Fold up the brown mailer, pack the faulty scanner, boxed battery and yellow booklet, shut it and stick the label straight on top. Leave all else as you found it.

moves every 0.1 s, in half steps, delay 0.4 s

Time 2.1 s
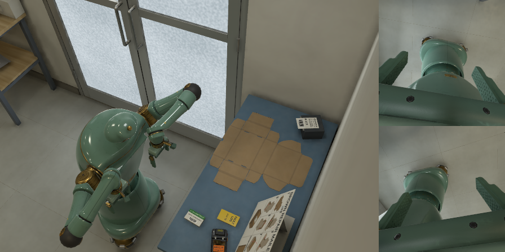C551 R400902461500600501446501416110e357875409 L443913528500600500446500416110e488848584

hold
R498496502 L498496502
R498490502e498492502 L498490502e493486505
R498482502e495482505 L498482502e486474507
R497474504e491474506 L498474502e483466511
R498468502e488466508 L498468502e483462511
R498460502498500498500e488460510 L498460502498500498500e481456512
R498452502e488456510 L498452502e479452514
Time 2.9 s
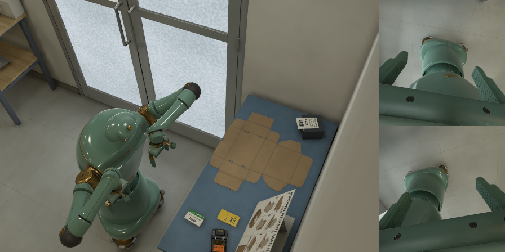C551 R400901461500600501446501416110e357874410 L443911528500600500446500416110e487847585

R498450502e489454512 L498450502e479452514
R500456500e488456510 L500456500e483456511
R500456500e488454510 L500456500e483456511
R498458502e488456510 L500458500e484458509
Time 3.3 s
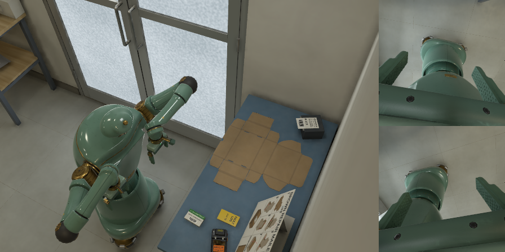C551 R400893461501600500446501416110e355867411 L443903528501600500446500416110e484839587

R498460502e488458510 L498460502e486460509
R500462502e488460510 L498462502e486460507
R500460502e490456510 L500460500e486458509
R500460502e488458510 L500460500e486460507
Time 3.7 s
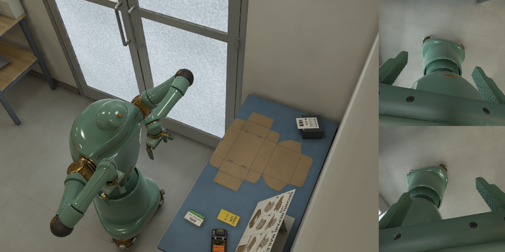C551 R400883461501600500446501416110e352857414 L443893528501600500446500416110e479829590

R500462500e490460508 L500462502e488462508
R500462500e490460508 L500462500e489462506
R500460500e490458508 L500460500e489460506
R500458502e490456508 L498458502e486458507
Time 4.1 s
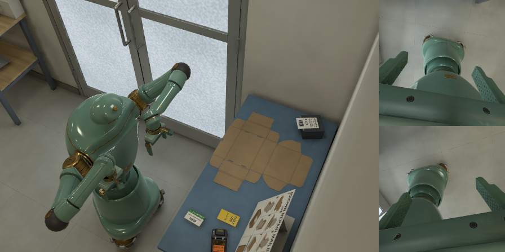C551 R399874461501600500446500416110e350848416 L443885528501600500446500416110e476820592

R498462502e490458508 L498462500e489460506
R498460500e490458508 L500460500e489460506
R500458500e490456508 L500458500e488458508
R500458502e492456509 L500460502e489460506
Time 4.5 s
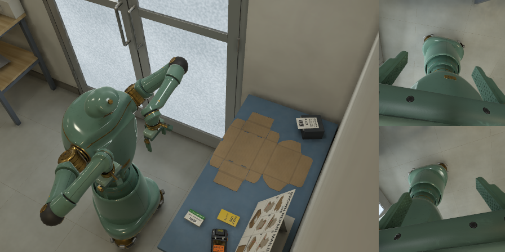C551 R400866461501600500446500416110e348839418 L443876529501600500446501416110e474811593

R500462502e493458507 L500462502e491462506
R500462500e493460507 L500462500e491460504
R500458498e493456507 L500458500e489458504
R500456500e492454509 L500456500e489458506
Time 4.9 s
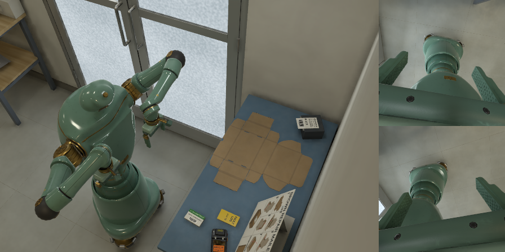C551 R399857461501600500446500416110e346829420 L443868528501600500446501416110e471802595

R500460502e493456507 L500460500e491460504
R500460502e493456507 L500460500e491460504
R500460500e493456507 L500460500e491460504
R500460500e494458507 L500460500500500502500e491460504
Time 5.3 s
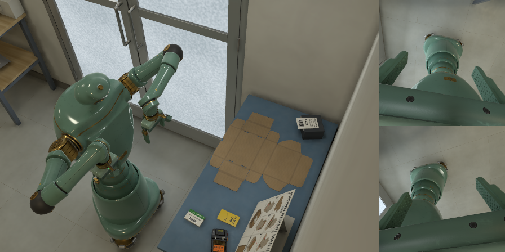C551 R400848461501600500446500416110e344820421 L443859528501600500446501416110e469793596

R500460500502500500500e495458505 L500460500e491460504
R500458500e494456507 L500460500e491458502
R500458500500500500500e494454507 L500458500e491458502
R500460500e495456505 L500458500e491458502
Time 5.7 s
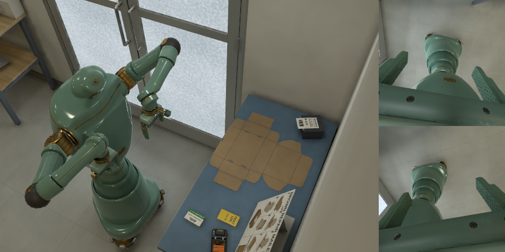C551 R400840461501600500446500416110e343810423 L443850528501600500446501416110e466785596

R500460500e495456505 L500460502e492460500
R500462500e495458505 L500462500e494460501
R500468500e495460503 L500468500e496462499
R500476500e497466504 L500476500e498468498
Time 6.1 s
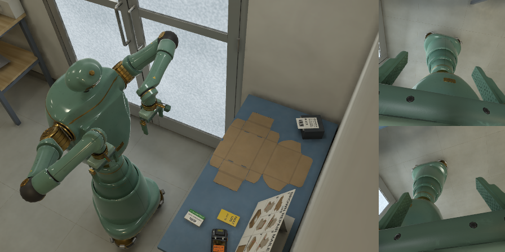C551 R400831461500600500446501416110e342801424 L443841528500600500446500416110e465776597

R500484500e498478502 L500484500e498480500
R500492500500500500500e500490502 L500490500
L500496500
hold
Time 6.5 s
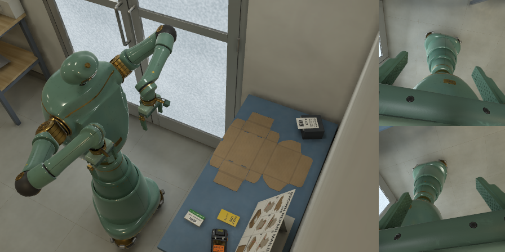C551 R400824461500600500446501416110e341791425 L443834528500600500446500416110e463767597

hold
R503500505504502499460 L497496495499502504486
R525512515524514495460 L486496458487510522500
R550526527547526489460 L478494418474520539500
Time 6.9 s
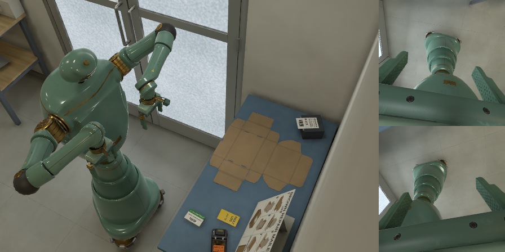C551 R400823461500600500446501416110e340789426 L443833528500600500446500416110e463764597

R567532532558532487476 L481492404466524548500
R570528535560534488500 L488488410462526547500
R574522540559536490500 L497486426458528544500
R575518540559538492500 L506486442457528542500e536604493
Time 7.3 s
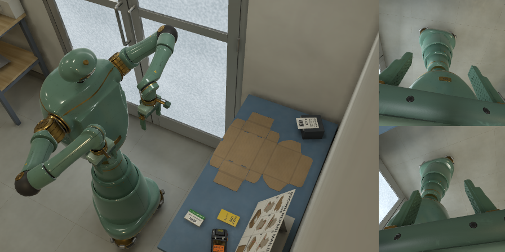C551 R404824463504599512440512421070e341791425 L441832522489599494442489419096e465767596

R579516535558538494500e504536499 L521492459454528537500e533628499
R580516527558540494500e506564501 L535500477450528533500e525638507
R581518521558542496500e511582504 L549514502448530526500e514638523
R583522515558542498500 L559528522443530519500e502632531
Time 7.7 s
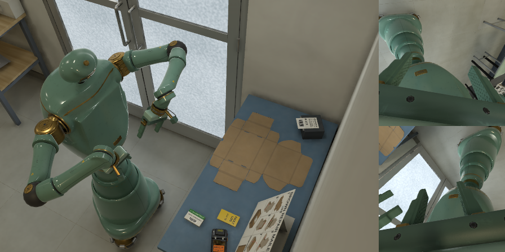C551 R419831471519585550426545451050e343806422 L439830504453585475438448440096e474785591

R582524509555544499500 L566544536441524510500e491624543
R581532502555546503500 L566560544438520502500
R578540496554546505500 L561574541438514491500
R574546489552548507500 L556582534440508484500
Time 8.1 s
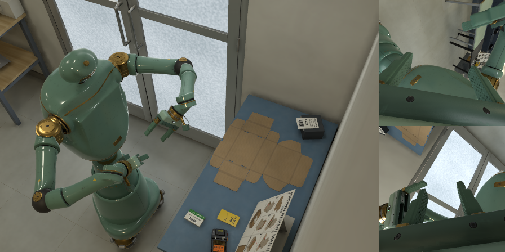C551 R437835476539557572419559497050e346819423 L447832501429559461444420479096e479812592

R568550479549550508500 L546586524442504474500
R563552472547550508500 L538590514446500464500
R558554465547552510500 L530596502456498456500
R552558458547552512500 L530602494468498448500
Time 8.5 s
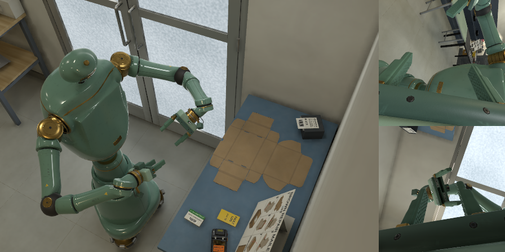C551 R454843476563530572425548545050e348834426 L461846509424539449444421524096e476836602

R544560454544554513500 L535610497485500442500
R537562450542554515500 L542616507503502437500
R529562449542554515500 L545616518517504438500
R519566447542554515500 L549610529529504441500
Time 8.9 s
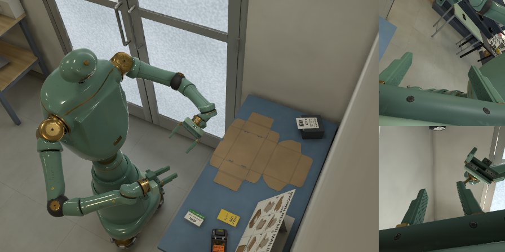C551 R467855469584513552447520582050e349847431 L470866512433537435426453549096e469852608

R510570443540556516500 L555598538534506442500
R503572444539556520500 L560584547540508445500
R494568448539556520500 L562570556545508450500
R487568454536556522500 L564558564547506452500
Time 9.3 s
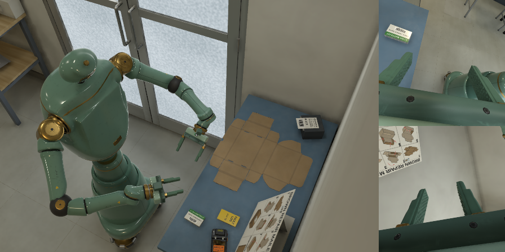C551 R475868459597511520482487597050e352847431 L479891514454564439415487551096e465858608

R477566463536554522500 L565540571550506455500
R472562470536554522500 L564524574552506458500
R466558475538554524500 L564508576554504458500
R461554482538554526500 L556494573552502464500
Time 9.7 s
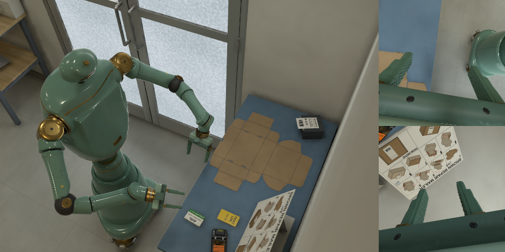C551 R475883447596523484524459588050e356847433 L491909525481591464417505556096e466856608

R457552489538554526500 L535490546533500476500
R456550497538554526500
R456544503538554526500 L504496503
R457538512538552526500
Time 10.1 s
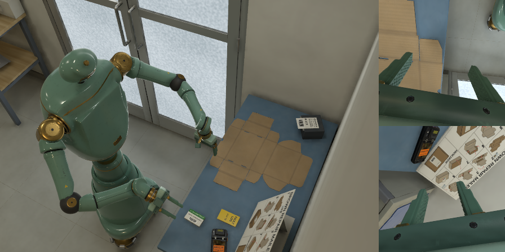C551 R468896440579545458562445557050e359853437 L505914541510599501422507562096e469852606

R457534520538552526500
R457530528538552526500
R461524539539552528500
R468516548539550528500
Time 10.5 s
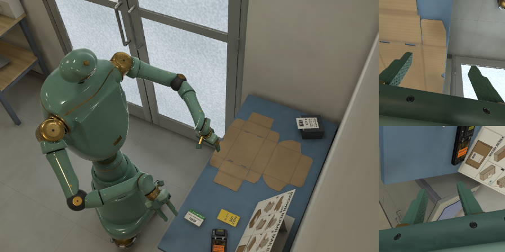C551 R459906440549571449585449512050e363859443 L508914545517598510422507563096e470851605

R473508560541548529500
R479504563539544526500
R489500543525526517500
R497498516509510508500
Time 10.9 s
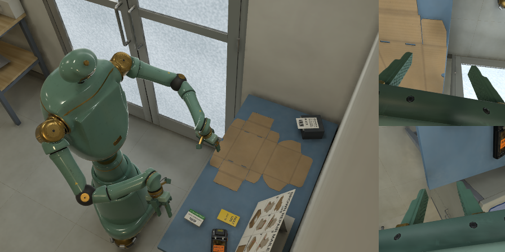C551 R450912447516590460589469465050e370864451 L508913545517598511422507563096e470850605

hold
hold
hold
B501502501
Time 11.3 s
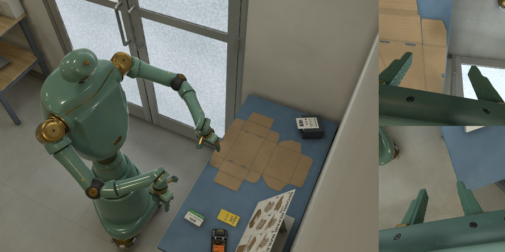C551 R447913457494598481579493440050e378865459 L508913545517598511422507563096e470850605

B504504501
B507507502
B509510504
B511513504
B514516505
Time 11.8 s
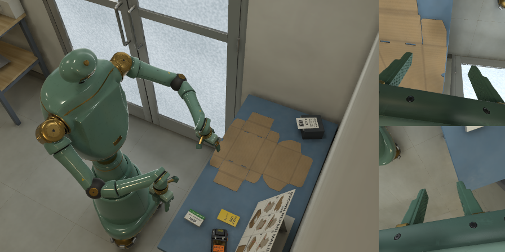C551 R447913457493598481579493439050e379864460 L508913545517598511422507563096e470850605

R500500502 B517519506
B519522507
B520524508
B522525508
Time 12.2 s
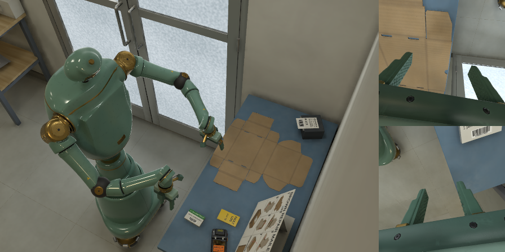C551 R454913460494598481580493440050e386864461 L514913548517598511422507562096e475850608

B523527509
B524528510
B526529510
B527531510
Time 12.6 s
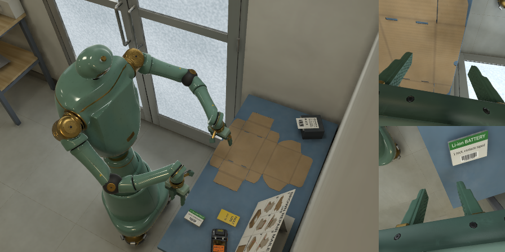C551 R468913465494598480581493442050e399864465 L526913554517598511420507560096e486850613

B527531510
B527531510
B527531510
B526530510
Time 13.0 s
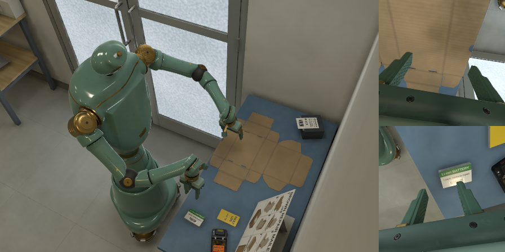C551 R485913473495598480583493444050e417864471 L541913564517598512419507558096e499850622

B526530509
B525529509
B523527509
B522525508
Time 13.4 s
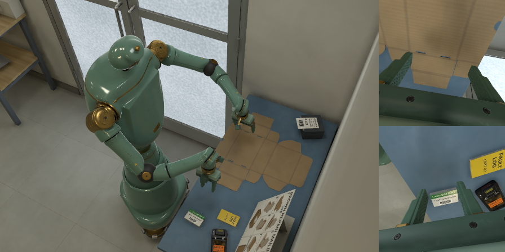C551 R505913482495598480584493447050e437864478 L558913575516598512417507555096e515850631

B520523507
B518521507
B516519507
B514516506
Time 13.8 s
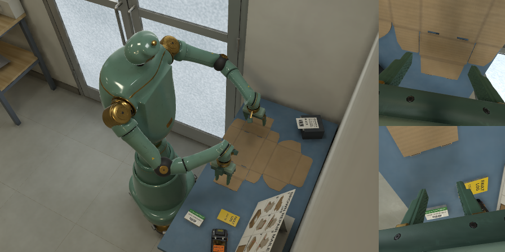C551 R523913491496598480586493449050e455864485 L574914585516598512416507553096e528850640

B512513504
B509510503
B506507502
B504504501
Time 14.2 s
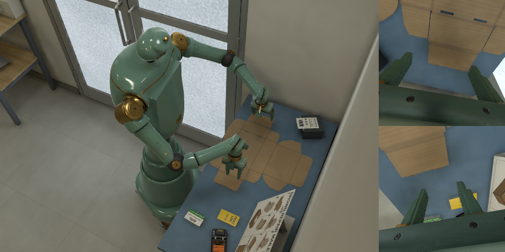C551 R536913498496598480587493451050e468864491 L585914593515598513414507551096e538850647

hold
hold
hold
hold
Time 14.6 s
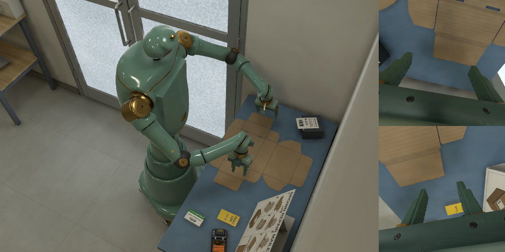C551 R543913502496598480587493452050e475864494 L590914597515598513414507550096e543850651

hold
R501534506503502507500 L499532506505498507500
R502568511507502514500 L498566512507496514500
R503582513509502516500 L499580514509496516500
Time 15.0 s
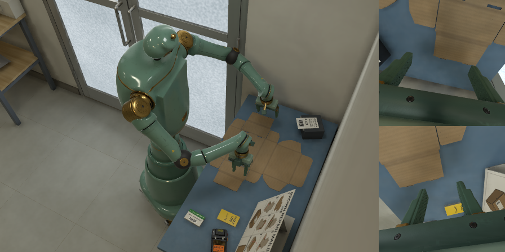C551 R543913502496598480587493452050e476864494 L591913597515598513414507550096e544850651

R503582513509502514500 L500578512507496514500
R500582512508502512500 L496578509506496511500
R498576508505502507500 L496574507505498507500
R499556504 L497554505
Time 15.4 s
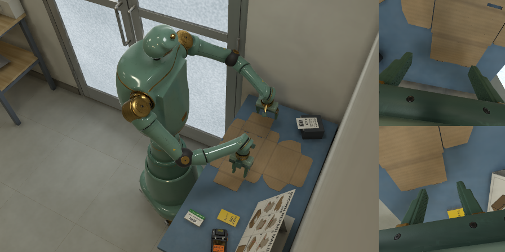C551 R543921503491598483587499451050e478864497 L590921599510598516413501549096e543853647

R500534502 L500530502
R500514500 L500512500
hold
hold
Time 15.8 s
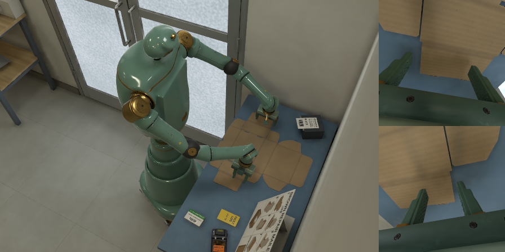C551 R543938505481598488586511450050e485861507 L590938601500598522412490547096e541857635

R484504507 L485502505
R471500512 L471500512
R464498515 L464498515
R464494517 L467496512
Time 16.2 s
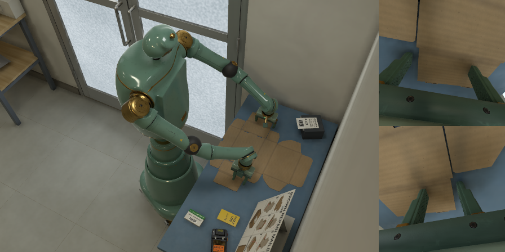C551 R543941505482598488586509450049e487861510 L589941601501598521412490547096e540858633

R469476532501498496500 L477480483497500504500
R471460549500498488500 L488464451493500503500
R462466568500498482500 L485472423490500500500
R448480585499498477500 L475490411488500500500
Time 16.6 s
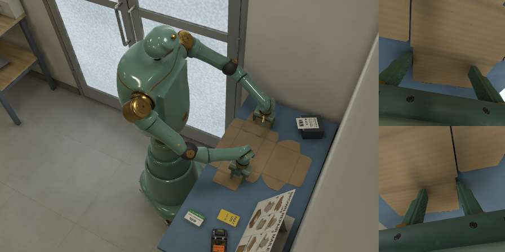C551 R539941508482598488586509450050e480866506 L585941603501598521412491547096e539860641

R444488595499498475500 L473500405487500501500
R446490595499498475500e447532510 L473500405487500501500
R446490593499498477500 L473500405486500499500
R446490593499498477500 L474502407486502499500
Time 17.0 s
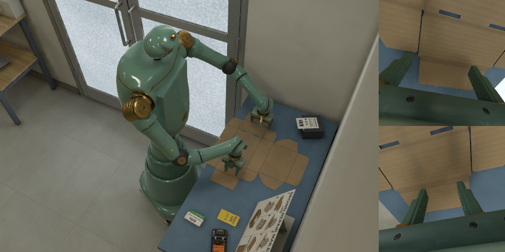C551 R533935518491599488587502451050e469874502 L581937594500599517412492547096e539859640

R446488595501498476500 L477514416488502500500
R449488588501498478500 L480528430490500500500
R468492555501500486500 L488534459494500499500
R490498520 L497530487
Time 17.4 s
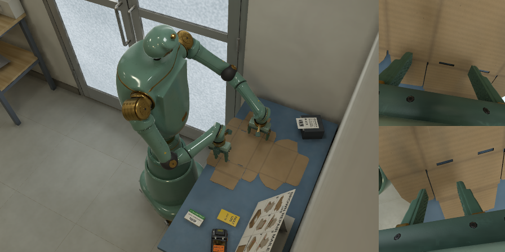C551 R521932538510598486587484453050e457881504 L575937573500600507412496548096e537861627

R500500502 L502518500
hold
hold
hold
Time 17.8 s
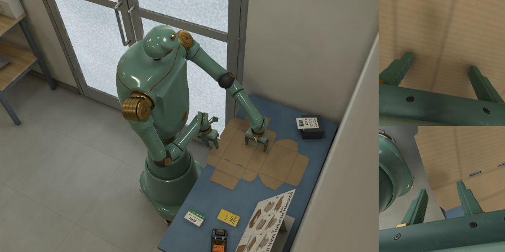C551 R512930555526596486583471453050e449886510 L571942559499600501413499548096e533861615

hold
R502500498
R504502499
hold
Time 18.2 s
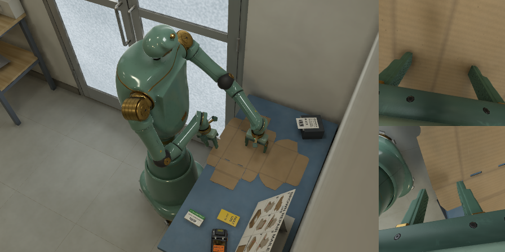C551 R511930556526596486583471453050e448886511 L571942558499600501413499549097e533861613

R502500498
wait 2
R502526500492500488500
R504554503485500474500
R506564501485500472500
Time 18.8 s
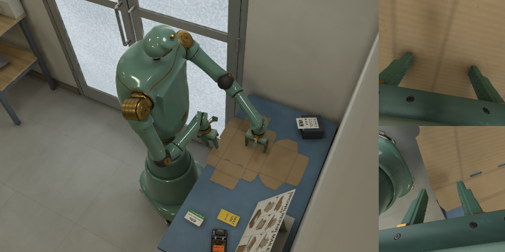C551 R512930555526596486583471453050e449886510 L571942558499600501413499549097e533861613

R509560498488500477500
R516538491
R523512488499500496500e518492491
R516492491
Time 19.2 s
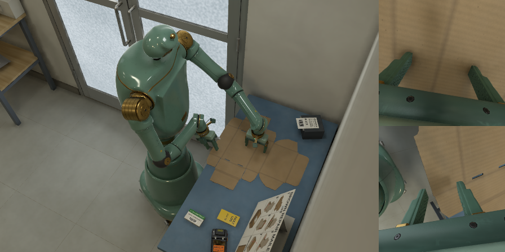C551 R512938556537591479579458456050e448886510 L571942558499600501413499549097e533861613

R507480495
R507462495
R514448493
R525446489
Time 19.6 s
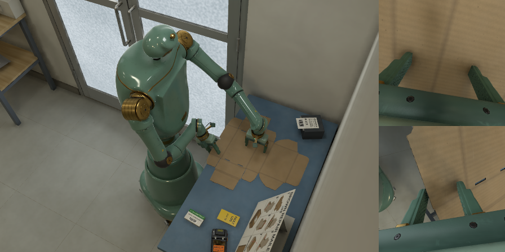C551 R516944554544586475575450458050e450885509 L571942558499600501413499549097e533861613

R534448484500500500500
R541454482502500502500
R543466480504500509500
R543480478510500518500e538484494
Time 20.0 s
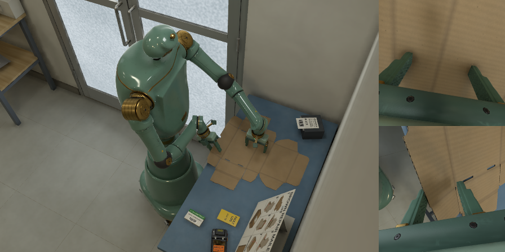C551 R517935552543587476576450458050e450885508 L571942558499600501413499549096e533861613

R539492479513500525500e542482496
R539498479516502530500
R539504479516502530500
R537510479516500530500
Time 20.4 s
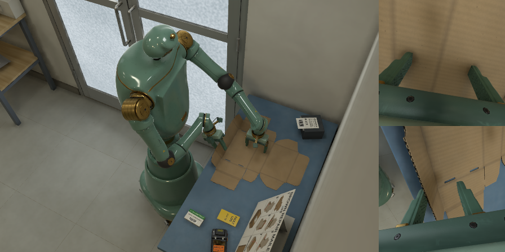C551 R524927549538590478579456457050e453884508 L571942558499600501413499548096e533861613

R535514481517500528500
R537520479514500523500
R535522481509500516500
R507510495501502504500
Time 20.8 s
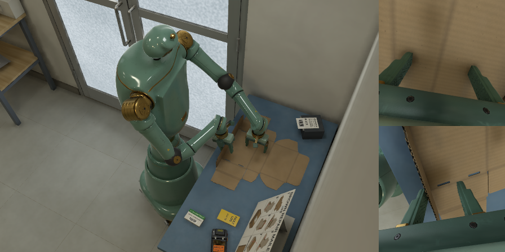C551 R532927545517598490586481452050e463880508 L571942558499600501412499548096e533861613

R477496514495502493500
R461504523497500495500
R460520526
R461530529501500504500
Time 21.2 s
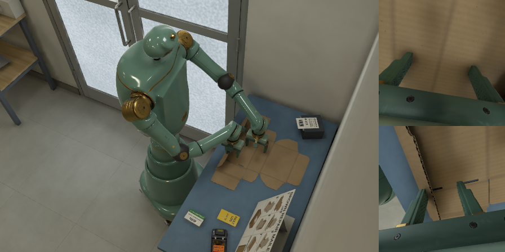C551 R538931541501600500587499451050e472874510 L571942558499600500412499548096e533861613

R464528527503500507500
R478516516503500505500
R493506507
hold
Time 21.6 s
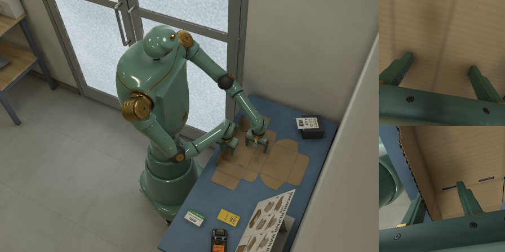C551 R530933546503600498587496451050e467878510 L571942558499600501412499548096e533861613

hold
hold
hold
hold
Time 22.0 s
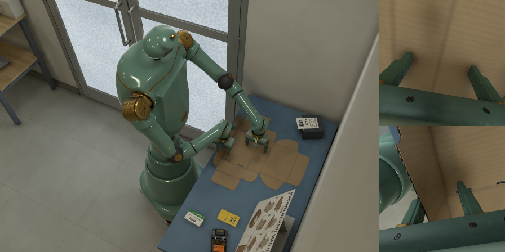C551 R526936549500600500587499451050e464880512 L571942558499600501412499548096e533861613

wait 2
R502500498500498500460
R505500495500498500460
R505500495500498500460
R503500496500500502483
L497504504
R500500500500500500500 L497496505
L497482504
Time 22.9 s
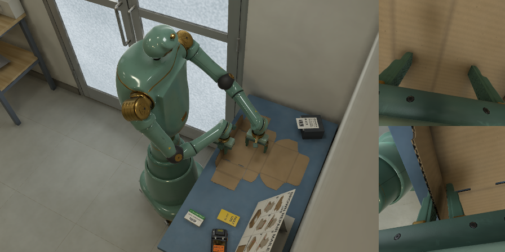C551 R526936549501600500588499452007e465880512 L571942558499600500412499548096e533861613

L500468502
L500450502e521488529
L502440502498496500500e522484533
R498498500502500500500 L512454513495472503500
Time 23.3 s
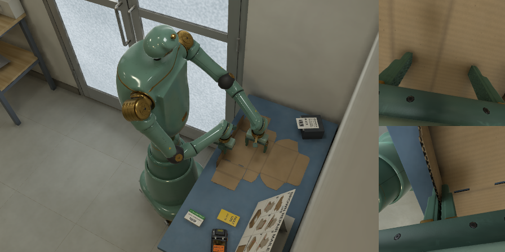C551 R527936549500600500588500452002e465880511 L571942559500600501413499548096e533861614

R498494500504500499500 L524476523491448504500
R498494500507500497500 L528488530489436506500
R498494500509500496500 L531488529489434506500
R498494500507500495500 L531486527489434504500
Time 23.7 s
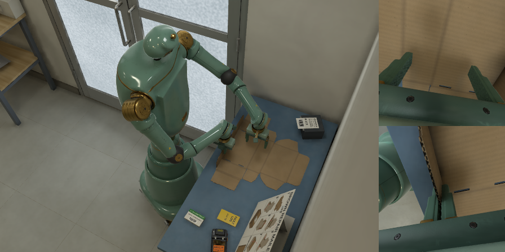C551 R527936549500600500588499452002e465880511 L572931559500600499411501545096e537859620

R498494498507500497500 L531486529489434502500
R498494498507500497500 L533484529487436501500
R498494500507500497500 L533484529486436499500
R498494500509500498500 L533482527486436499500
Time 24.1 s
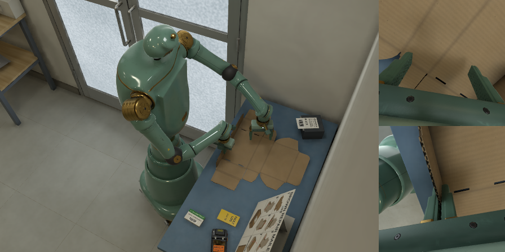C551 R527935549503600504588499452002e463880509 L578928565499600491400499499096e539859628

R498494500509500498500 L533482529486436499500
R498498498505500497500 L535490530484436501500
L534506532479438504500
L529540528476452507500
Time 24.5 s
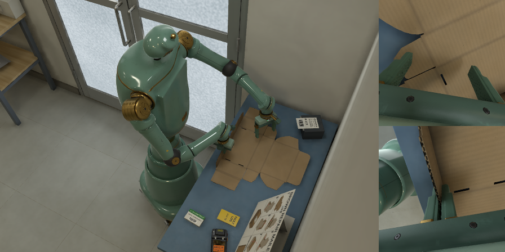C551 R526933548505600508588500452002e461880507 L585925571505598483413496451096e539859636

L520566521476468507500
L506560501485484505500
L491534484
L486502477
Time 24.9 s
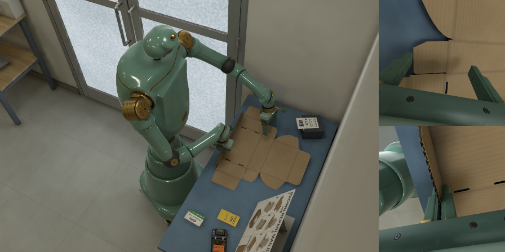C551 R526933548506599510588499453002e460880506 L593925578514596474444486418096e538861644

L486478479
R500498502 L491464486
L491462486
L491460484
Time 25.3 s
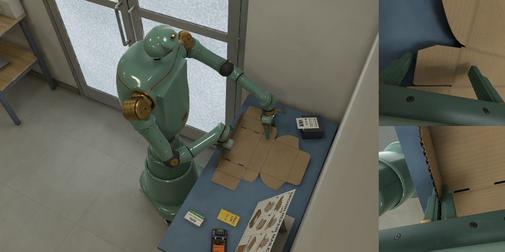C551 R526933548506599510588499453002e460880506 L593935577513593467454476414096e535865643

L490458482
L483458472502500500500
L479462463504500499500
R500504502497500504500 L474480456504502499500
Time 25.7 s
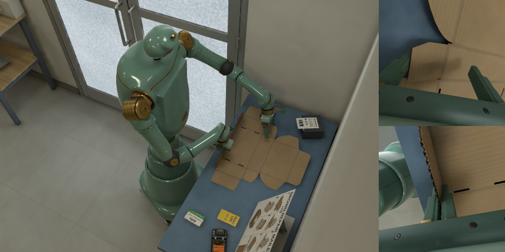C551 R526933548506599510588500452002e460880506 L592928574514593467454477414096e535864644

R502508502493500505500 L475502454502502498500
R501508504491500506500 L477522454
R501508504491498506500 L475536454
R501508504491498504500 L474548456502500498500
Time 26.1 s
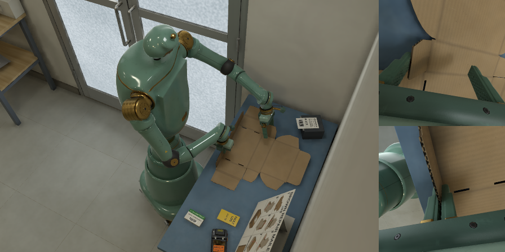C551 R526933548506599511588499452002e460880506 L588919567514594469454479414096e537862643

R500508502491498504500 L479556461
L482560468502500498500
L487556475502500498500
L491534486
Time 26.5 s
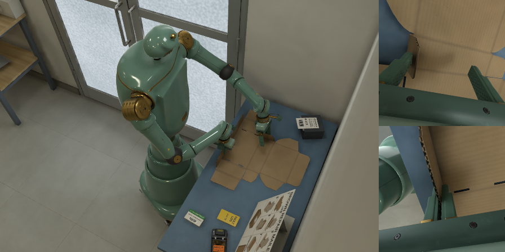C551 R527935549501600503588500452002e463880509 L583925557515594470453480414096e535864635

R500500502
hold
hold
hold
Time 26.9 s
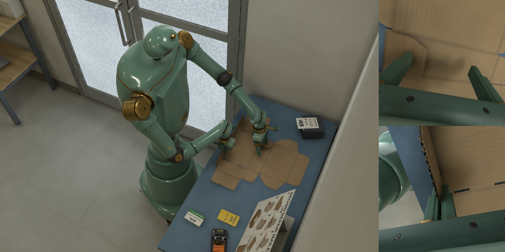C551 R527936549500600500588500452002e465879511 L579937551516595472453482414096e531866625

hold
hold
hold
R498500502
hold
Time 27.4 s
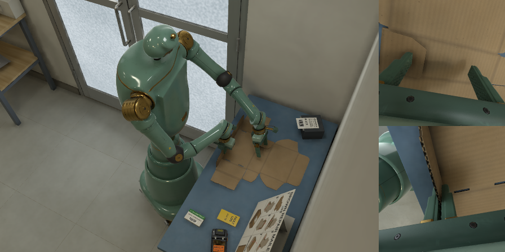C551 R527936549500600500588500452002e465879511 L579937551516595472453482414096e531867624

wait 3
Le486512491
L500500498e473522484
Le469524481
Le468522479
L500498500500500498500e468520477
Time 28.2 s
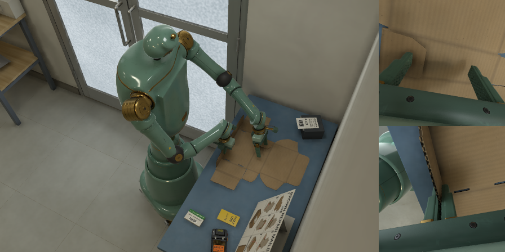C551 R527936549500600500588499452002e465879511 L579937551516595472453482414096e531867624

Le468516475
Le474512478
hold
hold
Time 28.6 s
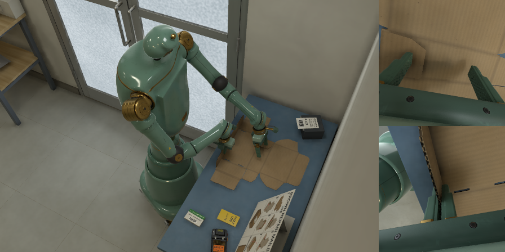C551 R527936549500600500588500452002e465880511 L579938551516595472453482414096e525871620

hold
L498478538514510491460
L496456577530524482460
L485452591530538482466
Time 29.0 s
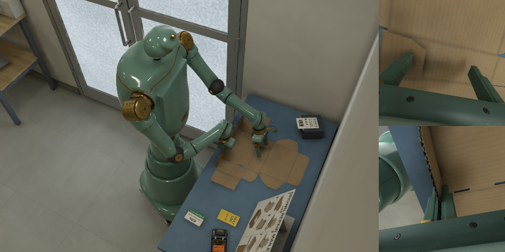C551 R526936549500600500588500452002e465880511 L579938551516595472453483414096e520874616

L476456589525548489500
L468464587522556494500
L462468584519558496500
L458470583519560498500
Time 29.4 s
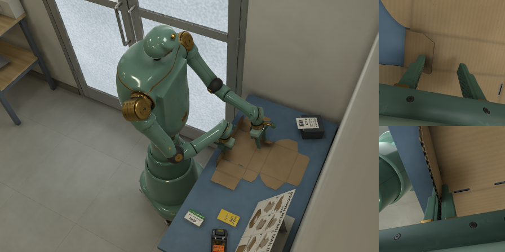C551 R527936549500600500588500452002e465879511 L579931561522596482442498419056e518877622

L459470581518562500500
L454476572516562499500
L450486565516560501500
L444494556516562501500
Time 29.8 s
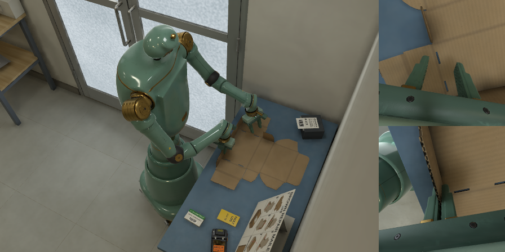C551 R527936549500600500588500452002e465879511 L572923580521597487414512450044e515880639

L441498549514562501500
L439502547514562503500
L439508547513558505500
L441536541514546511500e480492537
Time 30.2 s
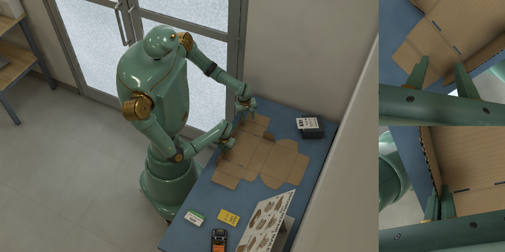C551 R527936549500600500588500452002e465880511 L562919595517598490402517494044e513879657

L446564532514530519500e477504512
L461584519510516518500e479514494
L484588509508506512500
L525556497503500505500
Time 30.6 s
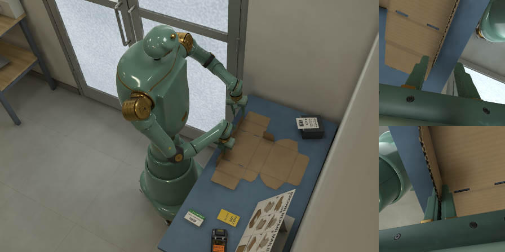C551 R527936549500600500588500452002e465879511 L551919604513599493407515534044e511874671

L559516483
L561498462
L545496442
L517496428
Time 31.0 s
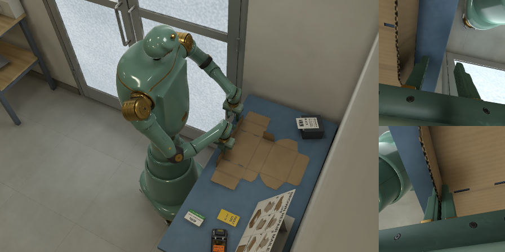C551 R526936549500600500588500452002e465880511 L543938609500600500413500549044e506877671

L487498426500500500500
L458498438
L440498453e473520474
L446500456
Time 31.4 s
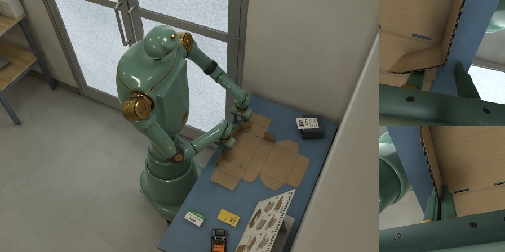C551 R527936549501600500587499451002e465880511 L555938599500600500412500548044e513878660

L461500451
L472498449
L473498452
L483498472
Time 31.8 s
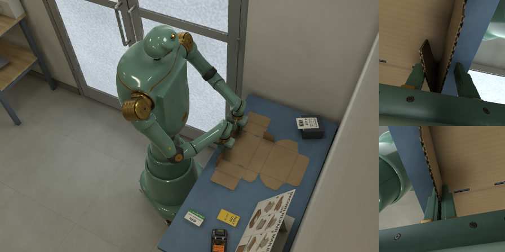C551 R526936549500600500588500452002e465880511 L545938587500600500412500548044e512881651

L497498495
L514498519
L527498538
L533496548
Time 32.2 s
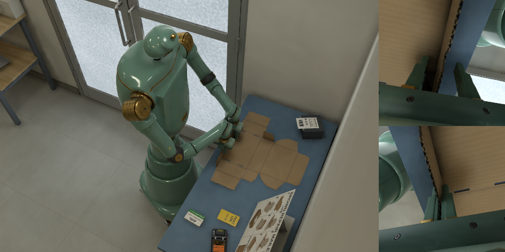C551 R526936549500600500588500452002e465880511 L539938576500600500412500548044e509883643

L532496545
L521496529
hold
hold
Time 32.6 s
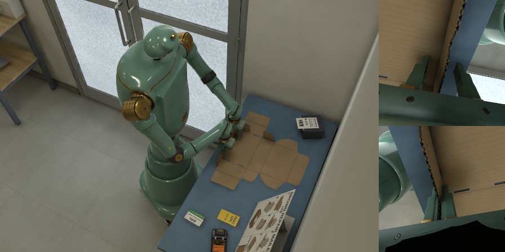C551 R527936549500600500588500452002e465880511 L543938582500600500412500548044e510883645

hold
R498500500500500500540 L500500500500500500460
R498500500500500500540 L500500500500500500460
R500500500500500500539 L500500500500500500471
hold
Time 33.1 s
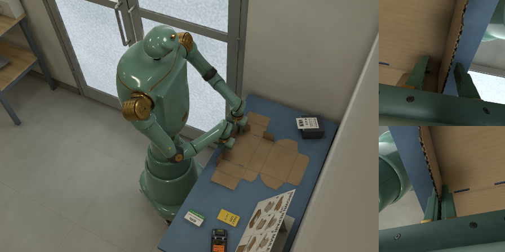C551 R527936549500600500588500452002e465880511 L546937587500600500412500548044e512881650

R500498500
hold
hold
hold
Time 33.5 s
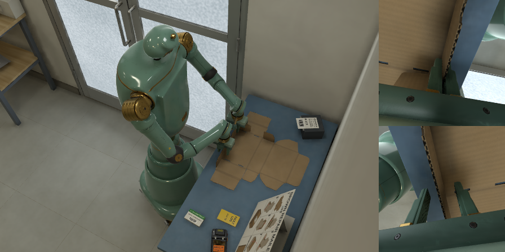C551 R526936549500600500588499452044e464880511 L547937587500600500412500548002e512881650

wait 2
R491502484
R477504452
R476506430
R489508422
R516506432
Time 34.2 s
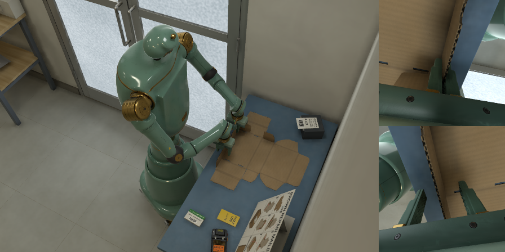C551 R526936549500600500588499452056e465880511 L547937587500600500412500548002e512881650

R545502448
R563500474
R569500500
R564498527
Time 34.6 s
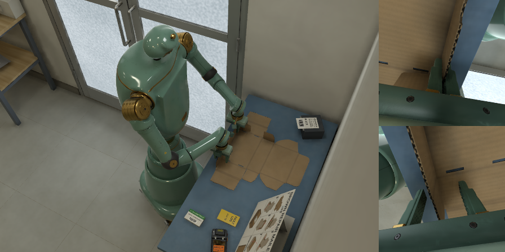C551 R523937536501600500588499452056e459880502 L546937586500600500412500548002e512881650

R553498552
R529498565
R502498572
R486498556
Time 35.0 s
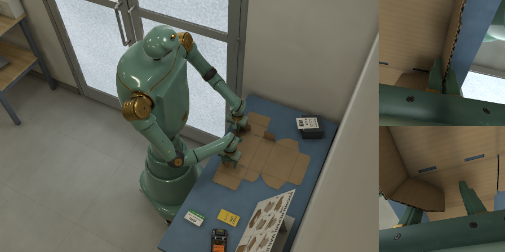C551 R534938530500600500588500453056e468875503 L547937586500600500412500547002e512881650

R490498529
hold
hold
R502456490499506496516
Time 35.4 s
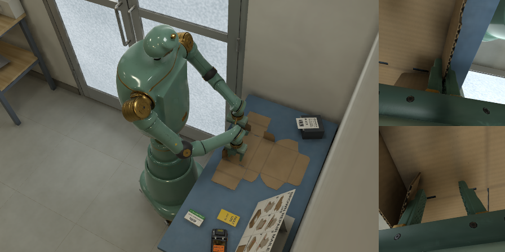C551 R541938542500600500588500453056e475873514 L547937587500600500412500548002e512881650

R503414476496516489500
R501410467496532481500
R498430461495546474500
R503462456502556478500
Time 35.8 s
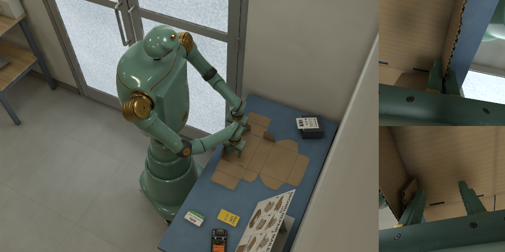C551 R540938546500600500588500452056e475874515 L546937587500600500412500548002e512881650

R512488453512562482500
R516504450518562483500
R516506450519562486500
R518498453517562487500 L500498500498500502500
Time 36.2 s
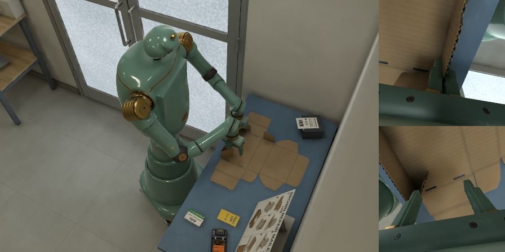C551 R540921540514599495574487435072e470876508 L547937586500600500413500548002e512881650

R519494457513560488500 L500496502493500503500
R528498465512556492500 L500496502491500504500
R533504470515550497500 L500496502491498506500
R537508471516546499500 L500496502491498506500
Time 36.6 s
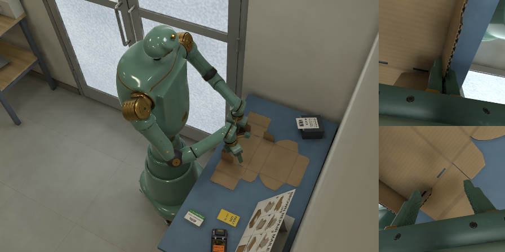C551 R544920529525597497535489407072e464878505 L547937586500600500412500548002e512881650

R537508471515546497500 L502496502491500506500
R534510472515548495500 L502496502491500506500
R532518472517544495500 L500496502491500506500
R521544476520530492500
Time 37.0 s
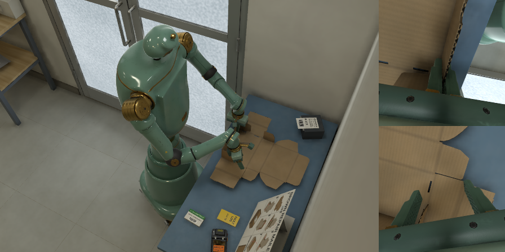C551 R549920521528596496493498400072e464878506 L547937587497600494412500548002e512881652

R511566484520518490500
R506556499512508492500
R509530514
R510504522500498498500
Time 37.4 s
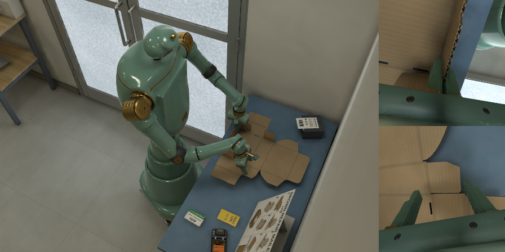C551 R557923515529596498459511409072e469876509 L547936587494599488412500548002e512880655

R510482520
R509470518
R507464518
R506464520e508494502
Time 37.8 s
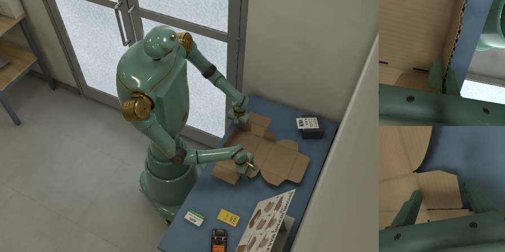C551 R559934514534594504452521415072e468877509 L547936587493599487412500548002e512880655

R508464520
R512460529500500502500
R519460539498500502500
R524478544 L498502498504500499500
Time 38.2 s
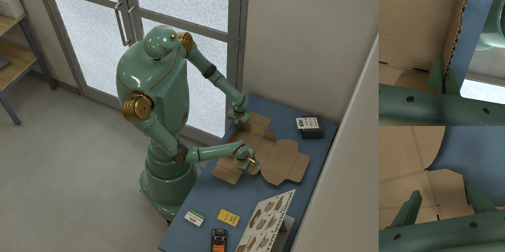C551 R561929517534594504453521414072e470876510 L547936588493599488412500548002e512880655

R524502544 L498504498509500496500
R524520544 L498504498511502494500
R523530546500500500500 L498502498511502494500
R524542544 L496504497509500494500
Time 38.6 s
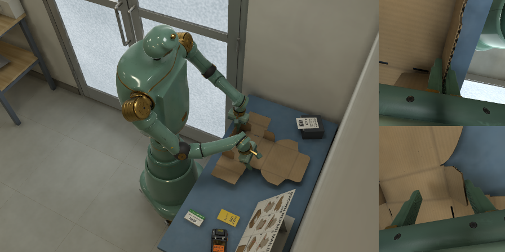C551 R564921523534594503453520414072e474874513 L547936587493599487412500548002e512880655

R522552541 L498504498509500494500
R517558534498500502500
R513554527
R507532514498500500500
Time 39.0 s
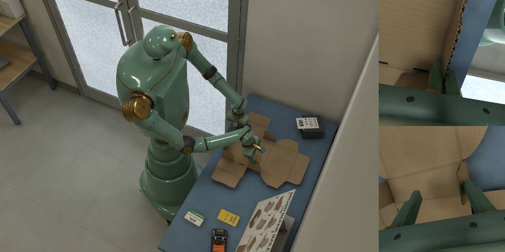C551 R570924533533594503452519414072e480870519 L547937587497600495412500548002e512881652

R500508500498500500500
R491484476495500503500
R481470451492500509500
R476470438490500510500
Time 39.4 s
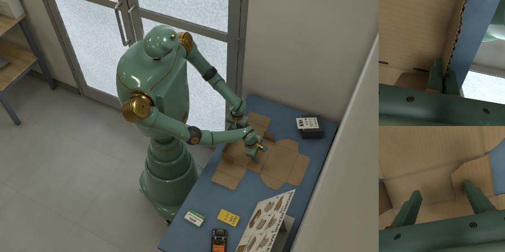C551 R574936540532595502452518414072e488862528 L547937586500600500412500548002e512881650

R477476434489500512500
R475490432489500514500
R477498434489498516500
R484502458
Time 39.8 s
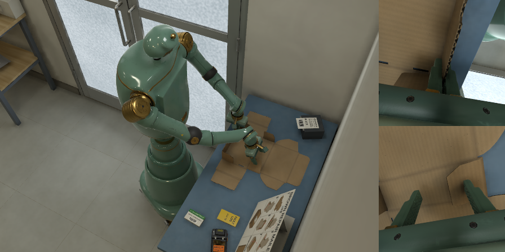C551 R572934536529596498452513413072e487864525 L547937586500600499412501548002e512881650

R495500487
hold
hold
hold
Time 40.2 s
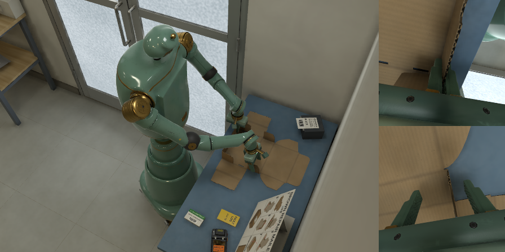C551 R567931522520598491452501412072e485865519 L547937586500600499412501548002e512881650

R502500498500500500460
R502500498500500500460
R502498498500500500460
R500498500500500500461
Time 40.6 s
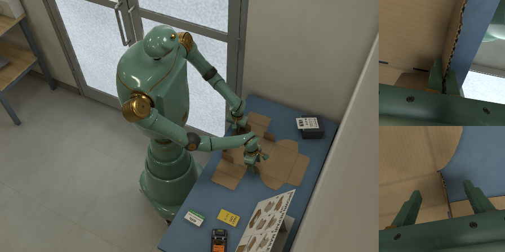C551 R566931520519598490452500412072e485865519 L547937587500600499412501548002e512881650

hold
hold
hold
hold
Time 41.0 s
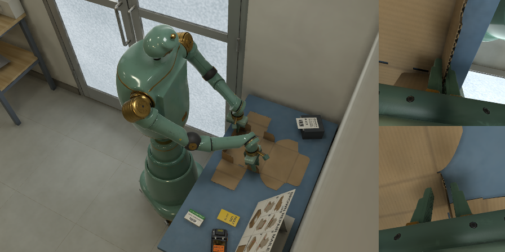C551 R567931520519598490452500412030e486864519 L547937586500600499412501548002e512881650

R500500502500500500506
R498498502
R486490507497500493500e472528486
R475482513493500486500
R465482521489500483500
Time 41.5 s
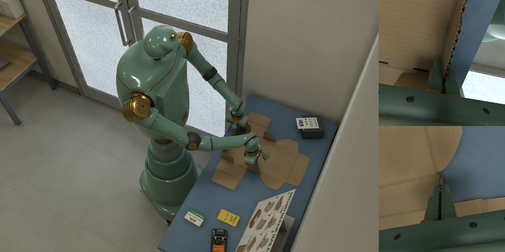C551 R567931519518598490452500412002e486864519 L547937587500600499412501548002e512881650

R464484527488500487506 L500498498500498498500
R465490534485504493506 L503498496
R466496536483510494500
R466502538483514492500
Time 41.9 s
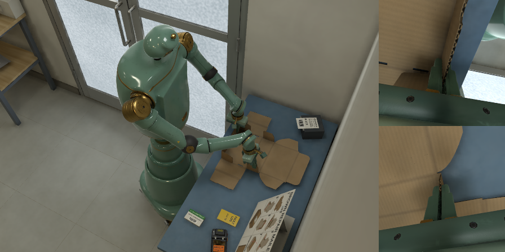C551 R565929520524596485451499413002e480869517 L546937587499600500413499549002e512881650

R466508538485518493500
R468514538487522491500
R470522537492524488500
R469530532499518485500
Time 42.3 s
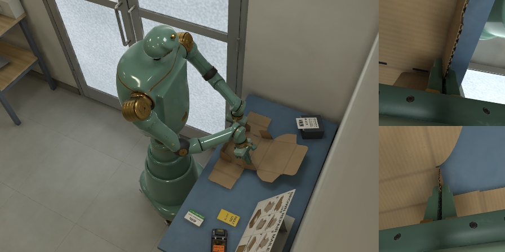C551 R558927524531590469446490416003e471877520 L546937587498600501413498550002e512881650

R470536527505510485506
R480530516508504489500
hold
R500514500
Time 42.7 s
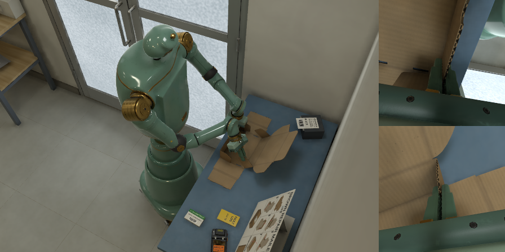C551 R552928531533581452432485428003e467880529 L546937587499600501413499550002e512881650

hold
hold
hold
R496510501500502498500
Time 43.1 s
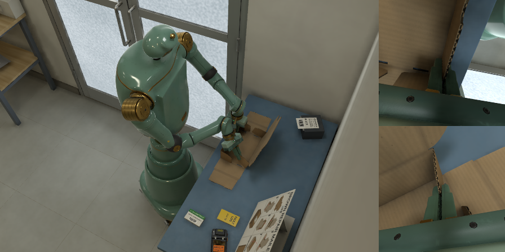C551 R548931534538578450428491431003e462883530 L546937587500600500413500549002e512881650

R494512501497504493500
R491516502495502487500e489506492
R491516502491500484500e486506489
R491516502491500482500e487506493
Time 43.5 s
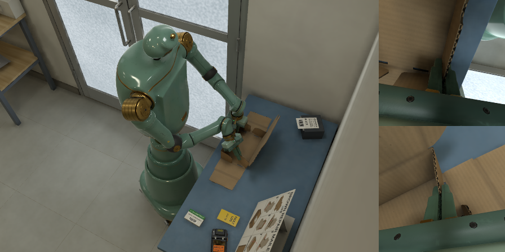C551 R548931534538578451428492431002e462883530 L546937587500600500413500549002e512881650

R491516502491502484500e488506498
R494516501496502491500
R496514499500500498500
R498514500
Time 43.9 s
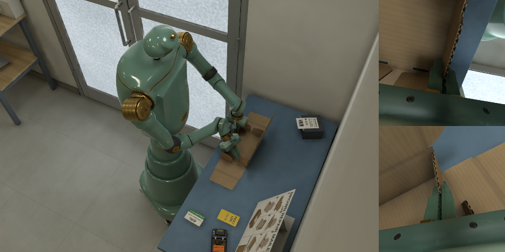C551 R547933535545571446426495433002e460884529 L546937587500600500413500549002e512881650

hold
hold
R498512498500502500490 L502500498500498500540
L502500498500498500540
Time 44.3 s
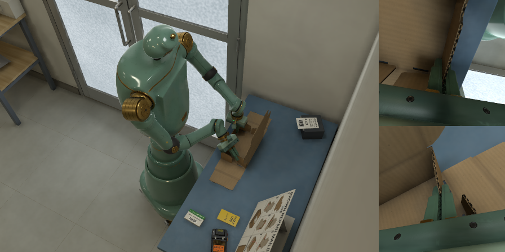C551 R546934535550564442426498433002e459884529 L546937587500600500413500549002e512881650

L500500500500498500540
R498512498502500498500 L500500500500498500517
hold
hold
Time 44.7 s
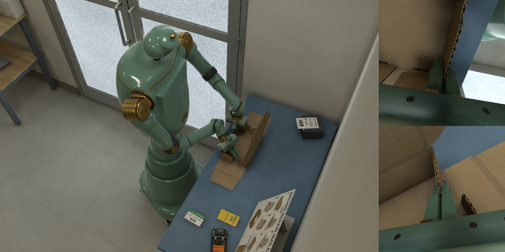C551 R546934535550565442426497433002e459884529 L546937586500600500413501549017e512881650

L500476502500502498500
L501436504497502493500
L506416509490496490500e500492529
L509426518482482490500e490494541
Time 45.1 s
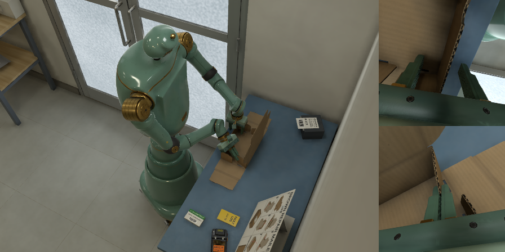C551 R546934535550565443426498433002e459884529 L546937587501600500412501548060e512881650

L511454527475466491500e475498554
L512488533471454492500e455502562
L511510537469448494500e440502563
L512516539466446495500e433502558
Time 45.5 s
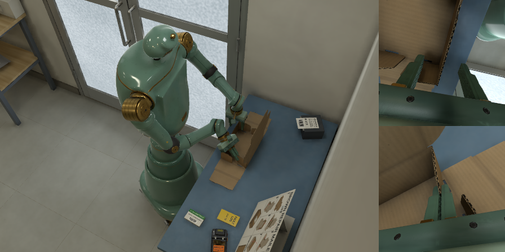C551 R546934535550565443426498433002e459884529 L547926588505600496412507547060e513880654

L513516537466446495500e428500551
L513516537466448495500e424498542
L514516540467446493500
L514514540469446494500
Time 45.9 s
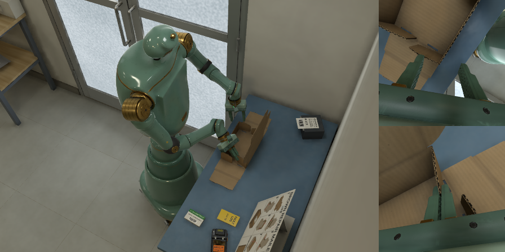C551 R546934535550565443426498433002e459884529 L549921594516597479403519514060e504880666

R496512497505500497500 L514514540469446494500
R497510495512500492500 L516516542467446493500
R495508495518500490500 L515516544467446493500
R495508493521500488500 L514516542467446493500
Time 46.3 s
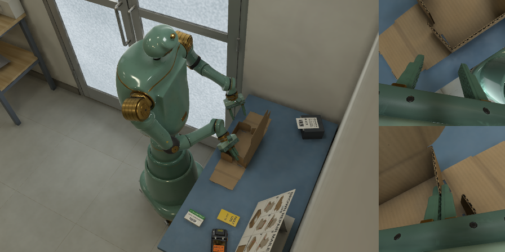C551 R546934535550565443426498433002e459884529 L552925603531588465407520470060e488880676

R495508495519500488500 L517532534468454489500
R495508495519500488500 L523556519469466483500
R497508495516500491500 L530554502477478483500
L538528485490490490500
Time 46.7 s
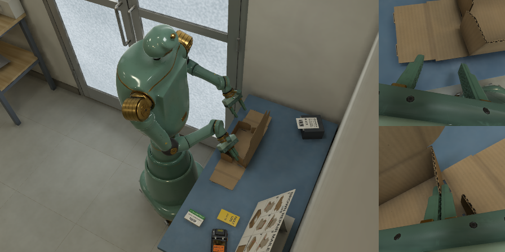C551 R546934535552567447426505433002e456885526 L556928613550577461428511431060e471880676

L542508476
L542500474
L532486476
L510464480e500508480
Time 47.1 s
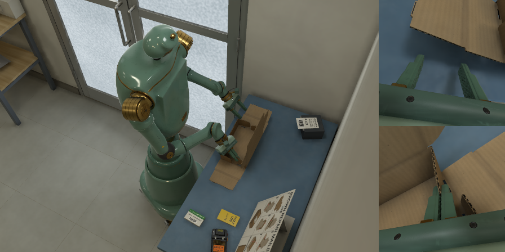C551 R545933534557569455427518434002e452886521 L560937617567563461449500414060e462883669

L492452480e482504480
L485454472e478504477
R500512502498500502500 L493452472498500500500e488506479
R502512502489500504500 L510446480496500497500e503506486
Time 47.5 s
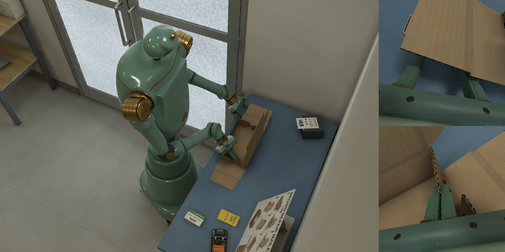C551 R545933534557569455427518434002e452887521 L569937612568562461450500413060e469886664

R501514504484500509500 L523442486e516504491
R501514504482498510500 L529442488498500498500e525506489
R501514504482498510500 L528446481
R499516504482498510500 L528452475501500504500
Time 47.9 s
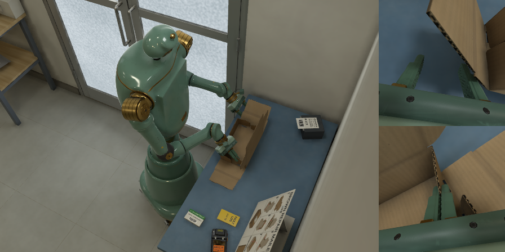C551 R545933534558569456427520435002e452887521 L567927608568562461450500413060e465887660

R500514502484498507500 L523462466504500509500
L511478455506500511500
R496512497500500500500 L500490459506500511500
L498496479
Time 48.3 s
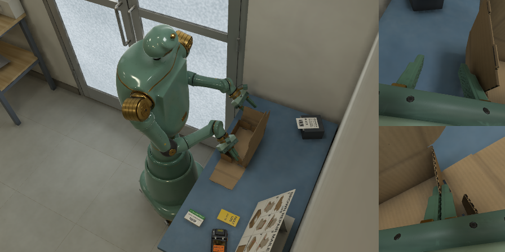C551 R546934535552567447426506434002e456885527 L572915605570560460450500413060e470888657

hold
hold
L493500482503502505500
L486500467507502507500
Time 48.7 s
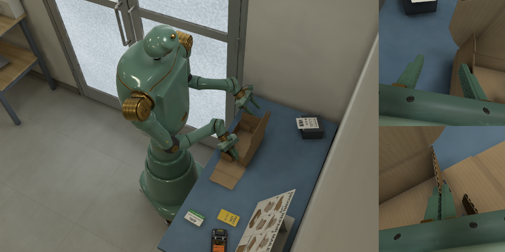C551 R546934536550565442426498433002e458885530 L575910597565566463450500413060e477890648

L481506461506500509500
L481516463504500509500
L483524466504500509500
L486530471506500509500
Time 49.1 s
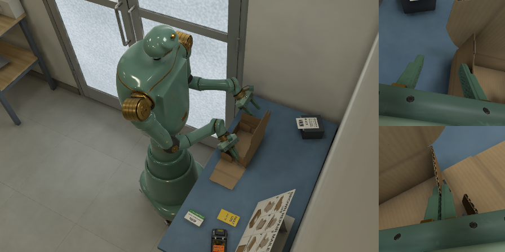C551 R546934536550565442426498433002e458884530 L575910595563568463450500414060e478890646

L489538475506500509500
L491542482506500509500
L496546491506500511500
L500546500506500511500
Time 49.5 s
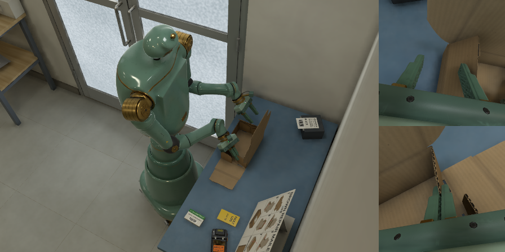C551 R546934536550565442426498433002e458884530 L571912587559573466450500414059e478891639

L506542509505500507500
L509540514505500505500
L508542510505500505500
L505544503505500505500
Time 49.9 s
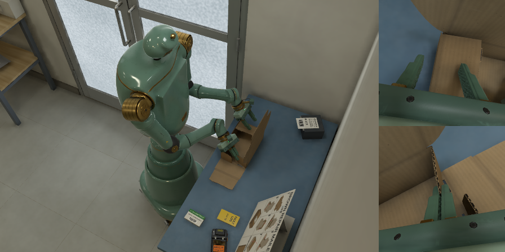C551 R546934536550565442426498433002e458884530 L568921583553579469450500414060e478891635

L502542498505500505500
L500540498505500505500
L500526498
hold
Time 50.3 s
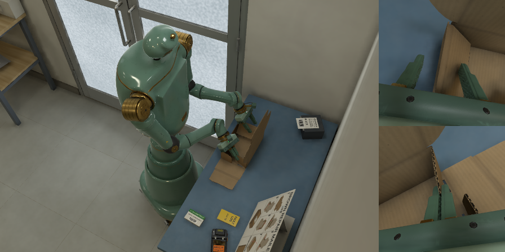C551 R546934536550565442425498433002e458884530 L570930585549582471450500414060e481891636

hold
hold
R496504497 L502500500500500500460
R496498497 L502500500500500500460
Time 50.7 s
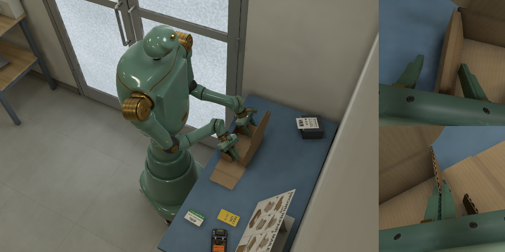C551 R546934536550565442426498433002e458885530 L570938584546585473449500414060e483891635

R499496496 L502498502500500500460
L502500509502500500474
R500498492
hold
hold
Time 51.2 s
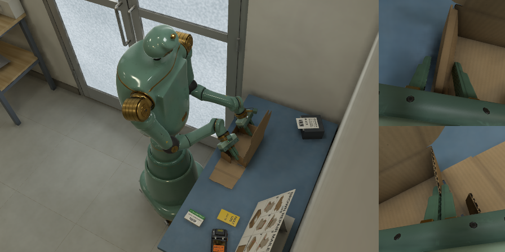C551 R546934537550566444426498433002e458885530 L570938584546585472449499414025e483891635

R501498496498500498508 L500508502500500498497
L500514502498498498500
L500520502497498495500
R500500498498502500508 L500526502497500495508
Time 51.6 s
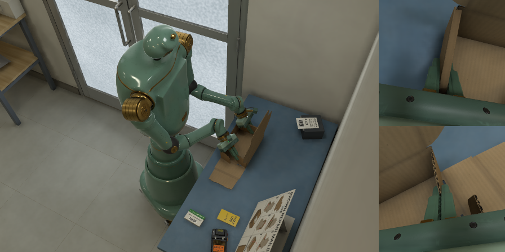C551 R545934536550566443426498433002e458885529 L570938584546585473449500414008e483891635

L498532502497498493500
L498532502497498495508
R502500498
L497528504
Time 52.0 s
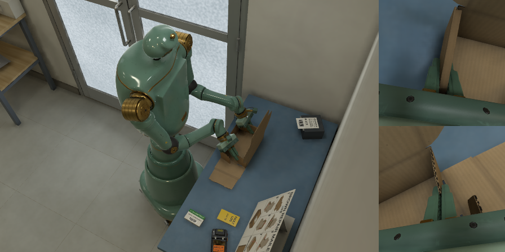C551 R545934536550565444426498432003e457885529 L570938584546584473449500414009e483891636

hold
hold
hold
R504502501500502500510 L497516504497498495490
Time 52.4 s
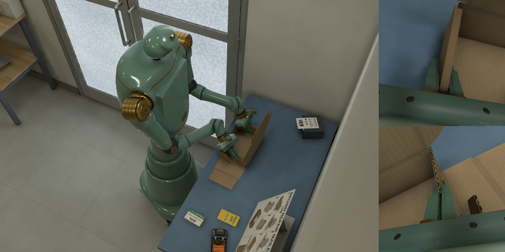C551 R545934535550565443426498433003e458885529 L570939584547583472449500414010e483891636

R505506503 L497506504
R507506507 L498504502
R505502513500500498500
R504492509e506496499
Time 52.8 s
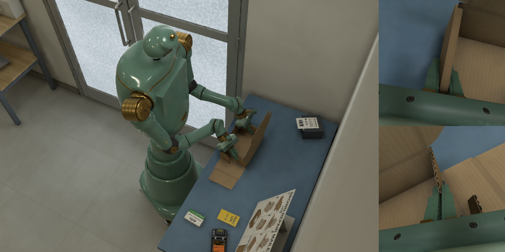C551 R545934535550565443426498433003e458885529 L570939584547584472449500414009e483891636

R501478504
R493448503
R484424501
R471422492500496500500
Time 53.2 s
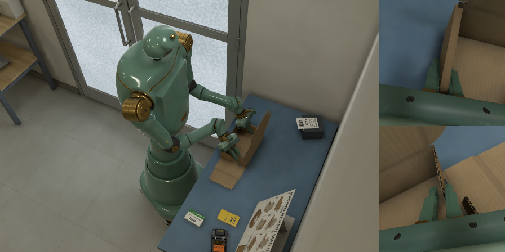C551 R546934537550565443426498433013e459884530 L570939584548583472449500414009e482891637

R457440483500490502500e453518470
R439472471502484502500e438518444
R428500463504480503500e423514427
R423512460504480503500e419506418
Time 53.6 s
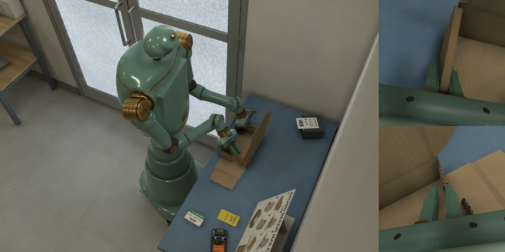C551 R545924537550565443426499433013e456885530 L570939584548583472450500413009e482891636

R421514459503478505500e420496412
R421514459503478505500e421484408
R426512462503480505500
R453508478504486503500
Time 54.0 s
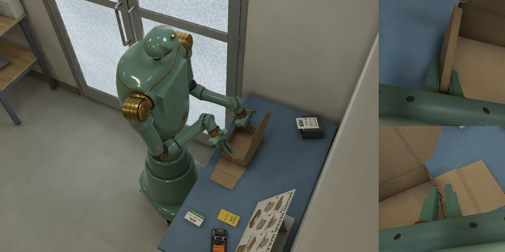C551 R533916532555567451434499425013e443889519 L570939584548583472450500414009e482891636

R483504492
hold
hold
R486514507500500500540
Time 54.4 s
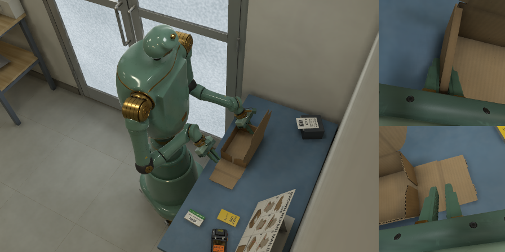C551 R516919523560570462447500415013e426886501 L570939584548583472450500414009e482891636

R473530513498500500540 L498506500496500497500
R467536514498500498535 L500506502490500500500
R469538514498498498500 L500504502483500505500
R478540510497498495500 L500506502480500506500
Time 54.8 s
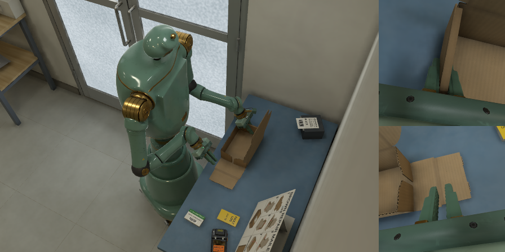C551 R514920522561571464449500414013e423885498 L570939584548583472450500414009e482891636

R487544505495500493500e496498497 L500506502482500509500
R500546500494500489500 L502506502482500509500
R513542495493500486500 L502504502482500507500
R525526487 L500504500487500501500
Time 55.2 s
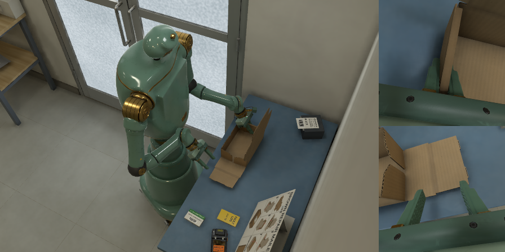C551 R507927525562569463449500414059e419885498 L570939585546583467450494414009e483891638

R537508479
R544500474500500500500
R541494478e531498488
R528474493e520498490
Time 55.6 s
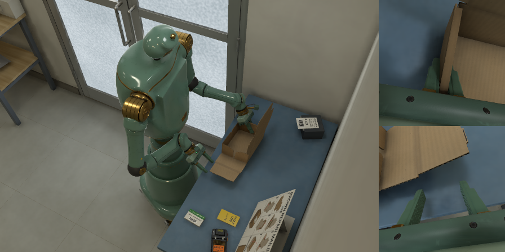C551 R507936525567562460449500414059e419885499 L570939585540581458451479415009e485890642

R515456507
R512450521
R517454526
R520450512498500498500 L498506498506500493500
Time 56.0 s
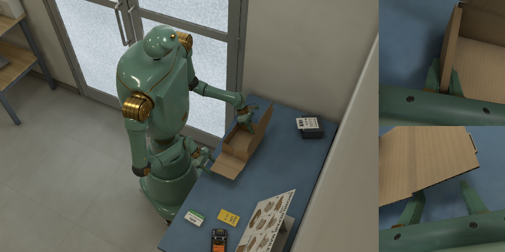C551 R516937520568561460449500414059e425885497 L570939585539581456451478415009e485890642

R520444492499500496500e511498494 L497506495513502488500
R522442482499500496500e515494487 L497504495517502485500
R526444483e518496491 L497504495520502484500
R533448486500500500500e525498499 L498506498520502484500
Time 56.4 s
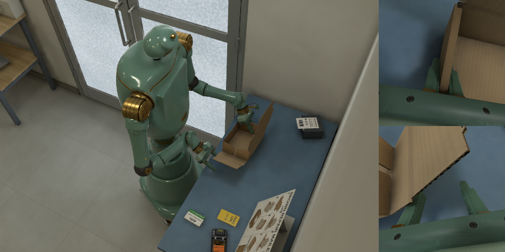C551 R519928524568562460450500414059e427886499 L570939585539581455452476416009e485890642

R538456492503500505500e533500507 L498506498517502485500
R542470505506502511500e544504523 L498506498510500490500
R541484519507502514500
R525494517504500509500
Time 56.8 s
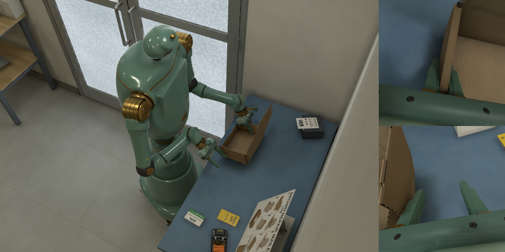C551 R524916521569560460450500414059e430885498 L570939585544582465451489414009e483891639

hold
hold
R500500500
R503500505
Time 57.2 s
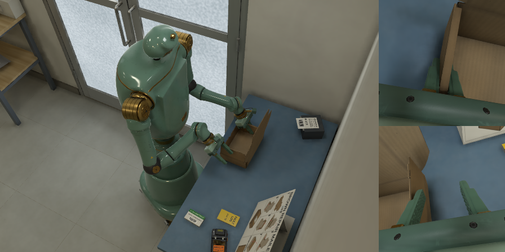C551 R532909522565566462449500414059e438886502 L570939584548583472450500413009e482890636

R511498517504498503500
R520500531505498507500
R523506537504498509500
R523512539504500509500
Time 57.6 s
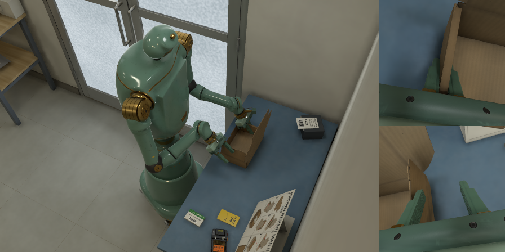C551 R533909523564567462450499414059e440886503 L570939584548583472450500413009e482891636

R521520537506500509500
R518528532506500509500e526498522
R515536526506500509500e522498513
R510542520506500509500e516498510
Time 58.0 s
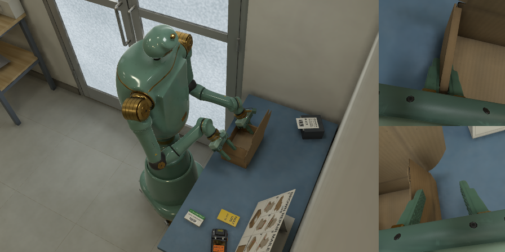C551 R537909528562570465451499413059e444886508 L570939584548583472450500413009e482891636

R506546511506500511500
R502546502506498511500
R496544491504498509500
R493542486503500507500
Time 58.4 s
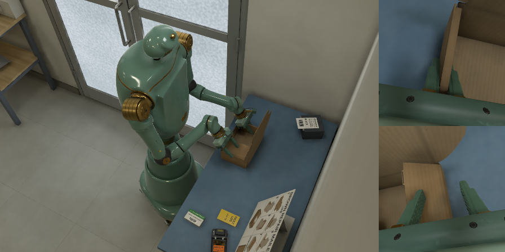C551 R541915535556576467450500413059e450886514 L570939584548583472450500413009e482891636

R494542489503500507500
R499544494503500507500
R502544498503500507500
R504540501503500507500
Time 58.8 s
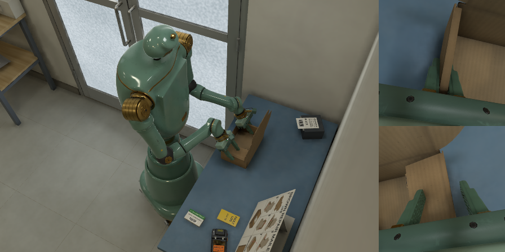C551 R541925536551581471450500413059e451886514 L570939584548583472450500413009e482891636

R502524500e509496496
R500508500
hold
hold
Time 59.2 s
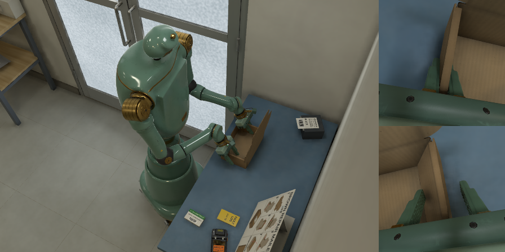C551 R541934534547584473450500413059e452886514 L570939584548583472450500413009e482891636

R500502500500500500460 L500502500500500500537
R500502500500500500460 L500500500503500505500
R500500498500500500460 L500498500501500504500
L502492500
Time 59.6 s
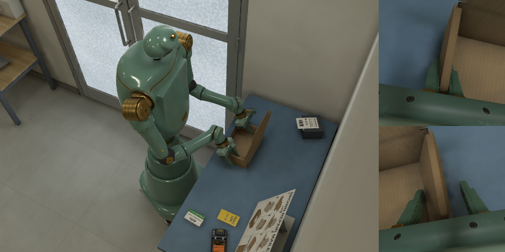C551 R541937534546585473450500413059e453885513 L570939584548583472450500413009e482891636

L499456504500500500500
R500500500500500500460 L494418507
R498500500500500502490 L492400509502500502500
R498502500498500502490 L492404511503500505500
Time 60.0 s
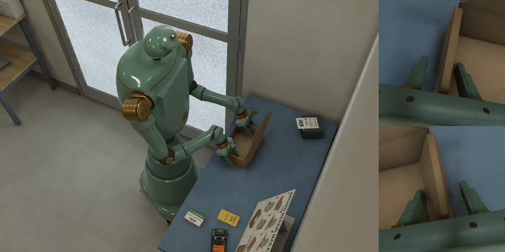C551 R541937534546585474450500413059e453885513 L570939584545585474450500413046e483891635

R500500502498500502492 L494440507
R500500500498500502493
R500500500498500500495
hold
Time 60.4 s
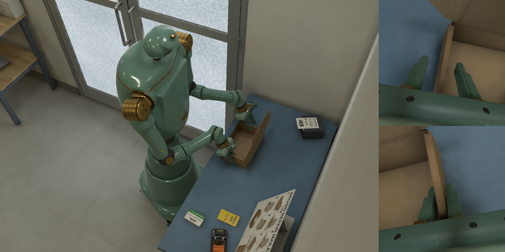C551 R541937534546585474450501413016e453885513 L569924586545586474450500413046e482891632

hold
hold
R500506502500500498508
R500512502499500496500
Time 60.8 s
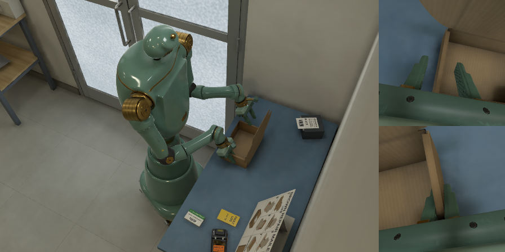C551 R541937534546585473450499413009e453885513 L568917587543586475450500413046e482890629

R500518500
R500524500499500496508
R498526500499500496500
R498526500497500495500
R498526500
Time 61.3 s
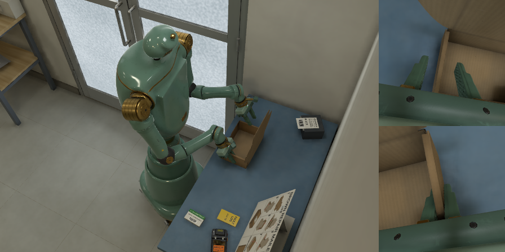C551 R541937534547584473450500413009e453885514 L568917587544586475450500413046e482890629

hold
hold
hold
hold
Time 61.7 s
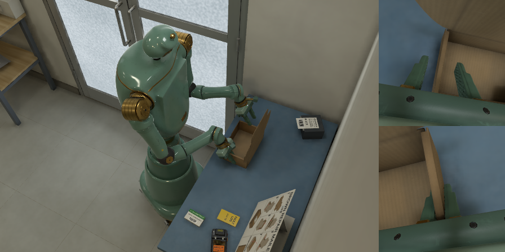C551 R541938534548583472450500413010e453885514 L568917587544586475450500413046e482890629

L504498499
hold
hold
L502500498
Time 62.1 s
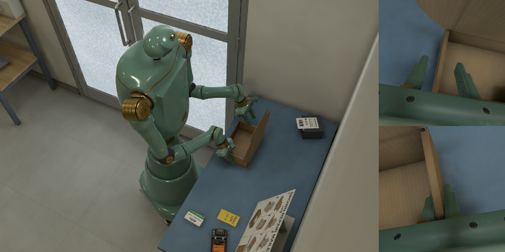C551 R541939534548583472450499413009e453885514 L568917587544586475450500413046e482890629

hold
R498522500499500496540
R498510502499500496540
R498500502498498498540
R498496500497498495540
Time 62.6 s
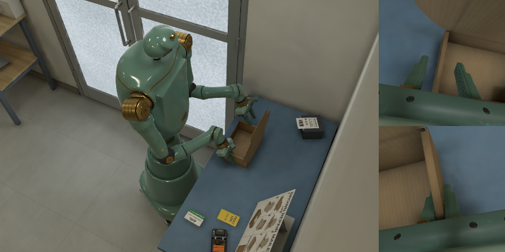C551 R541939534548583472450499413009e453885514 L568916587544586475450500413046e482890629

R498490500499500496540
R494454499503500505519e500498498
R492412498507500514500e505498505
R484400490511500517500
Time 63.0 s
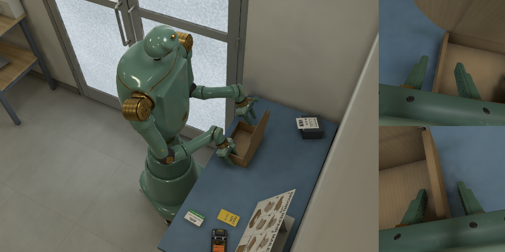C551 R541938535547584473451500413066e453886514 L569917587543587475450500413046e483890629

R475408474512504513500
R465434444511510506500
R459464414512514500500e456506466
R458486397511522498500e451502451
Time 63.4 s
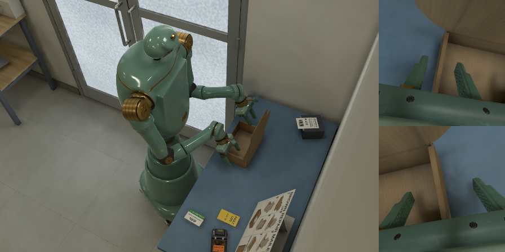C551 R540926534542588476451500413100e452885514 L569916587543586475450500413046e483890629

R461498392509528498500
R465510393506534501500
R469518392505538503500
R474524390504540503500e481494472
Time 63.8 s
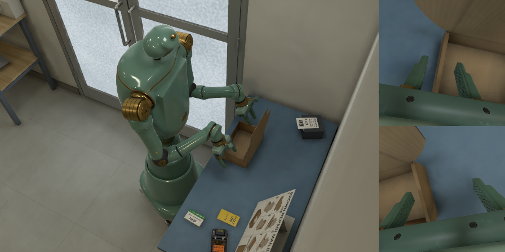C551 R532914521538591482444507418100e447887512 L569916587543586475450500413046e483890629

R475526391503544505500e490492471
R478524389501544506500 L500500500
R480520390498544508500
R484512389496544509500
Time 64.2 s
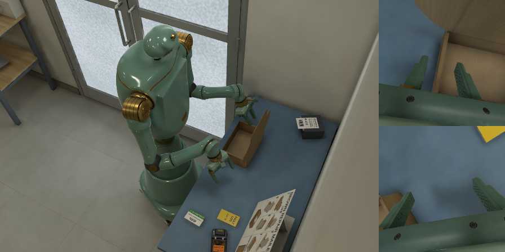C551 R524917497532592478424511436100e438887505 L569917587543586475450500413046e482890629

R489506385495542513500
R493502386495538515500e552474468
R492500388497536514500e551468459
R488504391503532507500e540464455
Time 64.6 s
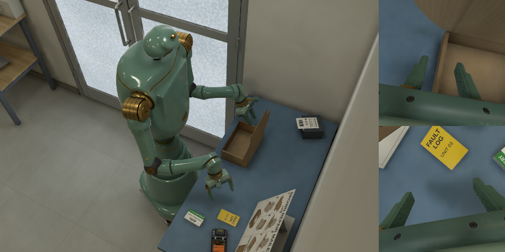C551 R519922473518594470407507464100e438885500 L569917587543586475450500413046e483890629

R485512395508528502500e529460451
R481520394511524496500
R481522402512520490500
R488512440507512493500
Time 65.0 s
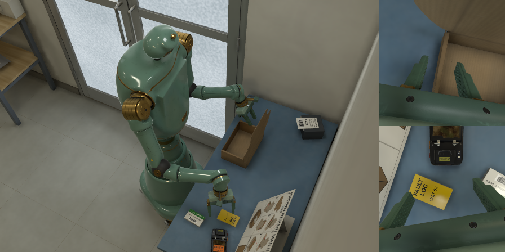C551 R517923449499594466400496492100e449880493 L569917587543586475450500413046e483890629

R496502481501504496500
hold
hold
hold
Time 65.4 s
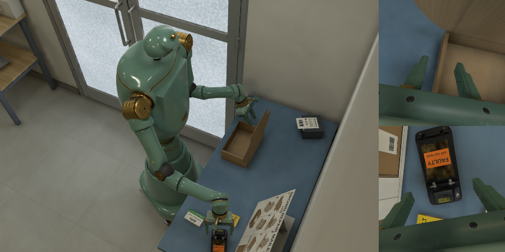C551 R513927427497597474400499510100e454871482 L569917586543587475450500413046e483890629

hold
L498500500
hold
L498498502
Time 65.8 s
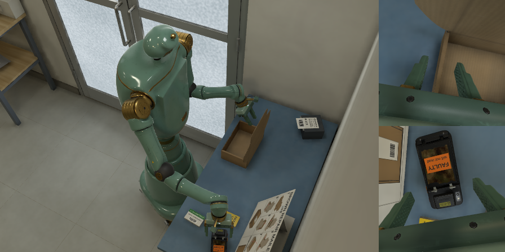C551 R513927427498597474401500510100e454870481 L569917587543586475450500413046e483890629

hold
L498500500
hold
R504518493
R506548479
R507558477
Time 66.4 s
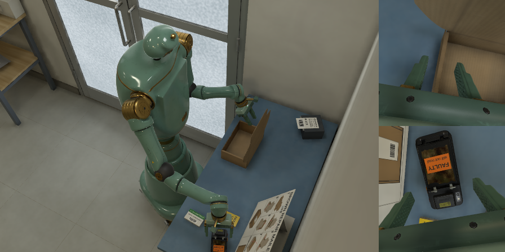C551 R513927427498597474401500510100e454870481 L568916587543586475450500413046e482890629

R503546486
R500526498
R500510502
R500502500
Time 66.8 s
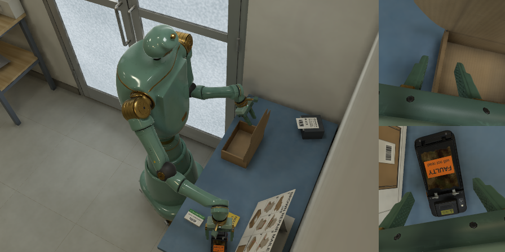C551 R513934424497597474401500510100e456868480 L568917586543586475450500413046e482890629

hold
hold
R500498500500500500461 L530494524500524500500
L559486549500548498500
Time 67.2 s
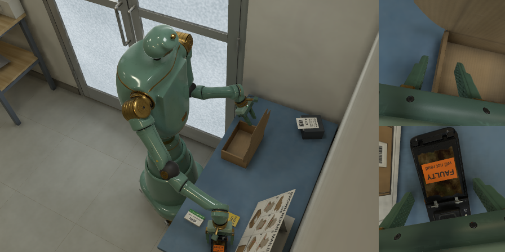C551 R514939423498597474401500510100e460865480 L568917586543586475450500413046e482890629

L564484558500558498500
R503492505500498500500 L552486554503560496500
R509462518502488498500 L539482541503562496500
R515428536503478496500 L530476531502562498500e572470539
R526428563503462496500 L530462524504560501500
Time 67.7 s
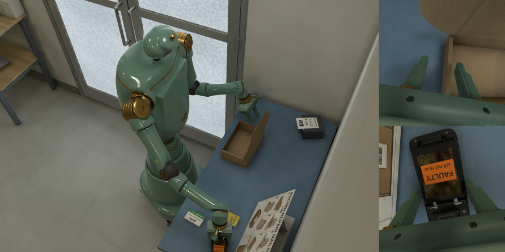C551 R513939423498597474401500510072e460865480 L574915591539586468436500423046e490890635

R535444587503450495500e468528518 L534448515504560503500
R534458601503442495500e468526518 L539438508505560505500
R525464605505438495500 L538432504503560507500
R512470611505436495500 L528434492499560506500
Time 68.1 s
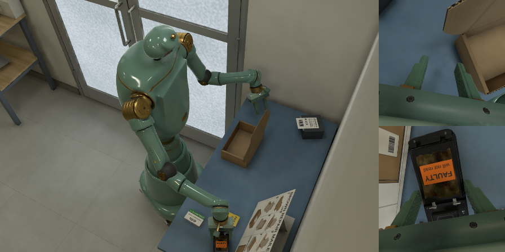C551 R516932427501597475400502501072e456869481 L584912600522587455408502460046e507884648

R501476615505436497500 L517444477491558504500
R489486614503436496500 L501460457480554506500
R481490614503436496500 L489476445476548509500
R476490616503434496500 L488488461482530507500
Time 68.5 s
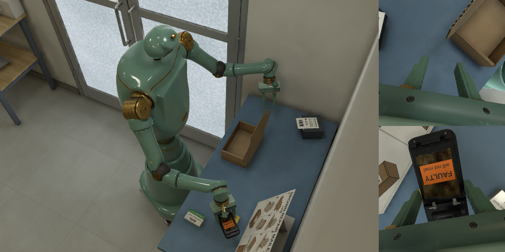C551 R523922447515597481408506461072e448875485 L592900602497588452400499506046e528870649

R477488614503434496500 L495496487
R476486616503434496500
R476482616502434498500
R477478614502432500500
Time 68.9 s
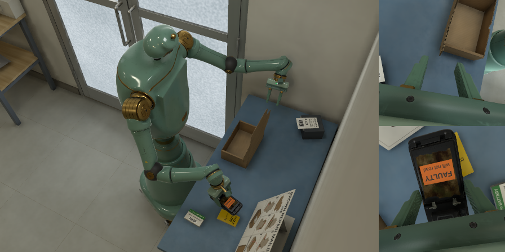C551 R522918471524597492437510423072e439880489 L593891593471581448411498546046e540857641

R481474612502432500500
R493474613502434500500e532504513
R510478612500436500500e552506523
R531484606498438498500e571502533
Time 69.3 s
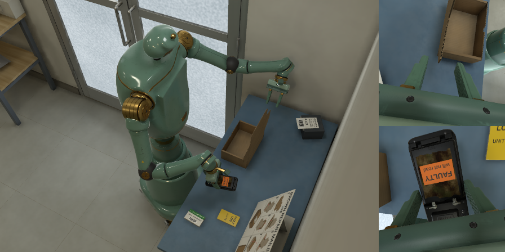C551 R517915496527596506480512403072e433881490 L592890592468579447413498550046e541856639

R549492600496444497500e581498541
R561500592495450497500e584496550
R568504585495454495500e582492556
R573506580495458493500e578486559 L498498500
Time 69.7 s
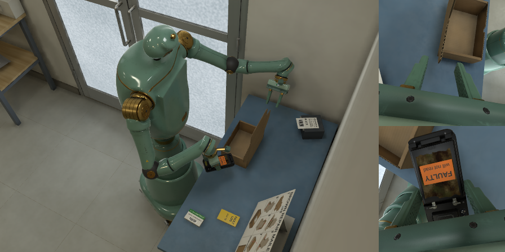C551 R516910520521596518529512405072e439882493 L592890591468579447413498550046e541856640

R578508577496462491500
R581510574496464491500
R580518569496468491500
R563544552498476491500
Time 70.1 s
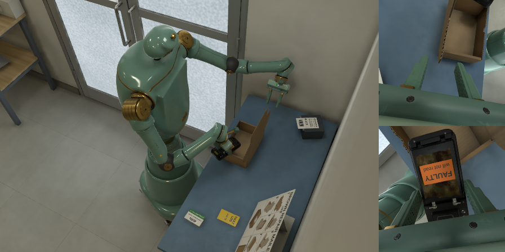C551 R529910540514597522564508423072e457881503 L593891591468579447413498550046e541857640

R542572533499484494500
R519592516499492496500
R507598504
R500578498
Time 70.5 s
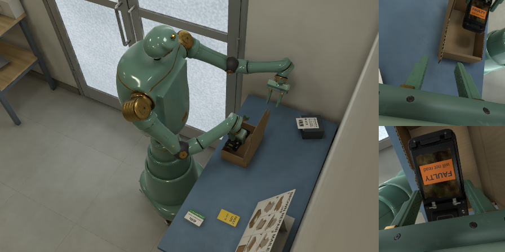C551 R546914555512597522583503444072e474874516 L592890591468579447413498549046e541857640

R498546498
R498522498
hold
hold
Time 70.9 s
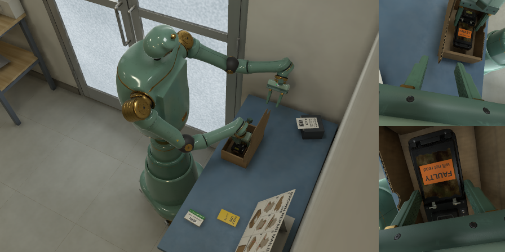C551 R552933560512597522587500451072e478872522 L592890591468579447413498549046e541857640

hold
R498504500500502498512
hold
hold
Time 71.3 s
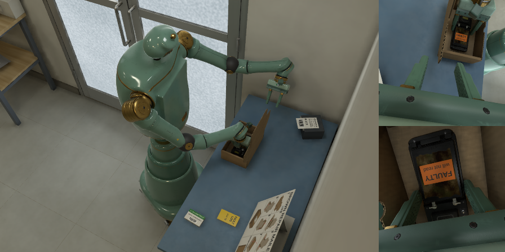C551 R552939560512597522587500451072e478872523 L592890591468579447413498550046e541857640

R500500500500500500500
hold
R500498500
R500474500
R498432500
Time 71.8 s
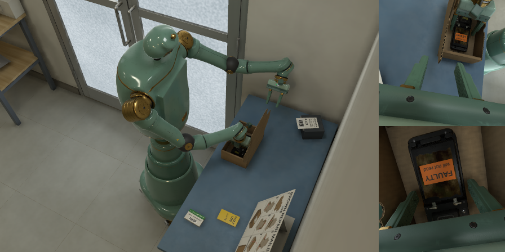C551 R552939560513597522587500450084e478872523 L592890591468579447413498550046e541857640

R496402499
R494394499
R474410487500504502500
R443440470501510504500
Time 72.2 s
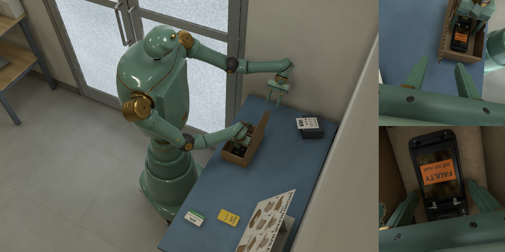C551 R552937560513597522587500450084e478872523 L593890591468579447413498550046e541857640

R419468455501516504500
R412484443501520504500
R414492433501524504500
R422498425499528504500
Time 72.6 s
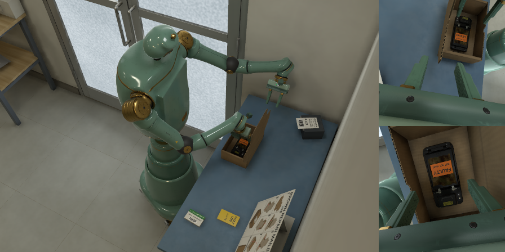C551 R550916559514597522586500449084e476873519 L593890592468579447413498550046e541856640

R431506416499532506500
R443512409497538505500e430508453
R459518400495542503500e437504460
R475524395495544503500e446498464
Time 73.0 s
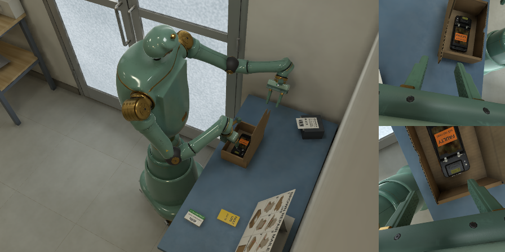C551 R532911547515597521577501437084e461881508 L592890591468579447413498550046e541857640

R481526396495546503500e451496470
R479526396496548501500e451494471
R472524396496546499500e446494475
R464520399496546497500
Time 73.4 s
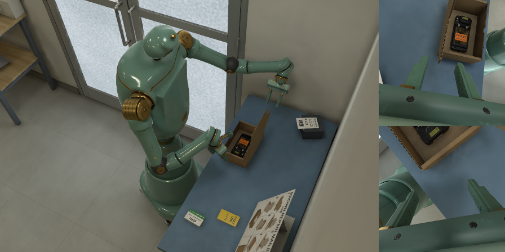C551 R520913528518597514557501418084e445883497 L592890591468579447413498550046e541857640

R452516404497548493500
R443514411498546489500
R438514414498544489500
R438514414498544491500e423486496
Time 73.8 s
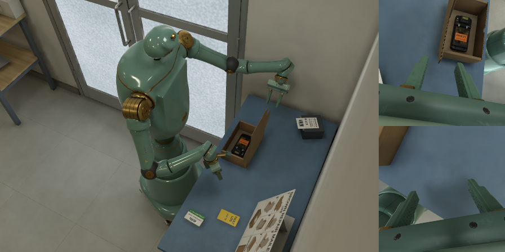C551 R515919505521598505525499403084e434882491 L592890591468579447413498550046e541856640

R440516412499544496500e437486499
R443518411502546500500e451486498
R446520407504544503500
R448524408505544503500
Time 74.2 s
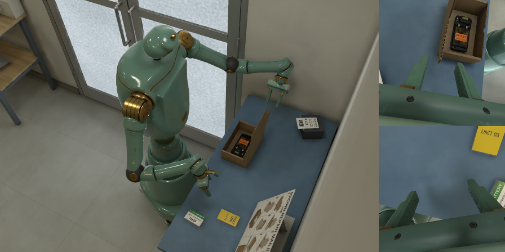C551 R503922485527596495490498401084e416879487 L592890591468579447413498550046e541856640

R460518426504534503500
R480508467502516502500
hold
hold
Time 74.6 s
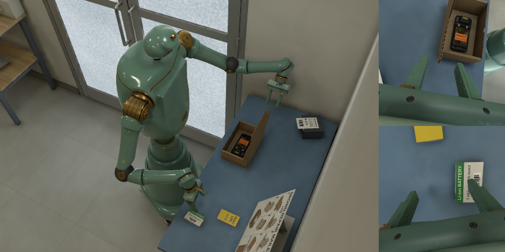C551 R492926468526596488461499408084e405875486 L592890591468579447413498550046e541856640

hold
hold
R498534498
R498566498
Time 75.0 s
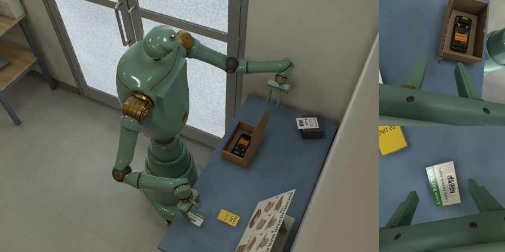C551 R485929456522597486444500417084e404874485 L592890591468579447413498550046e541856640

R498562500
R498540502
R498520502
hold
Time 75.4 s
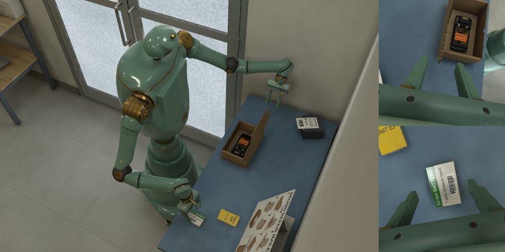C551 R485932456522597486444500417084e404875486 L592890591468579447413498550046e541856640

hold
R500500500500502500462
hold
hold
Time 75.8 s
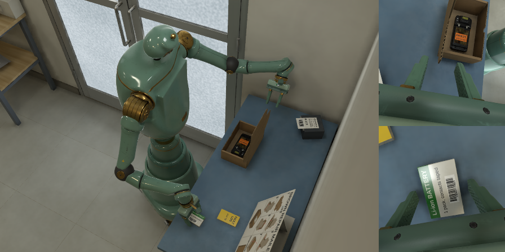C551 R484941456521597486444500417084e406877488 L592890591468579447413498550046e541856640

R500498502
hold
hold
R502494502
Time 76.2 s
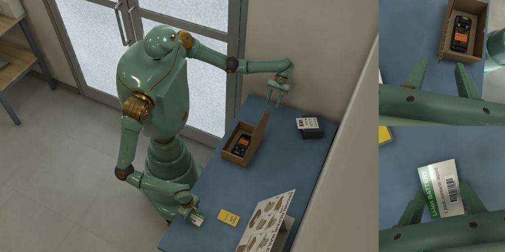C551 R484942456521597485444500417057e406877488 L592890591468579447413498550046e541856640

R509464516
R520432533502500500500
R533434558504498501500
R545452577506498501500e536520515
R552460586508498502500e548526524
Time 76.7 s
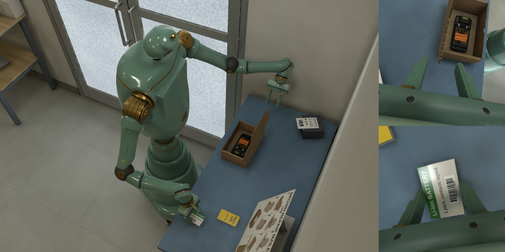C551 R485940457521597486443500418057e406877489 L592890591468579447413498550046e541856640

R551460588510496500500e552524523
R549462590512494500500
R549464592516492501500
R548464594518488502500
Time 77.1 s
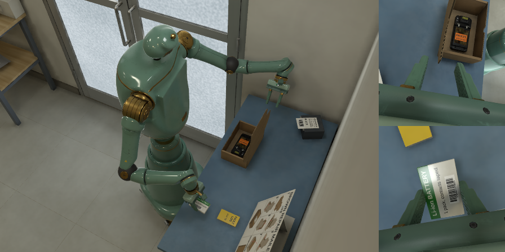C551 R493928470521597489444502417057e409879489 L592890591468579447413498550046e541856640

R548466594518484502500
R548474594514484503500e566510528
R548480594507486504500e568510535
R548484594499486504500e570506539
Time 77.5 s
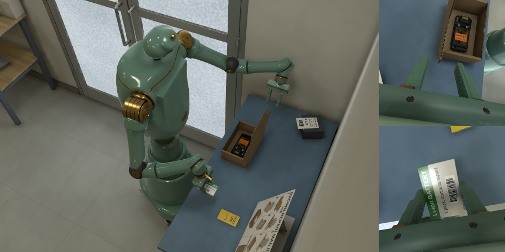C551 R504920489521598499448510415057e421883494 L592890591468579447413498550046e541857640

R551488590493486503500e568504545
R553492589492492500500
R556496587490498498500
R560498584488502498500
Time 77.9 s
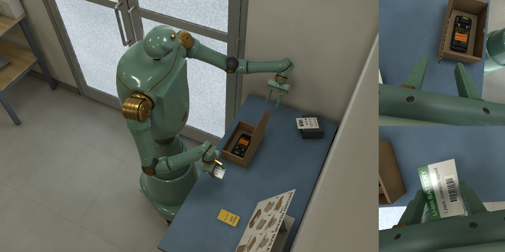C551 R515915509518598509458516411057e435885500 L592890591468579447413498550046e541857640

R563498582491504496500
R563498582491506494500
R563500580491508494500
R565502581491512492500
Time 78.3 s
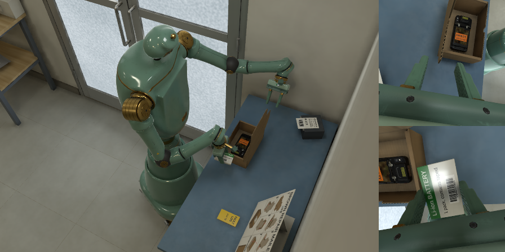C551 R527914528517599502462508408057e450885510 L592890591468579447413498550046e541857640

R565504579493512493500
R561520572495512493500e558458536
R549540561495510495500e556456518
R528568532e534472503
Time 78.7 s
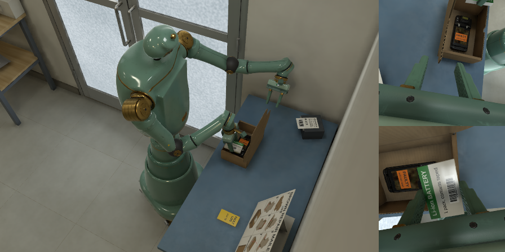C551 R542914546519598493458502409057e465881522 L592890591468579447413498550046e541857640

R510588510e511492498
R500576500e500500498
R498548498
R498522498
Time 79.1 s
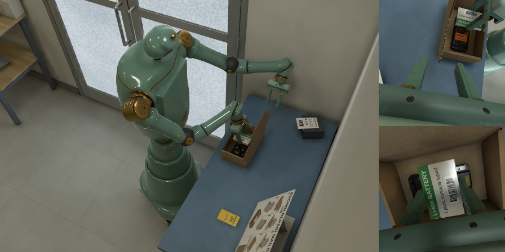C551 R554920561522597486450499413057e478872531 L593890591468579447413498549046e541856640

R498508500
hold
hold
R498498500500500498512
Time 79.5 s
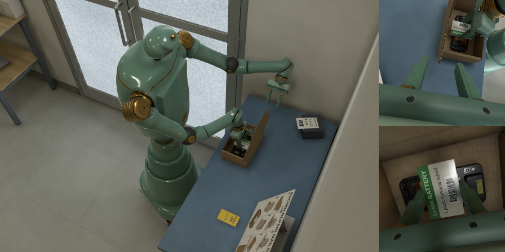C551 R554934560522597487450499413057e480870532 L592890591468579447413498550046e541857640

hold
hold
hold
hold
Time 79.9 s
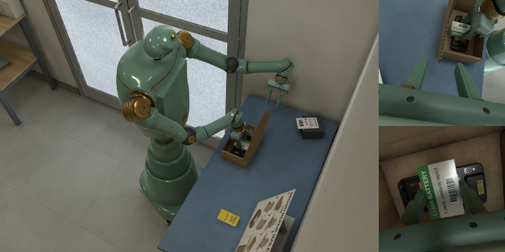C551 R554935561522597487450500413057e480870532 L592890591468579447413498550046e541857640

hold
R500492500
R500452500
R496412497
R488404481506498499500
R475418462513494499500
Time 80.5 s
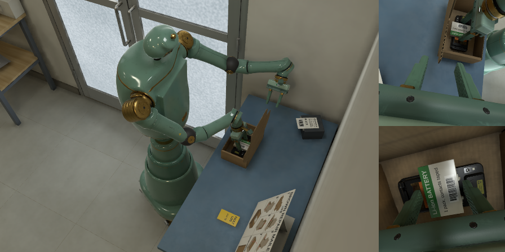C551 R554935560523596487450500413069e480871531 L592890591468579447413498550046e541857640

R462450437519488498500e454532433
R451478419523484497500e439534410
R447492409523486497500e429528408
R448496406519488496500
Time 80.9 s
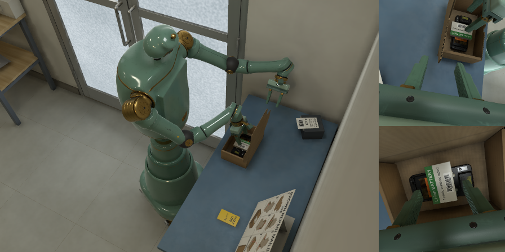C551 R552918558524597491452504413069e477873529 L593890592468579447413498550046e541857640

R453502402513492495500
R457506399509498494500
R464510397502502490500
R469514394496506489500
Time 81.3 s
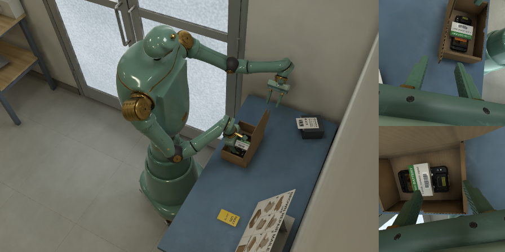C551 R542913541527596510461520410069e465880512 L592890591468579447413498550046e541856640

R474518390492508490500
R480520390487510493500
R486524389484510497500
R492526390483508503500
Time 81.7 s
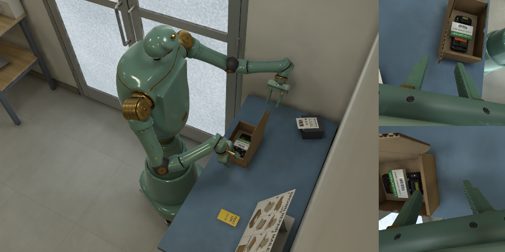C551 R534914519533593514463527411069e449881496 L592890591468579447413498550046e541856640

R502530390481506514500
R512532392479504522500
R510530392483504521500
R502526392487504516500
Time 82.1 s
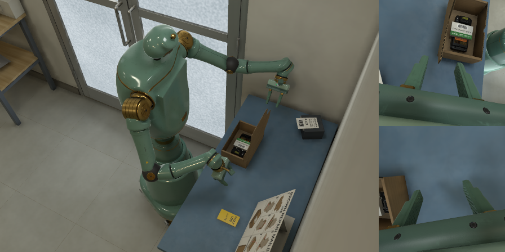C551 R529919495537593503458520411069e438878487 L592890591468579447413498550046e541856640

R485518393493504507500
R473512401496504499500
R481506441
R494500480498502498500
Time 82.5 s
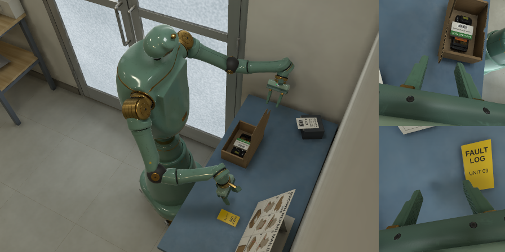C551 R531926471524597491454503411069e444874482 L593891591468579447413498549046e541856640

R500498500
hold
hold
hold
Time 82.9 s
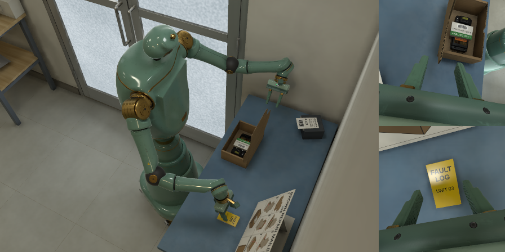C551 R527929454523597488452500412069e444870477 L592890591468579447413498549046e541856640

R500534500500500500517
R500566498
R500562498
R500540498
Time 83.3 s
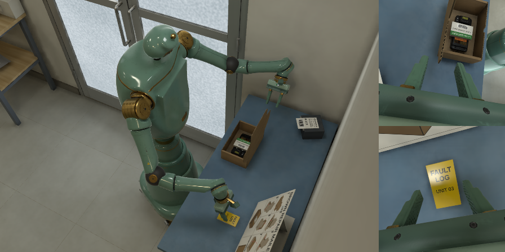C551 R527929454523597487452500412069e444870477 L592890591468579447413498550046e541856640

R500518500
hold
hold
hold
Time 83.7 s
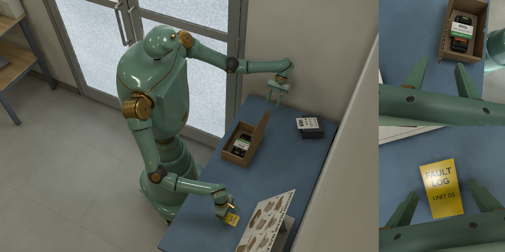C551 R527940454523597488452500412086e446871479 L593890591468579447413498550046e541856639

R500500500500500500460
hold
hold
hold
hold
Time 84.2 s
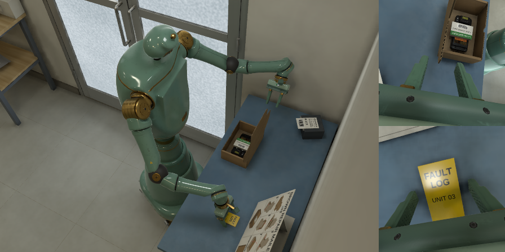C551 R527941454523597487452500412086e447872480 L592890591468579447413498550046e541856639

hold
R499494504
R499460516504500501500
R499426535508500502500
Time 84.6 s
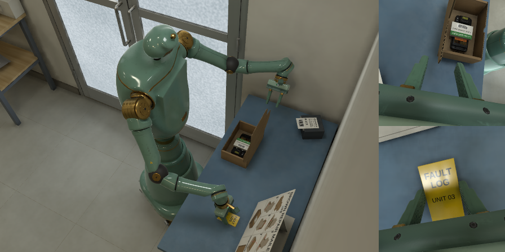C551 R527941454523597487452500412057e447872480 L592890591468579447413498550046e541856639

R498420561512500502500
R497434583516498503500
R494448597516496503500
R489458604512496502500
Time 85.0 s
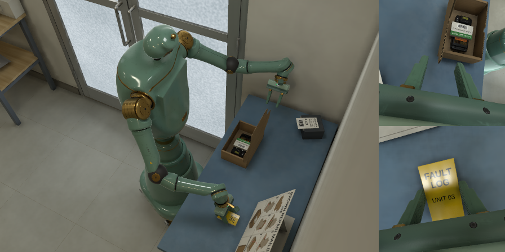C551 R527938455523597488452501412057e445872479 L593890591468579447413498550046e541856639

R480472606508496502500
R478480606504496503500
R480482606504494503500
R486476607502494502500
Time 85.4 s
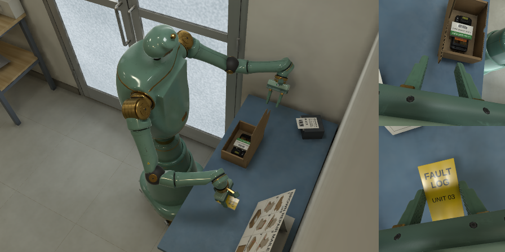C551 R527923472522598498453508412057e443872479 L592890591468579447413498550046e541856639

R490472606501494504500e523518537
R495468605501494504500e534518542
R505468605499496504500
R516472603
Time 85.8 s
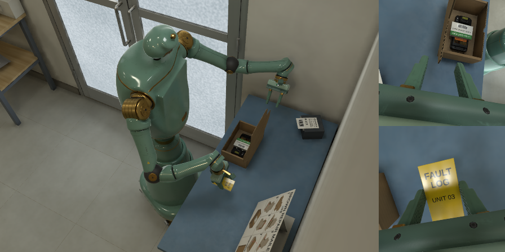C551 R523918494521598501455511411057e441876483 L592890591468579447413498550046e541856639

R531482598498500500500
R546494595496500499500
R555502589493504496500
R562508586493506496500
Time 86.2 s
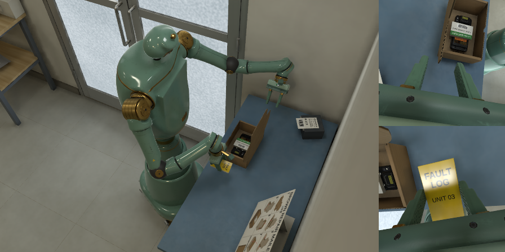C551 R523912517518598502458510410057e448879492 L592890591468579447413498550046e541857640

R567512581493506494500
R570516578493508494500
R571522574491508494500
R568532567491508492500
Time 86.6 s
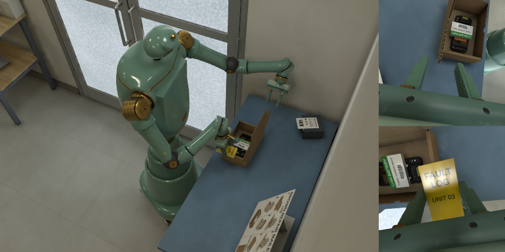C551 R532910537518598498457506410057e462879505 L592890591468579447413498550046e541857640

R548558545
R524580521499502496500
R509572506
R502542500
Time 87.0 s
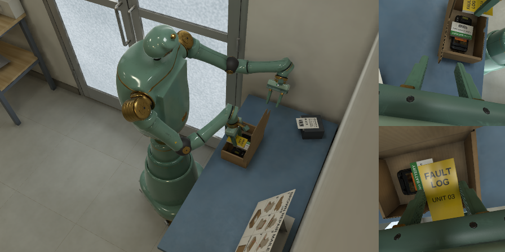C551 R547914554520597490452501412057e476873521 L592890591468579447413498549046e541857640

hold
R498504500
hold
hold
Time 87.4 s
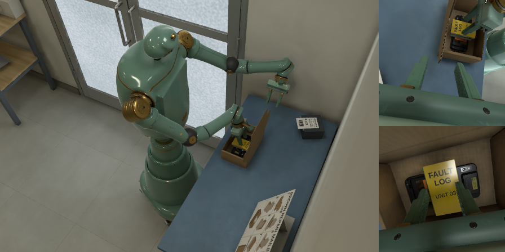C551 R554929560522597486450499414046e482869529 L592890591468579447413498549046e541857640

R498456500500500500504
R497414495500496500500
R489406475502482498500
R479418455505466497500
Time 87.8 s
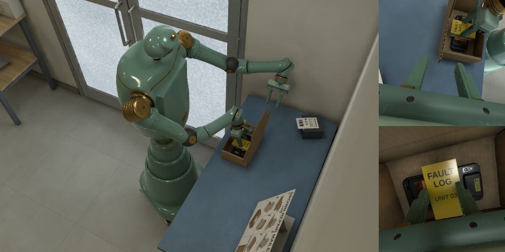C551 R554931561522597487450500413046e481870529 L592890591468579447413498550046e541857640

R465432440505452495500e469516412
R455444432505446495500
R445454431503444496500
R438460432500442498500
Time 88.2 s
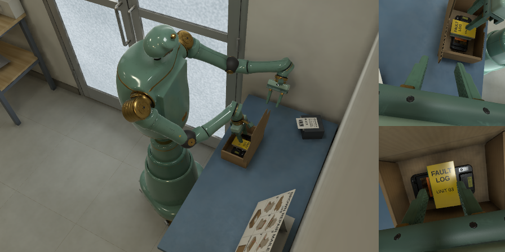C551 R553917559524597489455501411050e480871525 L593890592468579447413498550046e541857640

R441460429498442500500
R451458422495444503500
R470452418494446507500
R489446416494448509500
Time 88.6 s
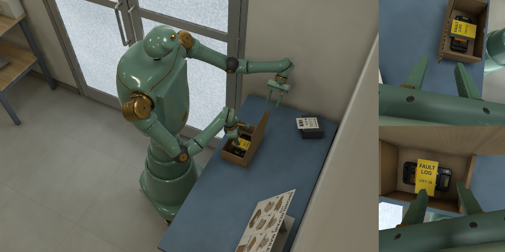C551 R544904545529596504492506401050e471874505 L592890591468579447413498550046e541857640

R507444416492450509500e519444449
R522448421490452510500e534442466
R541462441485448511500e553446492
R555480469485444511500e567456522
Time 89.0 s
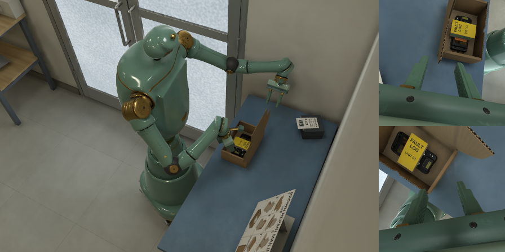C551 R534894529525596513533504406050e463869487 L592890591468579447413498550046e541857640

R566508505485446511500e574476556
R567526532486454507500
R541522531491472504500
R514508513
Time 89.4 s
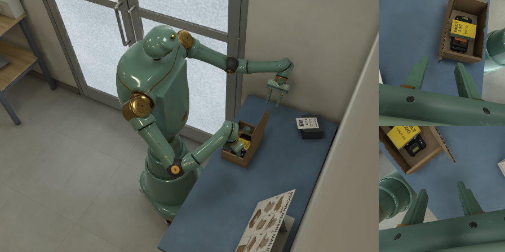C551 R538884513512598513566502425050e470858480 L592890591468579447413498549046e541856640

hold
hold
R502522500 L495516487500498502504
R504544503500502500500 L491534476502498502500
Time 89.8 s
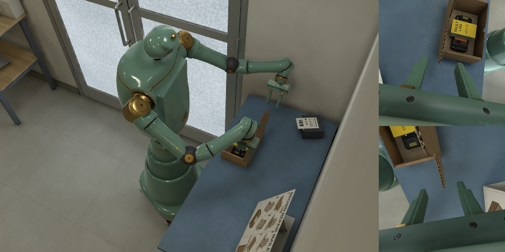C551 R551887517501600508587503450050e484854492 L593891592468579447413498550046e541857640

R502552502 L486542471
R500548502 L485536472
R499530504 L489522483
R499508504500500500500 L495508495
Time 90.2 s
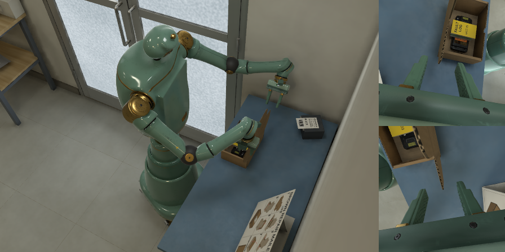C551 R551889516502600507587502450050e484855493 L592892590468579447413498549050e541857639

hold
hold
L500498500
hold
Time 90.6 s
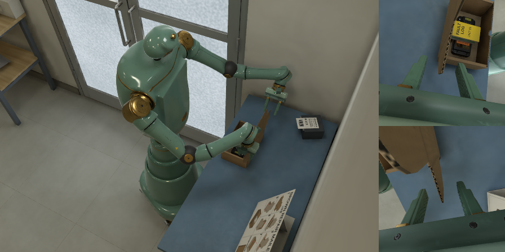C551 R551899517501600507586503449050e482859496 L589899585468579448413497549050e538860635

hold
R498498498
hold
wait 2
R500500502500500500460 L500498500500500500460
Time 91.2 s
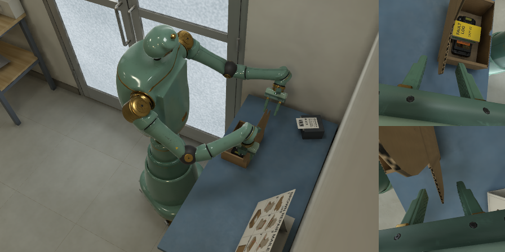C551 R551899517501600507586503449050e482859496 L589899585468579448413497549050e538860635

R500500502500500500460 L500498500500500500460
R500498500500500500460 L498500500500500500460
R498498500 L498500502500500500483
hold
hold
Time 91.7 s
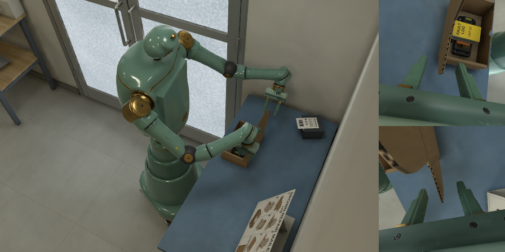C551 R551899517501600507586503449041e482859496 L589899585468579448413497549048e538860635

hold
hold
L500498500
Le505494524
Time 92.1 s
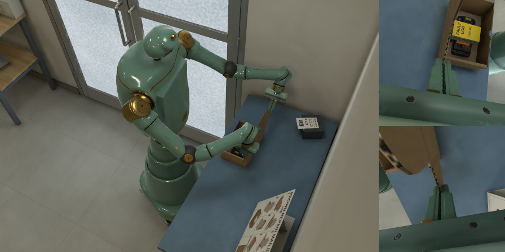C551 R551899517501600507586503449002e482859496 L589899585468579448413497549002e538860635

Le510486539
Le512480539
Le511478537
Le511478535
Le512476531
Le512472529
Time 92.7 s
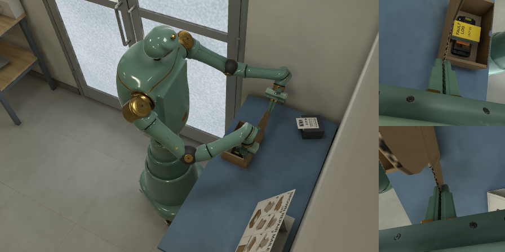C551 R551899517501600507586503449002e482859496 L589899585468579448413497549002e540859639

R495498503500510500500 L495500503500488500500e502484541
R488498510500532500500 L486500507500466500500
R483498515500550500500e488514500 L478500510500452500500
R480498516502556502500 L474500509500446500500
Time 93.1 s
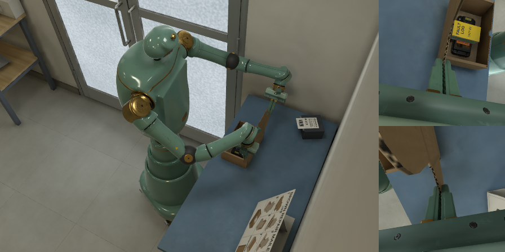C551 R551899517501600507586503449002e482859496 L589899585468579448413497549002e543854646

R484498517502556502500 L474500505502446500500
R486498518502556502500 L475502501502446500500
R488498520502554502500 L474502499502446500500
R489498522502556502500 L474502497502446500500
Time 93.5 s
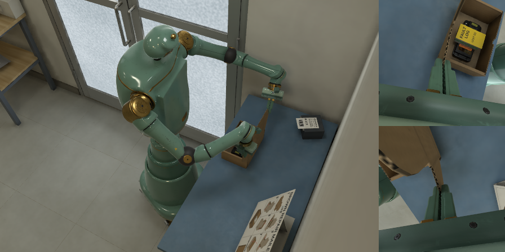C551 R549899519503600506574502432002e480861496 L587899586481579442404498529002e539855659

R493498523502556502500e504502511 L475502495502448502500
R496498522501554504500e507502514 L475504493502448502500
R498498522500554502500e508500512 L474504488502448500500
R497498524500556500500 L474506488500448498500
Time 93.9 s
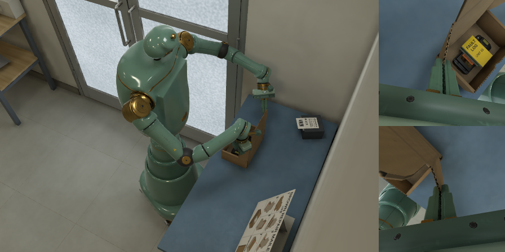C551 R546899523505600504540502408002e479862495 L582899586507580440401498487002e530857673

R495502525499554496500 L472510488497450495500
R490506529497550487500 L469514490492452488500
R488508530494550480500 L467518491487454483500
R488510530494548478500 L467520491483454484500
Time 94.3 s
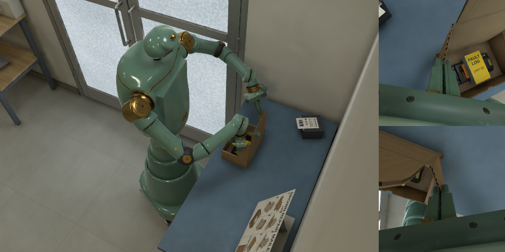C551 R545899527506600501500501400002e479863497 L578899585531580448414499448002e526860676

R486516528495540474500 L470524496479460481500
R481524525489526465500 L469530504477474473500
R473530523484514460500 L469538512477486465500
R471534521482506459500 L470542516475494462500
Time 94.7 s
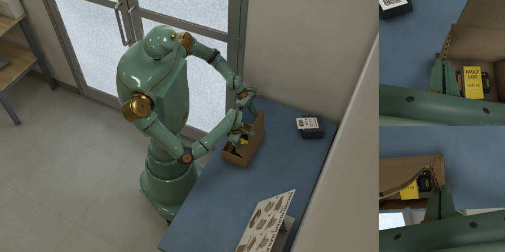C551 R544900533515598492461498408002e478866499 L572900583556572459440501420002e516871672

R474536517480500459500 L474544517477498461500e429508518
R477540514480500459500 L478546516479498461500e450506504
R480540510479500461500 L481548512481498463500e471508492
R486524507487498475500 L486532507488500479500
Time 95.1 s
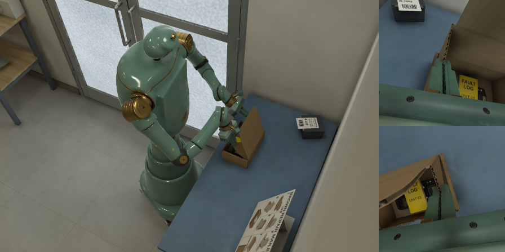C551 R540905538537590477442503419002e470873501 L565905584578549462459496409002e497880672

L493516503497500495500
R500500502
hold
R500500502502498498500
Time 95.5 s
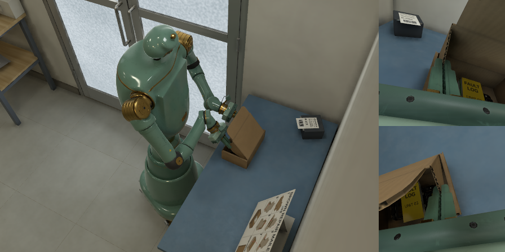C551 R535914542562569462443506418002e463877501 L560913586589515456457493410002e486881674

hold
R500498500502498498540
R500498500502498500540
R500498500502500500540
R500500500500500500527
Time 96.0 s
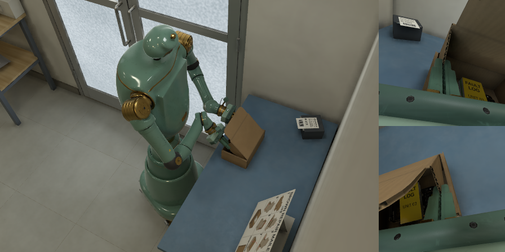C551 R534915542565566461443507418002e462878501 L560914587589511455456492410002e486882674

hold
hold
hold
hold
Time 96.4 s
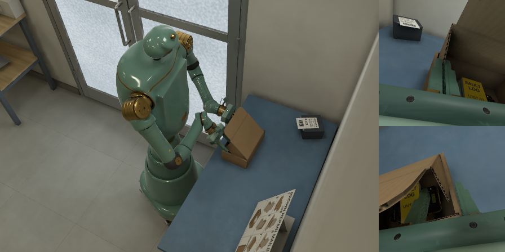C551 R534915542564566461443507418058e462878501 L560914587589511455456492410002e486882673

R489486502498496502500
R468462506490486510500
R456450503482474519500
R465458493474462527500e501488474
R477468483471456533500e514476462
R484472476468454534500e518472461
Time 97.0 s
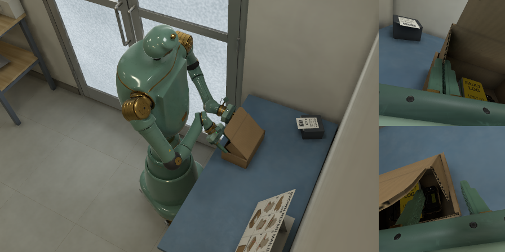C551 R534914542565566462445506417062e462878501 L560914587589511455456492411002e486882673

R486474477468452534500e517470465
R488472477470450535500e519466467
R494470478473450533500e525462468
R502468480473450533500e532458472
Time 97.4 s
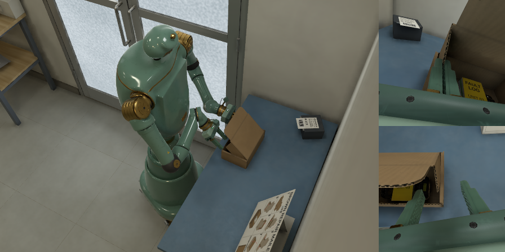C551 R526905541561572467469483406062e461876495 L560914587589511455456492410002e486882673

R512464482475448534500
R521460486479446534500
R530456492483446535500
R536454495483446533500
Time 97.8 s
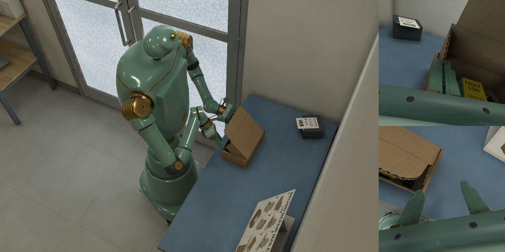C551 R524898537554580472511460409062e465868487 L560914587589511455456492410002e486882673

R542458513486452530500
R552470545490466520500
R558480573494480511500e564482574
R558492587e555494589
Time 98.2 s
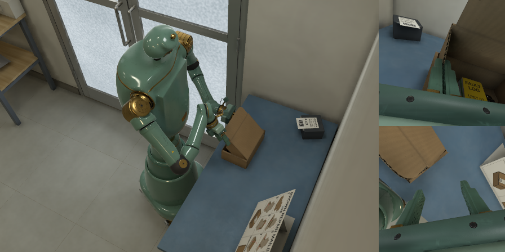C551 R528890534542588478556456430062e474857483 L560914587589511455456492410002e486882674

R554498593500498500500e546496595
R552502594e537496597
R550506596e530496600
R545508597e524494603
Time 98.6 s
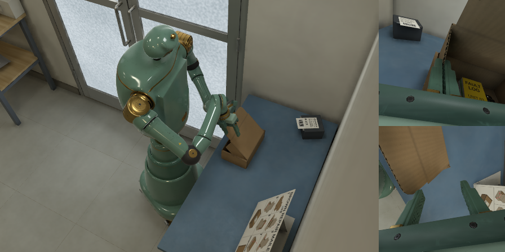C551 R539883542532593480579462452062e487849492 L560914587589511455456492410002e486882674

R530514582
R502524551
R481534525
R477540514
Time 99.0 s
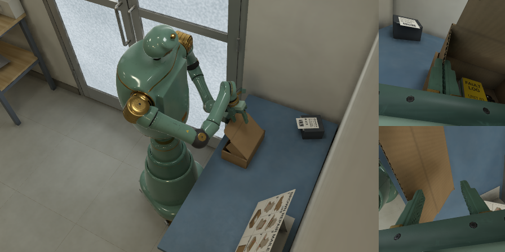C551 R551884562531593480580463453062e496847513 L560914587589511455456492410002e486882673

R482544510
R488548508
R496552501
R505550497
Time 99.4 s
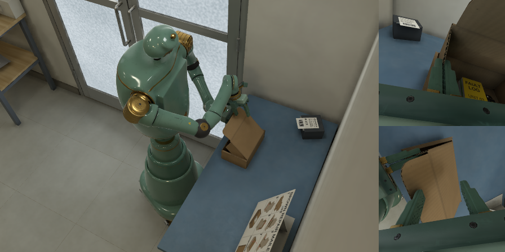C551 R553888574532593480580462453061e497848525 L559915587589510455456492411002e486882673

R507540493
R503524496
R498502500
R491478502
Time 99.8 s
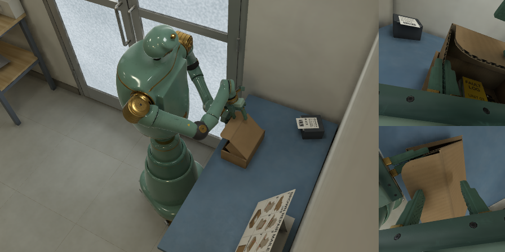C551 R551897576533592480580462453061e495853525 L559915587589511455456492411002e486882674

R489470502
R496482501
hold
hold
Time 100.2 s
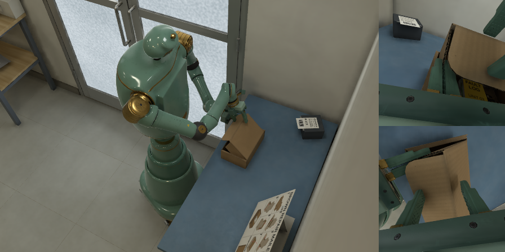C551 R551902576532593481580462453062e494854526 L559915587589511455456492411002e486882674

R500502498 L500502500502498500534
hold
hold
R500500498
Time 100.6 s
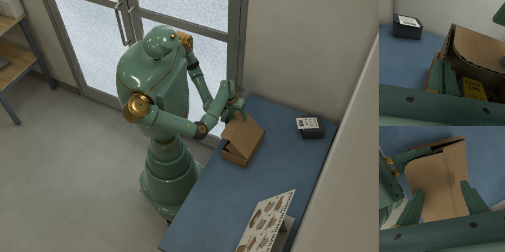C551 R550897576532593481580462453062e494853525 L559915587589512455456492411002e486882674

L500500500
R500500498500500500500
L498500502
L478496510
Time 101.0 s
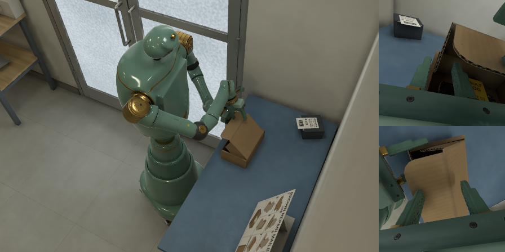C551 R550898576532593481580463453062e494853525 L559915587589512456457493410036e486882673

L457494522502502502500
L461498533510506512500
L478502538521510525500
L498506538530514535500e542450562
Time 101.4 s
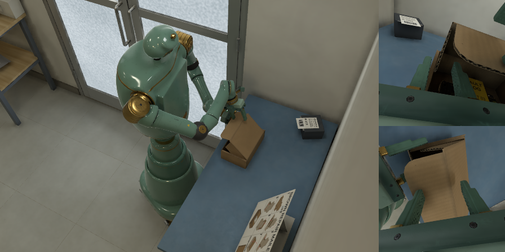C551 R550898576532593481580463452062e494853525 L559915587589512456457493410036e486882673

L510510533531516539500e573444554
L508506520521512527500
L502502509510504510500
hold
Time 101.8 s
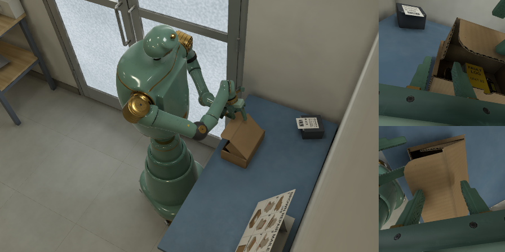C551 R550897576532593481580463452062e494853525 L552915595584529454453496412036e483876683

L500498500500500500500
hold
L500500498
Le471514492
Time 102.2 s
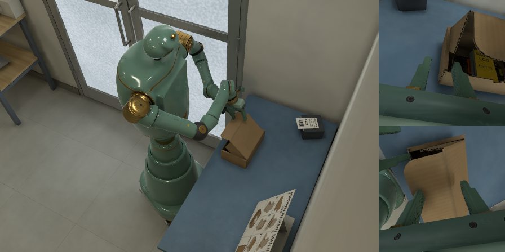C551 R550898576532593481580463452062e494853525 L553916599575547454447500415036e493868690

L498498498e440526486
Le427530479
L500498500e426530473
Le429530467
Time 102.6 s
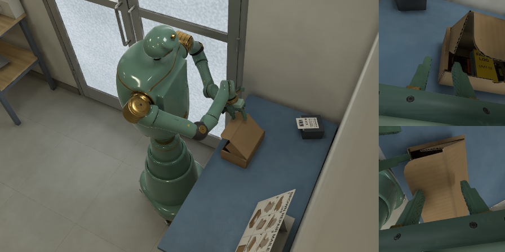C551 R550898576532593481580463452062e494853525 L554916598575547453447500415036e494868690

Le432526464
L500498498e435524458
L500498498498500498500e440520455
Le452514464
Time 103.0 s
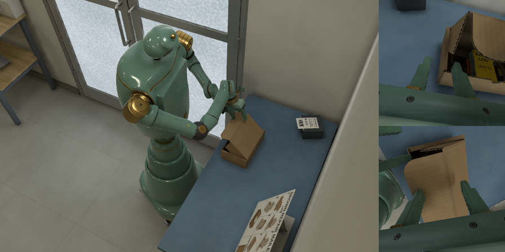C551 R550898576532593481580463452062e494853525 L554916598575547454447500415036e480874686

hold
hold
hold
L522506511491502523500
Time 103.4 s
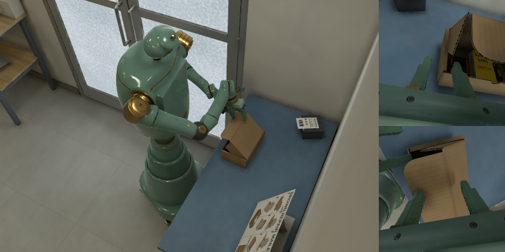C551 R550897576532593481580463452062e494853525 L554916598575547453447500415036e466879678

L545512518484504546500
L556520505487506552500
L550526486494508550500
L525536477497506532500
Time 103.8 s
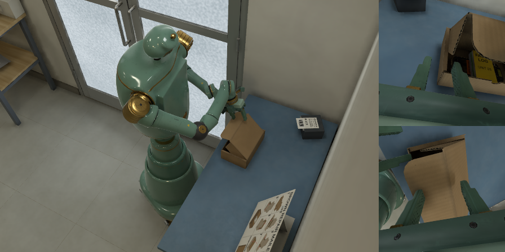C551 R550897576532593481580463452062e494853525 L554917598574548453447498415036e463880675

L502544478499502514500
L493532486
hold
hold
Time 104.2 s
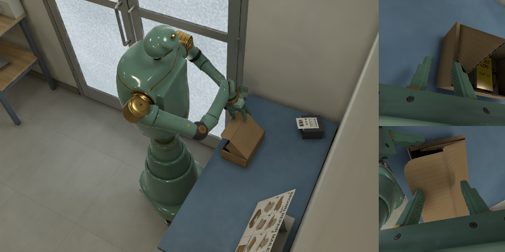C551 R550898576532593481580463453062e494853525 L565921598552566445449473418036e491874684

hold
R502520500500502500500
R502538500500504500500
R511544494
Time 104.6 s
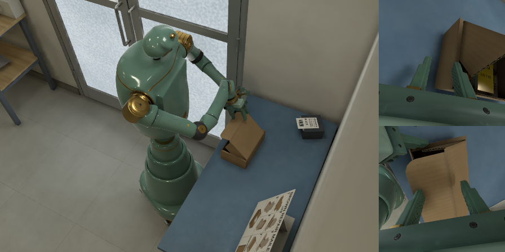C551 R550898576532593481580463453062e494853525 L565925595550566444450469419036e494875682

R523542486
R533538480
R535534479
R526532485
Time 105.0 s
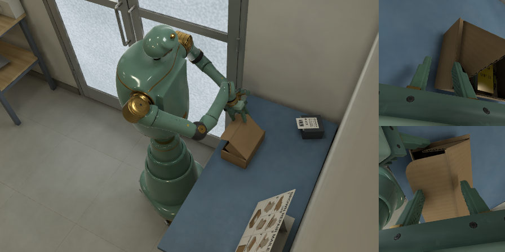C551 R550903576531593480579463451062e494854526 L565925595550566444450469419036e494875682

R510534492502500500500
R500536498502500502500
R498536500503500505500
R491532506508500512500
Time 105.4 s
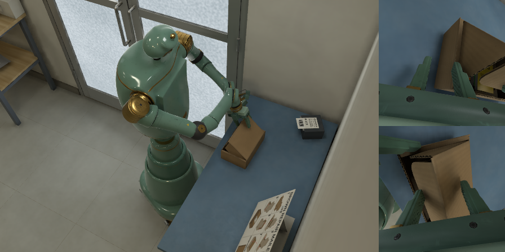C551 R556910572531593480579463451062e493855527 L565925595550566444450469419036e494875682

R482524510512500519500
R472514515512500521500
R465508519512500521500
R469512520511498517500
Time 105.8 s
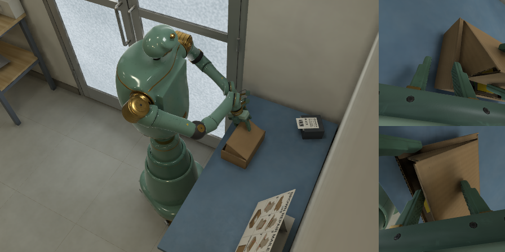C551 R556917573529594482580466450063e492856529 L565925595550566444450469419035e494875682

R476520516509498514500
R486528509507500514500
R495530503508500512500
R500520502
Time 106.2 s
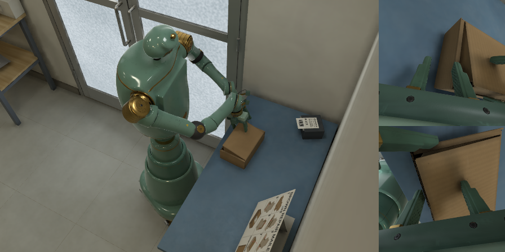C551 R550920576516598490583481448062e492857530 L564925595550566444450469419036e494875682

hold
R500506500502500502500
hold
hold
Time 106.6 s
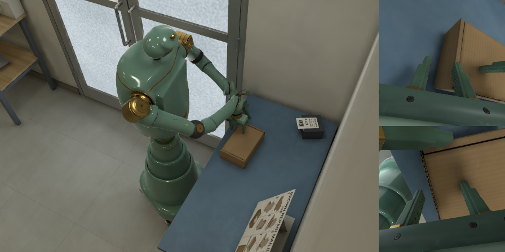C551 R548925577508600495585490448062e491858532 L564925595550566444450469419036e494875682

R499468496502502502500 L500476502504498503494
R495432487502504500500 L507440507499494506500
R487432456505512497500e501496425 L534434523485478511500
R476458428505522495500e487508403 L554454538472464517500
R471472412505526495500 L567468532463460519500
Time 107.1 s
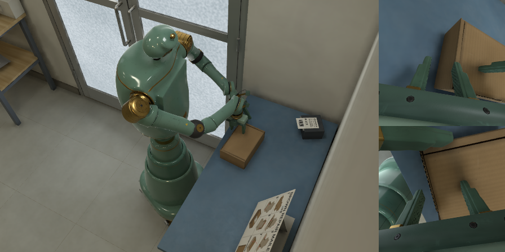C551 R548925577508600495585491447062e491858532 L564925595550566444450469419035e494875682

R470476410507528493500 L576474518457460520500
R468478410506530489500 L577472502453462519500
R465478411507532487500 L573466491454466517500
R465476413505532485500 L568462485454464513500
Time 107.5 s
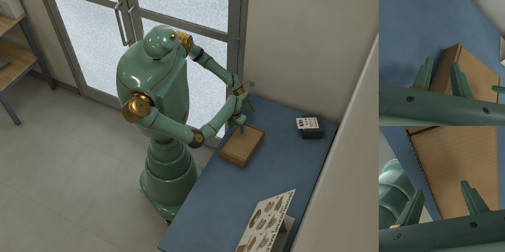C551 R545913566511599497578490438062e490859518 L573913601554564445470453417030e495873684

R463476413503532484500 L562462486453462511500
R463476413503532484500 L555464491453462509500
R463474411503532484500 L552466496454462505500
R461474412501530486500 L553476503453462501500
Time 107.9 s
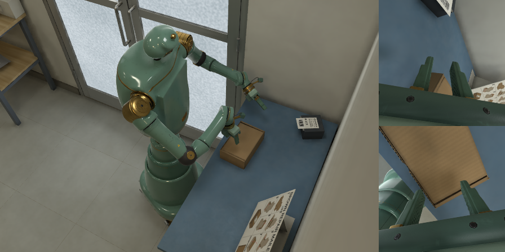C551 R538908548520598499561487422062e480861497 L589907601561552441500425434030e498876678

R464478417498528489500 L549486508456464497500
R478486448499518494500 L531494508472476496500
R491494482 L509498504490490498500
hold
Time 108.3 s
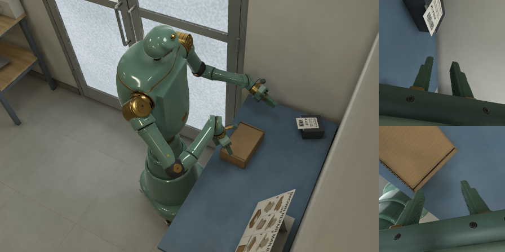C551 R529903529531595496539483409062e466861480 L602900599575536444520408468030e497884664

hold
R500500500
R500510500e502512502 L500510500e497512493
R500526500e502526498 L500526500e498528491
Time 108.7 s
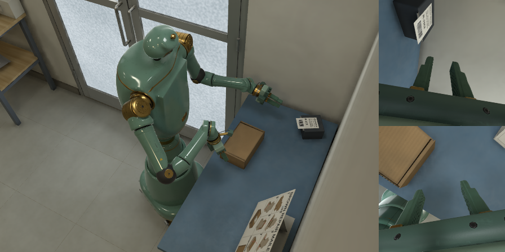C551 R525900520534594492528482406062e458859472 L607899600583526450523403487030e495887654

R500542500e505536495 L500544500e497540493
R500550500e506540493 L500552500e498544498
R500550500e506542493 L500550500e498544498
R500544500e507540493 L498544500e498544498
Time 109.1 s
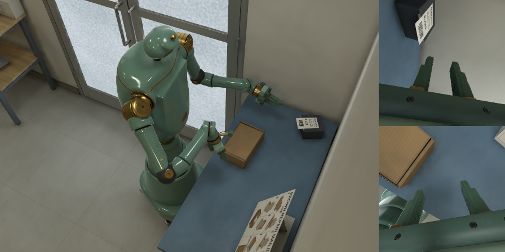C551 R525902520534594492529481406062e458860472 L607901600583526451522403487030e495888653

R498540500e507538493 L498540500e498544498
R498534500e510536492 L500532500e499544496
R500520500e512528490 L500518500e499540494
R500506500e509510494
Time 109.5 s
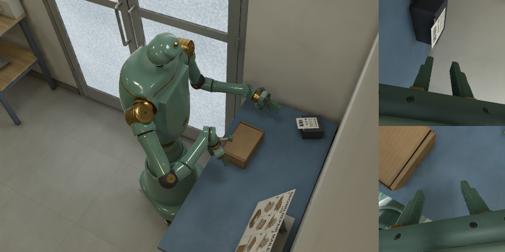C551 R525913520534594492529481406062e459868471 L607911600583526450522403487030e494897652

hold
hold
hold
hold
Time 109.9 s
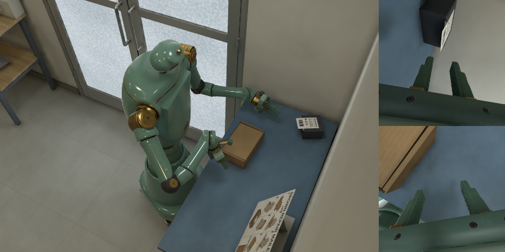C551 R526919520534594492528481406062e461876469 L607918600583526451523403487030e494907651

L531502488
L562500476
L576500469
L569500471
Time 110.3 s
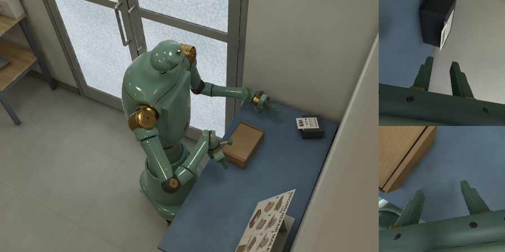C551 R525919520534594492528481406062e461876469 L607917600583526451522403487030e494907651

L542498484
L513498495
hold
hold
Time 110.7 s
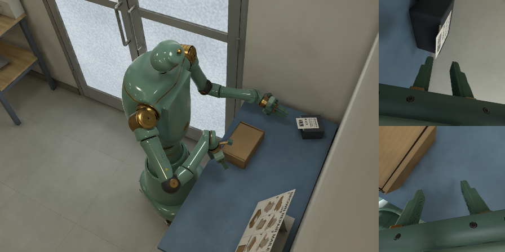C551 R526919520534594492528481406062e461876469 L620918594583526450522403487030e505905647

L511516494
L523530486500498500500
L530530482
L533526480
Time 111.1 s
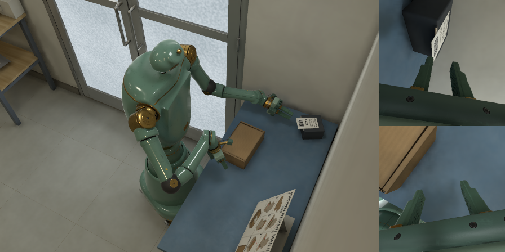C551 R525919520534594492529481406062e461876469 L623918593583526450522403487030e510903645

L537518481
L536512483
L523506488
L507502497
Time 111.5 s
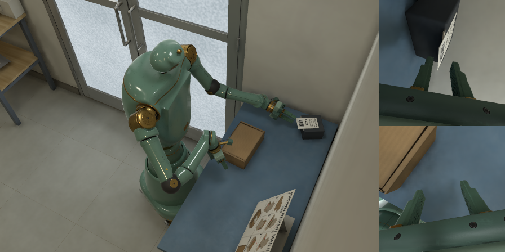C551 R525919520534594492528481406062e461876469 L628923589583526451522403487030e515901643

hold
hold
hold
hold
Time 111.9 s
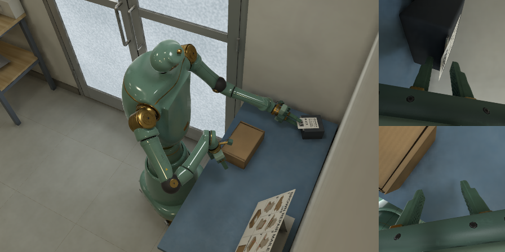C551 R526919520534594492529481406062e461876469 L635926586583526451522403487030e524896642

L498494500500500500470
L498490502
L500490502
L498500500
L498498500
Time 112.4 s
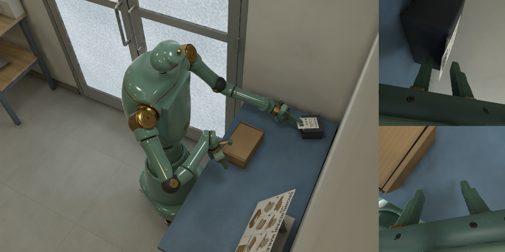C551 R526919520534594492529481406062e461876469 L634926586583526451522403487029e524896641

hold
hold
hold
R498498500500500500460 L474462497
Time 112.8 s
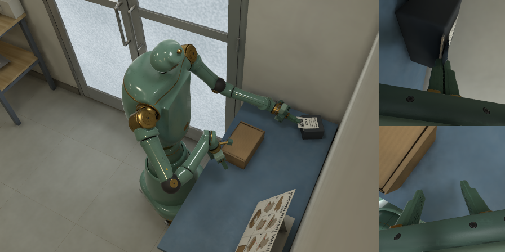C551 R526919520534594492529481406062e461876469 L634924586583525451522403489001e524896641

R498498500500500500460 L450424496
R498498500500500500460 L436412503505502497500
L433418500506506493500
L419438496511510486500
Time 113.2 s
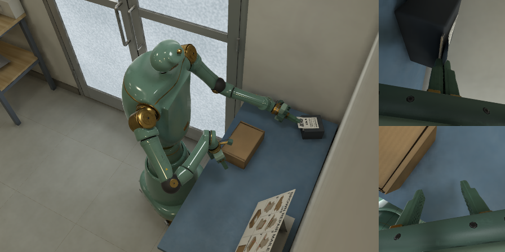C551 R526919520534594492529481406056e461876469 L634923586583525450522403489000e523896641

R500500500 L404458490515514479500
L393472484513520478500
L391484482510524480500
L392500480507526487500
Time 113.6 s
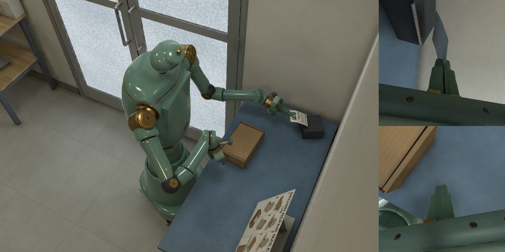C551 R526919520534594492529482406000e461876469 L620905586583524449519403484000e509904636

L390512479505526495500
L389516481502522500500
L389518485501516506500
L390520490498512510500
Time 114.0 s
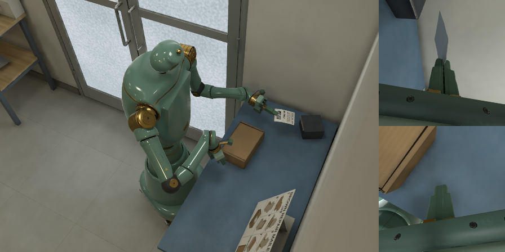C551 R525919520534594492529482406000e461876469 L600901584579518441503403475000e495908646

L390520490495512513500
L391516482493514515500
R503496505 L396512468489518516500
R528484524501504506500 L410504441480528518500
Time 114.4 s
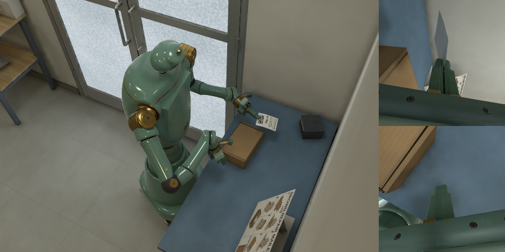C551 R526919520534594492529482406000e461876469 L574904580568520430500404472000e480907658

R556472544503506515500 L430500424474536519500
R572466556504508519500 L463516450481526512500
R572464558504508519500 L489534485
R568462557504508519500 L494540499
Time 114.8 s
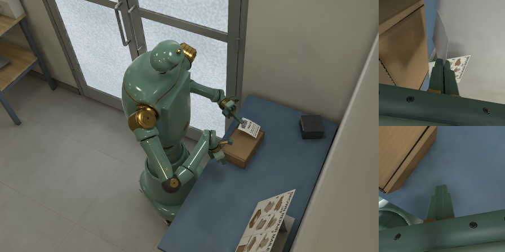C551 R526918521533594492528482406000e462876469 L551907575557522421508403478000e466903664

R568462557505508517500 L496542499
R570464555505508517500 L500544500
R565466552505508515500e559462580 L502540500
R538478534504504509500 L500524502
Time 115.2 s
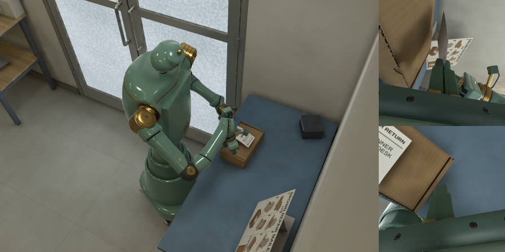C551 R542911532519598493525488404000e482870480 L544912566544517412513402488000e475902670

R512492511
R500498498
hold
L500500500
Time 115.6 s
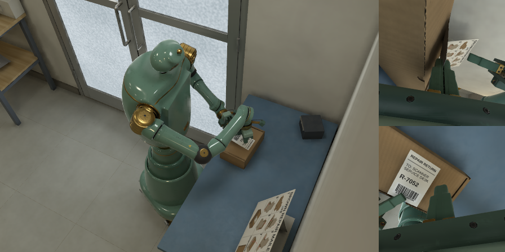C551 R556904544506600496520495402000e498860497 L544921566544516412513402488000e481900674

hold
hold
R500500498
hold
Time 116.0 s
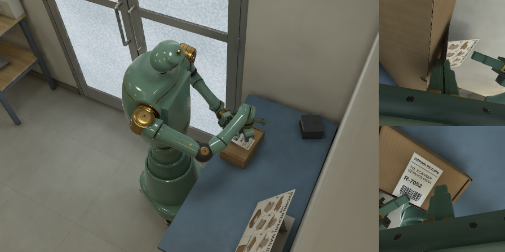C551 R556904544506600496520495402000e499860499 L544921566543517411513402488000e482900675

hold
hold
R509520516
R520540533
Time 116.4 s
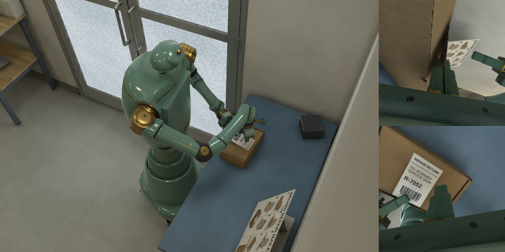C551 R556904544506600496520495402000e499860499 L544921566543517411513402488000e482900675

R523550539
R519550535
R511556525
R505556513
R503544507
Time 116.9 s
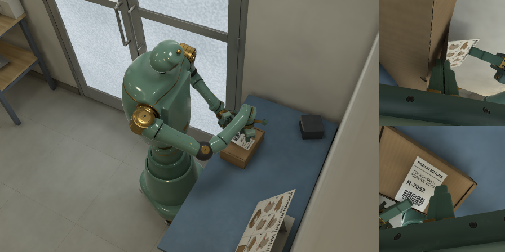C551 R559908547506600496520495402000e500862504 L544921566543517411513402488000e482900675

R502526502
R500518500
R498516500
R498514500500502500500
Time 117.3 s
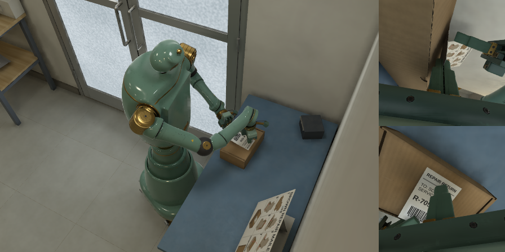C551 R561920552505600496520495402000e500866512 L544921566543517411513402488000e482900675

hold
hold
L500500500500500500514
hold
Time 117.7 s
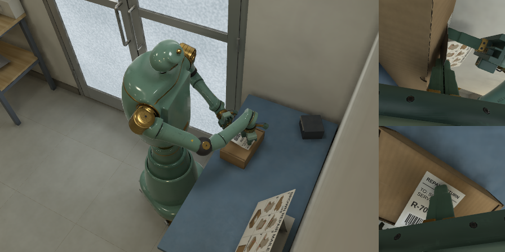C551 R562924553506600496520495402000e499868513 L544921566544516412513402488000e483900675

hold
hold
L500502500
L500498500
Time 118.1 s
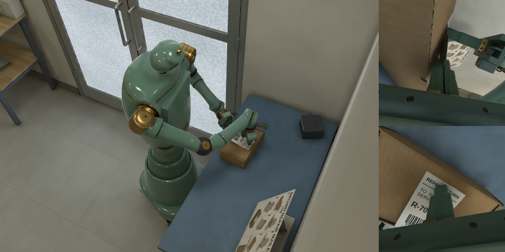C551 R562924553506600496520495402000e499868513 L544921566544516411513402488005e483900675

L497492504
L490488520
R498510500 L482488537
R498498500 L479490545
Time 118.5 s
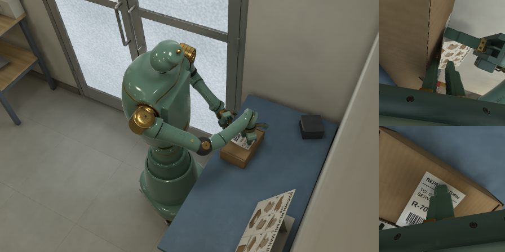C551 R562924553506600496520495402000e499868513 L544920566544516411513401488013e482900674

R496482501 L479486543
R481466512500500500500 L480472539
R462466525 L480460537
R457494528 L479454534
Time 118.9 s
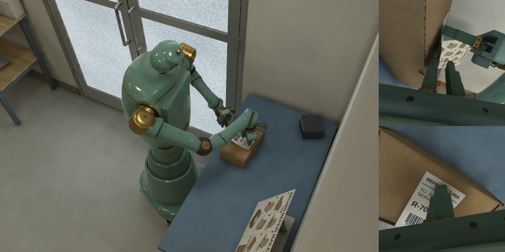C551 R562924553506600496520495402000e499868513 L542918570544517412513402488014e480897679

R465524523 L481456531
R481534512 L490474518
R493532505 L497490505
R498518502
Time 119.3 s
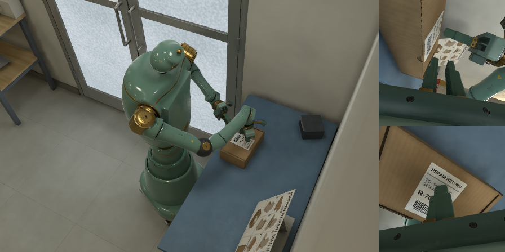C551 R558918555506600496520495402000e499867511 L537913579544517412513402488014e477890688

hold
R500494500
R496478501
R481466512
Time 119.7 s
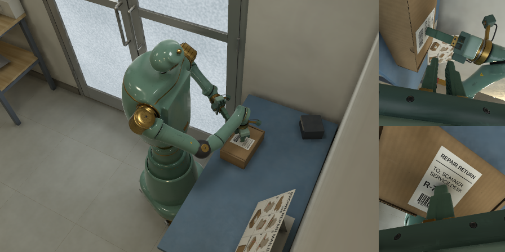C551 R553924559506600496520495402000e497871512 L535907584544517412513402488014e473886692

R465468523
R462494527
R467522522
R481536514
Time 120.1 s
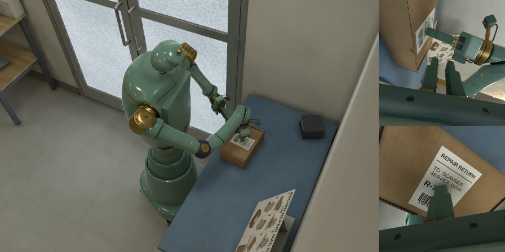C551 R553922559506600496520495402000e498870511 L535907584544516412513402488014e473886692

R493534505
R498520502
R500506500
R500492500
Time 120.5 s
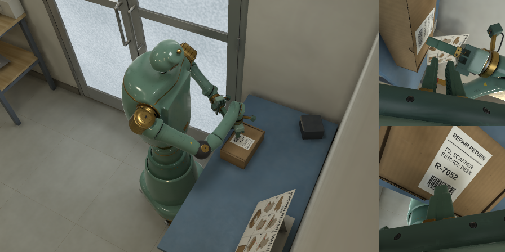C551 R546921564506600496520495402000e497871510 L535907584544516412513402488014e474886692

R500470500
R500438498
R498424498e518462490
R498448500
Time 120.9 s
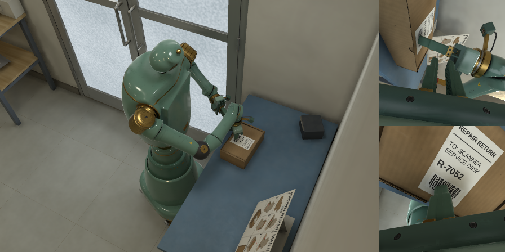C551 R545924565506600496520495402000e496873511 L535907584544516412513402488014e474886692

hold
R500496500
hold
R495494495500500500540 L500496498500500500536
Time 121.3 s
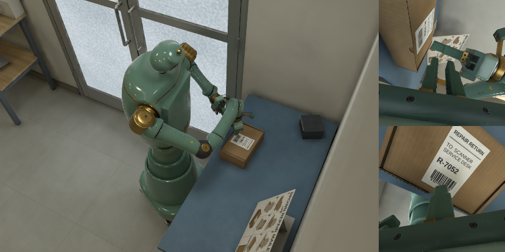C551 R545913564506600496520495402000e499867509 L535907584544516412513402488014e474886692

R478474467500500500540 L506482493
R460450437500500500540 L511468488
R449440422500500500513 L511462484
R447440420500500502500e477456412 L511462484
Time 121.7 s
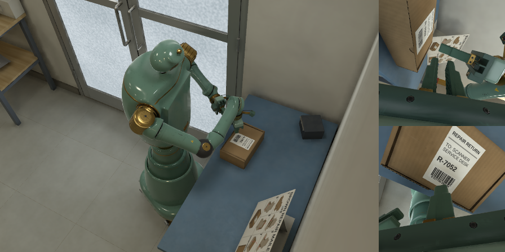C551 R545911565506600496520495402000e499866509 L535907584544516412513402488014e474886692

R447440422e473454415 L513460486
R450442426e469452422 L513462488
R469464453 L508478491
R489488483 L503492496
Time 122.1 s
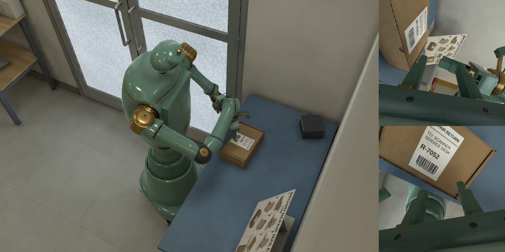C551 R538902554507600496519495402050e497860495 L537901581544517412513402488050e470890687

hold
hold
hold
hold
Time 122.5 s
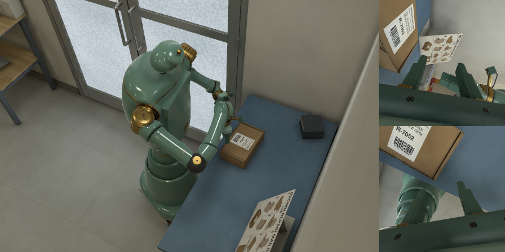C551 R528891539507600497519495402050e491852480 L540894579544517412513402488050e469894681

hold
hold
hold
hold
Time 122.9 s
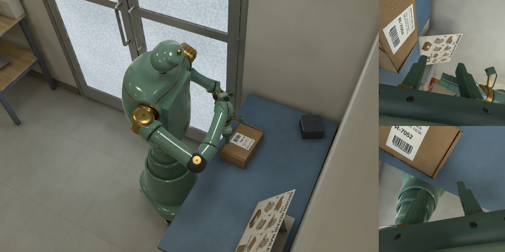C551 R528891539506600496519495402050e491851479 L540894579544517412513402488050e469895681

hold
hold
hold
hold
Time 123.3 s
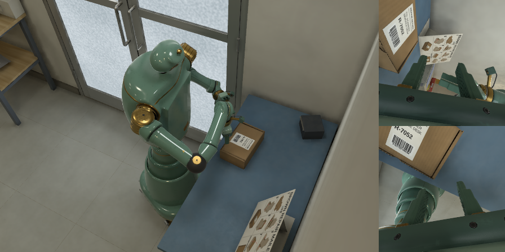C551 R528891539506600496519495402050e491851479 L540894579544517412513402488050e469895681

hold
hold
hold
hold
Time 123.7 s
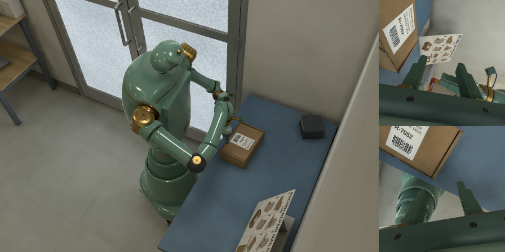C551 R528891539506600496519495402050e491851479 L540894579544517412513402488050e469895681

hold
hold
hold
hold
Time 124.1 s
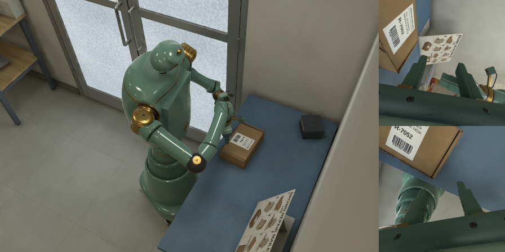C551 R528891539506600496519495402050e491851479 L540894579544517412513402488050e469895681

done
